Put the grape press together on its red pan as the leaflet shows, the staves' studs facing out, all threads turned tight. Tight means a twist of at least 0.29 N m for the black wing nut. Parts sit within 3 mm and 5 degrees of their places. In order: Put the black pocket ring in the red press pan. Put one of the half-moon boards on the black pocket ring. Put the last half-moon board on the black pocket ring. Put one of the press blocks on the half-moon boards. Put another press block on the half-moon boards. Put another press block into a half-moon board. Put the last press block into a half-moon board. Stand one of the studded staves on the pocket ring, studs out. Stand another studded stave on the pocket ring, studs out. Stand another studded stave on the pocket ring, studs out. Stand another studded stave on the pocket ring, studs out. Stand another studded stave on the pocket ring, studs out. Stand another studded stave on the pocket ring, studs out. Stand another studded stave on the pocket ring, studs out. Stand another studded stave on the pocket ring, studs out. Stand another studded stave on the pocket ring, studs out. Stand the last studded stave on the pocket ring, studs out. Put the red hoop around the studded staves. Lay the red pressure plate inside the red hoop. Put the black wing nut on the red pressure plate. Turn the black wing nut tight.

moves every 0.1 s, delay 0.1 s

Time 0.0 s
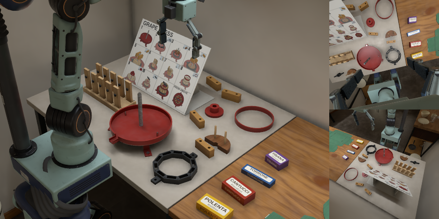C535 R508679586500600500569500427138e433620544

hold
B496497499
B487491497
B479486496
B479486496
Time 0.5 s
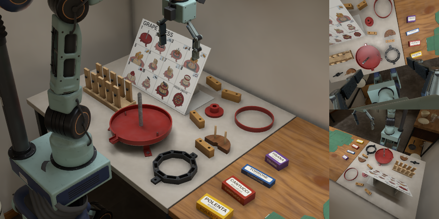C535 R508679579500600500568500427138e432620538

B488492497
hold
hold
hold
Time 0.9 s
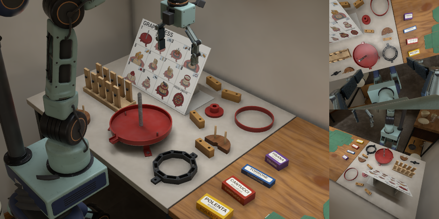C535 R507679575500600500568500427138e431620534

hold
hold
R501511497500499500500
R503523492500498500481
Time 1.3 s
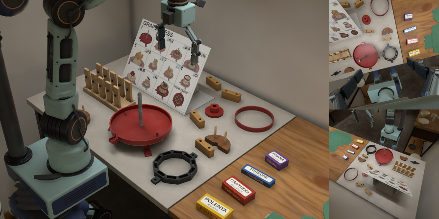C535 R507681575500600500568500427138e431620534

R506540486500496500500
R508552483500494500463
R509560480500493500500
R509562479500493499465
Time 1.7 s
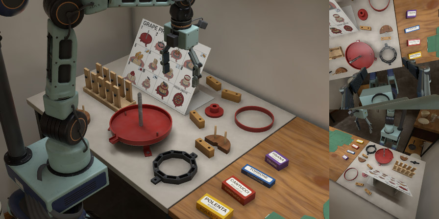C535 R510703568499600500574501433102e432620534

R509562479500494499500
R509561480500494499475
R509562479500494499500
R509562479500493499468
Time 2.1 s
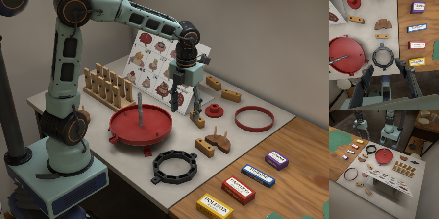C535 R514730559499600500580500440064e438622540

R509561479500493499500
R509561480500494500500
R508558482500494500500e536518521
R507553484500495499500
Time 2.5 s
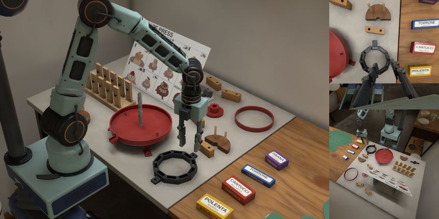C535 R518757550499600500586501449044e454629550

R504539490
R501526496500499499500
R500512500
hold
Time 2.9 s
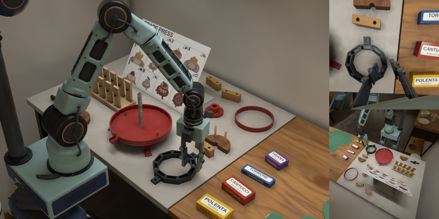C535 R519770548500600500587500451044e462634552

hold
hold
hold
R501509502
R501518503
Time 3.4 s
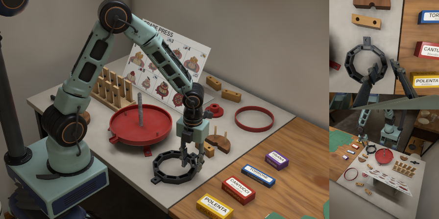C535 R519770548500600500587500451044e463634553

R501521502
R500519501500500500460
R500511500500500500460
R500503500500500500460
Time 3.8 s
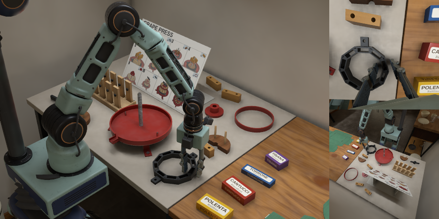C535 R519778549500600500587500451041e468638554

R500500500500500500463
hold
hold
hold
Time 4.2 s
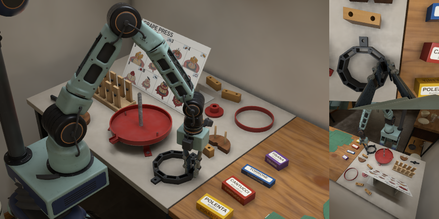C535 R520778549500600500587500451018e468638554

hold
R500498500
R500491500
R500480501
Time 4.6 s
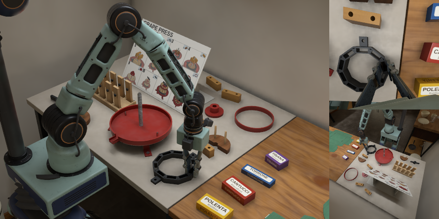C535 R520778549500600500587500451018e467637554

R498466505501498500500
R495454510501494501500
R489451522500487501500
R484454533500481501500
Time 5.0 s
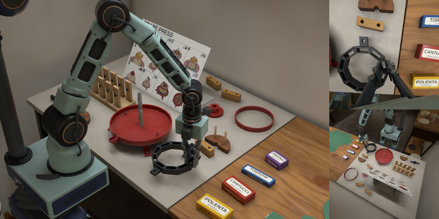C535 R518763552501600500590499457018e454629550

R480456539501477502500
R479458539501476502500
R480459539501476502500
R479459541501476502500
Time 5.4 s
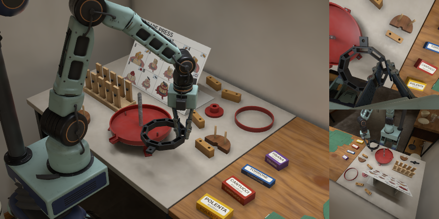C535 R509744568500600500600500491018e441623544

R479462541500476502500
R478465541500475502500
R476471545500473502500
R475478547500472502500
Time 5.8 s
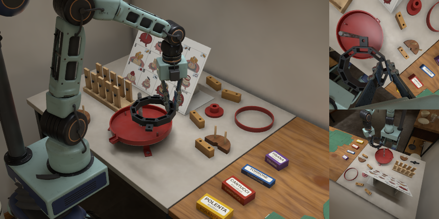C535 R500728586499600499596501530018e435622542

R475489548500472502500
R476499547500472502500e501506522
R477514545500472502500
R477527542500475502500
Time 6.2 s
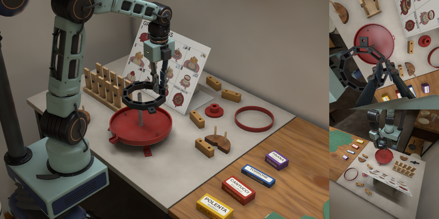C535 R489725607499600498574502567018e435624550

R481541536500478502500
R485550528499483501500
R490555518499488501500
R495552509499494501500
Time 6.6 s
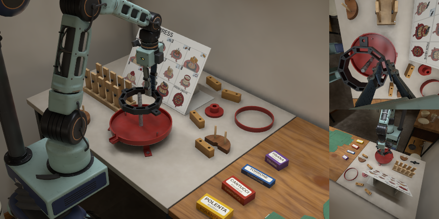C535 R481745622499600497549503587018e440630565

R498540502
R500526499
R500510498
R500502499
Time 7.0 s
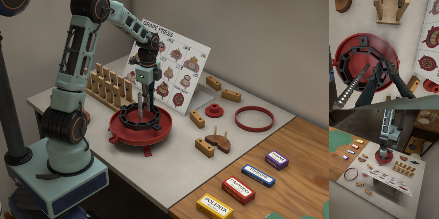C535 R481761623499600497546503588018e443635571

hold
hold
hold
R501500499
R501501499498500501500
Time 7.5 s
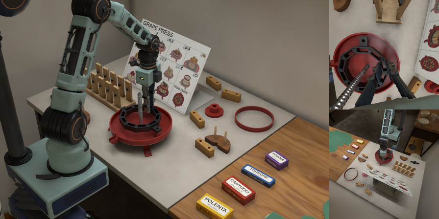C535 R481761623499600497547503588018e443635571

R501503499
R500504499
R500504499
R500504499
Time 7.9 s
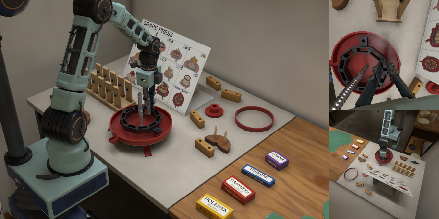C535 R481763623498600496547504588018e444636572

R500504499
R499505500
R499506500
R499505500
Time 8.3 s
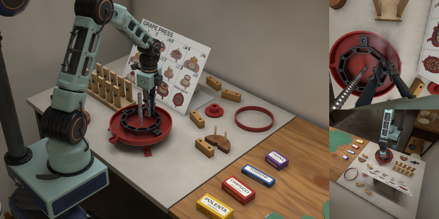C535 R481766623498600496548504588018e445637573

R500505499
hold
R500498500499500501500
R500498500499499501500
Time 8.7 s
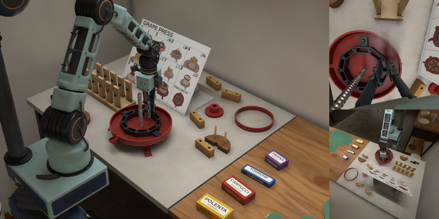C535 R481767623498600496548504588018e445637574

hold
hold
hold
hold
R500500500500499500517
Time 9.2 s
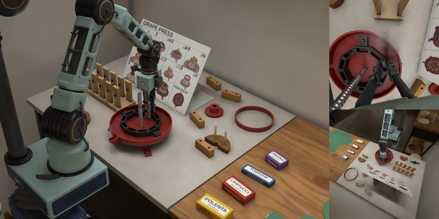C535 R481767623498600496548504588018e445637574

hold
hold
hold
hold
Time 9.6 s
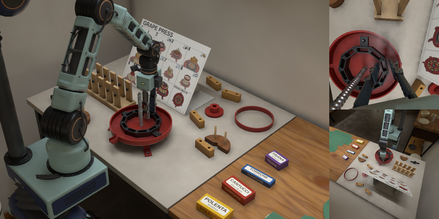C535 R481767623498600497547504588035e445637574

R500492500
R500482500
R500465500
R500449500
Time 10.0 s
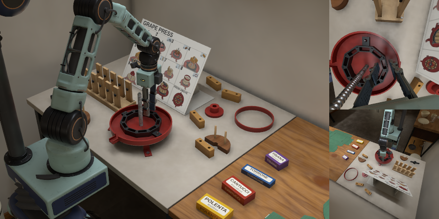C535 R481759623498600497547504588035e443634570

R500440500
R500437500
R497439501500498500500
R492445501500496500500
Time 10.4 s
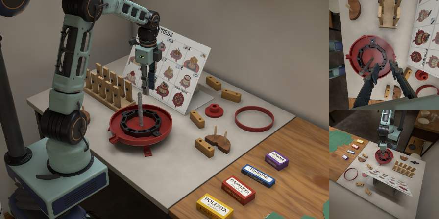C535 R481732623499600497546503589035e438627558

R482458504499490500500
R470472506499484501515
R461494508500480501500
R457513509501478500529
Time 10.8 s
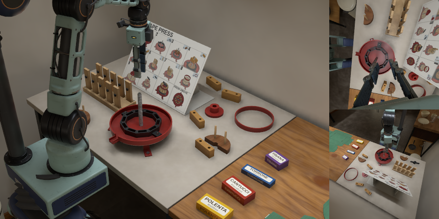C535 R469720625499600497526503597046e433624553

R455524509501477500500
R454527509500476500522
R453528509500476500500
R453527509501476500500
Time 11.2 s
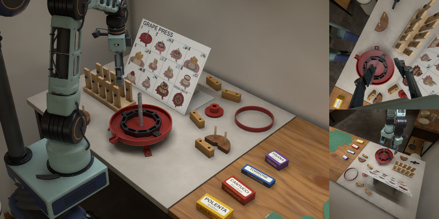C535 R449731629501600497490503599081e430624554

R452528509501475501500
R453527509501476501500e491505514
R453528509501476501500e490506516
R453527509501476501500
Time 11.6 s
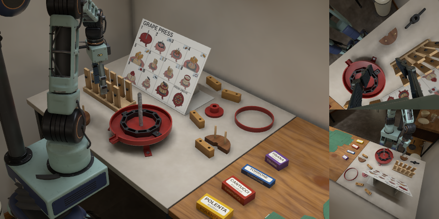C535 R428743633501600499454502589080e426627560

R456526508501477501500
R459524508501479501500
R468518506501484501500
R479512504501489501500
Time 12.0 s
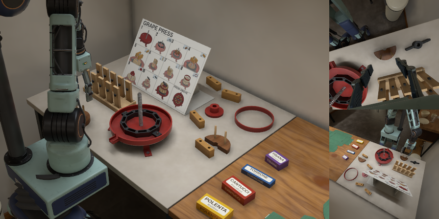C535 R411754637501600499429501571080e423630569

R489506502501494501500
hold
hold
hold
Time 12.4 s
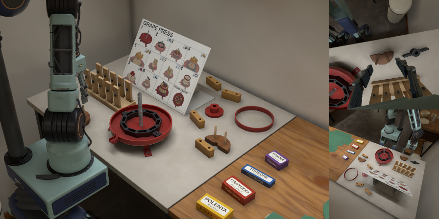C535 R408755637500600500425500567080e422631570

R502505499500503500500
R504512498500505500500
R504519498500505500500
R503522498500503500500
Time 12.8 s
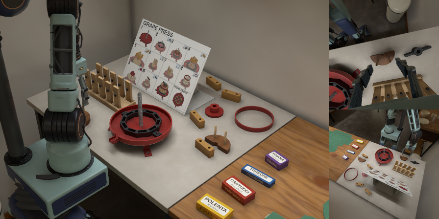C535 R409760636500600500429500571080e423632572

R501521499500502500500
R500515500500501500460
R500508499500500500460
R500502500500500500460
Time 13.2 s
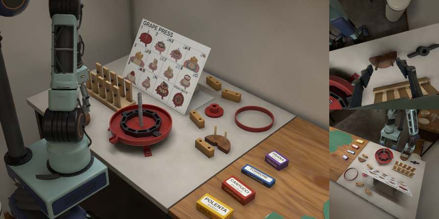C535 R410767636500600500430500572074e423635576

R500500500500500500460
R500500500500500500460
R500500500500500500490
R500500500500500500490
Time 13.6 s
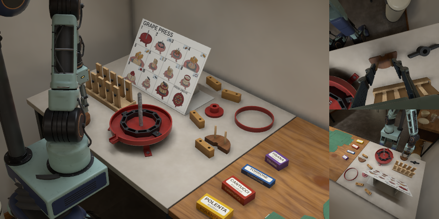C535 R410767636500600500430500572056e423635576

R500500500500500500490
R500498500
R500491500
R501480500
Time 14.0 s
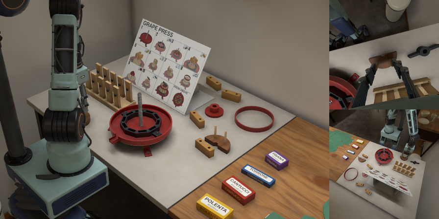C535 R410765636500600500430500572056e423634575

R505467500500503500500
R512458500500507500500
R526455499500514500500
R538458498500521500500
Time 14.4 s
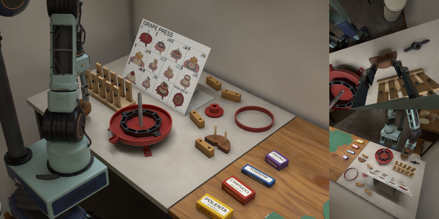C535 R415749636500600500439500579056e424628565

R545462495500525500500
R547464492499527500500
R546465490499527500500
R545466487499526499500
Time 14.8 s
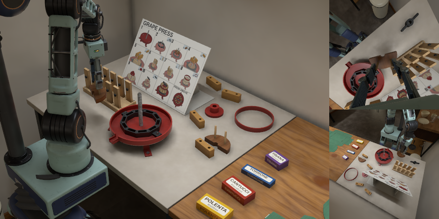C535 R435732633499600500474500597056e427624554

R545465484500527499500
R543467481500527500500
R544470477500528500500
R543475473499528499500
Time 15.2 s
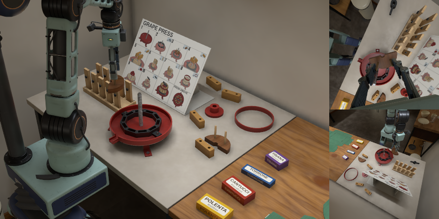C535 R454718624499600501516499599056e428622545

R541480469499529499500
R541483467499530500500
R536487466500528500500
R530492469499524500500
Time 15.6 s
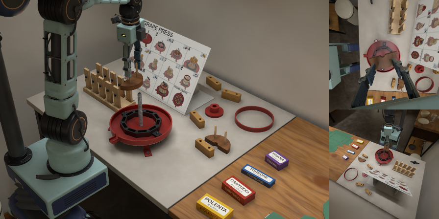C535 R472710610499600501557500582056e428620537

R521507476499518499500
R514525484499512499500
R507545492499506500500
R502559497500502500500
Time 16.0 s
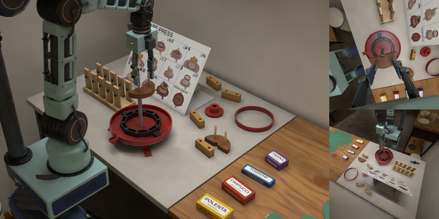C535 R478720602500600500572501570056e429620537

R500563500
R499557500e510506526
R499543500
R499528500
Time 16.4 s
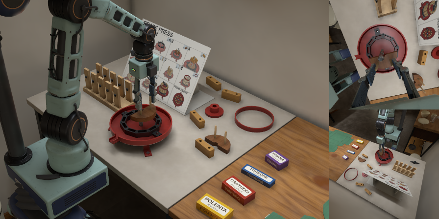C535 R478745602500600500572500569056e434623548

R500513500
hold
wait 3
R499500501
R498501502
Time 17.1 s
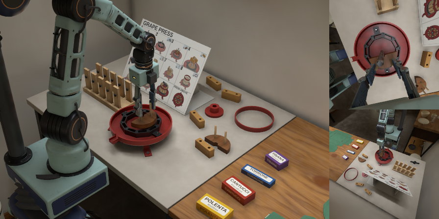C535 R478748602500600500572500569056e435624550

R497503503
R497504503
R498504501
R500505500
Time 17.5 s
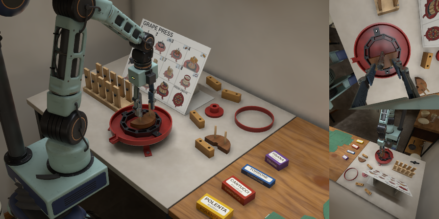C535 R477749604500600500572500570056e435624551

R500505500
R500505500
R500505500
R501505499
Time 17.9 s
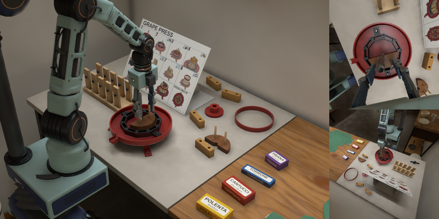C535 R477752604500600500572500569056e436625552

R501506499
R500506499
R500506500
R500505500
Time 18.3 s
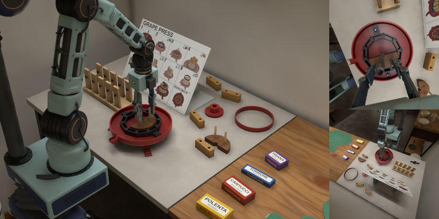C535 R477754603500600500572500569056e437625554

hold
hold
R500500500500500500517
hold
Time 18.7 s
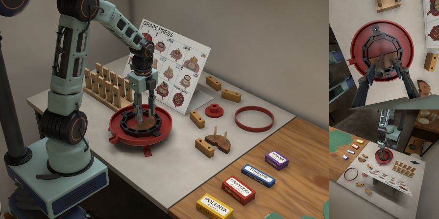C535 R477755603500600500572500570056e437625554

hold
hold
R500499500
R500491500
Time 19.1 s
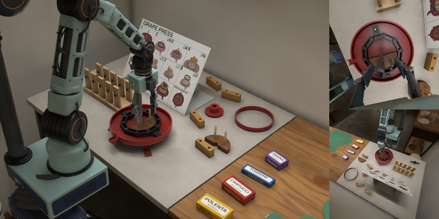C535 R477755603500600500572500570073e437625554

R501480500
R504467499500502500500
R509459498500506500500
R519465497500513500500
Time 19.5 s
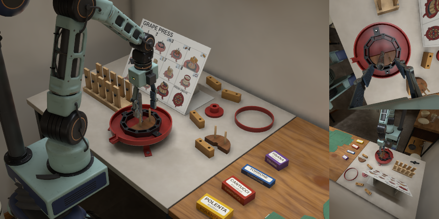C535 R479745603500600500573500568073e434623547

R530478495500519500507
R539496493499524500500
R543509491499527500500
R545514491500529500500
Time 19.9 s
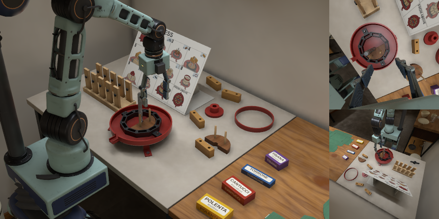C535 R492737600500600500591500542080e438624550

R546515491501530500500
R547515491500530500500
R546515491500529499500
R546515491500530499500
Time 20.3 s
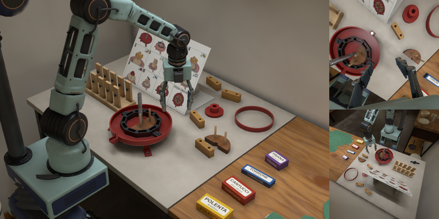C535 R512744597499600500600501498080e450631559

R546514490500530499500e525520520
R546514490500529499500e526523519
R544514491500528499500e527524516
R543514491500527499500
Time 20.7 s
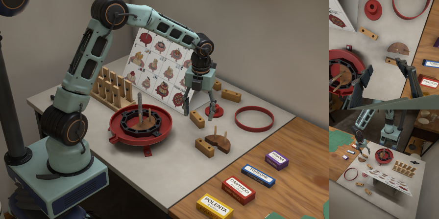C535 R532750593499600500589501455080e462641567

R538513493501525499500
R529509494501519499500
R518505496500512499500
R509502498
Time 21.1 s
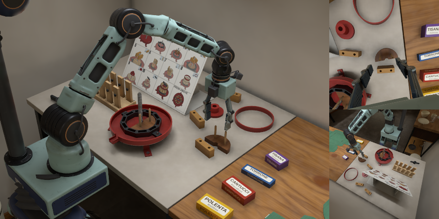C535 R547755590499600500570500428080e471649570

R503501500
hold
R499500500500500500500
R500501501
R500511502
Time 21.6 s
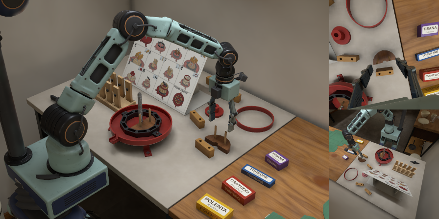C535 R549755590500600500568500426080e471650571

R500522502
R500527501
R501524501500500500460
R500516500500500500460
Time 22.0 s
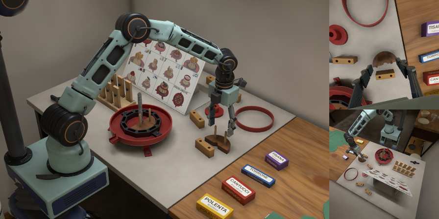C535 R549764590500600500568500426080e474654572

R500505500500499499460
R500500500501499499460
R500499501500500500460
R500500500500501500490
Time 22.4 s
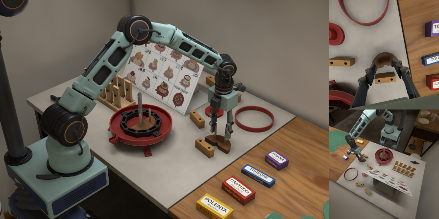C535 R549767590500600500568500427057e475654572

R500500500500500500490
R500500500500500500490
R500499500
R500492500
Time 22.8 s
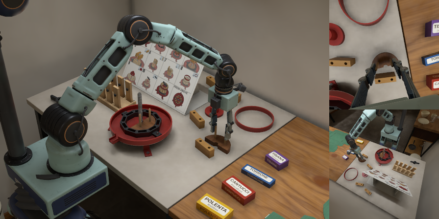C535 R549767590500600500568500426056e474654573

R499483500
R497471501500498500500
R492461503500495500500
R480457506500489500500e476476493
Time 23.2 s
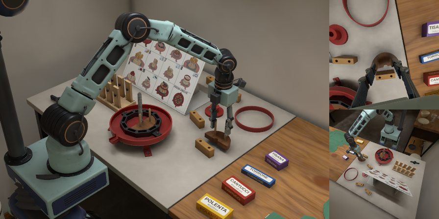C535 R548757591500600500569500428056e470649570

R467459509500482501500
R460464512500477501500
R457467513499475500500
R455470513499475500500
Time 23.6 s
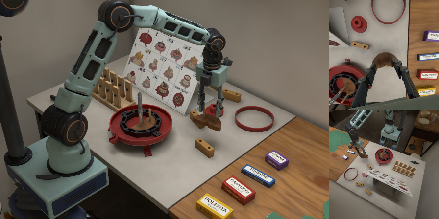C535 R533740595501600501587500450056e456636564

R454469514500475501500
R455469513500475501500
R456470513499475501500
R455470514499475501500
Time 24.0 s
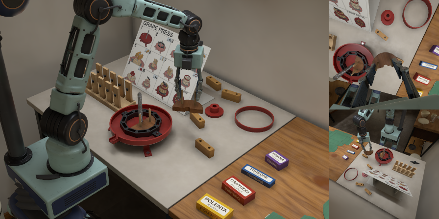C535 R513727600501600500599499487056e442627554

R455470514500475501500
R455470514500475501500
R454471513500474501500
R455472513500475501500
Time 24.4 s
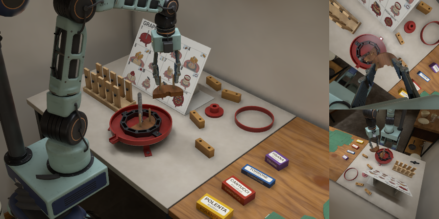C535 R493714606501600500597499525056e433622544

R456474513500476501500
R459487512500477501500
R462503511500478501500
R471523509500484500500
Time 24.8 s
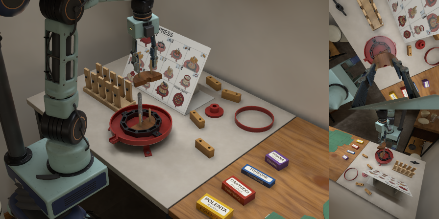C535 R475706611500600500581500559056e428620539

R481541506500490500500
R491556503500495501500
R497563501
R500559500
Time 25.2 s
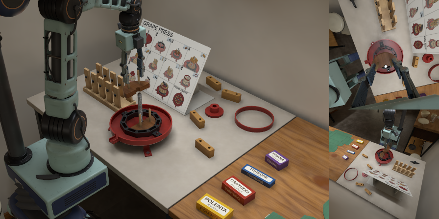C535 R467726614500600500572500569056e429622545

R501553499
R501541499e504507521
R500526500e501505515
R499512500
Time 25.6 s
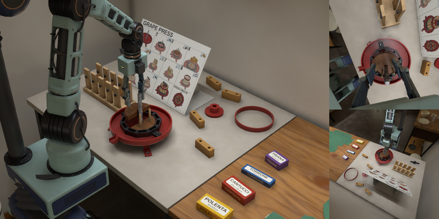C535 R468747614499600500572500569056e432625554

hold
hold
hold
R501500499
R502501497500499500500
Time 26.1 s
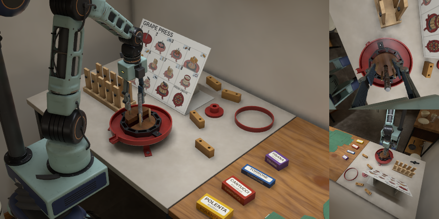C535 R467748614500600500572500569056e432625554

R503502496
R503502497
R502504498
R501505499
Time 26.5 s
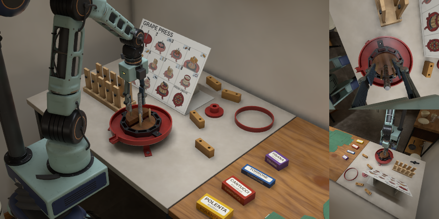C535 R469749612500600500572500570056e432625554

R500506500
R500505500
R500505500
R500505500
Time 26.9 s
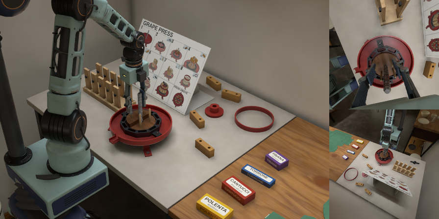C535 R469752612500600500572500570056e433626556

R500506500
R500506500
R500505500
R500505500
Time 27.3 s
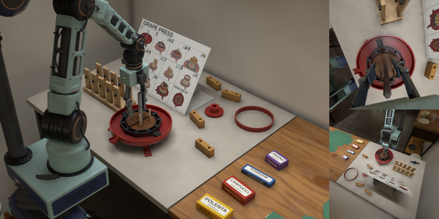C535 R469755612500600500572500570056e434626558

hold
R500501500
hold
hold
R500500500500500500517
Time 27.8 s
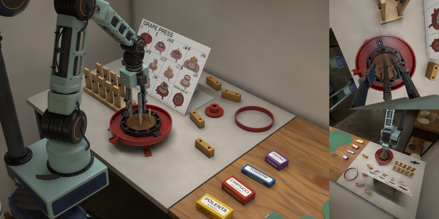C535 R469756612500600500572500570056e434627558

hold
hold
hold
hold
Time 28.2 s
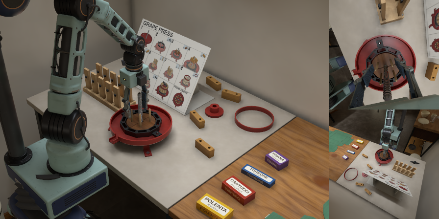C535 R469756612500600500572500570073e434627558

hold
R500495500
R500484500
R500468500
R500451500
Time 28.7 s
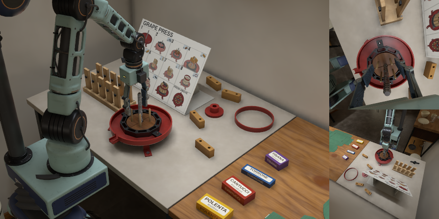C535 R469748612500600500572500570073e432625554

R504443502
R512446505500502500500
R525461509499504500486
R538481513499506500500
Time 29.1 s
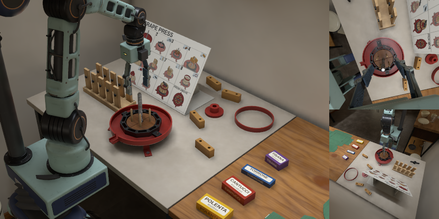C535 R474726614500600501574499567073e430622546

R546504516499507500471
R548526516500508500500
R547540516500508500500
R546545516500507500500
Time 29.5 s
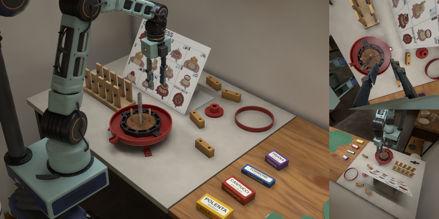C535 R494734621499600499581501559044e441629561

R547547516501507499500e531531539
R548548516501508499500
R546546515501508499500
R543543514501507499500
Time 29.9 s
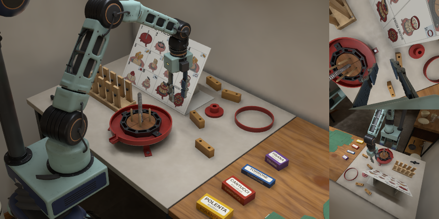C535 R514754628499600499587501549044e456645577

R536537512501506499500
R525526509501504499500
R515516506501503499500
R506507503
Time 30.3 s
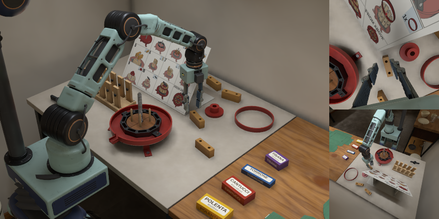C535 R526766632499600499590501543044e465657583

hold
hold
hold
R501509500
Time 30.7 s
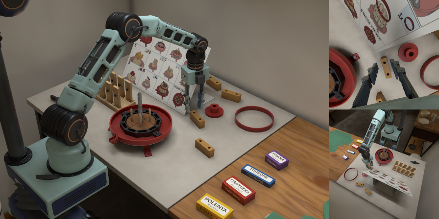C535 R526766632500600500590500543044e465657583

R501518501
R500522501
R500518501500500500460
R499511499500500500460
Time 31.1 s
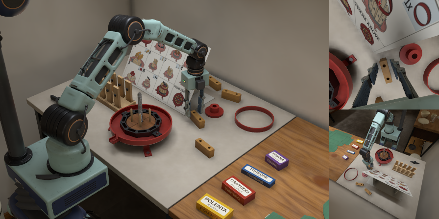C535 R526774632500600500590500543044e467661585

R500504500500500500460
hold
hold
R500500500500500500460
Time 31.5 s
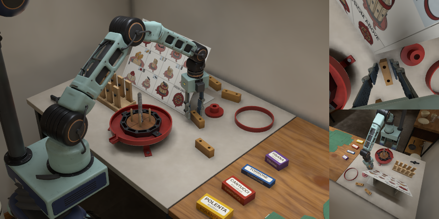C535 R526775632500600500590500543032e468661585

R500500500500500500468
hold
hold
hold
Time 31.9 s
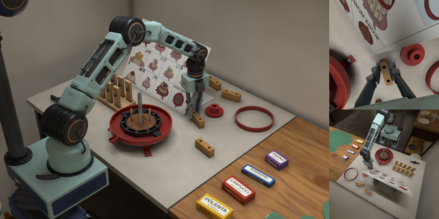C535 R526775632500600500590500543023e468661585

R500498500
R500491500
R499482500
R496471499500499499500
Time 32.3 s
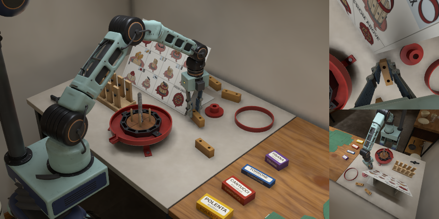C535 R526771632500600500590500543023e467659584

R490462496500498500500e484477491
R477457491500497500500
R464458486500495500500
R455459483499493500500
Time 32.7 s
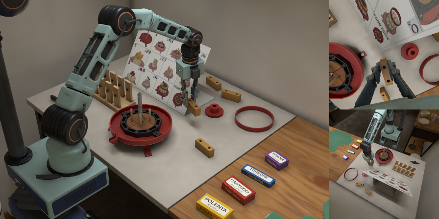C535 R517754629501600501588499547023e456645577

R452460482499493501500
R452462482499493501500
R452463481499493501500
R450462481499493501500
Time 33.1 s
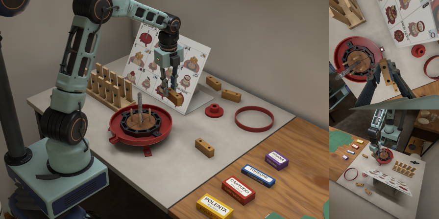C535 R496737621501600501583499556023e441630562

R450462482499493501500
R452463482499493501500
R455467483499493501500
R458478484499494501500
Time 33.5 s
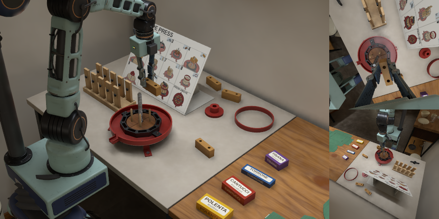C535 R475721613501600501576499565023e429621543

R465492487499495501500
R474512491499496501500
R484530494
R493543498
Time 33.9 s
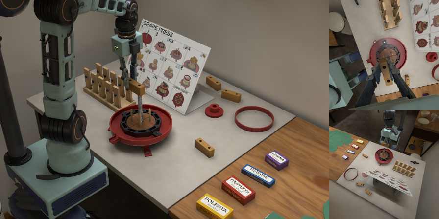C535 R463725608500600500573500569023e426620537

R498546499
R500537500
R500524500
R500511500
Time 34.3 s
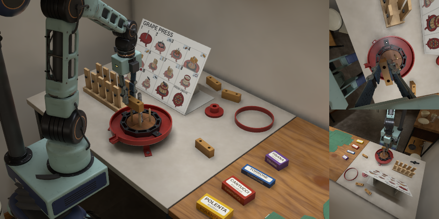C535 R463742608500600500572500569023e429622545

R500503500
hold
hold
R500500500500499500500
R502501500
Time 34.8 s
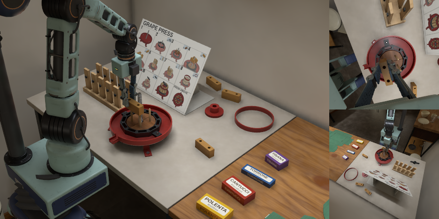C535 R463742608500600500572500569023e429622545

R504502500
R504503500
R501505500
R500506500
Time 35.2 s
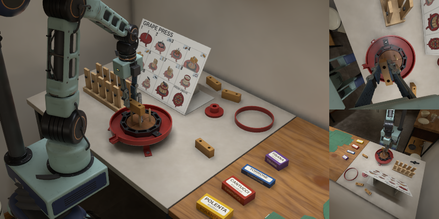C535 R464744608500600500572500569023e430622546

R500506500
R500505500
R500503500
hold
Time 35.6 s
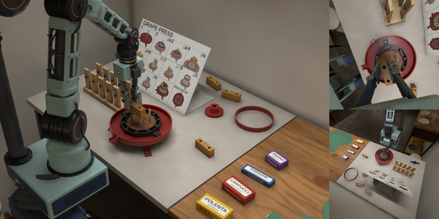C535 R464746608500600500572500570023e430623548

hold
R500506500
R500513500500501500500
R500518501
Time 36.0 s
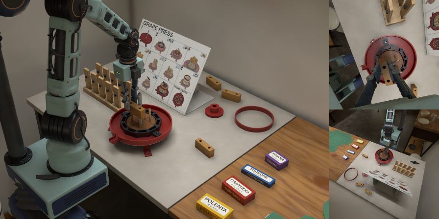C535 R464748608500600500572500569023e431623550

R500519501
R500518500e501504514
R500516500
R499512500
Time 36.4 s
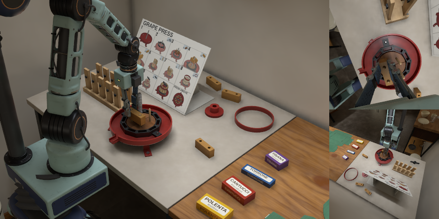C535 R464756608499600500572500569023e432625555

R500507500
R500503500
R500502500500500500511
hold
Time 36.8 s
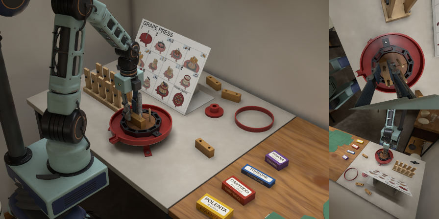C535 R464759608500600500573500569023e433626557

R500501500
hold
R500498500
R500488500
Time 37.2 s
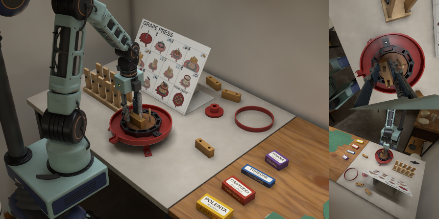C535 R464759608500600500573500569034e433626557

R500475500
R500458500
R500445500
R500440500
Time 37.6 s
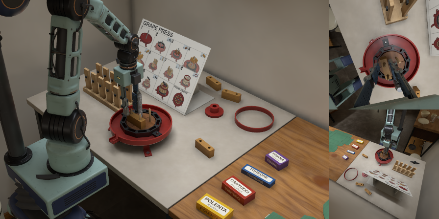C535 R464745608500600500573500569034e429622545

R502445500499502500500
R509458497499507500500
R518475493499513500517
R528496489500519500500
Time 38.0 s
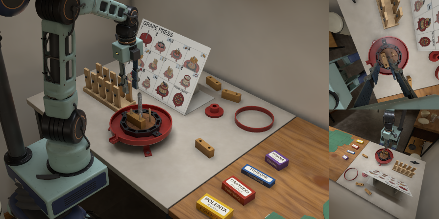C535 R467724607500600500577500563034e427620537

R536512485500525500533
R541522483500529500500
R543526482500530500528
R542528483500529500500
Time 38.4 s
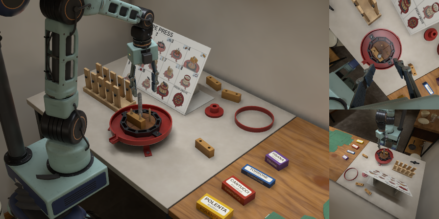C535 R482730601500600500596500529071e432621543

R542530482500530500529
R541530483500529499500
R541530483500528499500
R541530483500528499500e524516526
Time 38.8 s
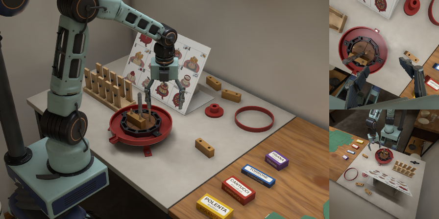C535 R501743593500600500599501485104e442626554

R541530483500529499500e526518526
R540530483500529499500e528520523
R541530483500529499500
R538528484500527499500
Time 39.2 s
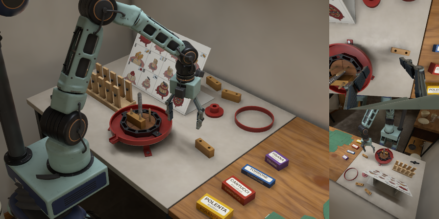C535 R519756586500600500582500443104e455636564

R533525486500523499500
R525518489500518499500
R517512493500512499500
R508505497500505499500
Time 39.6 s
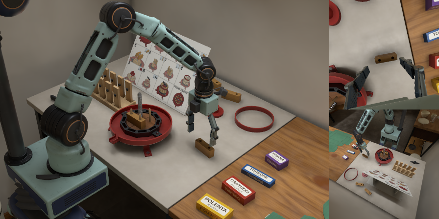C535 R532766580499600500560500420104e464644569

hold
R500500500
R500500500500500500500
hold
R500502500
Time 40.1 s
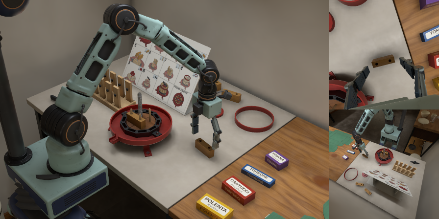C535 R533767580500600500558500418104e465644569

R499511502
R499521503
R500524502
R500522500501500500460
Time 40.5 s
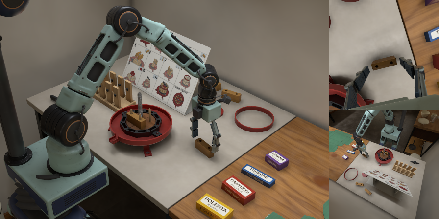C535 R533774581500600499558500419104e468647571

R500513500501500500460
R500504500500500500460
R500499500500500499460
R500500500500500499460
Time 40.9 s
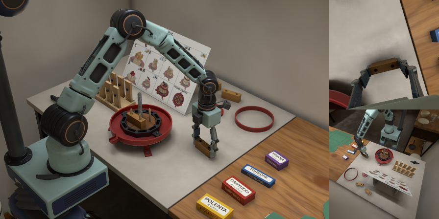C535 R533778581500600500558500418083e469649571

R500500500500500500490
R500498500500500500490
R500491500500500500490
R499480500
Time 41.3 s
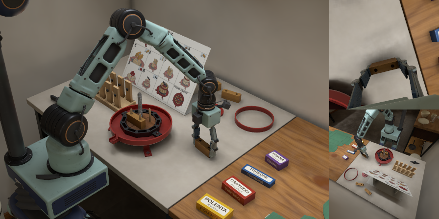C535 R533776581500600500558500418082e469648571

R495467503500499500500
R488457508e474479495
R474453516500498500500
R461455524499497501500
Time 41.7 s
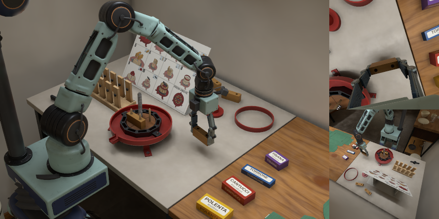C535 R527759584501600501559500420082e457638567

R454456527499497501500
R453456528500497501500
R453456528500496501500
R454457527499496501500
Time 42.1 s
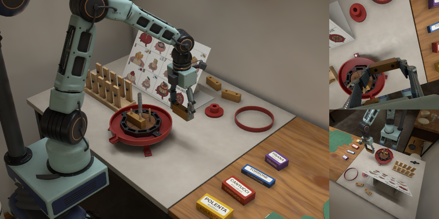C535 R507739596501600500563500423082e439628559

R454458528500497501500
R454459528500497501500
R458468525500497501500
R464482522500497501500
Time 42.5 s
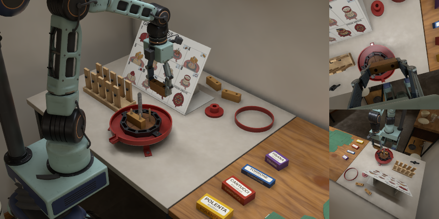C535 R488723607501600500567500426082e430623549

R472504517
R480525512500499501500
R490543507500499500500
R497549502
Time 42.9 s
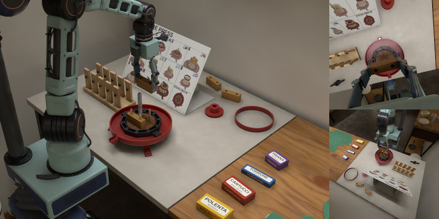C535 R478732613500600499569499427082e428624552

R500541499
R501527499e501506515
R500512500
R500504500
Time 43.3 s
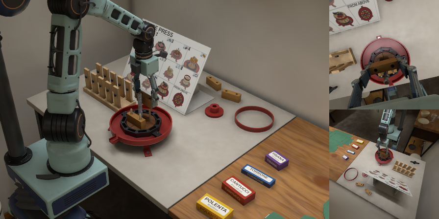C535 R478745613500600500569500427082e429626559

hold
hold
R499499500
R498500499500499500500
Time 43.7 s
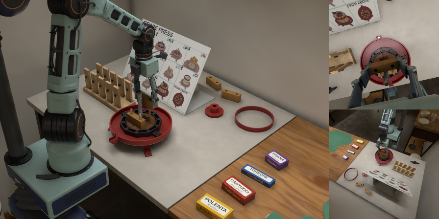C535 R478745613500600500569500427082e429626559

R497502498500498500500
R498504498
R499505499
R500506500
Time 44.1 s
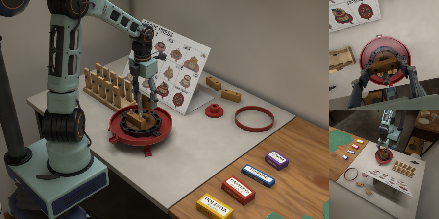C535 R477746612500600500570500429082e429626559

R500506500
R500505499
R500503499
hold
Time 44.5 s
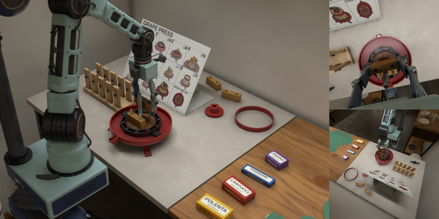C535 R477748612500600500570500429082e429627560

hold
R500506501500501500500
R499513501
R499518501500501500500
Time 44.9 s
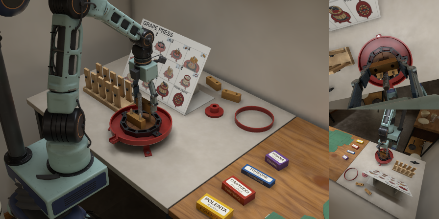C535 R477751612500600500569500428082e430627562

R500519500
R500519500
R500517500
R500512499
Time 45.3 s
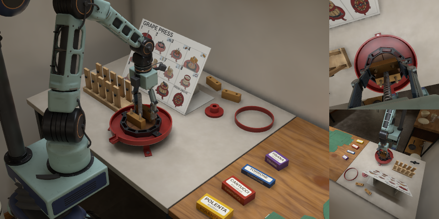C535 R477759612500600500569500428082e432630567

R500507500
R500504500
R500502500500500500515
R500502500
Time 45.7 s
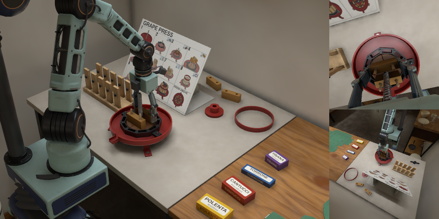C535 R477761612500600500569500428084e432631568

hold
hold
R500498500
R500488500
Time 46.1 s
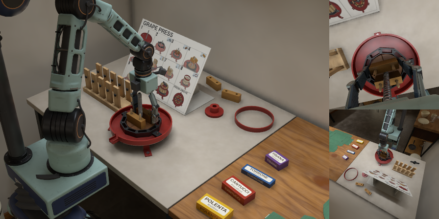C535 R477762612500600500569500428098e432631568

R501476500
R507463500501500500500
R516457500501499499500
R532467499502499498500
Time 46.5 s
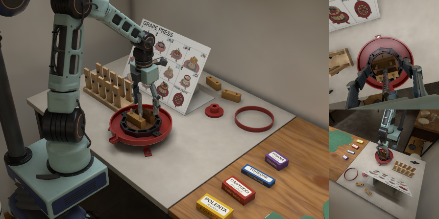C535 R480747612501600501570500428098e431627560

R547483499503498497506
R558500500504497496500
R563510501505497495500e524514520
R566514502505497494500e529517521
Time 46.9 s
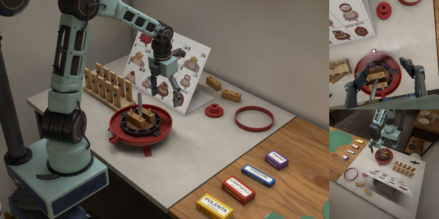C535 R504744612506600508572501431104e439630564

R566515504505497494500
R566514507506497494500
R565514509506497495500
R566515513506496494500
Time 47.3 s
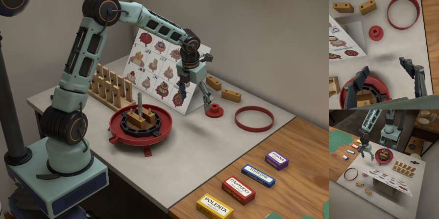C535 R533750615513598515576500434104e456639570

R564515517506496494500
R561514524506497495500
R558514531507497495500
R552515540507497494500
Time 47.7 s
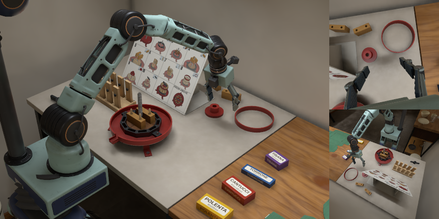C535 R560756625518595524579501439104e474656574

R544514549507497494500
R529514559507497494500
R514514562507497495500
R500513564507497495500
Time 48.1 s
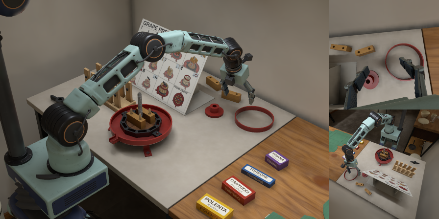C535 R573762648523592533582500443104e485678580

R492512558506497495500
R489508544505498496500
R491506529504499498500
R495503514
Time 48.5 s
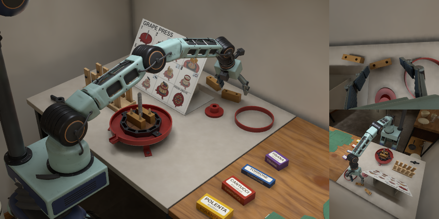C535 R570766667526588539584500445104e484688586

hold
hold
hold
R499510503
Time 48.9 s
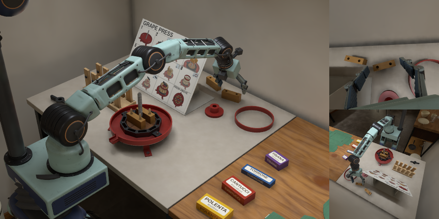C535 R569766668526588540584500445104e483689587

R498521506
R499527505
R500522502500500500460
R500512499500500499460
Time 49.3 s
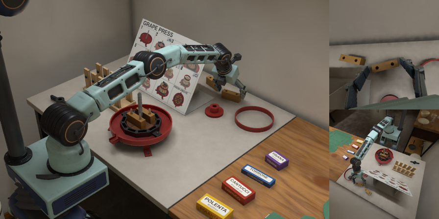C535 R569776669526588540584500445103e484696588

R500503500501500499460
R499500500501500500460
R500500500500500500460
R500500500499500500490
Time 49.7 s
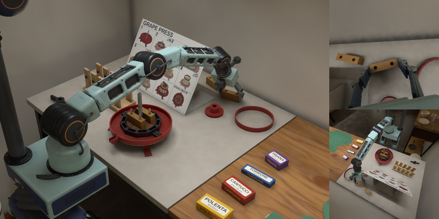C535 R569777669526588540584500445083e484695588

R500499500500500500490
R500491500500500500490
R501481499
R502467496500498500500e498484498
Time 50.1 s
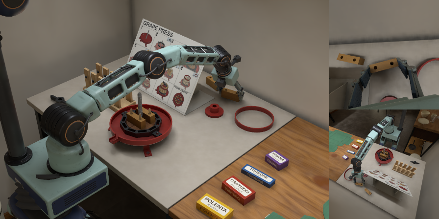C535 R569773669527588540584499445082e484693588

R504459488500496501500
R508458472500492500500
R511463457500488500500
R508469446500485501500
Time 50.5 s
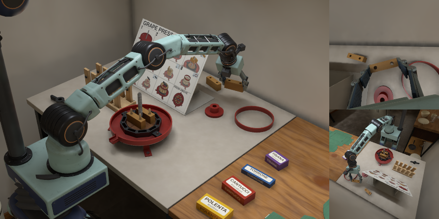C535 R572756658522587543590499455082e485678580

R501474441500483501500
R489478442500482500500
R478478446499483500500
R466478451499483501500e485458469
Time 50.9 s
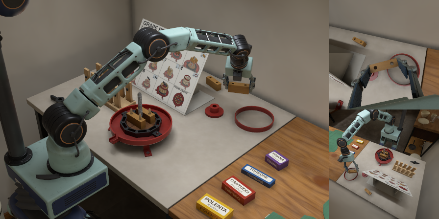C535 R568746633511587548598499479082e486659563

R458478457499482501500
R452478463499482501500
R448478469499483501500
R446479475499483501500
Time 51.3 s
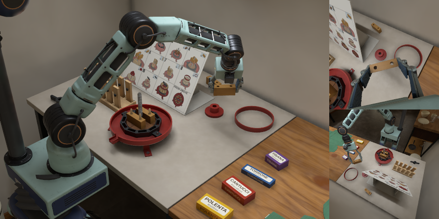C535 R548736617498587549600499505082e475642550

R443478478499482501500
R441478481499482501500
R441478484499482501500
R440478487499482501500
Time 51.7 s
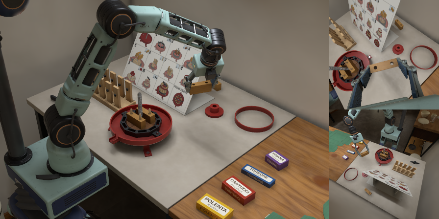C535 R523726608486587546595499531082e460630542

R440478489499482501500
R439478491499482501500
R440480493499483501500
R443488494499484501500
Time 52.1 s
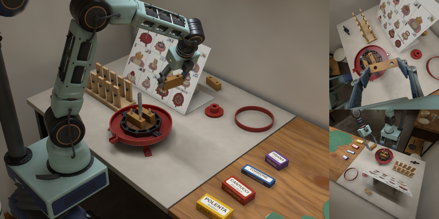C535 R497717604475588541584499554082e444623536

R448500495499485502500
R462521497499489502500
R475540499500492501500
R488552500
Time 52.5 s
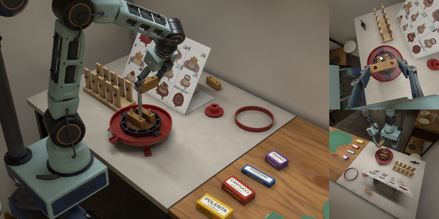C535 R479725602467588535573500568082e439622535

R497552500500499500500
R500541499
R500526499
R500512499
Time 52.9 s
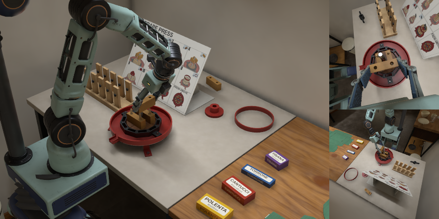C535 R478743602466587535572500569082e448625539

hold
hold
hold
R500500501
R499502503
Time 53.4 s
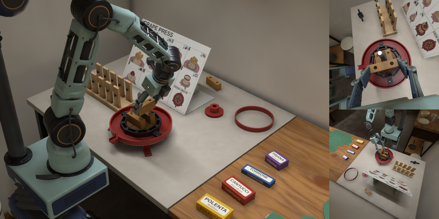C535 R478744602467588535572500569082e448625540

R498503504
R499504502
R499505501
R500506500
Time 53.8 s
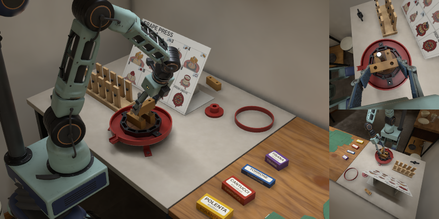C535 R478746603467588535572500569082e450625540

R500506500
R500505500
R500505500
R500506500
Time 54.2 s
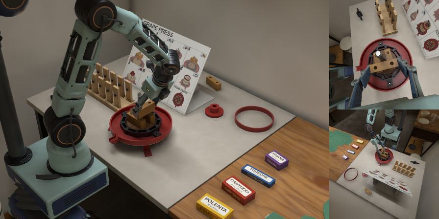C535 R478749603467588535572500569082e451626541

R500506500
R500505499
R500505499
R500505500
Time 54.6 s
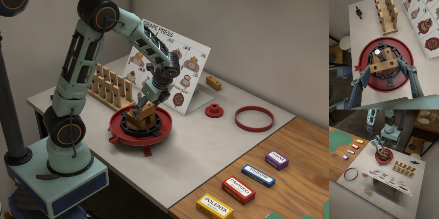C535 R478751603467588535573500569082e453627542

R500504500
hold
hold
R500500500
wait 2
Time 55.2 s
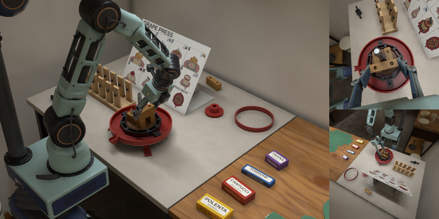C535 R478752603467588535573500569082e453627542

hold
R500500500500500500515
hold
hold
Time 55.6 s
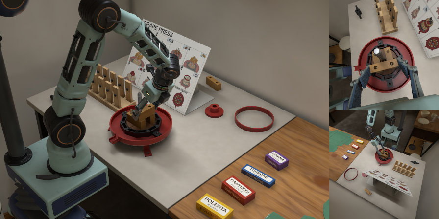C535 R478752603467588535573500569096e453627542

hold
R500498500
R500489500
R500477500
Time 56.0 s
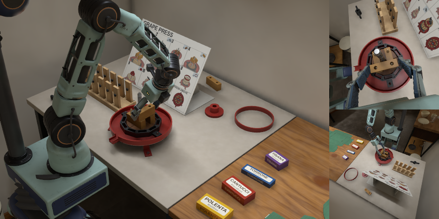C535 R478750603467588535573500569098e452626541

R501461500
R505451501500500502500
R517455502499501506500
R530467503498502511483
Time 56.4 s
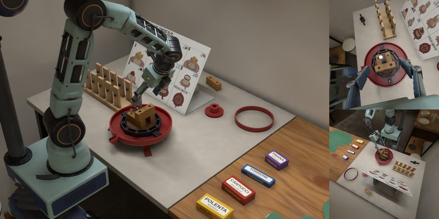C535 R481731603465587535573503568098e445623538

R538492503498502515500
R543511504498502517465
R545529504498503517500
R546538504498503517467
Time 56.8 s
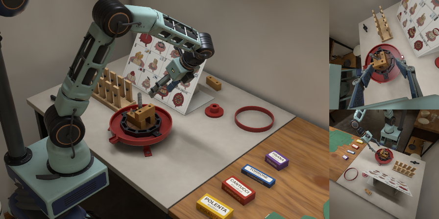C535 R499733605447578533572522565064e469636545

R546542503498503517500
R546542503498503516500
R542539504498503514500
R537534503498503513500
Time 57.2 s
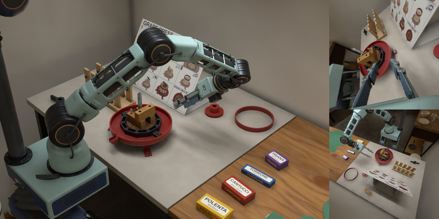C535 R518750606430564532567542562045e496666552

R527525502499503509500
R516516502500502506500
R507507501
hold
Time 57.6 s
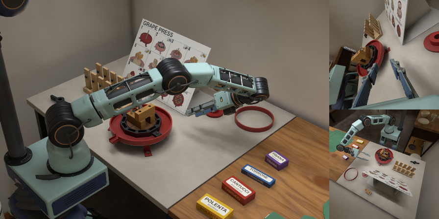C535 R526758607424557532563550560045e504687553

hold
R500500501
hold
B501501500
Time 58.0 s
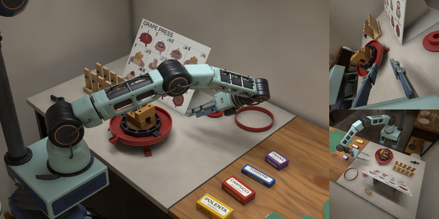C535 R527758607425557533563549560045e504686553

B509505500
R500500500 B522513500
R501501501499500500500 B535521500
B543526500
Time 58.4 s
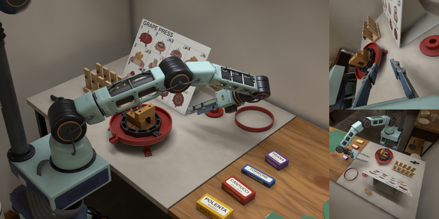C535 R529757616425557533564549559045e506686562

B545526500
B539523500
B527516500
B512507500
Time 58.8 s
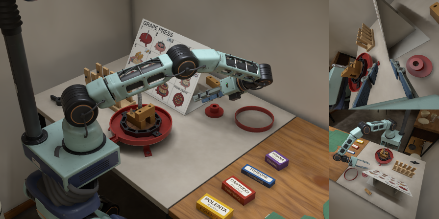C535 R535758635425557532563550559045e512686581

hold
hold
hold
hold
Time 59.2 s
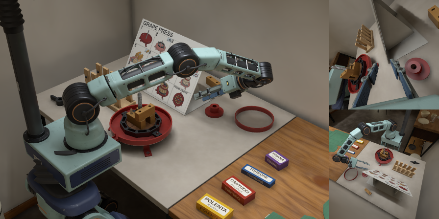C535 R535758635425557532564550559045e512686581

hold
R497501508
R494502516
R489505520
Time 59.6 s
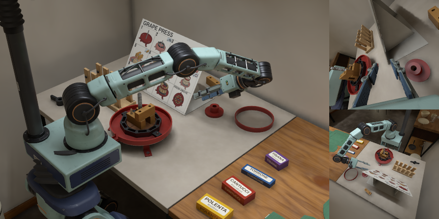C535 R534758639425557532563550559045e511687583

R485508519500501500500
R482511517
R481513514
R483513511
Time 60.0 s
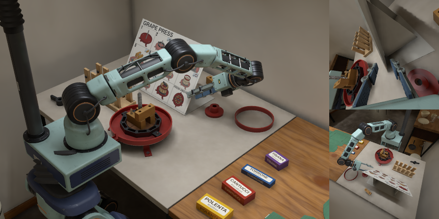C535 R526763646425557533564550559045e509684586

R487510507
R493506503
hold
hold
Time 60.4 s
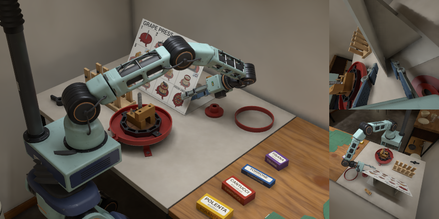C535 R523766648425557533564550559045e509683587

R500499500500500500460
R500500500500500500460
R500500500500500500460
R500500500500500500467
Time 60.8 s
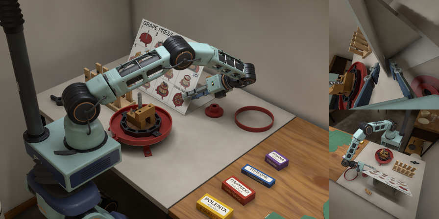C535 R523766648425557533564550559019e509683587

hold
hold
hold
hold
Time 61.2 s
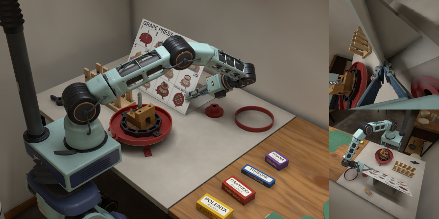C535 R523765648425557533564550559002e509683587

R499500499
R494500494
R488500489
R485500486
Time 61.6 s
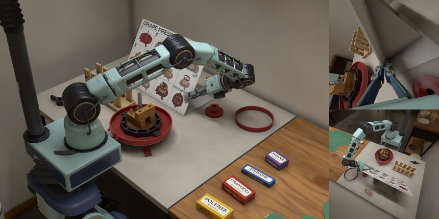C535 R520765646425557534564550558002e508679586

R486500487
R492500492
hold
R500500500
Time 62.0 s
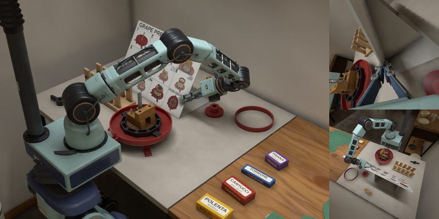C535 R516765642425557534564550558002e507675584

hold
R500500500500499499534
hold
hold
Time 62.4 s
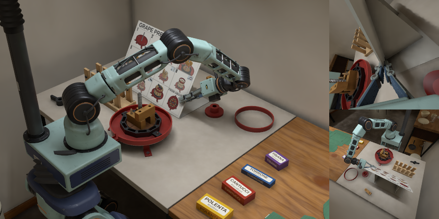C535 R516765642425557533564550559014e507674584

hold
hold
hold
hold
R506495497
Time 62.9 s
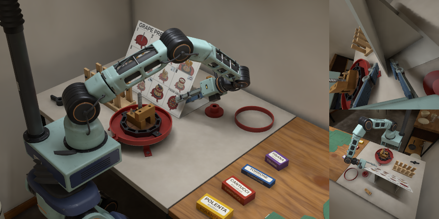C535 R516765642425558533564549559040e507674584

R513490494
R519486492
R520485491
R518486492
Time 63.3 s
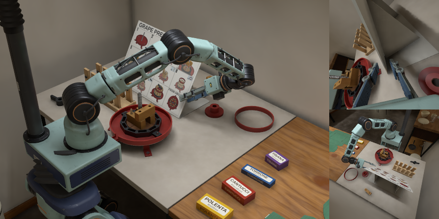C535 R522761640425558533564549559040e508676582

R515489493
R515489492499499497500
R516488490497496493500
R520486488495488487500
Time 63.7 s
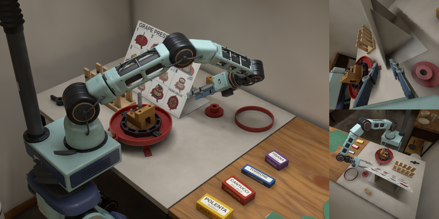C535 R530755636427561531565548559040e508676581

R524485487494479483500
R528487491494472479500
R529491497495468476500
R530494508498466474500
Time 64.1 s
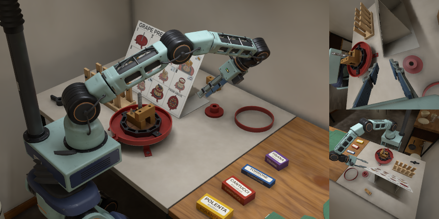C535 R541749631441581503554537576040e505677591

R530498519500467474500
R529501529502469476500
R529502537504471477514
R526504542506474479500
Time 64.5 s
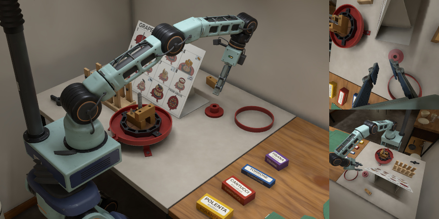C535 R553748640477596485523521595040e497675602

R523506547507475480532
R520508552508475482500e481493517
R516509552509476484528e483492513
R510510552511477485500e485488508
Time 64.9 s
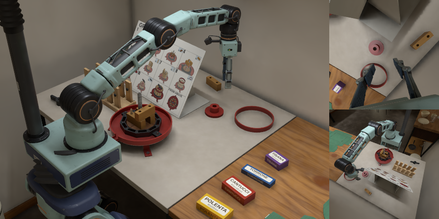C535 R563751661509599492490509599076e491674609

R504512551511479487522e488491506
R496515551507480491500
R488520549504481496500
R478524545502483499500
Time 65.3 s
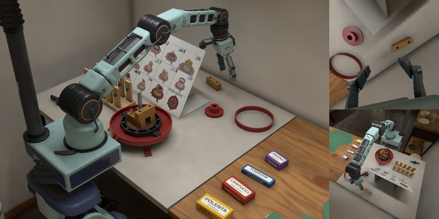C535 R563757682523597509461501592103e488677614

R474523536501487499500
R475519527501492499500
R481514515
R490506506
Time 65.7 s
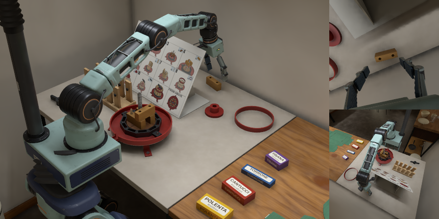C535 R553766696522597513447501585103e484681619

hold
hold
R500500500500500501500
hold
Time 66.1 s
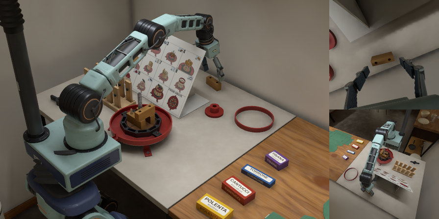C535 R552766697522597514447500585103e484681619

hold
R501511499500501500500
R502521498
R502526498
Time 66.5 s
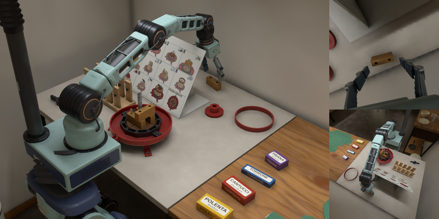C535 R552770697522597513447500585103e485683620

R501521499500500500460
R500513500500500500460
R500505500500500500460
R500500500500500500460
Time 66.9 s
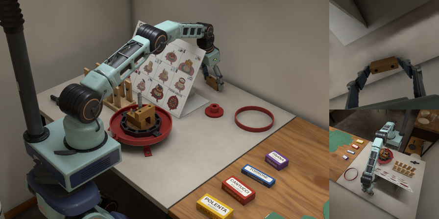C535 R552777696522597513447500585085e485686620

R500499500500500500490
R500499500500500500490
R500498500500500500490
R500491500
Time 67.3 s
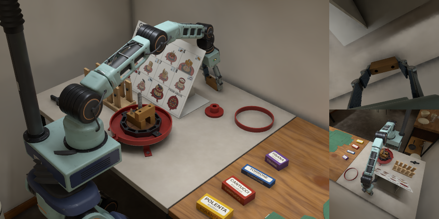C535 R552777696521597513447500585082e485686620

R500481500
R499468499500501500500
R498458497500502500500
R493447491500506500500
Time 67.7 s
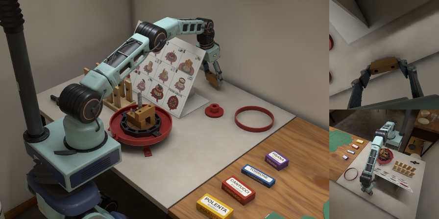C535 R552767696522597513448500586082e484679618

R490441485500510500500
R488438482500511500500
R488439482499511500500
R488440482499511501500
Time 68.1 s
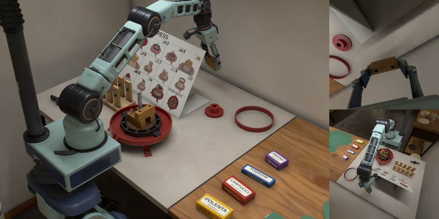C535 R548741689524596511461499592082e477660612

R488441482499511501500
R488442480499512500500
R486448479499514500500
R481464472499518501500
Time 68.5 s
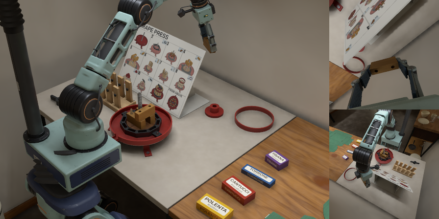C535 R542715681526596506478500598082e470649607

R476483465499522501500e473470483
R473494460500525500500e469469480
R470499456500528500500
R470502455499528501500
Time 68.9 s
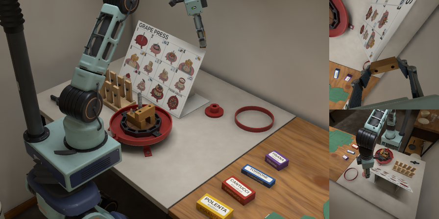C535 R532708665526596498513499599082e458636597

R471504456499528501500
R473512460499526501500
R475521463499523501500
R477529466499521501500
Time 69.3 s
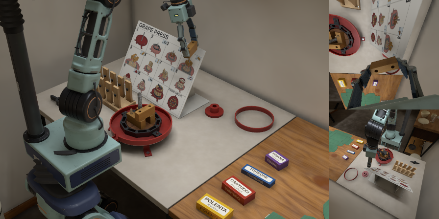C535 R519712646523597488551499586082e449628587

R480529471499519501500
R484524478499515501500
R490515486499509500500
R495507493500504500500
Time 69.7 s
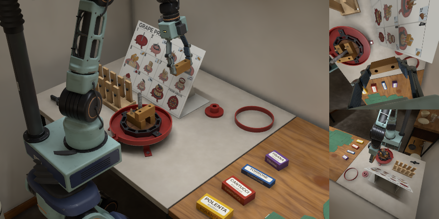C535 R511723635518597482571500570082e446626584

hold
hold
hold
R500500500 B499500500
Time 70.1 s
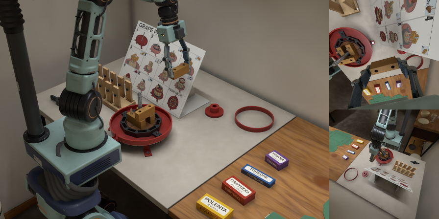C535 R511724634518597482572500569082e446626584

B492502500
B480507500
B466512500
B455515500
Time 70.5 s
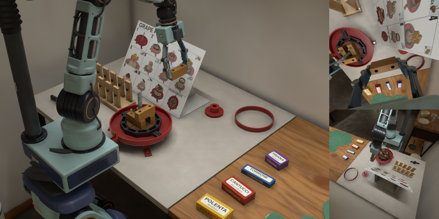C535 R506725631517597481572500569082e438626581

B447517500
B444519500
B445519500
B450517501
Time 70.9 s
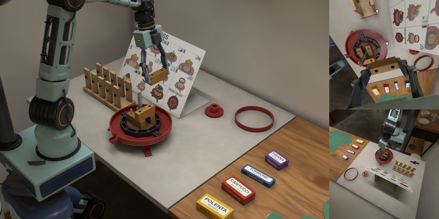C535 R483724621518597482572500569082e415626570

B461513501
B473509500
B486504500
hold
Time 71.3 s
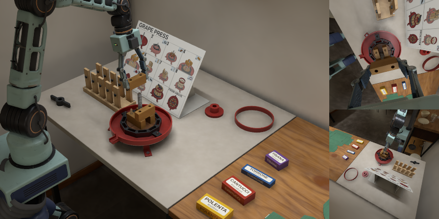C535 R467724614518597482572500569082e403626564

hold
hold
hold
hold
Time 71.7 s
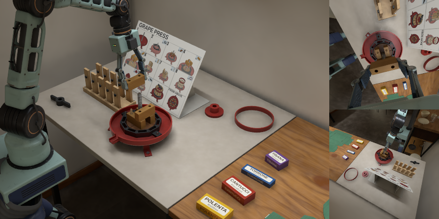C535 R468724614518597482572500569082e403626564

R500501500
R498509499
R497520498
R498533499
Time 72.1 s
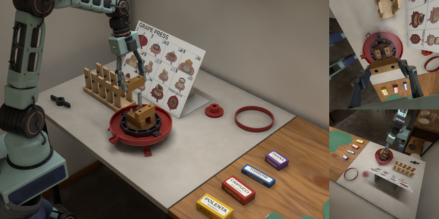C535 R467729614518597481572500569082e403627565

R500541499
R500536499
R500524500
R500511500
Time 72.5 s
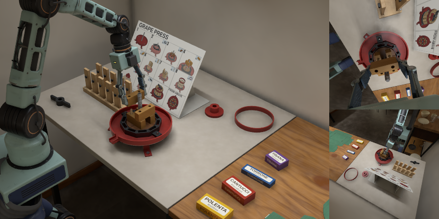C535 R467744614518597481572500569082e406630571

R500503500
hold
hold
R501500499
R502501498
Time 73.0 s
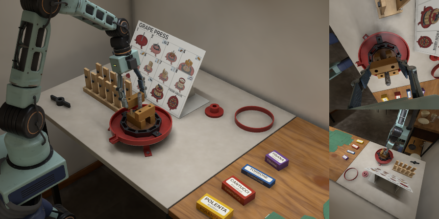C535 R467744613518597482572500569082e407630571

R504502497
R504502496
R502503497
R500505499
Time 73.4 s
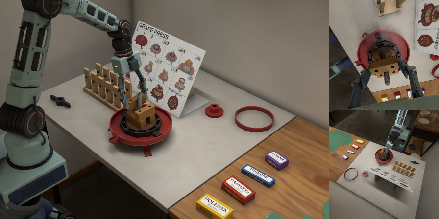C535 R468745612518597482572500569082e407630571

R500506500
R500505501
R500505501
R500506501
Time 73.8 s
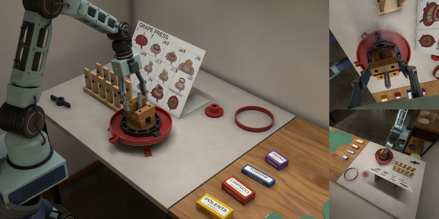C535 R468748612518597482572500569082e408631572

R500506500
R499505500
R499505500
R500505500
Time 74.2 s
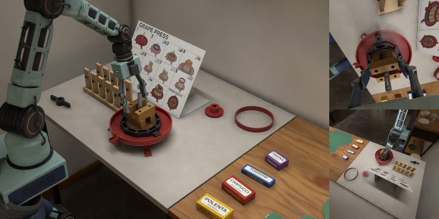C535 R468751612518597482572500569082e408631573

R500505500
R500503500
hold
hold
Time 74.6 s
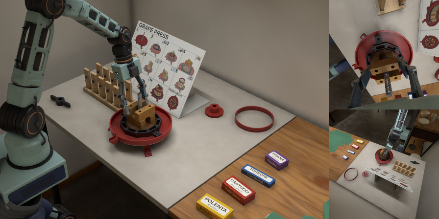C535 R468752612518597482572500569082e409632574

R500501500500501500515
hold
hold
hold
hold
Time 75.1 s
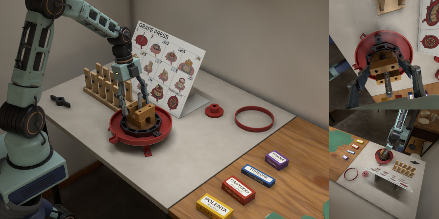C535 R468752612518597481573500569098e409632574

hold
R500495500
R500486500
R500472500
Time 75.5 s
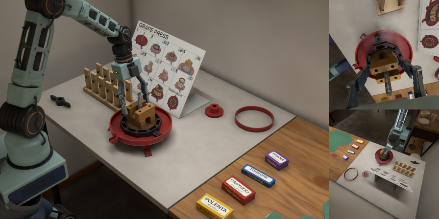C535 R468749612518597481573500569098e408631573

R500456500
R500450501
R498453504
R494464511501500502484
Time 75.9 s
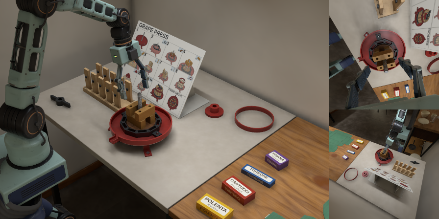C535 R468730613518597482573499569098e404627565

R488480521502500503500
R483498529504500504468
R479516536505500505500
R476526542506501506473
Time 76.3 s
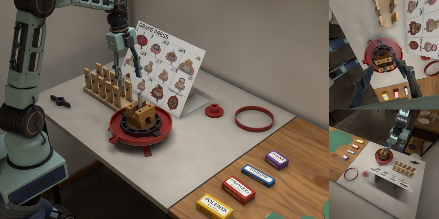C535 R461727625512598487573500569064e404628568

R474531544506501506500e504513526
R474532544507500506473
R477528540507500505500
R481523532506500505500
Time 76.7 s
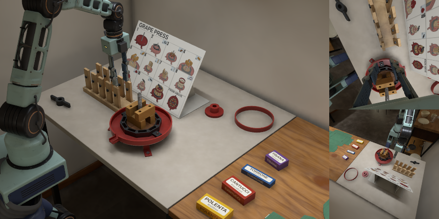C535 R450740643504600496573500568031e407634578

R486517524504500504500
R492509514
R497504505
hold
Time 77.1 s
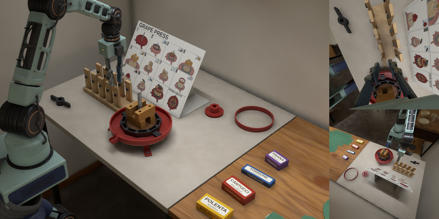C535 R446745650500600499573501568032e408637582

R501500500501500500500
hold
hold
hold
R500510499
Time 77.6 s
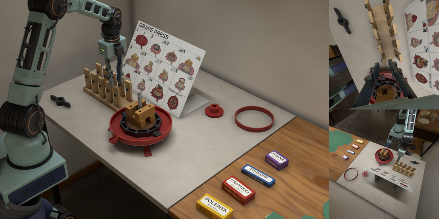C535 R446745650500600500573500568032e408637582

R500519498
R500523499
R500520500500500500468
R500512500
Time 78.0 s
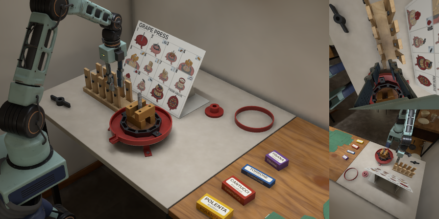C535 R446753650500600500573500568032e410639585

hold
hold
R500500500
hold
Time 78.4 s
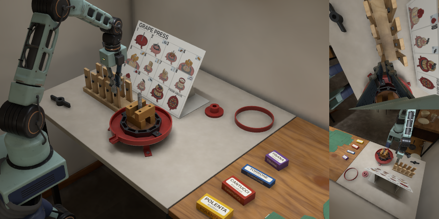C535 R446755650500600500573500568010e410639585

R500499500
R500491500
R500481500500501500500
R501469499500502500500
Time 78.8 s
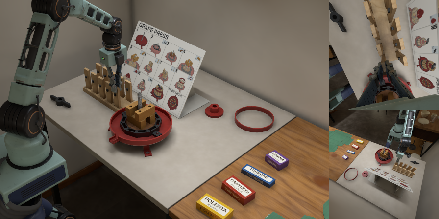C535 R446752650500600500573500568009e409638584

R502461498500505500500
R506462494500516500500
R511469489500527500500
R515476486500536501500
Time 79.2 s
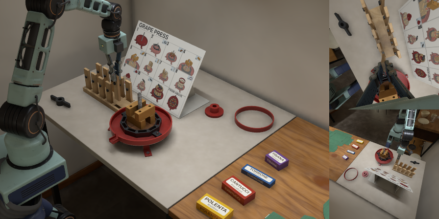C535 R448737648501600500584499554009e406633578

R516480484500541501500
R517481483499544500500
R517482482499543500500e493496495
R518482482500544500500
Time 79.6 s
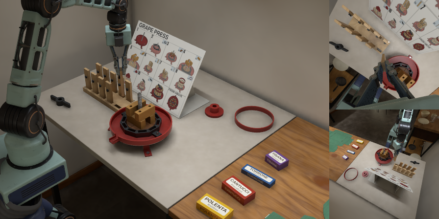C535 R455728641500600500600500494009e404631574

R516482483500543500500
R517482483500543500500
R517482483500544500500
R516483483499543500500
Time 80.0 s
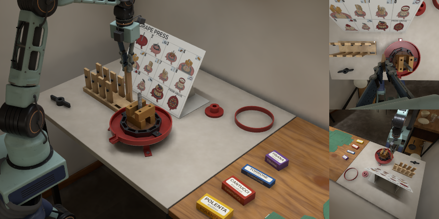C535 R463720633500600501576501434009e403629572

R516487484499541500500
R514502486500537500500
R512520488500531500500
R508536492500519500500
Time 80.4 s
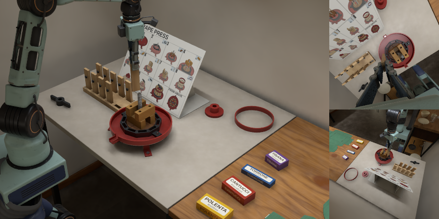C535 R469718626500600500526500403009e404630572

R504544496500509500500
R501539499
R500525500
R499511499
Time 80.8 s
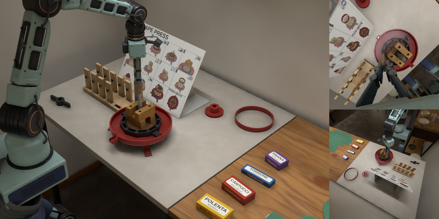C535 R471734625499600500513500401009e406633576

R500503500
hold
R500500500
hold
R499501500
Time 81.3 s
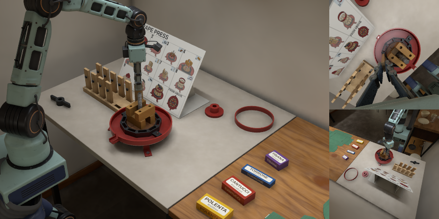C535 R471736625500600500513500401009e406633576

R499503500500501499500
R499504500
R500505499
R500506499
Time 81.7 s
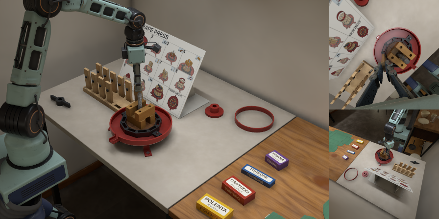C535 R470738625501600500512500401009e406633577

R500506500e499503505
R500505500
R500505500
R500506500
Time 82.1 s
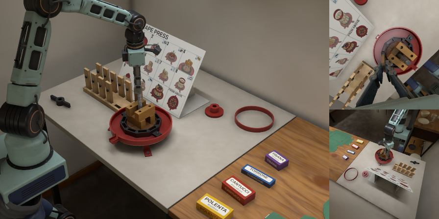C535 R470740625500600500512500401009e406634578

R500506500
R500506500
R500505500
R500504500
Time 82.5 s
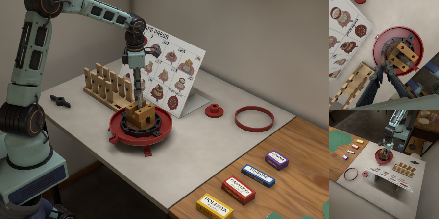C535 R470743625501600500512500401009e406634579

hold
hold
R500500500500500500515
hold
hold
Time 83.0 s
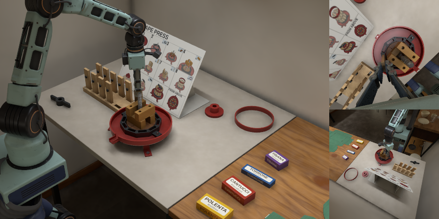C535 R470743625501600500512500401011e406634579

hold
hold
hold
R500498500
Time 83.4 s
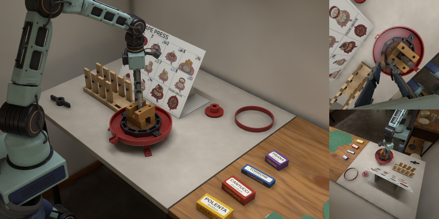C535 R470743625501600500512500401025e406634579

R500488500
R500476501500501500500
R498464505500504500500
R496459512500508501507
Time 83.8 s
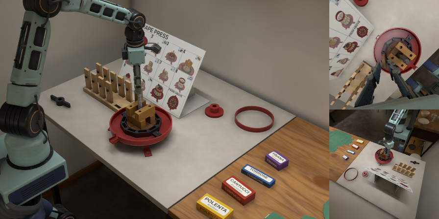C535 R470734626501600500510500400025e405632576

R493468521500515501500
R491486529500522500500
R488507536499526500500
R487522538500528500500
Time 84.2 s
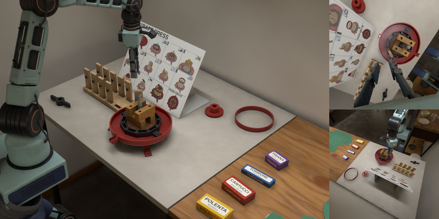C535 R466726637500600500480500402032e403635582

R488530539500529500500
R488530537501529500500
R488529536501527500500
R489525532501524500500
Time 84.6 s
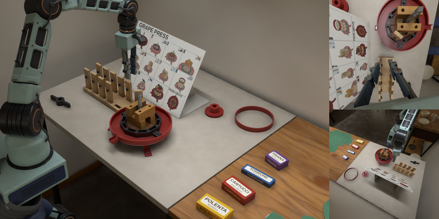C535 R461739654500600499441500419032e401645595

R492518523501518500500
R495511514501511500500
R498504506501505500500
R499501502
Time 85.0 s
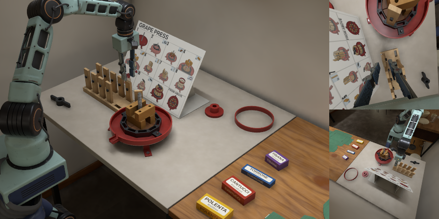C535 R458745661500600500427500432032e400650600

hold
R500500500
R500502500
R499511500
R499520501500501500500
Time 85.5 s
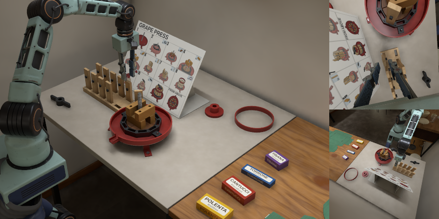C535 R458745661500600500427500432032e400651601

R499523501e498509509
R500519500500500500468
R500511500
hold
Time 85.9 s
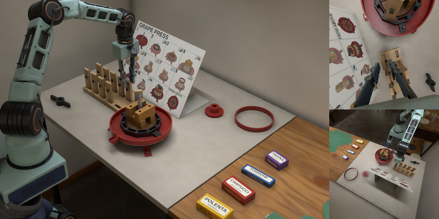C535 R458754661500600500426500433027e400654604

hold
R500500500
hold
R500498500
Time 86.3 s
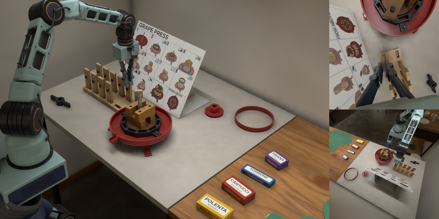C535 R458754661500600500426500433010e400654604

R500491500
R500480500
R500468499500498500500
R501462498500494500500
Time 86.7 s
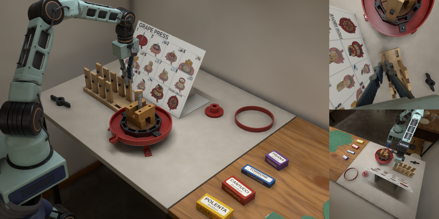C535 R458748661500600500426500432010e400651601

R504464494500484500500
R507469489499473500500
R509475486499464500500
R510478485500458500500
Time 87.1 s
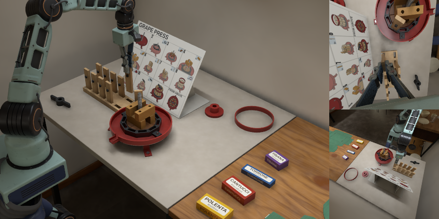C535 R460734658500600500450500413010e402645595

R510481484500456500500
R510481483500456500500
R509481483499457500500
R510481483499456500500
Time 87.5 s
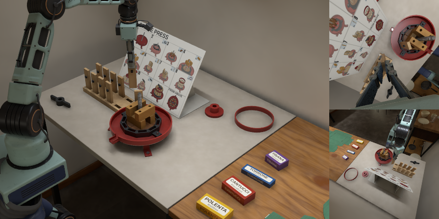C535 R464725651500600500513500401010e406639586

R510481484500455500500
R510481484500457500500e505492486
R510481483500457500500
R510481484499456500500
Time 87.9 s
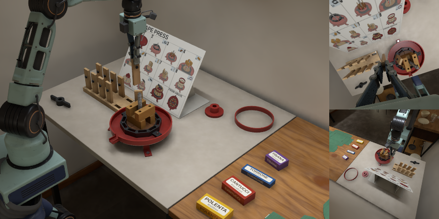C535 R469717643500600500572500430010e409635579

R510481483499455500500
R510481484500456500500
R509481484500457500500
R510481483500456500500
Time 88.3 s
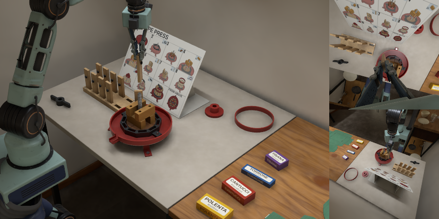C535 R473708636500600500600500490010e412632573

R510483483500456500500
R511484483500455500500
R510487484500457500500
R509494485500460500500
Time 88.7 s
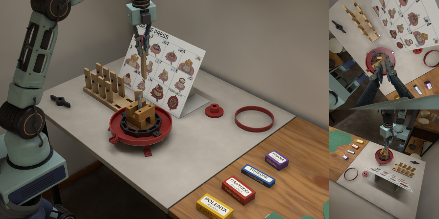C535 R478701629500600501584500554010e415631567

R507510487500465500500
R506529490500472500500
R504546495500484499500e501502502
R501556498500494499500e502504507
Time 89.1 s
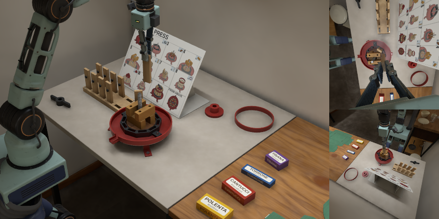C535 R481708623499600500550500587010e417631566

R499557500
R500552500
R500538499
R499524500500500500500
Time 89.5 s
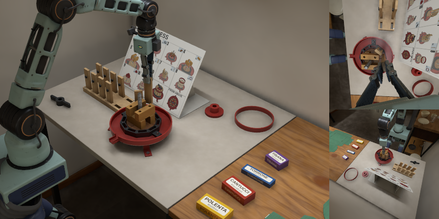C535 R481732623500600500548500588009e419633569

R499511500
hold
hold
hold
hold
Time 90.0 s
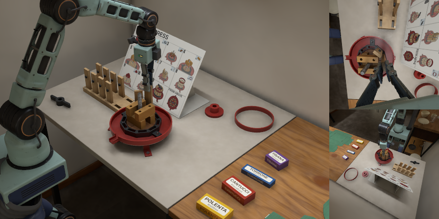C535 R481736623500600500548500588009e420634570

R501501499
R501502498500501500500
R501503498
R500504499
R500506500
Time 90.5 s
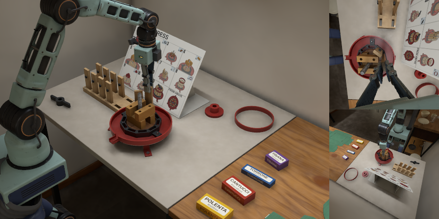C535 R481738623500600500548500587009e420634570

R500506500
R500505500
R500505500
R500506500
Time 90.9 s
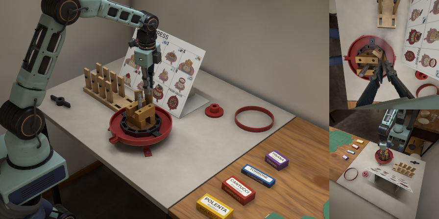C535 R481740623500600500548500588009e421635570

R500506500
R500505500
R500505500
R500505500
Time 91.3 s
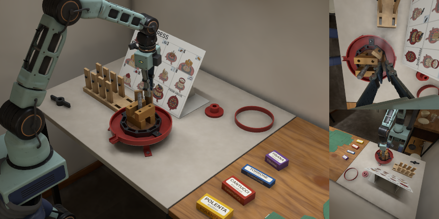C535 R481743623500600500548500588009e422635571

hold
hold
hold
R500501500500500500515
hold
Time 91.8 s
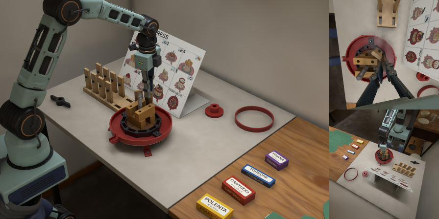C535 R481743623500600500548500588010e422635571

hold
hold
hold
R500491500
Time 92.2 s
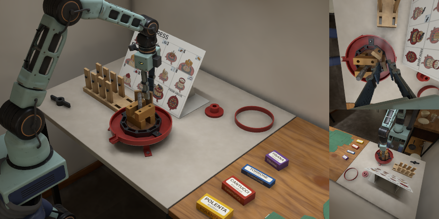C535 R481743623500600500548500588025e422635571

R500480500
R496466503500501500500
R490457509500502500507
R479464518500504500500
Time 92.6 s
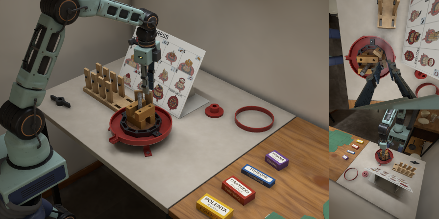C535 R480732624500600500549500587025e418632568

R468481527500507500500
R460502535499509500500
R456519538499509501500
R454528540500509501500
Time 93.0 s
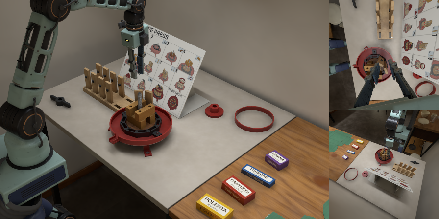C535 R465727636500600500559500581032e412632573

R454528539501510500500e486508524
R455526537500509500500
R458525535500508500500
R469520527501507500500
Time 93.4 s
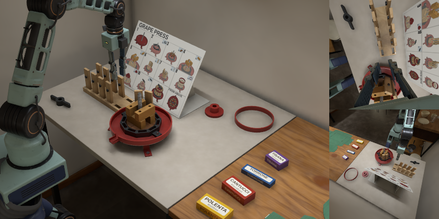C535 R445739653500600499569501572032e407637583

R479513519501505500500
R488506510
hold
hold
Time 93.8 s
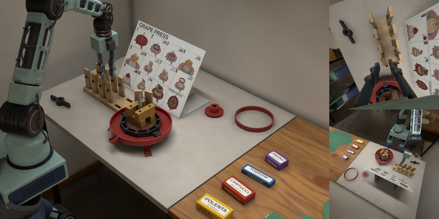C535 R437744660501600500574500568032e405639587

hold
hold
hold
R501511499
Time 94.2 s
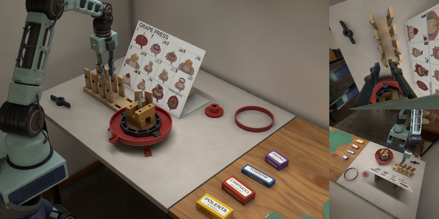C535 R437744660500600500573500568032e405639587

R502522498
R501525498
R500521499500500500468
R500513500
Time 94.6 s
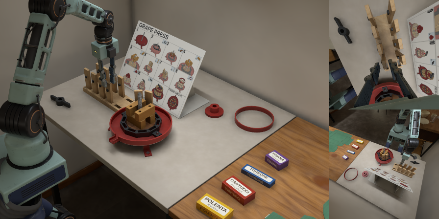C535 R437754659500600500573500568029e406642590

hold
hold
hold
R500500500
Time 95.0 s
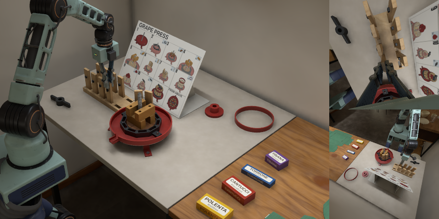C535 R438755659500600500573500568010e407642590

R500499500
R500491500
R500480500
R501468499500502500500
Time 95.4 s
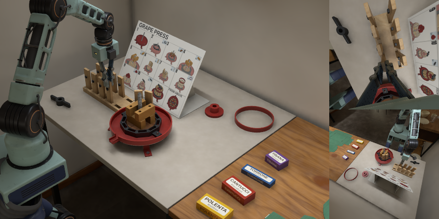C535 R438751659500600500573500568009e406641589

R503461497500506500500
R509462493500516500500
R514469488500527500500
R519476484500536501500
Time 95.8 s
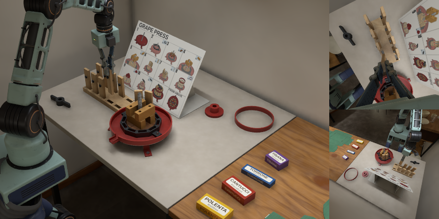C535 R441735656500600500587499549009e404636583

R521479482500541501500e495494492
R523481481499543500500
R522481481499543500500
R523481481500543500500
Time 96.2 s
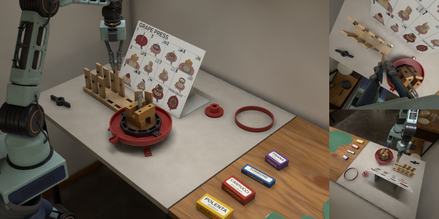C535 R451726648500600500599500487009e403633579

R522481481500542500500
R521482481499542500500
R522482481499543500500
R522481481500543500500
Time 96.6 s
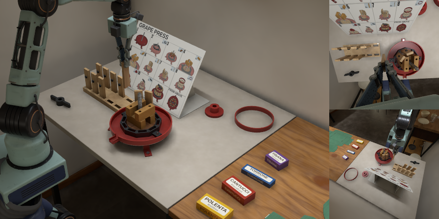C535 R460718640500600500571500430009e403632576

R522480481500543500500
R522481481500543500500
R522483481499543500500
R523483481499543500500
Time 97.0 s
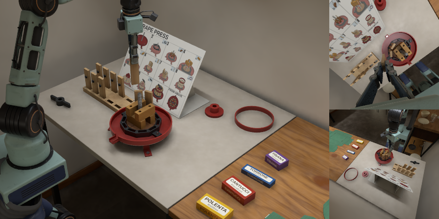C535 R470710631500600500513500401009e404631575

R523483481500542499500e502502504
R523483481500543499500
R521483481500543500500
R521485482500542500500
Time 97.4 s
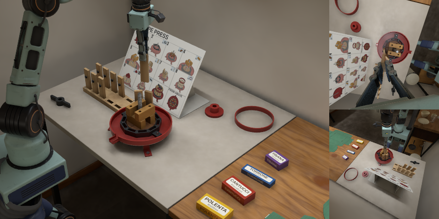C535 R479702623500600500450500413009e406632576

R521489482500540500500
R518505484500535500500
R515524487500529500500
R510543492499518499500
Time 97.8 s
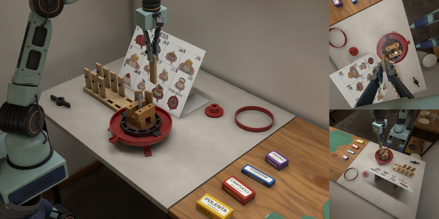C535 R487704616500600500413500451009e409634578

R504555497499508499500
R500559499
R500555499
R500541500501500500500e503509511
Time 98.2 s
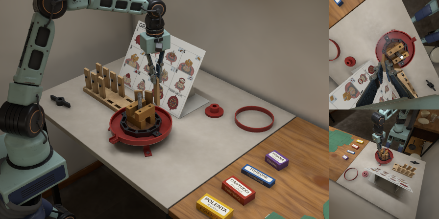C535 R489729615500600499410500457009e410638583

R500526500
R500512500
hold
hold
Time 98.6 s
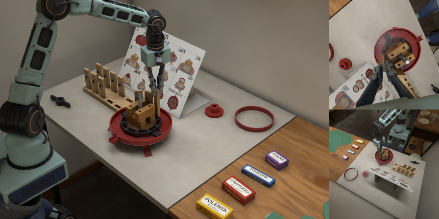C535 R489736615500600500410500457009e411640585

hold
hold
hold
R500500501
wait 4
R498502501
R497504501500501500500
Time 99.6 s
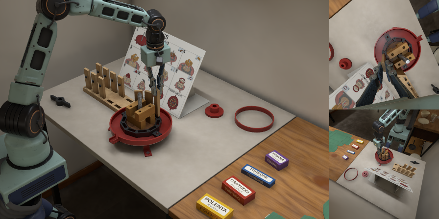C535 R488736616500600500410500457009e411640585

R498506501
R500506500
R500506500
R500505500
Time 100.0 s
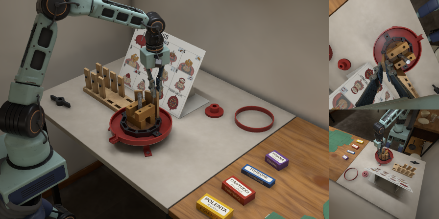C535 R488739616500600500409500458009e411640586

R499505500
R499506500
R500506500
R500506501
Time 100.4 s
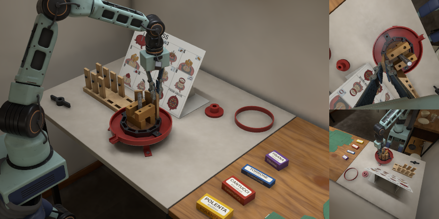C535 R488741616500600500409500458009e411641587

R500505500
R500505500
R500504500
hold
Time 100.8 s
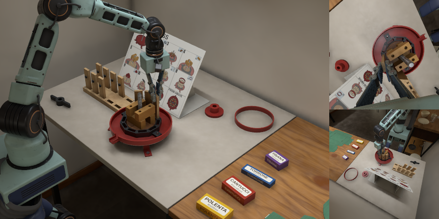C535 R488744616500600500409500458009e412642587

hold
R500500500500500500515
hold
hold
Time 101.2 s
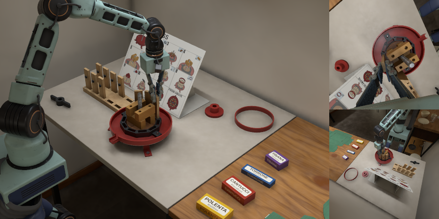C535 R488744616500600500409500458016e412642587

hold
R500498500
R500490500
R500479501
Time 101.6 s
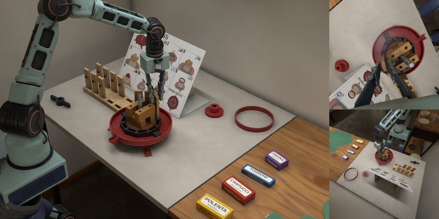C535 R488742616500600500409500458025e411641587

R497466505500499500500
R493458510500498500507
R485465521500497500500
R477479533500495500500
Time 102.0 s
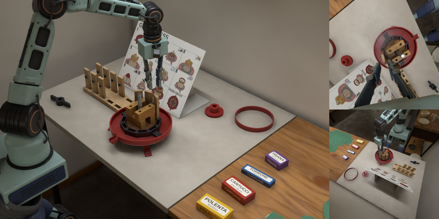C535 R484726621500600500411501455031e407637583

R471499542500493500500
R469514545500492500500
R467521548500492501500
R466522548500493501500e488516523
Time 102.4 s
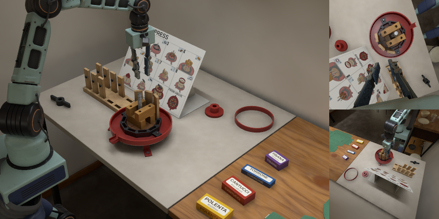C535 R471730640500600500416500446032e403640589

R465524549500492500500
R466524548500492500500
R469522545501493500500
R472520541501494500500
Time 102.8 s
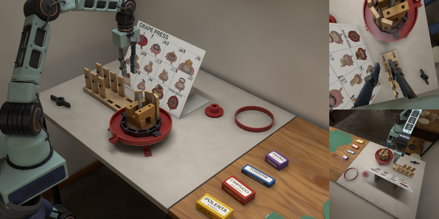C535 R457740661500600499423500436032e398649600

R478515531501495500500
R487510519501497500500
R494505509501498500500
hold
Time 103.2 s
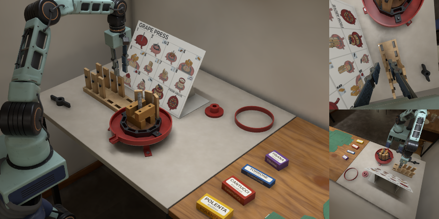C535 R450745670501600499426500432032e396654604

R500500500
hold
R500501500
R499509500
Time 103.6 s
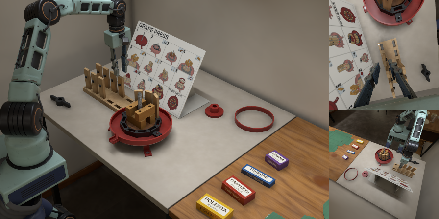C535 R450745671500600500427500432032e396654604

R499518501500501501500
R499522501
R500521500500500500468
R500513500
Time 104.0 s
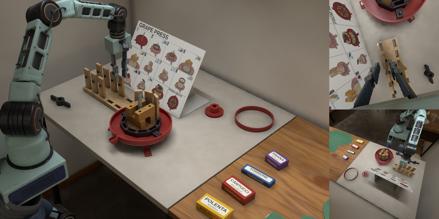C535 R449753671500600500426500432031e397657606

hold
hold
hold
hold
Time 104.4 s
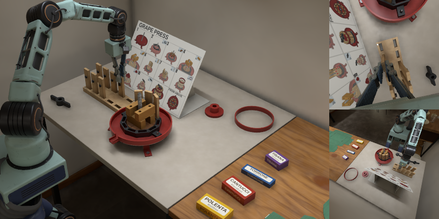C535 R449755671500600500426500432010e397658607

R500499499
R500492499
R500482500
R501469500500499500500
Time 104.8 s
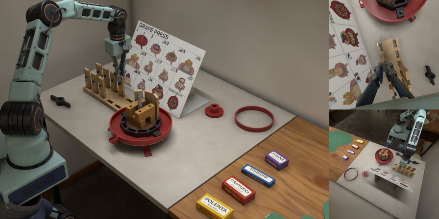C535 R449751671500600500426500432009e397656606

R502459497500497500500
R507454489500489500500
R513453479500480500500
R518462471500472500500e507478478
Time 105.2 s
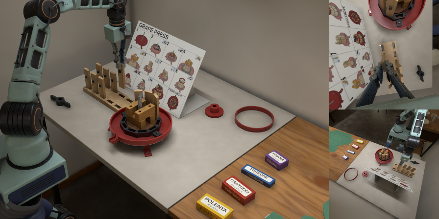C535 R452732666500600500438500421009e398648598

R521472466500468500500
R522478464499466500500
R522477464499465500500
R522477464499465500500
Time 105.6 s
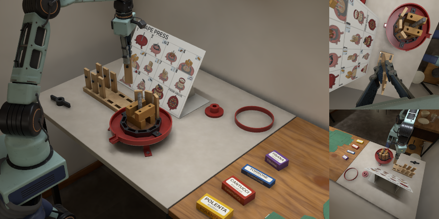C535 R462721651500600501484501401009e402639587

R522478465499465500500
R522478465499465500500
R521478466500466500500
R522479464500465500500
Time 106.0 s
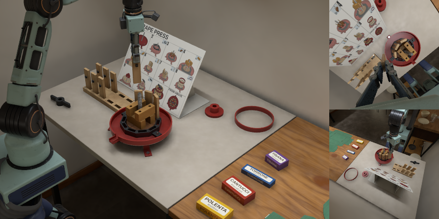C535 R471711635500600501536501407009e407633577

R522480463499464500500
R522481464499464500500
R523481465500465499500
R522483465500466499500
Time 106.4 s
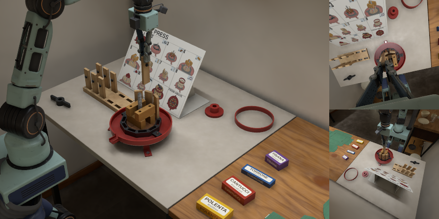C535 R481702619500600501579500438009e410630568

R520488467500468500500
R517504471499471500500
R515524476499476500500
R509543486499486500500e504502503
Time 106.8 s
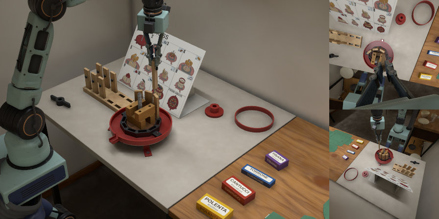C535 R489704607500600500597500477009e414629563

R504555494500494499500
R501558499500498499500
R500555499
R500542500
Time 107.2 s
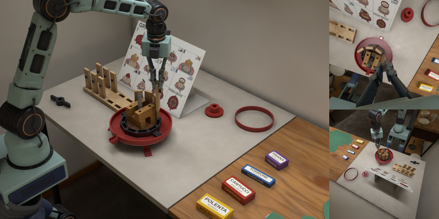C535 R490729605500600500598500482009e417631567

R499527501
R499513500
hold
hold
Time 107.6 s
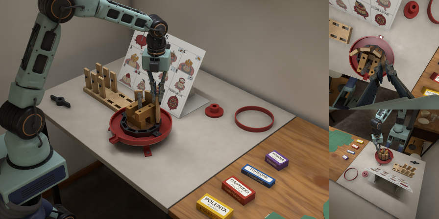C535 R490736605500600500598500482009e418632568

hold
hold
R499501500
R498503499500501500500
R499504499
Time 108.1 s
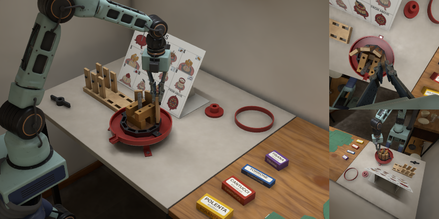C535 R489737605500600500598500481009e418632568

R500505500
R500506500
R500506500
R500505500
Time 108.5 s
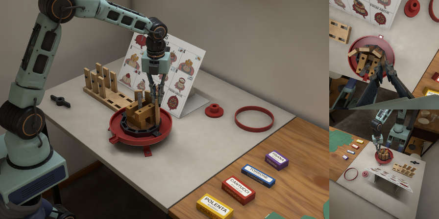C535 R489739605500600500598500481009e419633569

R500505500
R500505500
R500506500
R500506500
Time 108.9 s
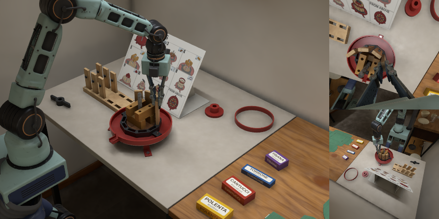C535 R489742605500600500598500481009e419633569

R500505500
R500504500
hold
hold
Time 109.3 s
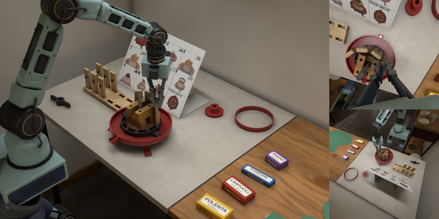C535 R489743605500600500598500481009e420634570

hold
R500500499500500500515
hold
R500500500
hold
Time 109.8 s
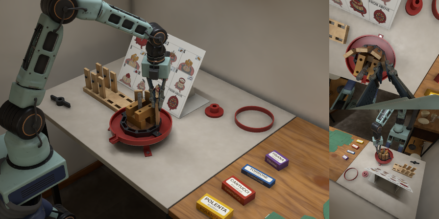C535 R489743605500600500598500481022e420634570

hold
hold
R500493500
R500482500
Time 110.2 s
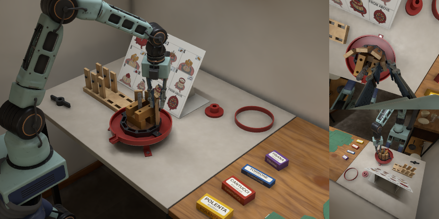C535 R489743605500600500598500481025e419633569

R498469502500502500500
R494458507500507500500
R486461515500514500500
R478476524500522500500
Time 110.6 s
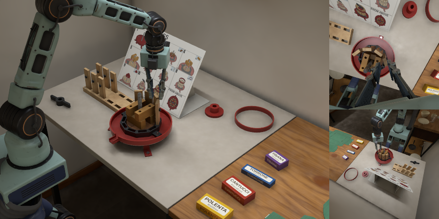C535 R487728607501600500596500473025e414630566

R472491531500529501507
R468499534500533501500
R467504536500535500500e482502516
R466510536500536500500
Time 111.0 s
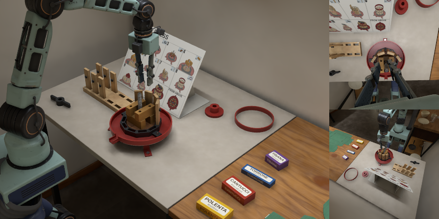C535 R475724620500600500576500435032e407630571

R466514536500536501500
R467515534500535501500
R467515535501535500500
R467514535501534500500
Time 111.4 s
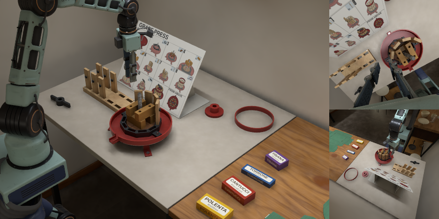C535 R460730636500600499532499405032e400633579

R467514536501535500500
R468515535500535500500
R467515534500534500500
R467514534501534500500
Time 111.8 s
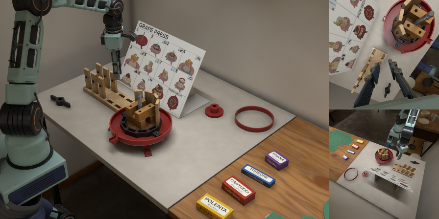C535 R446737651500600499480499402032e393638589

R468514534501534500500
R470513533501532500500e480519522
R475512527501526500500
R482508518501519500500
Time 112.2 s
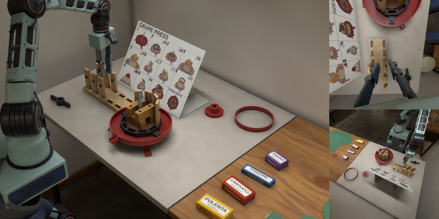C535 R432743666501600499436500423032e385646598

R491504510501511501500
hold
hold
R500500500500500500500
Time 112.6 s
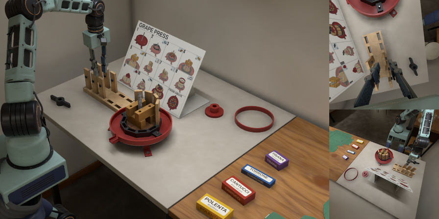C535 R428744669500600500426500432032e384648599

hold
hold
R500510499
R500520499
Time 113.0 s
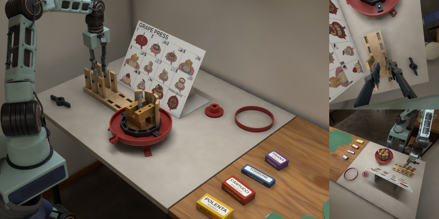C535 R428745669500600500426500432032e384648600

R500524499
R501521499500500500468
R500513500
hold
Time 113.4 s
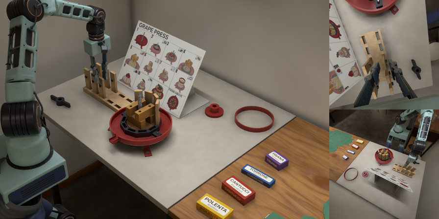C535 R429754669500600500426500432025e384651602

hold
hold
hold
R501498500
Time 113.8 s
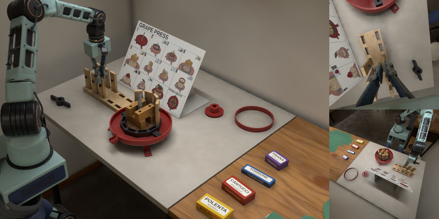C535 R428755669500600500426500432010e384651602

R501491500
R500482500
R500469499
R503460497500498500500
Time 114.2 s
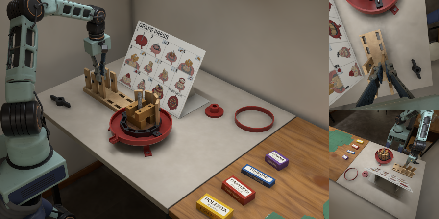C535 R428749669500600500426500432009e384648600

R510453487500492500500
R518455476500485500500
R525462467500480500500
R529473462499477500500
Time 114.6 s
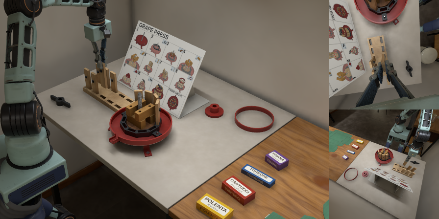C535 R434729662500600501438501421009e388638589

R530477461499475500500e511483475
R531477460499475500500
R531477460499475500500
R531477460499475500500
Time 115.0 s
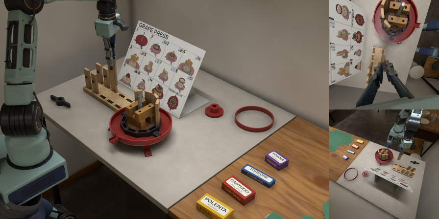C535 R447719644500600501471500404009e393631577

R531476459499475500500
R530478460499475500500
R531479460500474499500
R532480459500475499500
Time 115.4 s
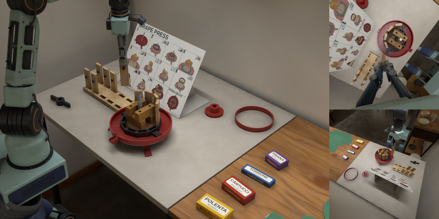C535 R461709627499600500509500400009e398626566

R532481459499475500500
R531482460499474500500
R530486461499475500500
R529492462499477499500
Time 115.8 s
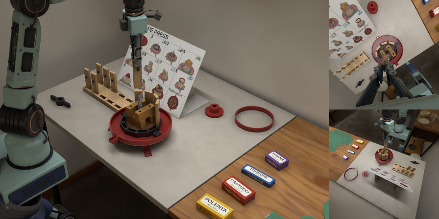C535 R475701609499600500546501411009e403625560

R525510469499480499500
R519528476500484500500
R511546486500490500500e507504508
R504555494
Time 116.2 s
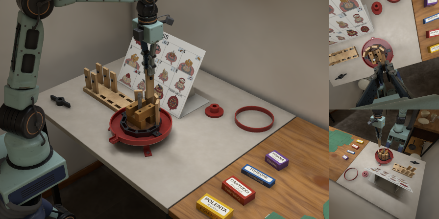C535 R485708596499600500568501427009e407626560

R500558499
R500552500
R500538500
R499525500
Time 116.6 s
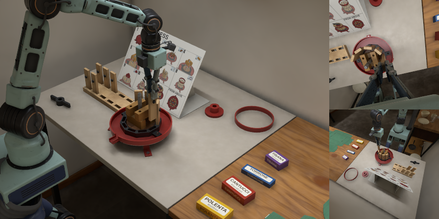C535 R485732595499600500569501428009e411629566

R500511500
R500503500
hold
hold
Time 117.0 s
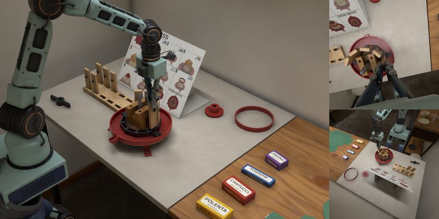C535 R485736596500600500569500428009e411629567

R499501500
R498502500500501500500
R498504501500502500500
R499505500
R500506500
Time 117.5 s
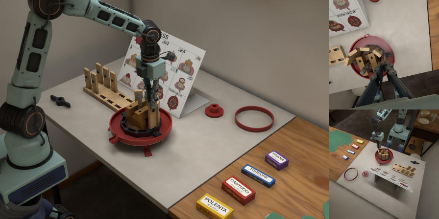C535 R484738596500600500568500426009e411629567

R501505500
R500505500
R500505500
R500506500
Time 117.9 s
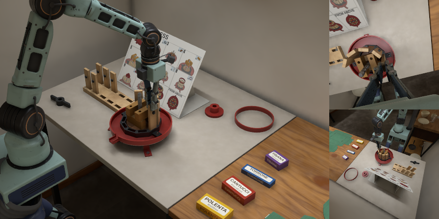C535 R484740596500600500568500426009e412630568

R500506500
R500506500
R500505500
R500505500
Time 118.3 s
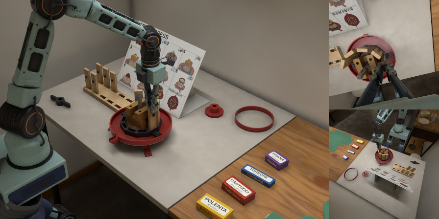C535 R484743596500600500568500426009e413631569

hold
hold
R499501500500500500515
hold
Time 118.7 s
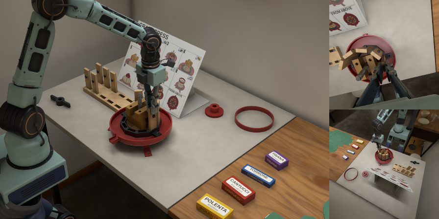C535 R484743596500600500568501426010e413631569

hold
hold
R501497500
R501488500
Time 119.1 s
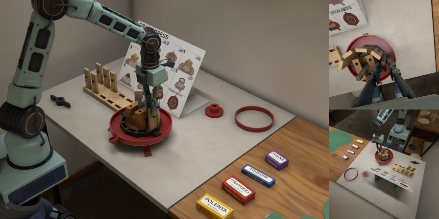C535 R484744596500600500568501426025e413631569

R500477501500499500500
R497464505500497500500
R494458512499494500500
R488469522499488500500
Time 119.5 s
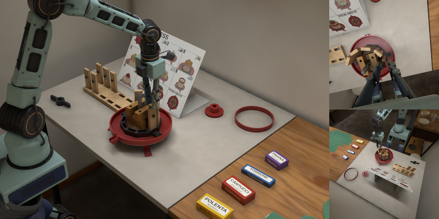C535 R483731597500600500570500429025e409628565

R483484533500483500507
R478498542500478500500
R476508547500476500500e496506518
R476514548500475500500e497508521
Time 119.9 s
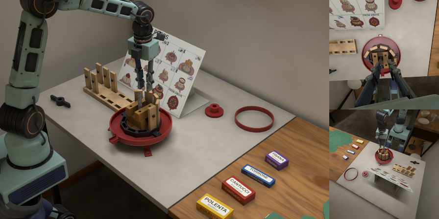C535 R475726612500600500587500451032e406628568

R476514548500475500500e499509520
R476513546500475501500e500510520
R475513548501475501500e500511521
R475513548501475500500
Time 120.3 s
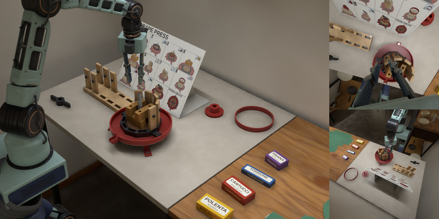C535 R465732633500600499599500487032e406633578

R475512547501475500500
R475513547501475500500
R476513547501475500500
R476512547501475500500
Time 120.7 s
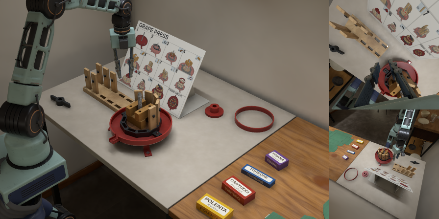C535 R454737654500600499597500525032e407640588

R476512546501475500500
R478512543501477500500
R481510537501480500500
R486508527501486500500
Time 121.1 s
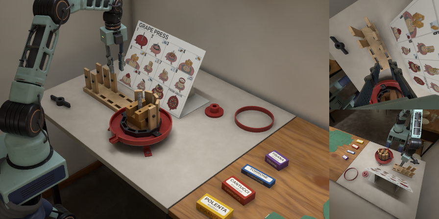C535 R444742673500600499581500558032e407651599

R491505518501491500500
R496502508
R499500502
R500499500
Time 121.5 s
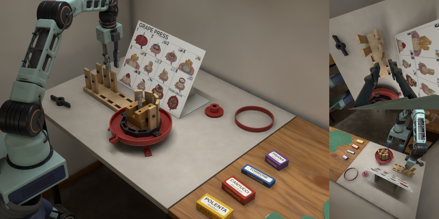C535 R440744680500600500574500567032e407654602

R500500500500500500500
hold
R500502500
R501511500
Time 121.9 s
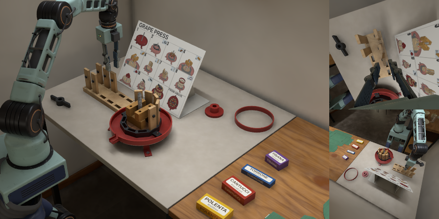C535 R440744680500600500574500567032e407654602

R501520500e498506505
R501524500
R499521500500499500468
R500512499
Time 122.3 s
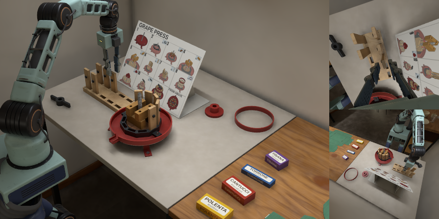C535 R440753680500600499574500568032e407657604

hold
hold
hold
R500500501
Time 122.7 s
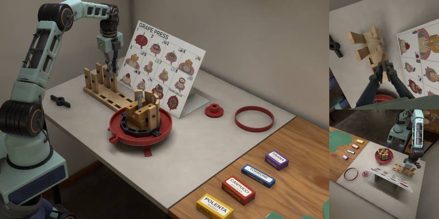C535 R441754680500600500573500568010e407657604

R500498501
R500490500
R500480499
R501467498
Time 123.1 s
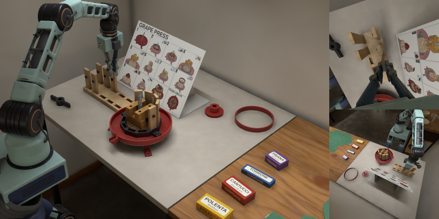C535 R441751680500600500573500568010e407656603

R503457493500498500500
R508452479500494500500
R514454464500489500500
R518463454500485500500
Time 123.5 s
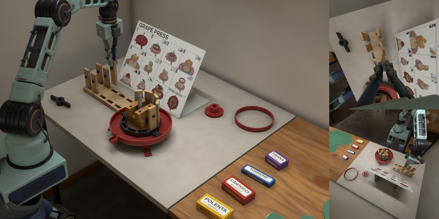C535 R443733674501600500569499572010e407645593

R520471448499484500500
R521476446499484500500
R521476446499483501500
R521475446499483501500
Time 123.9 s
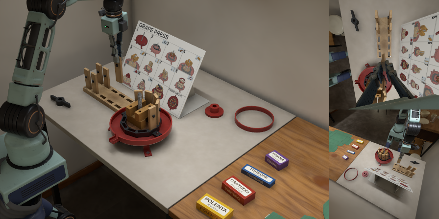C535 R452720651500600501549499587010e408632575

R521475446499483500500
R521475445499483499500
R521475445499483499500
R521476446499484500500
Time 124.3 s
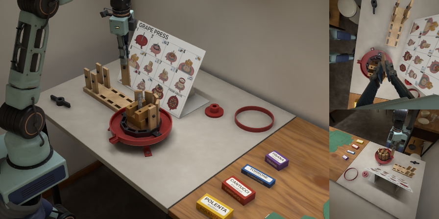C535 R461709627500600501525499597010e405625558

R521478446499484500500
R521481448499484500500
R520488450499484500500
R517507456499486500500
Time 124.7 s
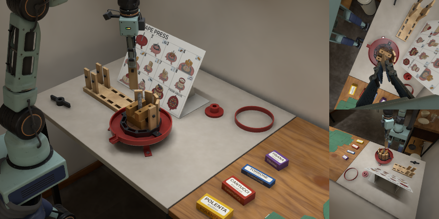C535 R470700604500600501501499600010e402622548

R513527465499489500500
R508545481499494500500
R503556492
R501558498499499499500e510505514
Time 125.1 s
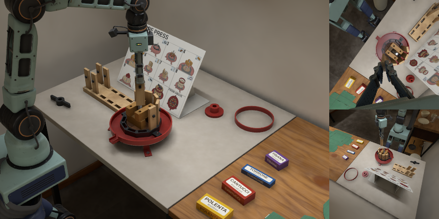C535 R475715591499600500488500599010e404622547

R500552500500499499500
R499540501
R500525500
R500510500
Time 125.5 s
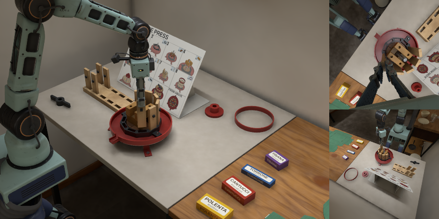C535 R475735591500600500487500599010e409624553

R500502500
hold
hold
R500500500
R499502501500501500500
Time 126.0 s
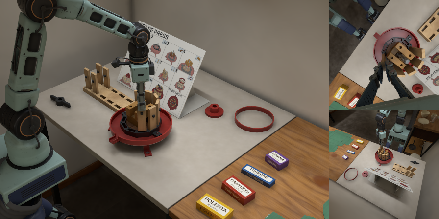C535 R475736591500600500487500599010e409624553

R499503502500502500500
R499504502
R500505501
R500506500
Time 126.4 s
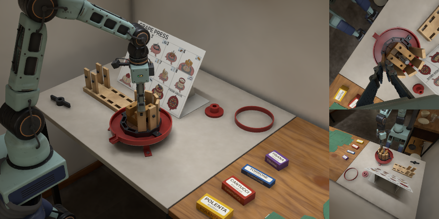C535 R475738591500600500488500599010e409625553

R500500500
hold
hold
hold
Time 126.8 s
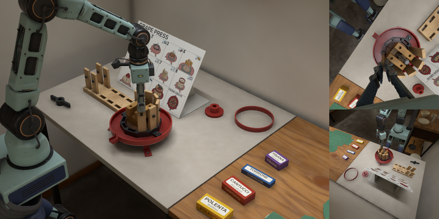C535 R475738591500600500488500599010e409624553

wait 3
R501500500
R501499500
R501498500
R501498499
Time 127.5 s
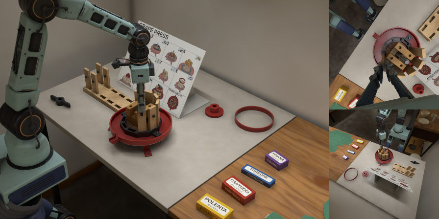C535 R475738591500600500488500599010e409624553

R501500499
R500504500
R500506500
R500506500
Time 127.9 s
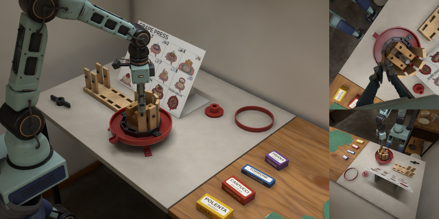C535 R475739591500600500488500599010e410625554

R500505500
R500505500
R500506500
R500506500
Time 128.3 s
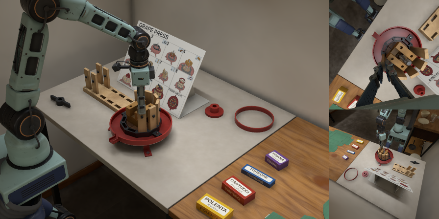C535 R475741591500600500488500599009e411625554

R500505500
R500505500
R500505500
hold
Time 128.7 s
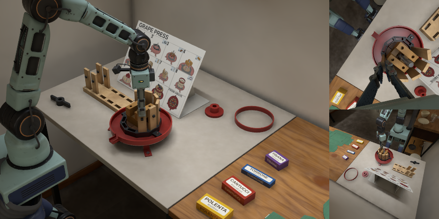C535 R475743591500600500488500599010e412626555

hold
R500502500500500500515
hold
hold
hold
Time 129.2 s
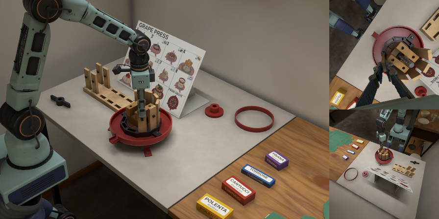C535 R475744591500600500488500599022e412626555

hold
hold
R500496500
R500485500
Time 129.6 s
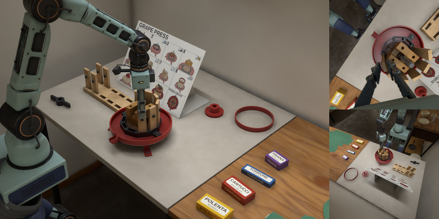C535 R475744591500600500488500599025e411626555

R499472502500501500500
R495461508500503500500
R489458518500505500507
R480472532500509500500
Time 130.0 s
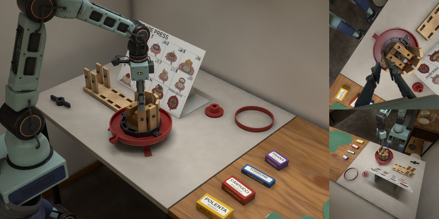C535 R474730594500600500492500600025e406623551

R474491542500513501500
R469505550500515501500
R466512554500516501500
R465515555500517500500
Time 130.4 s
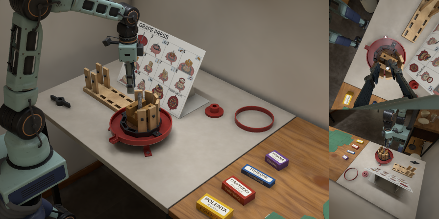C535 R462727612500600500511500599032e404624557

R465515555500517500500
R465515555501517500500
R465515555501517501500e495513534
R466514554501517501500
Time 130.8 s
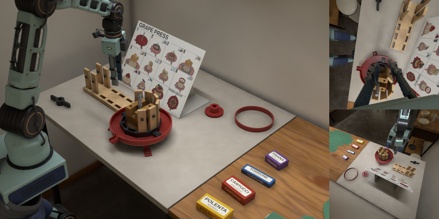C535 R447733636500600499536501593032e404629571

R465514555501517500500
R466514555501518500500
R466514554501517500500
R468514551501516500500
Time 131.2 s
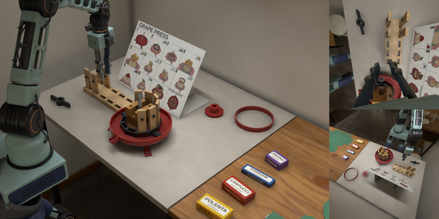C535 R431739661500600499559501581032e400639588

R473512543501514500500
R481508532501510500500
R488505520501506500500
R495502508
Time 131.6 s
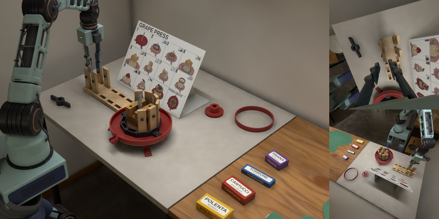C535 R421744678501600499573500569032e397648599

hold
hold
hold
R500500500
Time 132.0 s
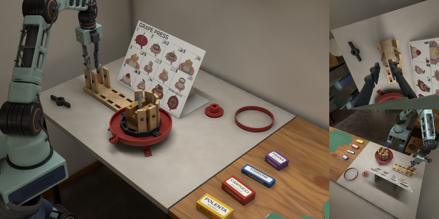C535 R420744679500600500573500568032e397648599

hold
R501507500
R501517499
R501524499
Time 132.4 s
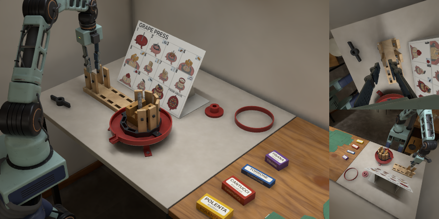C535 R420748678500600500573500568032e397649599

R500523500500500500468
R500516500
hold
hold
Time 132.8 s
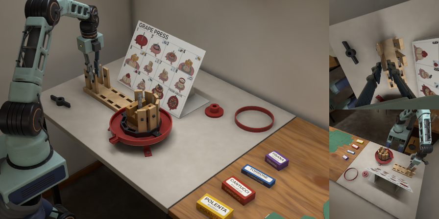C535 R420755678500600500573500568011e398651601

hold
hold
hold
R500494500
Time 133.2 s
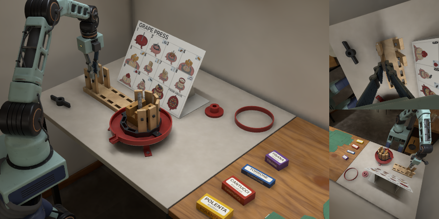C535 R420754678500600500573500568010e398651601

R500485500
R500473499e496492493
R501462497e496488490
R507456487500498500500e499481482
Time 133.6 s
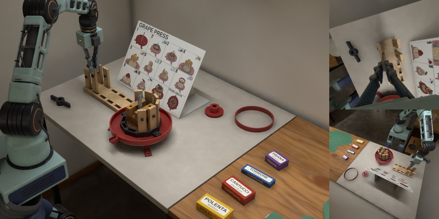C535 R420744678500600500573500568010e397647598

R515453473500497500500
R522460459500496500500
R526471450499495500500
R529478445499494500500
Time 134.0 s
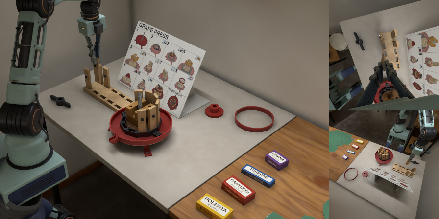C535 R429727662500600501569499572010e398634582

R529480445499494500500
R529480444499494500500
R528481445499494500500
R529480445499494500500
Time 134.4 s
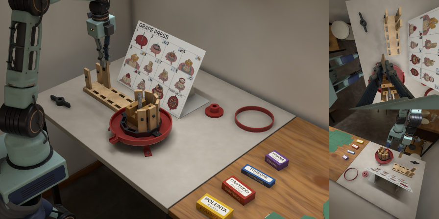C535 R441718637500600501562499578010e399625564

R529480445498494500500
R529480445498494500500
R529480446499494500500
R528481448499494500500
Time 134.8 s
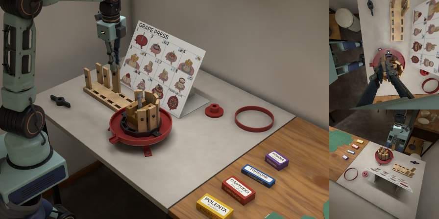C535 R454709613500600501555500584010e397621549

R526483450499494500500
R521494459499496500500
R517509467499497500500
R511529481499498499500
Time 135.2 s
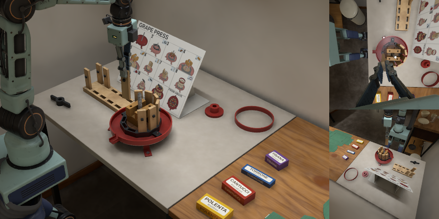C535 R463707595499600500549500587010e396620543

R505545492
R501553499
R500552501
R500542500
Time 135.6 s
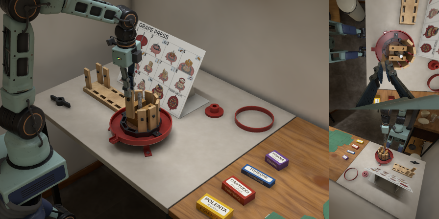C535 R465728593500600499548501588010e400621548

R499529500
R499515500
R500505500
hold
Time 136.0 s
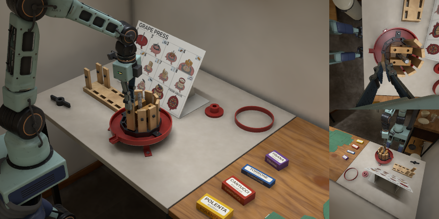C535 R465737593500600500548500588010e402622550

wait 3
R500500500
R500502501
R501504502
R501505502e500502506
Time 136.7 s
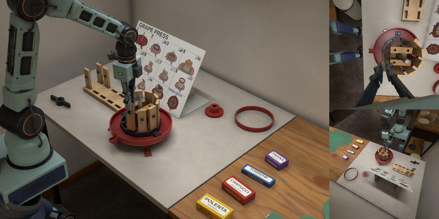C535 R465737593500600500548500588010e403622551

R500505501
R499505500
R500505499
R500506500
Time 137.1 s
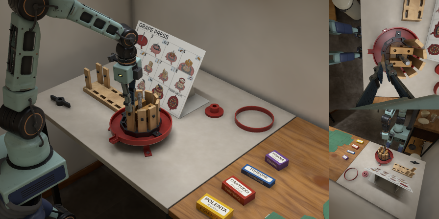C535 R465740593500600500548500588010e403623553

R500506500
R500505500
R500505500
R500506500
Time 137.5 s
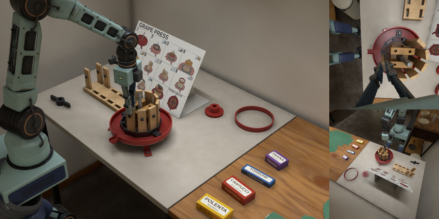C535 R465742593500600500548500588010e404623554

R500506500
hold
R500501500
R500501500500501500500
hold
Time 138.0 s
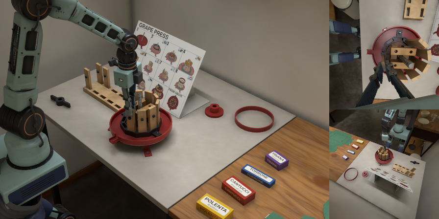C535 R465743593500600500548500588010e404624555

R500501500500500500515
hold
hold
hold
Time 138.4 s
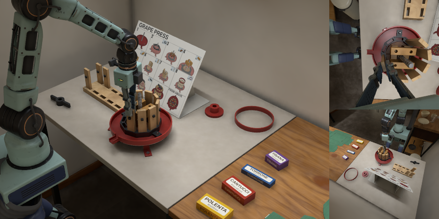C535 R465744593500600500548500588023e405624555

hold
R500491501
R500479501
R498466505
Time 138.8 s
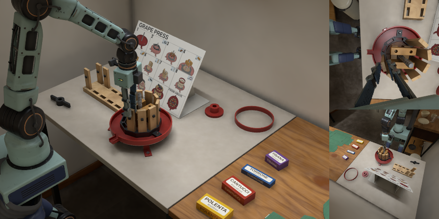C535 R465741594500600500548500587025e403623553

R496457512500501500500
R491464526500503500500
R487480539500504501507
R483497552500505501500
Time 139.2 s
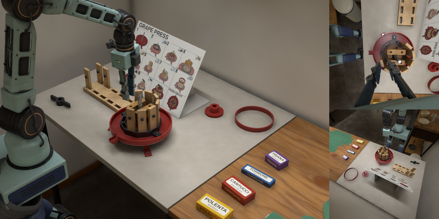C535 R462725601500600500551499586025e400622551

R480510558500505500500
R479515561500506500500
R479515561500506500500
R479516562501506500500e502517542
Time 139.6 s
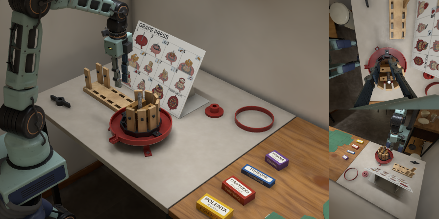C535 R454729627500600499558501581032e403627567

R479516561501505500500
R479515561501505500500
R479515561501506500500
R480515561501506500500
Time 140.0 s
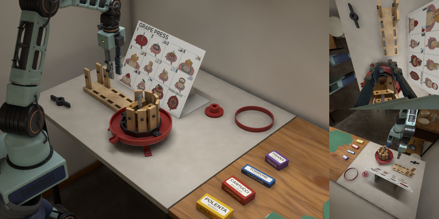C535 R444736654500600499565501576032e403638586

R480515561502506500500
R480515558502505500500
R482513552501505500500
R487510541501504500500
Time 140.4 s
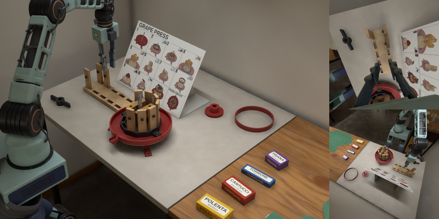C535 R435742679500600499571501571032e403654603

R492507528501503500500
R496503514
hold
hold
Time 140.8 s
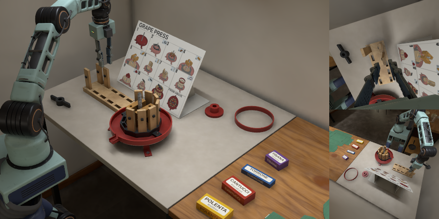C535 R432744690500600499574501568032e403662608

hold
hold
hold
hold
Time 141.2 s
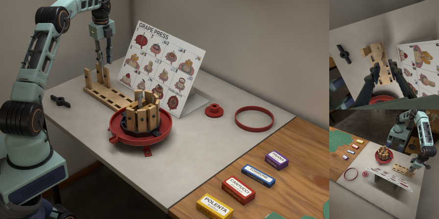C535 R432744689500600500573500568032e403661608

R500510500
R500520500
R500524501
R500521500500500500468e497506504
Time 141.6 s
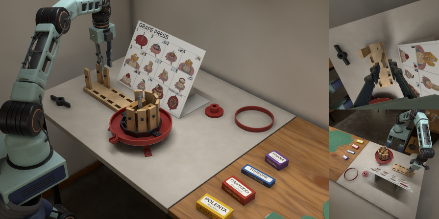C535 R432751690500600500573500568032e404663609

R500512500
R500504500
hold
hold
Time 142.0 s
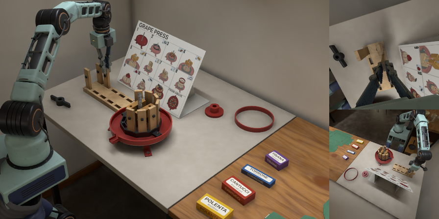C535 R432754690500600500573500568010e403664610

hold
R500499500
R500491500
R500480500
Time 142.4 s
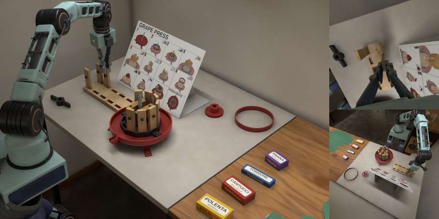C535 R432753690500600500573500568010e403663610

R501465497
R502456492
R507452476500502500500
R511456459500504500500
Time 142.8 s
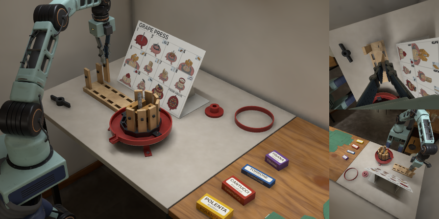C535 R433736685500600500574500567010e402654603

R515464446500506500500
R517472439499506500500
R518477438498506501500
R519478437498506501500e494470456
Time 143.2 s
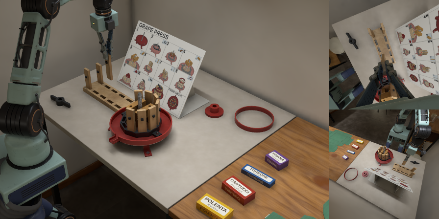C535 R440722659500600501580499560010e401635583

R518478437499506500500e492474456
R517478437499506500500
R518477437499507500500
R519478437498507500500
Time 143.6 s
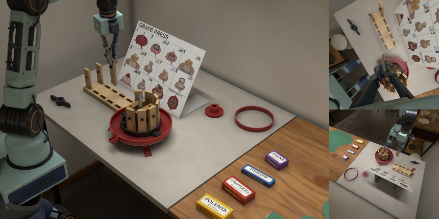C535 R448712632500600502585499552010e398624562

R518478439498506500500
R518481441499506500500
R515492450499505500500
R512507461499504500500
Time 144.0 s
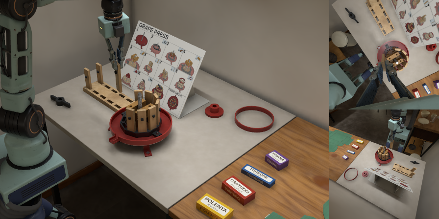C535 R455705607500600501590499544010e394620545

R507528478
R503546490499501500500
R501555497
R501555499
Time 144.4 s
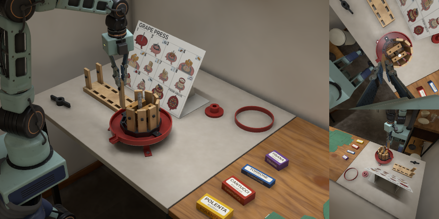C535 R457723601499600500590501543010e396621547

R500543500
R500527500
R500513499
hold
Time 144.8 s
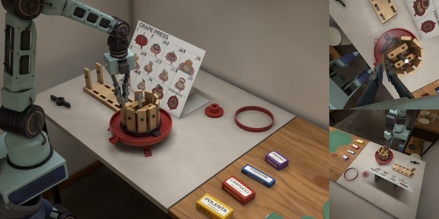C535 R457736600500600500590500543010e399622552

hold
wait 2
R501501501
R501503501500501500500
R501505501
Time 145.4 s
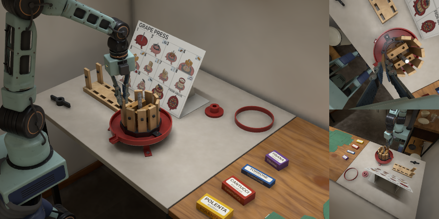C535 R457737601500600500590500543010e399622553

R500506500
R500506500
R500505500
R500505500
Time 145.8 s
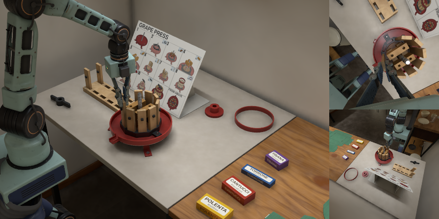C535 R457739601500600500591500542010e400623554

R500506500
R500506500
R500505500
R500505500
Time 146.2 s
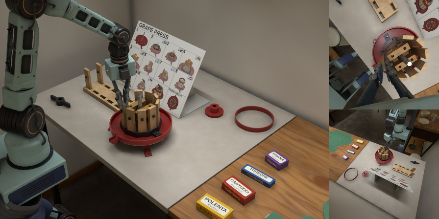C535 R457742601500600500591500542010e401623555

R500506500
R500504500
hold
R500501500
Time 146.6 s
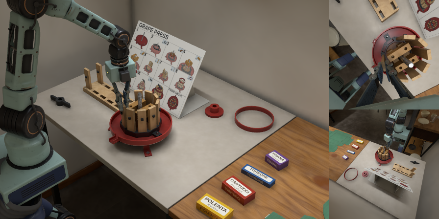C535 R457743601500600500591500542009e401623556

hold
R500501500500500500515
hold
hold
hold
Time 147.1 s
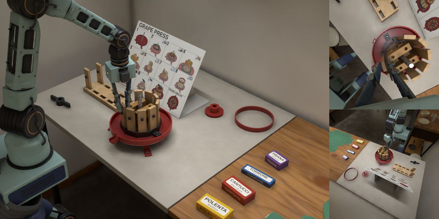C535 R457744601500600500591500542025e401623556

hold
R500493500
R500483500
R498470504
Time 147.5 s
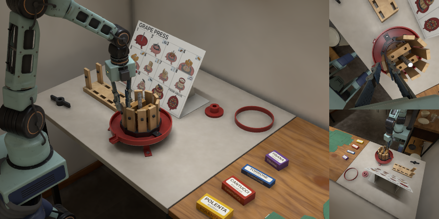C535 R457740601500600500591500542025e400623554

R496459510500499500500
R489462521500498500500
R482476533500497500507
R476492545499495500500
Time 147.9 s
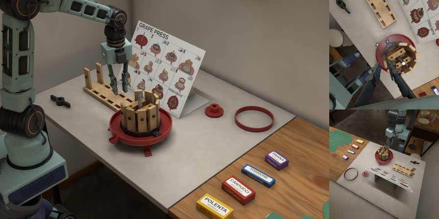C535 R453725609500600501590499544027e397622551

R472506552499494501500e499507531
R471514555500494501500
R471516556501495500500
R470516556501495500500
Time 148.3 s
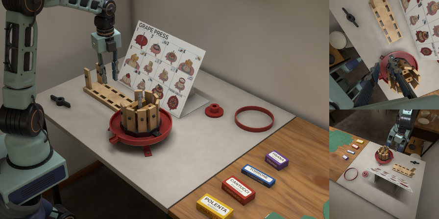C535 R441729633500600499585500552032e397626566

R470515557501494500500
R470515557501494500500
R470515555501494500500
R470516556501494500500
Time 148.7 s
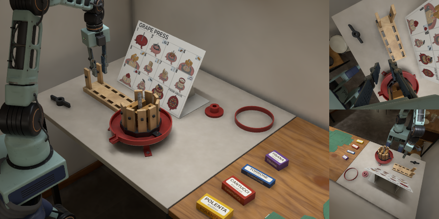C535 R427736657500600499580500559032e396634583

R471515556501494500500
R473514553501495501500e493532538
R475513549501495501500
R480511539501496500500
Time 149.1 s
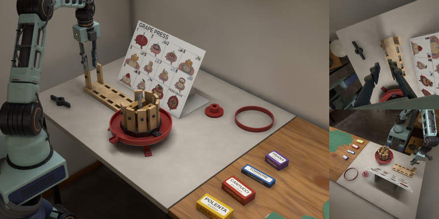C535 R415742680500600499575501566032e393649600

R487508526502497500500
R493503514
R497501506
hold
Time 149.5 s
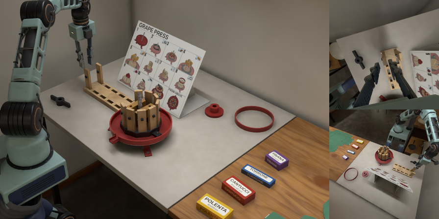C535 R411744688500600500573500568032e393654605

R501500500500500500500
R501499500
hold
hold
R500502500
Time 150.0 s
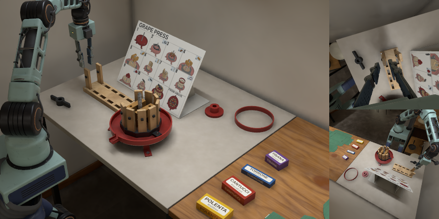C535 R411744688500600500573500568032e393655605

R500510500
R500520500
R500524500
R500521500500500500468
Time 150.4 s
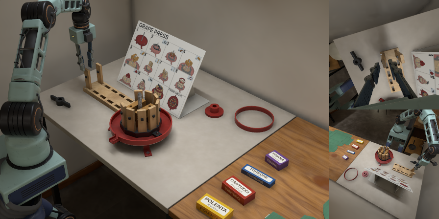C535 R411751688500600500573500568032e393657606

R500512499
R500504500
hold
hold
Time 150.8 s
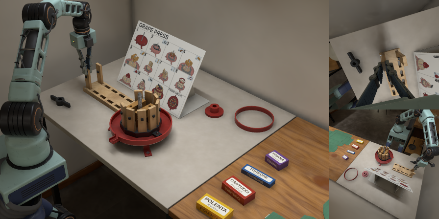C535 R411754688500600500573500568010e393657607

hold
R500499499
R500491499
R500481500
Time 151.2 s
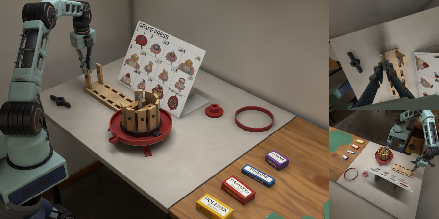C535 R411753688500600500573500568010e393657607

R501469499
R503461496500501500500
R509455485500505500500
R516453472500510500500
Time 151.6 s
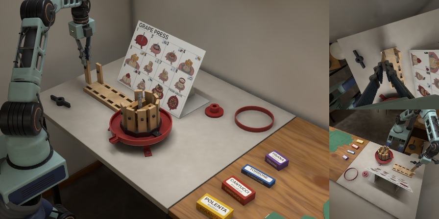C535 R413737685500600500576500566010e393650601

R523460460500514500500
R526471455499516500500
R529474452499517500500e499472464
R528474451499517500500
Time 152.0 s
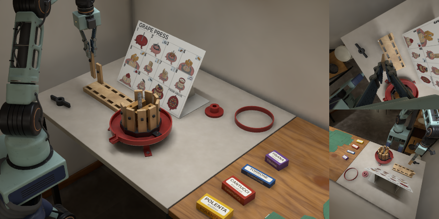C535 R424722666500600501589499546010e394636585

R527474452499516500500
R529475452499516500500
R529475452499517500500
R528475452499517500500
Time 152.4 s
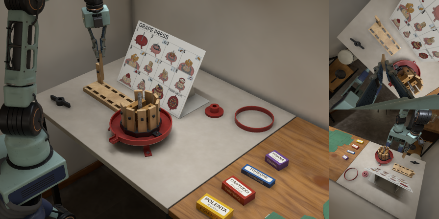C535 R436711645500600501597500523010e395627568

R528475453499517500500
R528475453499516500500
R527480454499516500500
R524489457499515500500
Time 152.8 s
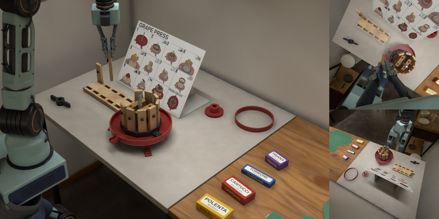C535 R448701624500600501600500497010e395622555

R522509463499513500500
R518528470499510500500
R510546483499506500500
R503555494
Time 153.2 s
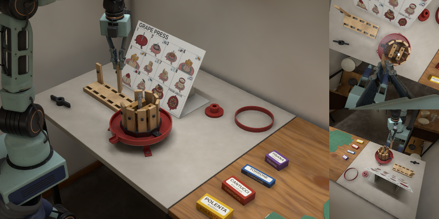C535 R456711611499600500598501482010e396622551

R500557499500500499500
R500551500
R500538500e503505517
R500524500
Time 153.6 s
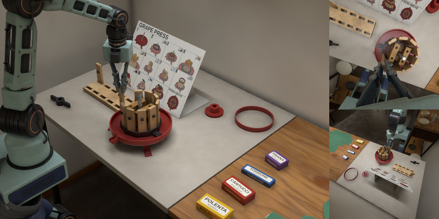C535 R456733611500600500598500482010e398624559

R499511500
hold
hold
hold
hold
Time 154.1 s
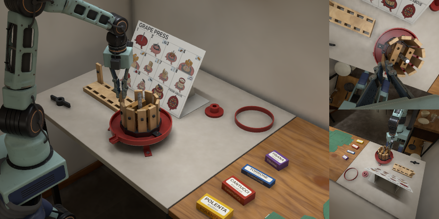C535 R455736611500600500598500482010e398624560

R501501500
R502502500500501500500
R502504500
R501505500
R500506500
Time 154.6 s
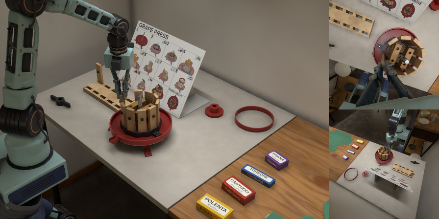C535 R456738611500600500598500481010e399625561

R500505500
R500505500
R500506500
R500506500
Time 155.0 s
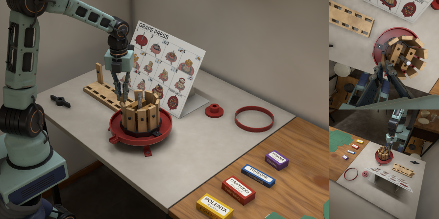C535 R456740611500600501598500481010e399625562

R500506500
R500506500
R500505500
R500504500
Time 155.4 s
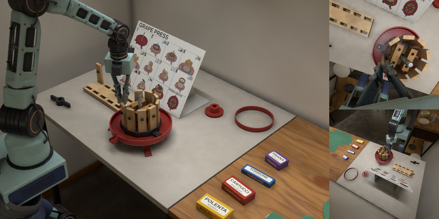C535 R456743611500600500598500481010e400626563

R500503500
hold
R500500500
hold
hold
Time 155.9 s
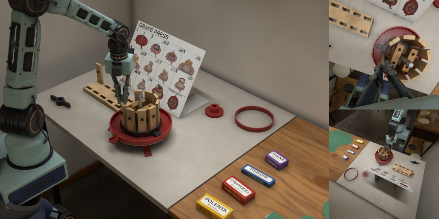C535 R456743611500600501598500481010e400626563

hold
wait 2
R500500500500500500515
hold
hold
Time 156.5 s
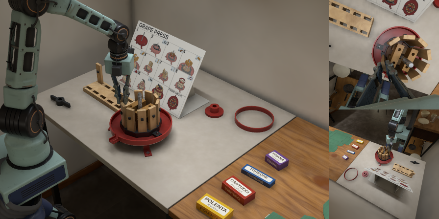C535 R456743611500600500598500481023e400626563

hold
hold
R500493500
R500483500
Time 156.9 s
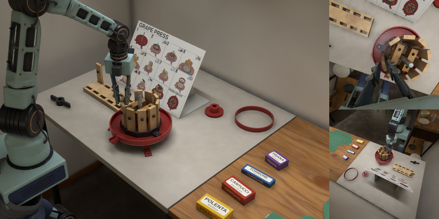C535 R456742611500600500598500481025e400625563

R499470504500499500500
R496460510500497500500
R492463522500494500500
R487477535500490500507
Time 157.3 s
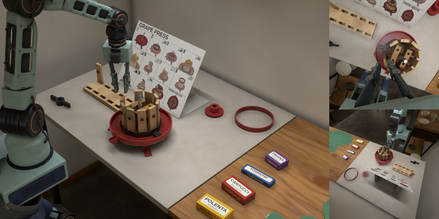C535 R454727616500600501599500486025e397623558

R483495546499486500500
R480508552499484501500
R479514556500483501500
R479516557501483500500
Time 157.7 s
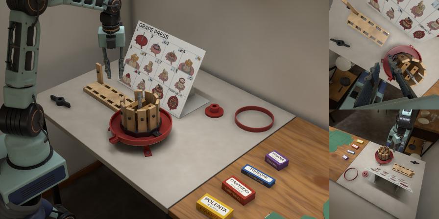C535 R446728637500600500600500509032e398628571

R478516557501483500500
R478515556501483500500e499523539
R479515556501482500500
R479515555501483500500
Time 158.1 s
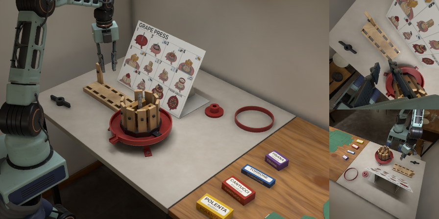C535 R437734662500600499594500534032e399639588

R480516556501483500500
R480516556501483500500
R480515553501484500500
R482513550501485500500
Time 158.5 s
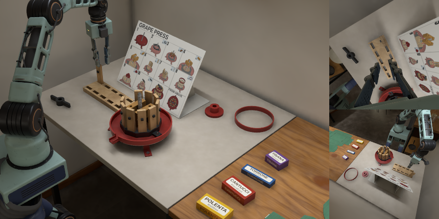C535 R428741686500600499582501557032e400656605

R485510540501488500500
R491508526501492500500
R495504514502495500500
R499501506
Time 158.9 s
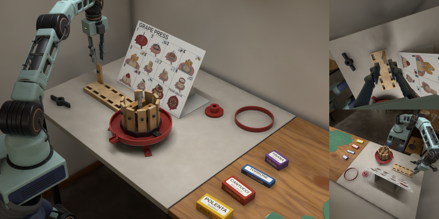C535 R423744698500600499573500568032e401671614

hold
hold
R500501500
R500510501
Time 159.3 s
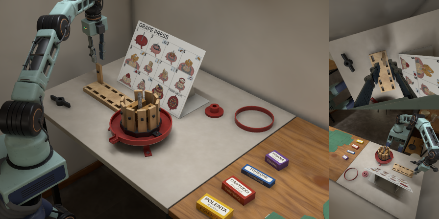C535 R423744699500600500573500568032e401671614

R500519501
R500523500
R500521500500500500468
R500512500
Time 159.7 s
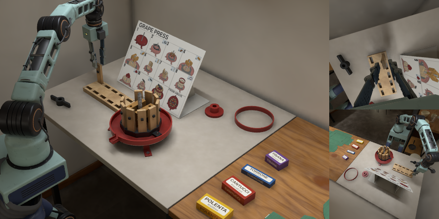C535 R423753699500600500573500568029e401673615

R500504500
hold
hold
hold
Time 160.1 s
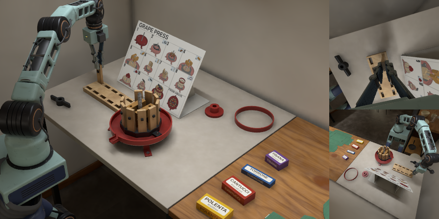C535 R423754699500600500573500568010e401673615

R500498500
R500491500
R501481500
R501467498500501500500
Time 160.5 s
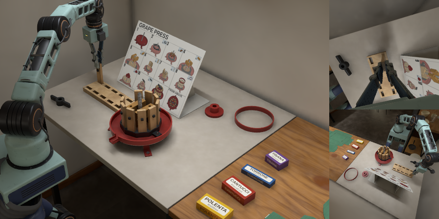C535 R423750699500600500573500568010e401672615

R503457494500504500500
R509451483500510500500
R515455469499517500500
R519464459499523500500e495454470
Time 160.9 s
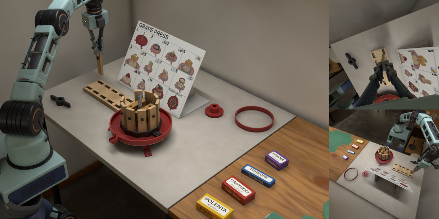C535 R427731692500600500583500556010e402660608

R521472455499526500500e494457466
R522476453499526500500e495462466
R523476452499527500500e496467466
R523476452500527500500e497471467
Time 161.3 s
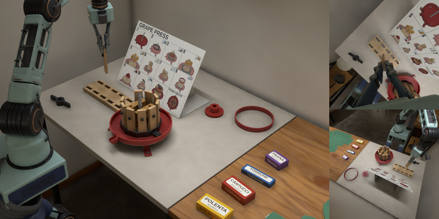C535 R436719671500600501598500519010e399642592

R523476453499527500500e497476468
R523476452499527500500e498478470
R522477453499526500500e498481471
R523476452499527500500e498484471
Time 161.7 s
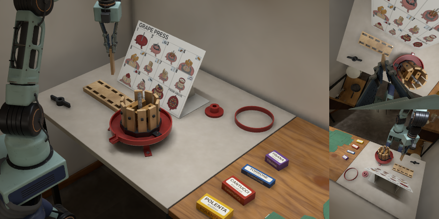C535 R446709650500600501598500478010e398631577

R523476453499527500500
R523478453499526500500
R521484456499524500500
R519502462499522500500
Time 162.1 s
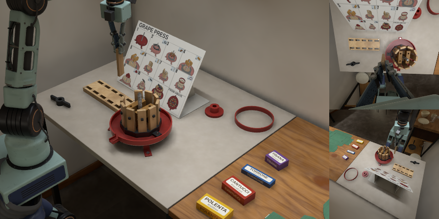C535 R456700630500600501581500442010e397626565

R515523469499518500500
R510543480500512500500
R505555491500505500500
R501559498
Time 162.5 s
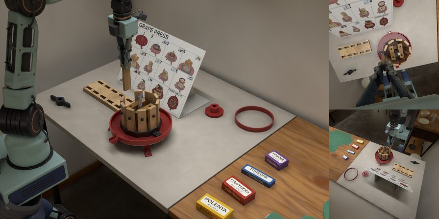C535 R461716620499600500569501428010e398625563

R500556500
R500542499500500499500
R500527500
R500512500
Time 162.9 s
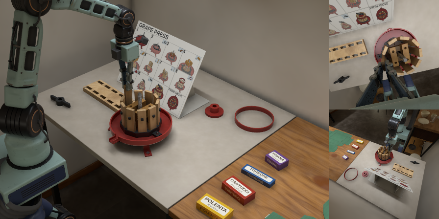C535 R461735620500600500569500428010e401628569

hold
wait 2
R500500500
R500502500500501500500
R501503499500502500500
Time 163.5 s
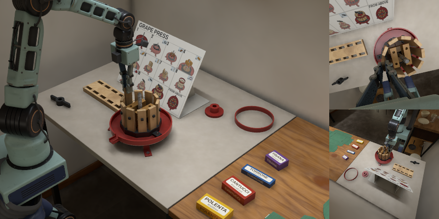C535 R461736620500600500569500427010e401628570

R501504499e498501504
R500505500
R499506501
R500506499
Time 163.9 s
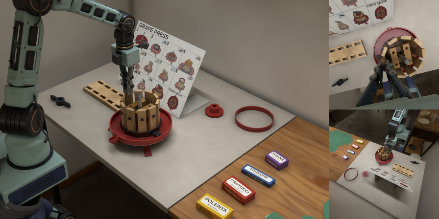C535 R461739620500600500568500426010e401629571

R500505499
R500505500
R500505501
R500506500
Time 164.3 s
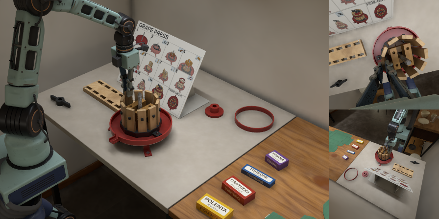C535 R461741620500600500568500426010e401629572

R500506500
R500506500
R500504500
hold
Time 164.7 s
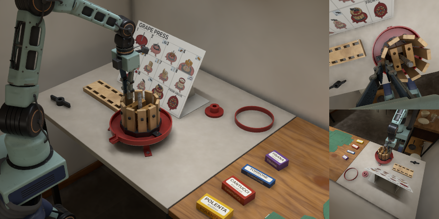C535 R461743620500600500568500426010e402630573

hold
R500500500
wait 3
R500500500500500500515
hold
hold
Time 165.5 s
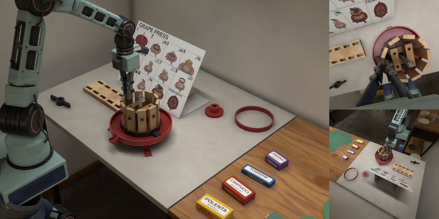C535 R461743620500600500568500426015e402630573

hold
R500499500
R500490500
R501478500
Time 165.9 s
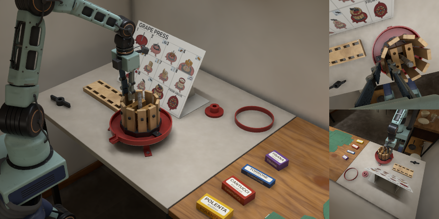C535 R461743620500600500568500426025e401629572

R505464501500497500500
R512456502500492500503
R524467502499485499500
R536484503499479499500
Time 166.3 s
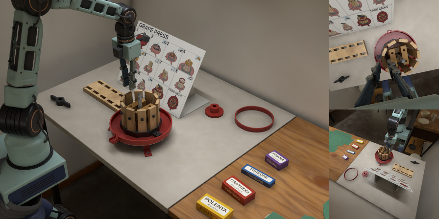C535 R465727621501600500574500432027e402628568

R544504504498474499500
R550516503499470498500
R552521504499469498500
R552522504500469498500
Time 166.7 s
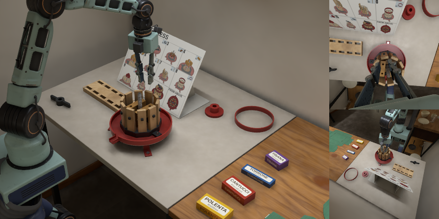C535 R484729622503600499594497467028e415636577

R550525505500470498500
R547528504501472497500
R545533504501473497500
R544538503501473497500e535532508
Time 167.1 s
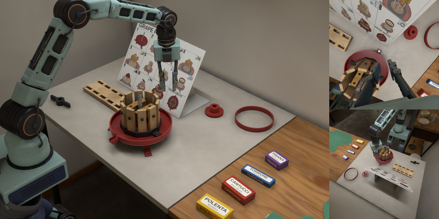C535 R505740624505600500599495511028e432648581

R544541504501473497500
R544540504502474497500
R543538504502475498500
R538534504502477498500
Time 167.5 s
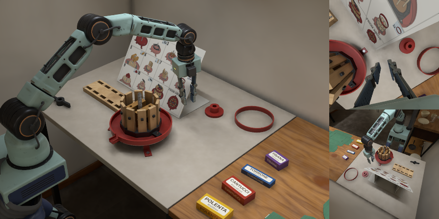C535 R525757626506600504587493549028e449666582

R529527503501482498500
R520519502501488498500
R510509502501494498500
hold
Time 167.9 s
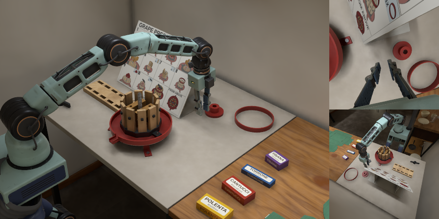C535 R536767627507600506573491568028e456678581

hold
R500500500
hold
B501499500
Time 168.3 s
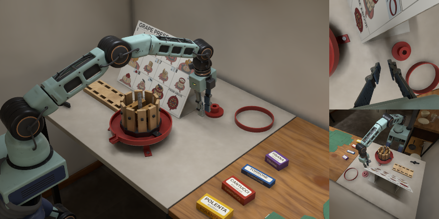C535 R536767627507600507572490568028e456678581

B503494500
B507488500
B510481500
B513475500
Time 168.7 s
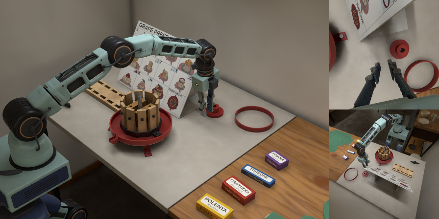C535 R541767625508599507572490568028e461677579

B516471501
B518468501
B518467500
B518467500
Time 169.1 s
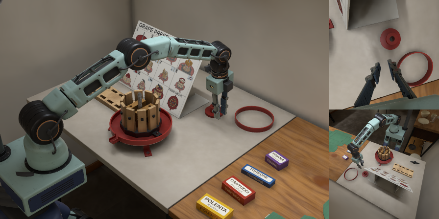C535 R556767621507600507572490568028e476677575

B517468500
B516471501
B514475501
B511481500
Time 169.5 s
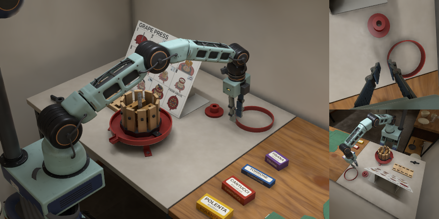C535 R570767616507600507572490568028e490677570

B507488500
B503494500
hold
hold
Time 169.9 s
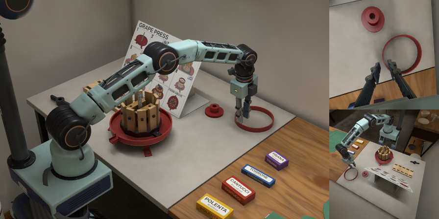C535 R574767615507600507572490568028e494678569

hold
hold
hold
R501510501
R502521501
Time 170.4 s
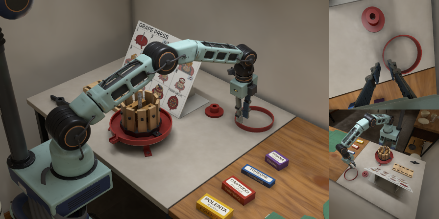C535 R573767615508599507572490568028e494678569

R502525501
R501521500500501500472
R500513500
hold
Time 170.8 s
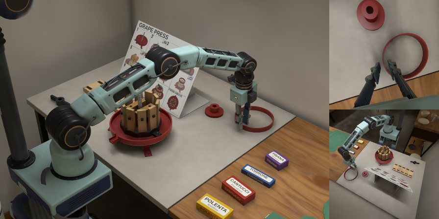C535 R574777615507600506573490568025e496683570

hold
hold
hold
hold
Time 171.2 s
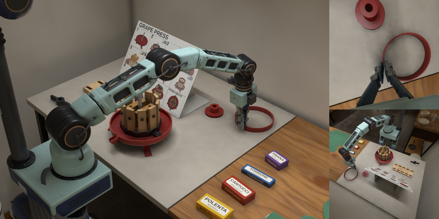C535 R574777615507600506573491568005e496684570

hold
R500498500
R500491500
R500481500
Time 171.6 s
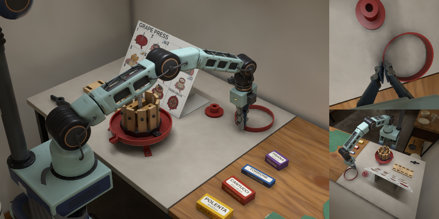C535 R574776615507600506573491568004e495683570

R497469500
R490460500501501500500
R474457499500504500500
R458459498499506501500
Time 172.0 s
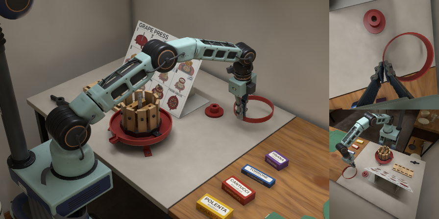C535 R569761615507600506575491566004e490670569

R446465497498507502500
R442471495498508502500
R441475495498509503500
R440474495499509503500e457462493
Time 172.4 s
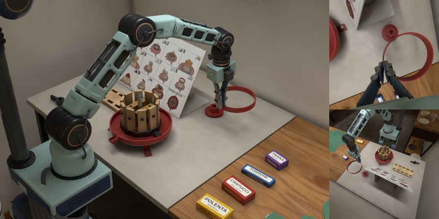C535 R544748613505600503583495556004e472648566

R441475495499509503500
R440474496498509503500
R442475495498508503500
R441475496499508503500
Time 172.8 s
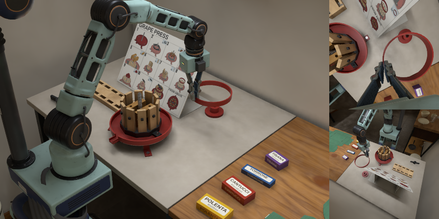C535 R518737611501600501590499544004e454634560

R441475495499509503500
R439474496499509503500
R439476496499509503500
R438479495499509503500
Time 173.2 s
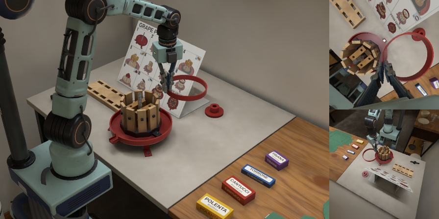C535 R492727608497600499595503532004e440625549

R438481496499509503500
R439482496499509503500
R445486496499508503500
R451491496499507503500
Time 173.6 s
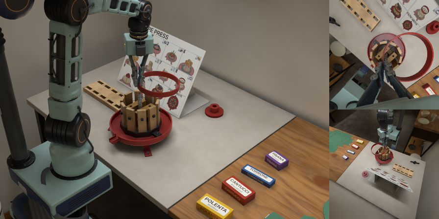C535 R466720606493600499598507518004e430621536

R464506498500505502500
R477521499500503501500
R488526500
R496520500
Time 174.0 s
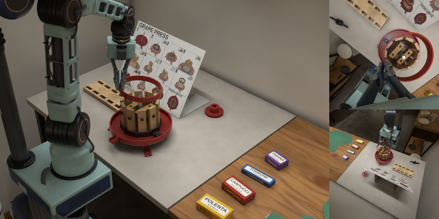C535 R455727605491600499599510513004e429620534

R500510500
R501502500
hold
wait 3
R499499500
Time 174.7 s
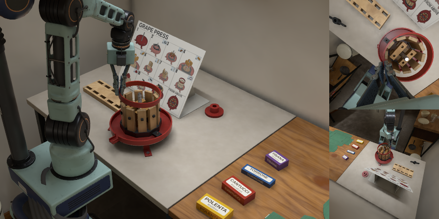C535 R455730605490600499599510513004e429621535

hold
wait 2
R501500500
R502502499
R502504499
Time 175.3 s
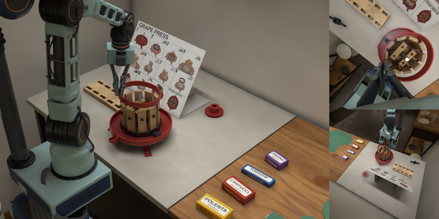C535 R455730605490600499599510513004e429621535

R501504500
R500504500
R500505500
R500505499
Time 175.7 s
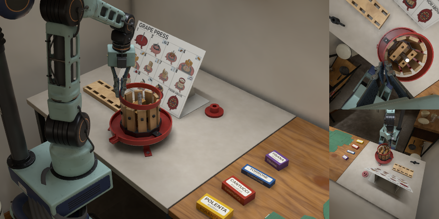C535 R455733605490600499599510513004e430621537

R500504500
R498503500
R497503500
R498504499
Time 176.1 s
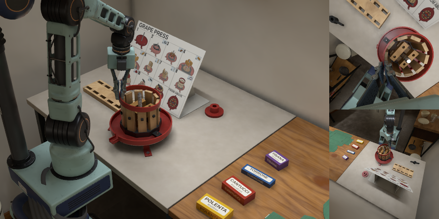C535 R454735605490600499599510513004e430621537

R499504499
R500505500
R500505500
hold
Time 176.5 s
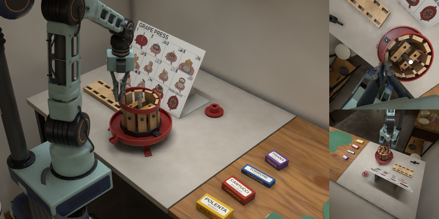C535 R454737605490600499599510513004e430621539

hold
hold
R502499500500501502500
R502500500499500505510
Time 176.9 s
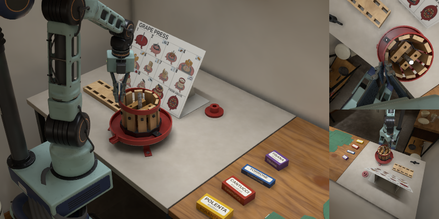C535 R454737605489599499599511513004e430621539

R502501500499500504500
hold
R500500500500500500500
R500499500
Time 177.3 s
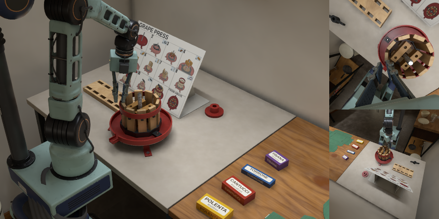C535 R455737605485599498598515513016e432622541

R500490500
R502479500
R510468504501500499500
R521464508501500499515
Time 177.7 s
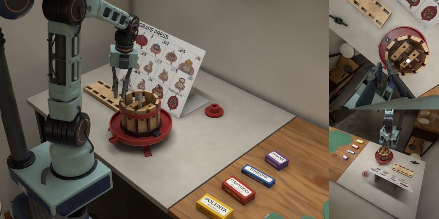C535 R456729606486599499598514513016e431621537

R534476513502499499500
R545493518502499499528
R552509521503499498500
R557516523504498498519
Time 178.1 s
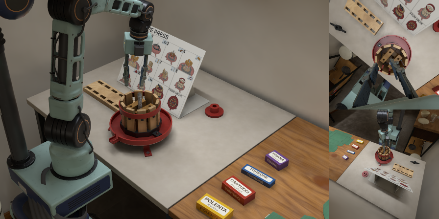C535 R474724613487599502598512515047e436623545

R559518523504498498500e525517537
R558519523504499497500
R558520523504499497500
R559519522504499497500
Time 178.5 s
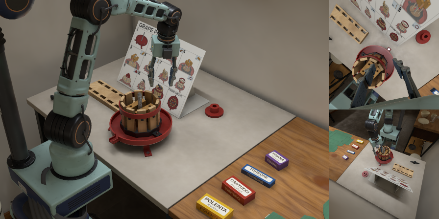C535 R500732623490599506598509518062e449632561

R559519523504498497500
R558519524505498497500
R557520524505499497500
R558521523505499497500
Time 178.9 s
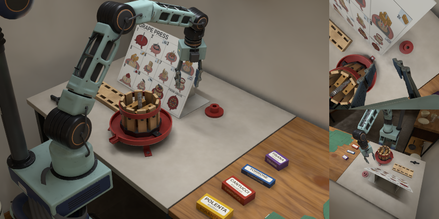C535 R525740633492599511598505521062e466647572

R554528521504499497500
R548537519504499497500
R534544515504499498500
R524545510503500498500
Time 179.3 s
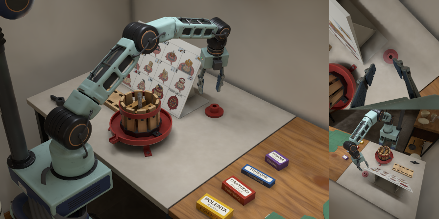C535 R545754641494599516597502523062e481668578

R513537506
R505526504
R501512502
R500504500
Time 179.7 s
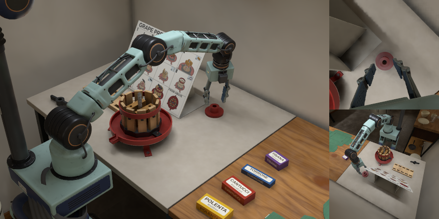C535 R549766643496598517597500523062e485676579

hold
hold
R499510501e498504504
R499519502
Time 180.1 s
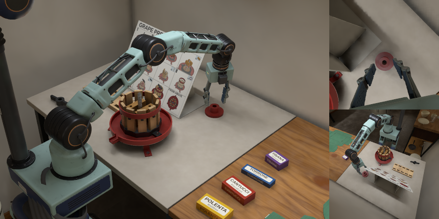C535 R549767643496598517597500523062e484676580

R499522502
R500518501500500500460
R500511500500500500460
R501504500500500500460
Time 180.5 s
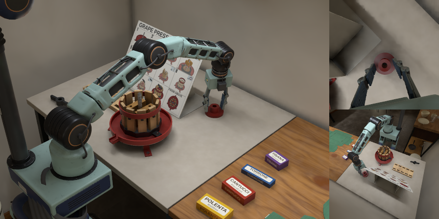C535 R548775644496598517597500523049e485680581

R500500499500500500460
R500500499500500500460
hold
R500499500
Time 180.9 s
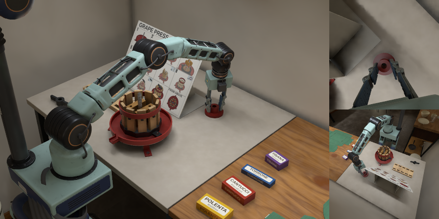C535 R549775644496598517597500523039e485680581

R500491500
R499481499
R497466498
R492455493501498500500
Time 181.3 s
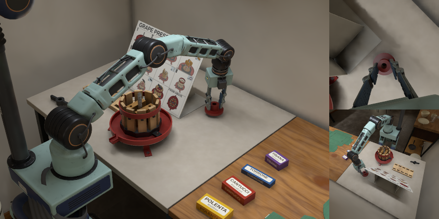C535 R548768643496598517597500523039e484676580

R483447485500496500500
R475446478500494500500
R468447476500493500500
R464450474500492500500e467451478
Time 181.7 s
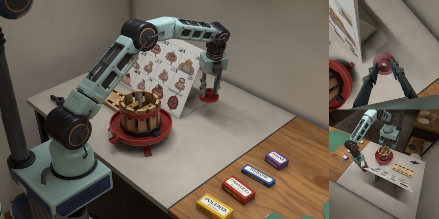C535 R538746635495598518595499530039e474654571

R459455474499491500500
R454458474499491501500
R451461474499491501500
R450462476500490501500
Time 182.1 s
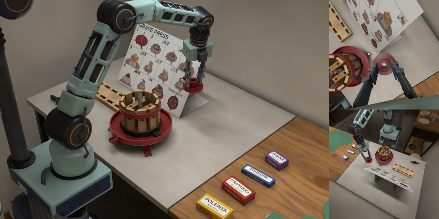C535 R519729623493598516591499542039e458635559

R447464477500490501500
R447467479499490501500
R446469480499490501500
R445471483499490501500
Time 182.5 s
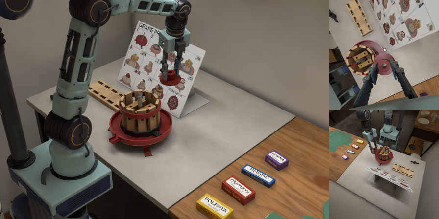C535 R496714614490598515583499555039e442624544

R448484484499490500500
R452500487500491500500
R464520491500494501500
R476533494500496501500
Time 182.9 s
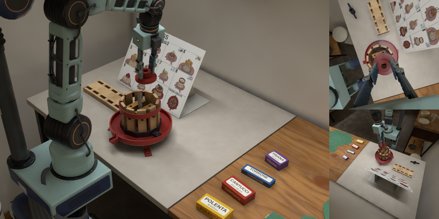C535 R476715607489598514576499565039e432620532

R489532498
R496522499499499501500
R500510499
R501502500
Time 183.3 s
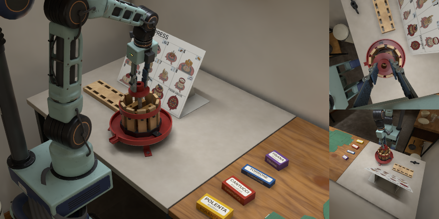C535 R473725607488598513574501567039e433621534

hold
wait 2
R499500501
R499502501
R500503501
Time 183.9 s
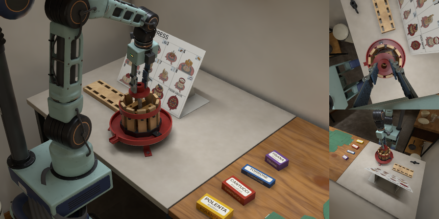C535 R473726607488598513574500567039e434621535

R500503500
R500504500
R500504499
R500502499
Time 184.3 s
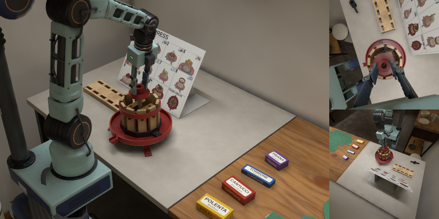C535 R473728607488598513574500567039e434621536

hold
R500499500
hold
hold
R500502500
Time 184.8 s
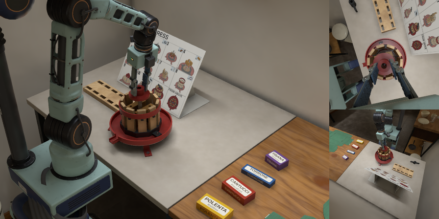C535 R473729607488598513574500567039e434621536

R500508500
R500514500
R500517500
R500517499
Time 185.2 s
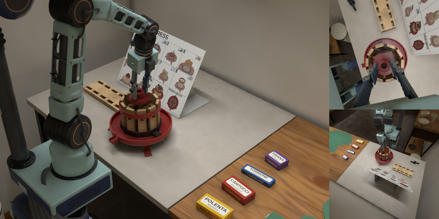C535 R473735607488598513574501567039e436622539

R500515499
R500511499
R500506500
R500503500
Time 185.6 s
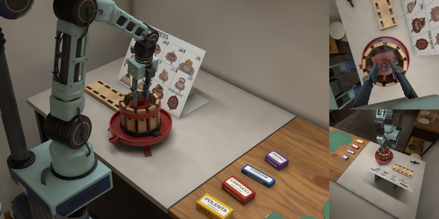C535 R473741607488598513574501567039e438623541

R500503500501500500515
hold
R500501500500500500500
hold
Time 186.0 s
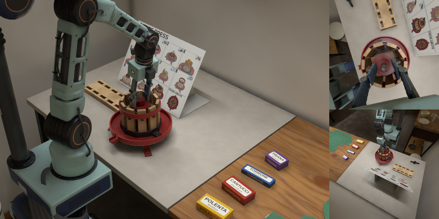C535 R473742607488598514574500567054e438623541

hold
R500492499
R500481499
R496468503
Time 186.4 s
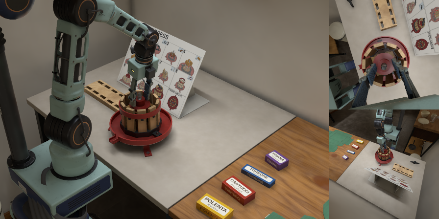C535 R473738607488598514574500567054e436622539

R489459507499499500500
R477465514499498499500
R465479522498498499506
R457500528498498499500
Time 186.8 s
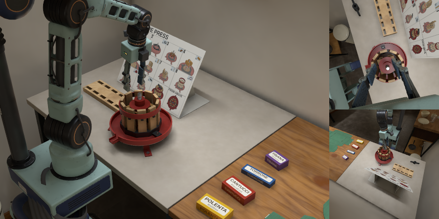C535 R464723613489599512573500568055e432621535

R454518531498497499500
R451527531498497498500
R449530532498497498500
R449529531499497499500
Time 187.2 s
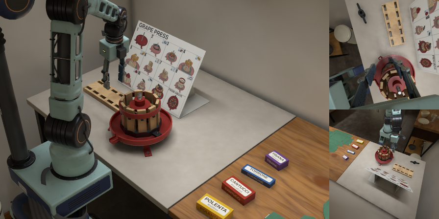C535 R443734627492599507570500571060e432623546

R450529531499497499500e492512537
R451529531499497498500
R449530532499497498500
R451529531499497499500
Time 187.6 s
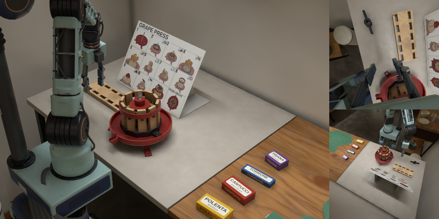C535 R421746640495600504567500574060e427630564

R451529532499497499500
R450530532499498498500
R450530532499497498500
R453528530499497498500
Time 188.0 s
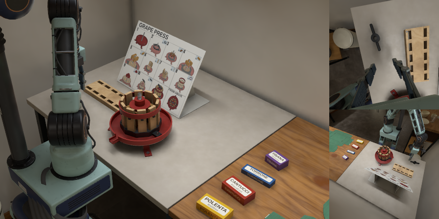C535 R399759654498600501564501577060e418643582

R457526528500498499500
R467520522500498499500
R478513515
R489507509
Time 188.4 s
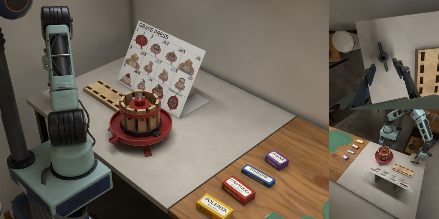C535 R383768664500600499561500579060e409656592

hold
hold
R501499500
hold
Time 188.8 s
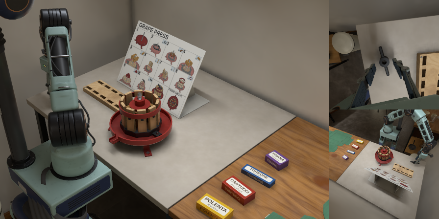C535 R383769665500600500561500579060e408657593

R500506500
R501516500
R501521500
R501520500500500500460
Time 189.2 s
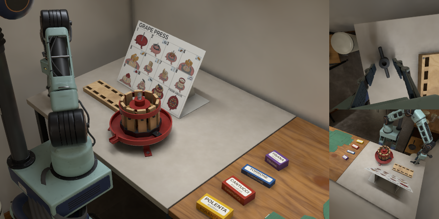C535 R383775665500600500561500579060e408659594

R500514500500500500460
R500506500500500500460
R500500500500500500460
R500499500500500500461
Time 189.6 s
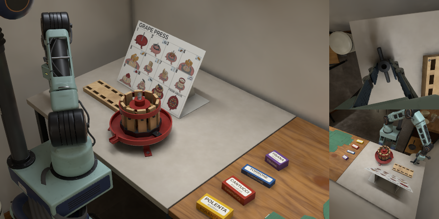C535 R383778665500600500561500579037e408661596

hold
hold
R500493500
R500484500
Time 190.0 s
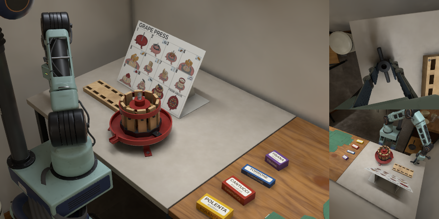C535 R383778665500600500561500579037e408661595

R503471499
R508460496
R520456487
R533458478e516464471
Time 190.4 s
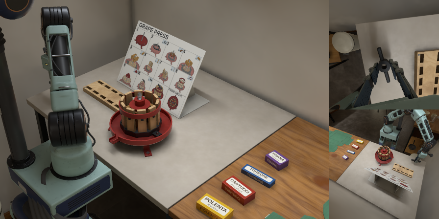C535 R387762662500600500561500579037e412651589

R544461472
R548464469
R550467468
R549468469
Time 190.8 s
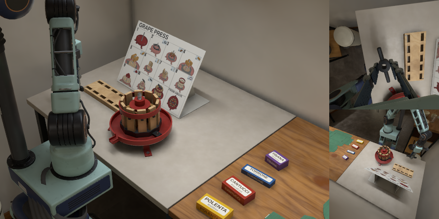C535 R407747649499600501561500579037e421636573

R551466468499500499500
R551466468
R551467468
R551467469
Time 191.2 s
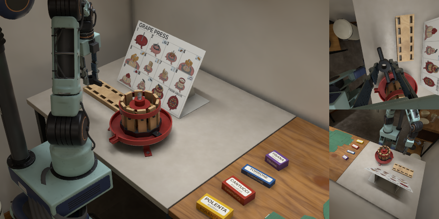C535 R429732635500600501561500579037e428626555

R549467469
R549467469
R551467469
R549468470
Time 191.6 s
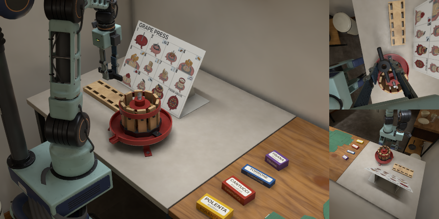C535 R450718622499600500561500579037e430622541

R548479471
R545494472
R537515477
R525532484
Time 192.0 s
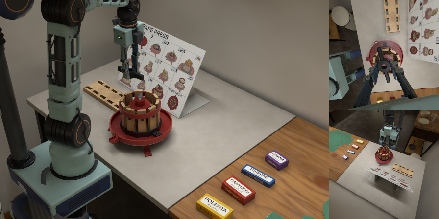C535 R469716610499600500561501579037e431621536

R514535491
R505526498
R500515500
hold
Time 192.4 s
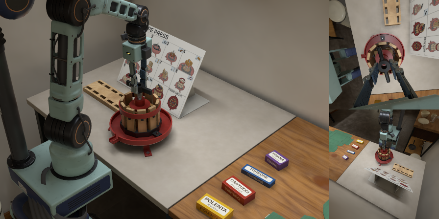C535 R473728608500600499562501579037e434622539

hold
hold
R500499500
R500500500
R501502500
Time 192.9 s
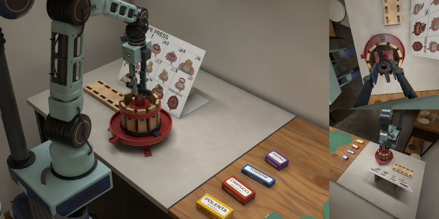C535 R473728608500600500561500579037e434622539

R501503500
R501504500
R500505499
R500505499
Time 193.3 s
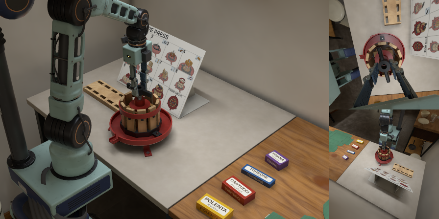C535 R473730608500600500562501579037e434622540

R500505500
hold
R500499500
hold
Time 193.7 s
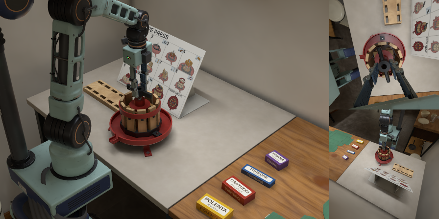C535 R473731608500600500562501579037e434622540

hold
hold
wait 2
R500499500500513499500
R499500500500529499500
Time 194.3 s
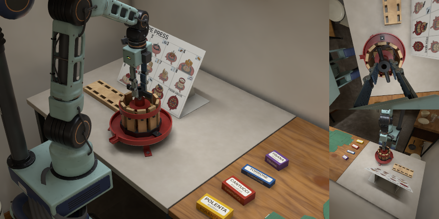C535 R473731608500600500567500574037e434622540

R499500500500542500500
R500500499501551500500
R499500499501556500500
R499500500500558500500
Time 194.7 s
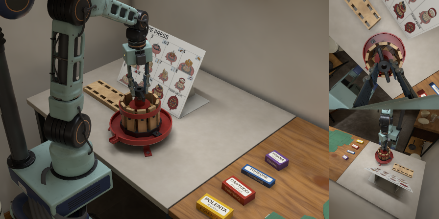C535 R473731608500600500599500510037e433622540

R499500500500558500500
R499500500500558500500
R499500500500558500500
R499500500500558500500
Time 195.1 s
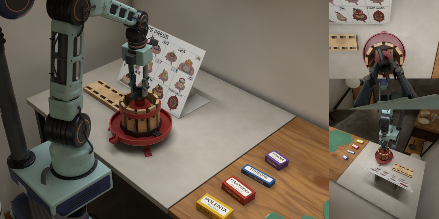C535 R473731608500600500571500430037e433622540

R499500500500558500500
R499500500500558500500
R499500500500558500500
R499500500500557500500
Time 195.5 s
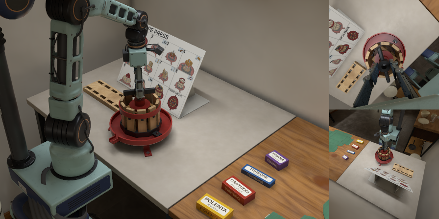C535 R473731608500600500492500400037e432622541

R499500500501553500500
R499500500501545500500
R500500500501533500500
R500501500501524500517
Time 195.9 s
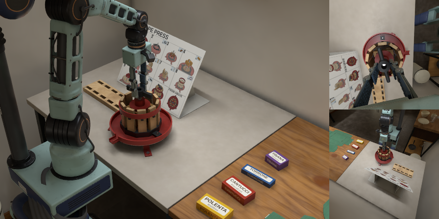C535 R473731608500600500431500427037e432622542

R499500500501512500500
R500500500500504500500
hold
R501499500
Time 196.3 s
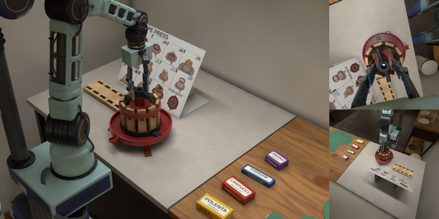C535 R473731608500600500423500436054e432622542

R500494499
R500488500
R500485500
R498485499500500500476
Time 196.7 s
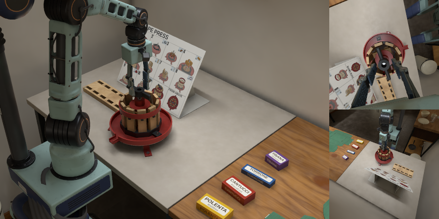C535 R473727608500600500424500435054e431622540

R491488492
R484493486
R487497489
hold
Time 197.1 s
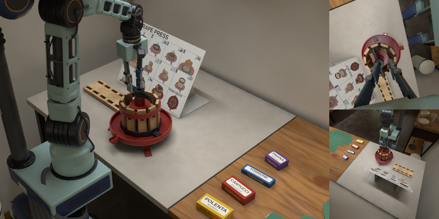C535 R468723603500600500424501436030e429620533

hold
hold
Re504500498
hold
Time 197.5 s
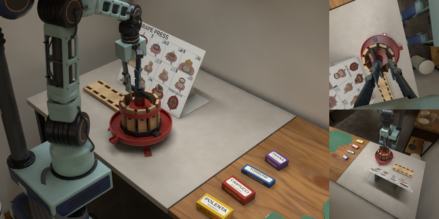C535 R468724604500600500424500435030e429620533

hold
R499500500
hold
Re504500497
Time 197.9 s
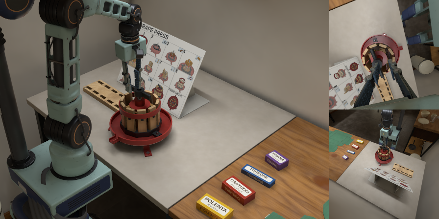C535 R468724604500600500424500436030e430620532

hold
R501499499500500501500
hold
Re504500498
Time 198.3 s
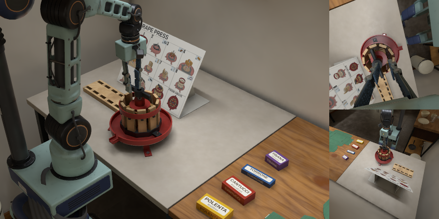C535 R468723603500600500424500435030e431620532

hold
R501500500501500500500
Re504500497
hold
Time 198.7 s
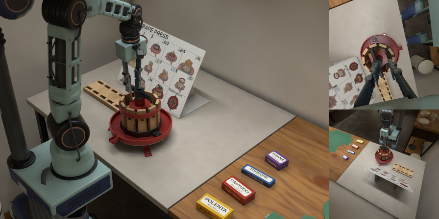C535 R467724604500600500424500435030e433620531

Re506500497
hold
R500499500e507500496
Re509501495
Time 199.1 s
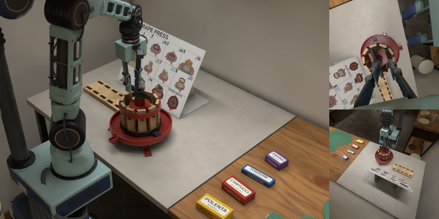C535 R468724604500600500424500435030e435620529

Re511501494
Re513502494
Re518503492
R500500500500500500470e522504490
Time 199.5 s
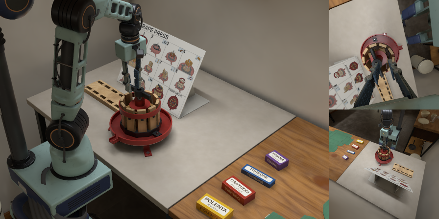C535 R468724604500600500424500435030e441621526

R495500496e508501490
R487502489e492498489
R484507491e493498492
R486513499e498499502
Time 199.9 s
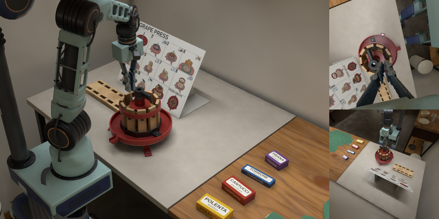C535 R463725600501600500424500435000e441621522

R490515510500500501500e508502510
R492514517e520505514
R496509521e528508516
R499505525e529510517
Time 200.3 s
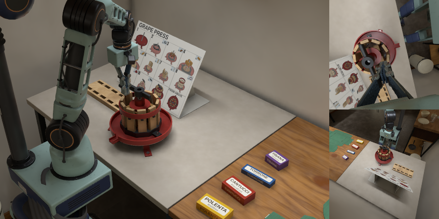C535 R460731607500600500424500435000e449623528

R501502519e520508513
hold
R500500501
hold
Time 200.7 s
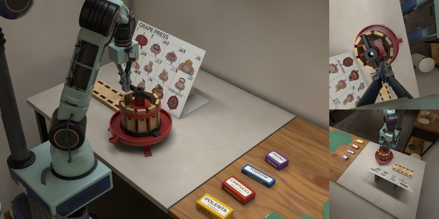C535 R460731612500600500424500435000e454625532

hold
R504500505
R510500513
R521501518
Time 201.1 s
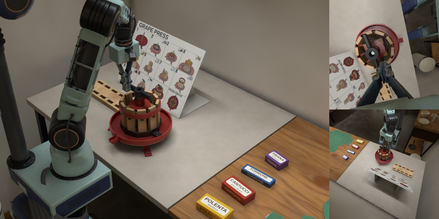C535 R462731614500600500424500435000e457627534

R532501519
R541501508e525513505
R548501491e519508491
R540501471e504498478
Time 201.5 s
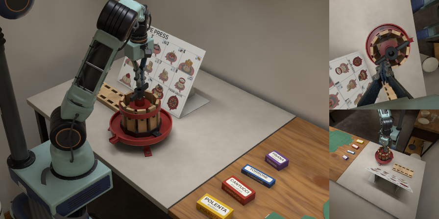C535 R479731617499600500424499435000e467632535

R524500455e485488468
R499499452e466481468
R478499458500500499500
R462501471e432478496
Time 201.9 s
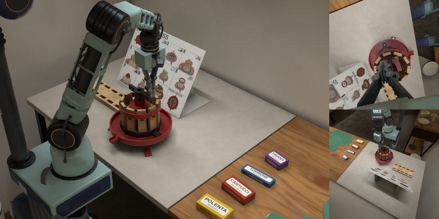C535 R481731599500600501424501435000e454624523

R451501491e432484512
R454501511e465494513
R469501524e518504507
R481500532e546509508
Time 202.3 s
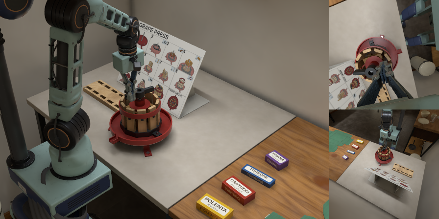C535 R463732601501600500424501435000e439621527

R493501537
R510501542500500501500
R530502538
R546503522e538520514
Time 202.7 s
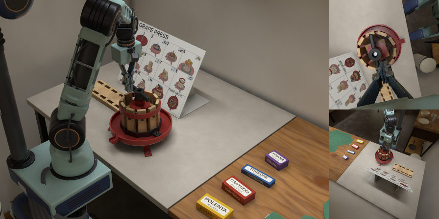C535 R467732617500600499424500435000e460628537

R550502498e524512495
R544500474e506500479
R527499458e487488469
R503499450e466480467
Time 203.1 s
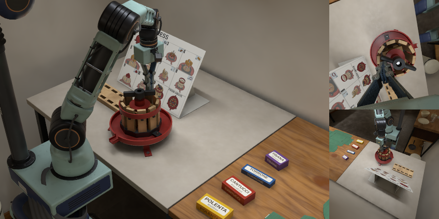C535 R485733609499600500424500435000e465629530

R480500455e449477475
R461500470e440480490
R452501490e444485503
R454502513e479495509
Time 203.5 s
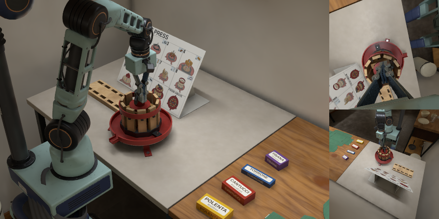C535 R471733596500600500424501435000e440621525

R464501530e519505511
R482500540e546513517
R499501544e552518526
R519503540e547520527
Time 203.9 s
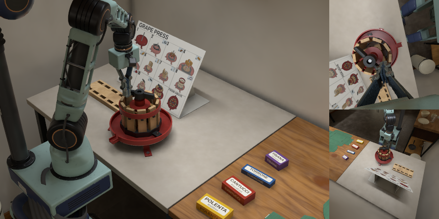C535 R462733611500600500424500435000e455625533

R537502530e539520521
R548501511e528514506
R550501488e515506488
R538501466e498495474
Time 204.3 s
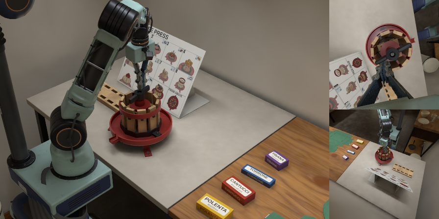C535 R480734617500600499424499435000e467632536

R518501451e479485466
R492499451e460478469
R470499459500500499500e442476480
R455501480e442482496
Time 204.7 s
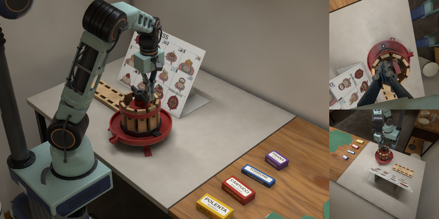C535 R479734597500600501424501435000e451623524

R449502502e459490507
R458501520e496500509
R475499530e534509511
R487500536e549515517
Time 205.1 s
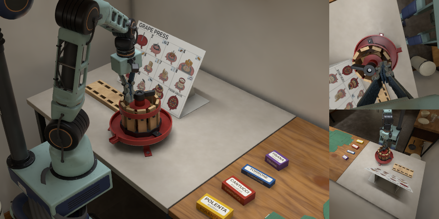C535 R462734603501600500424501435000e447623527

R504502539500500502500e543517525
R522502541e539520529
R539502529e535519520
R551502509e527514504
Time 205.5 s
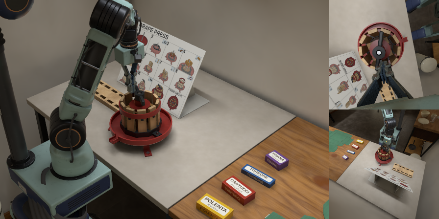C535 R470735619499600499424499435000e465631538

R547501487e514505488
R534500472501500499500e501497478
R519500468
R508500471
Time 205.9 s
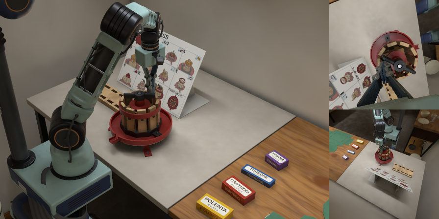C535 R485735609500600500424500435000e467631531

R501500482
R500500493
hold
hold
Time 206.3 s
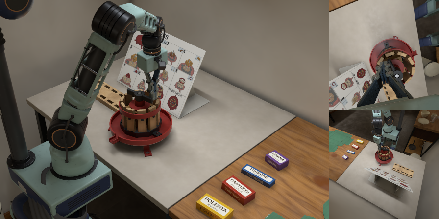C535 R486735605500600500424500435000e464629528

hold
R499500499
R499500496
R498500494
R499500494
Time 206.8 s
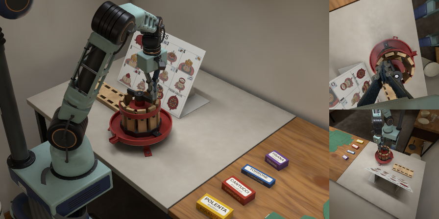C535 R486736604500600500424500435000e463628527

R499500494
R498500495
R497500495
R497500495
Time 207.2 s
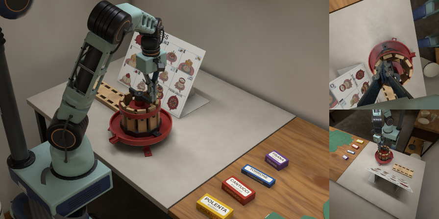C535 R485736601500600500424500435000e461627526

R497500495
R496500495
R496500493
R495500492
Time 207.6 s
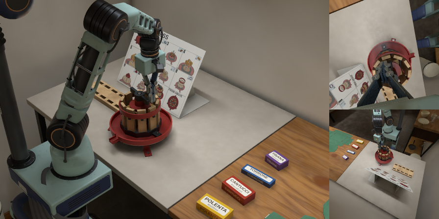C535 R484736600500600501424501435000e458626525

R493500491
R500500499499500500500
R501500499
hold
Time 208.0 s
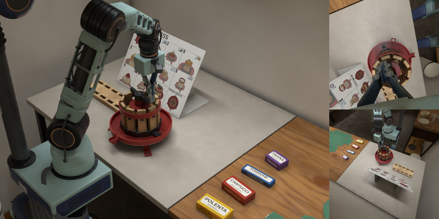C535 R484735600501600501423501436000e458626525

hold
hold
hold
R501500499499500501500
R502499502499500501518
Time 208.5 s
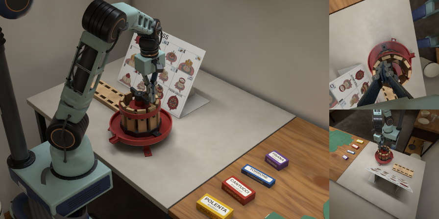C535 R484735600500600500423501436000e459626525

R502490502
R501478501500499500535
R500463499e480492493
R499453497500500500532e473490493
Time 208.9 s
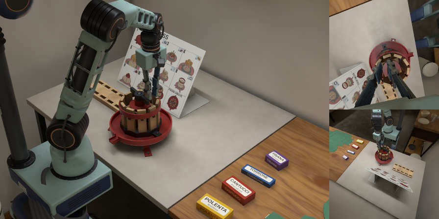C535 R485726601500600500424500435034e455625524

R499448494e466489495
R498451493500500500522e464491499
R498461494
R498474496
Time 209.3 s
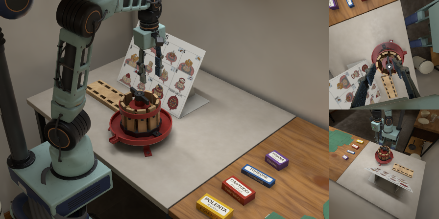C535 R484706598500600501424501435070e440621524

R499488498
hold
hold
hold
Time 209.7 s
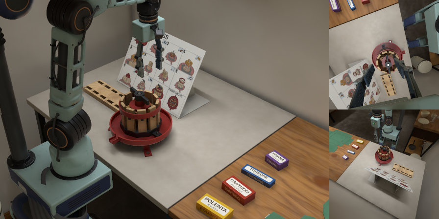C535 R484703598500600500424500435070e437620525

R500500500
hold
hold
hold
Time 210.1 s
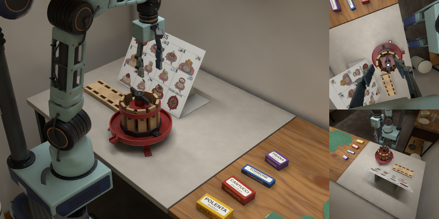C535 R484703598500600500424500435070e437620524

hold
hold
hold
hold
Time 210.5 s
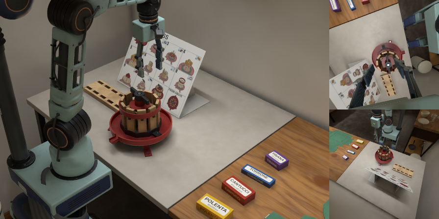C535 R484703598500600500424500435070e437620524

done
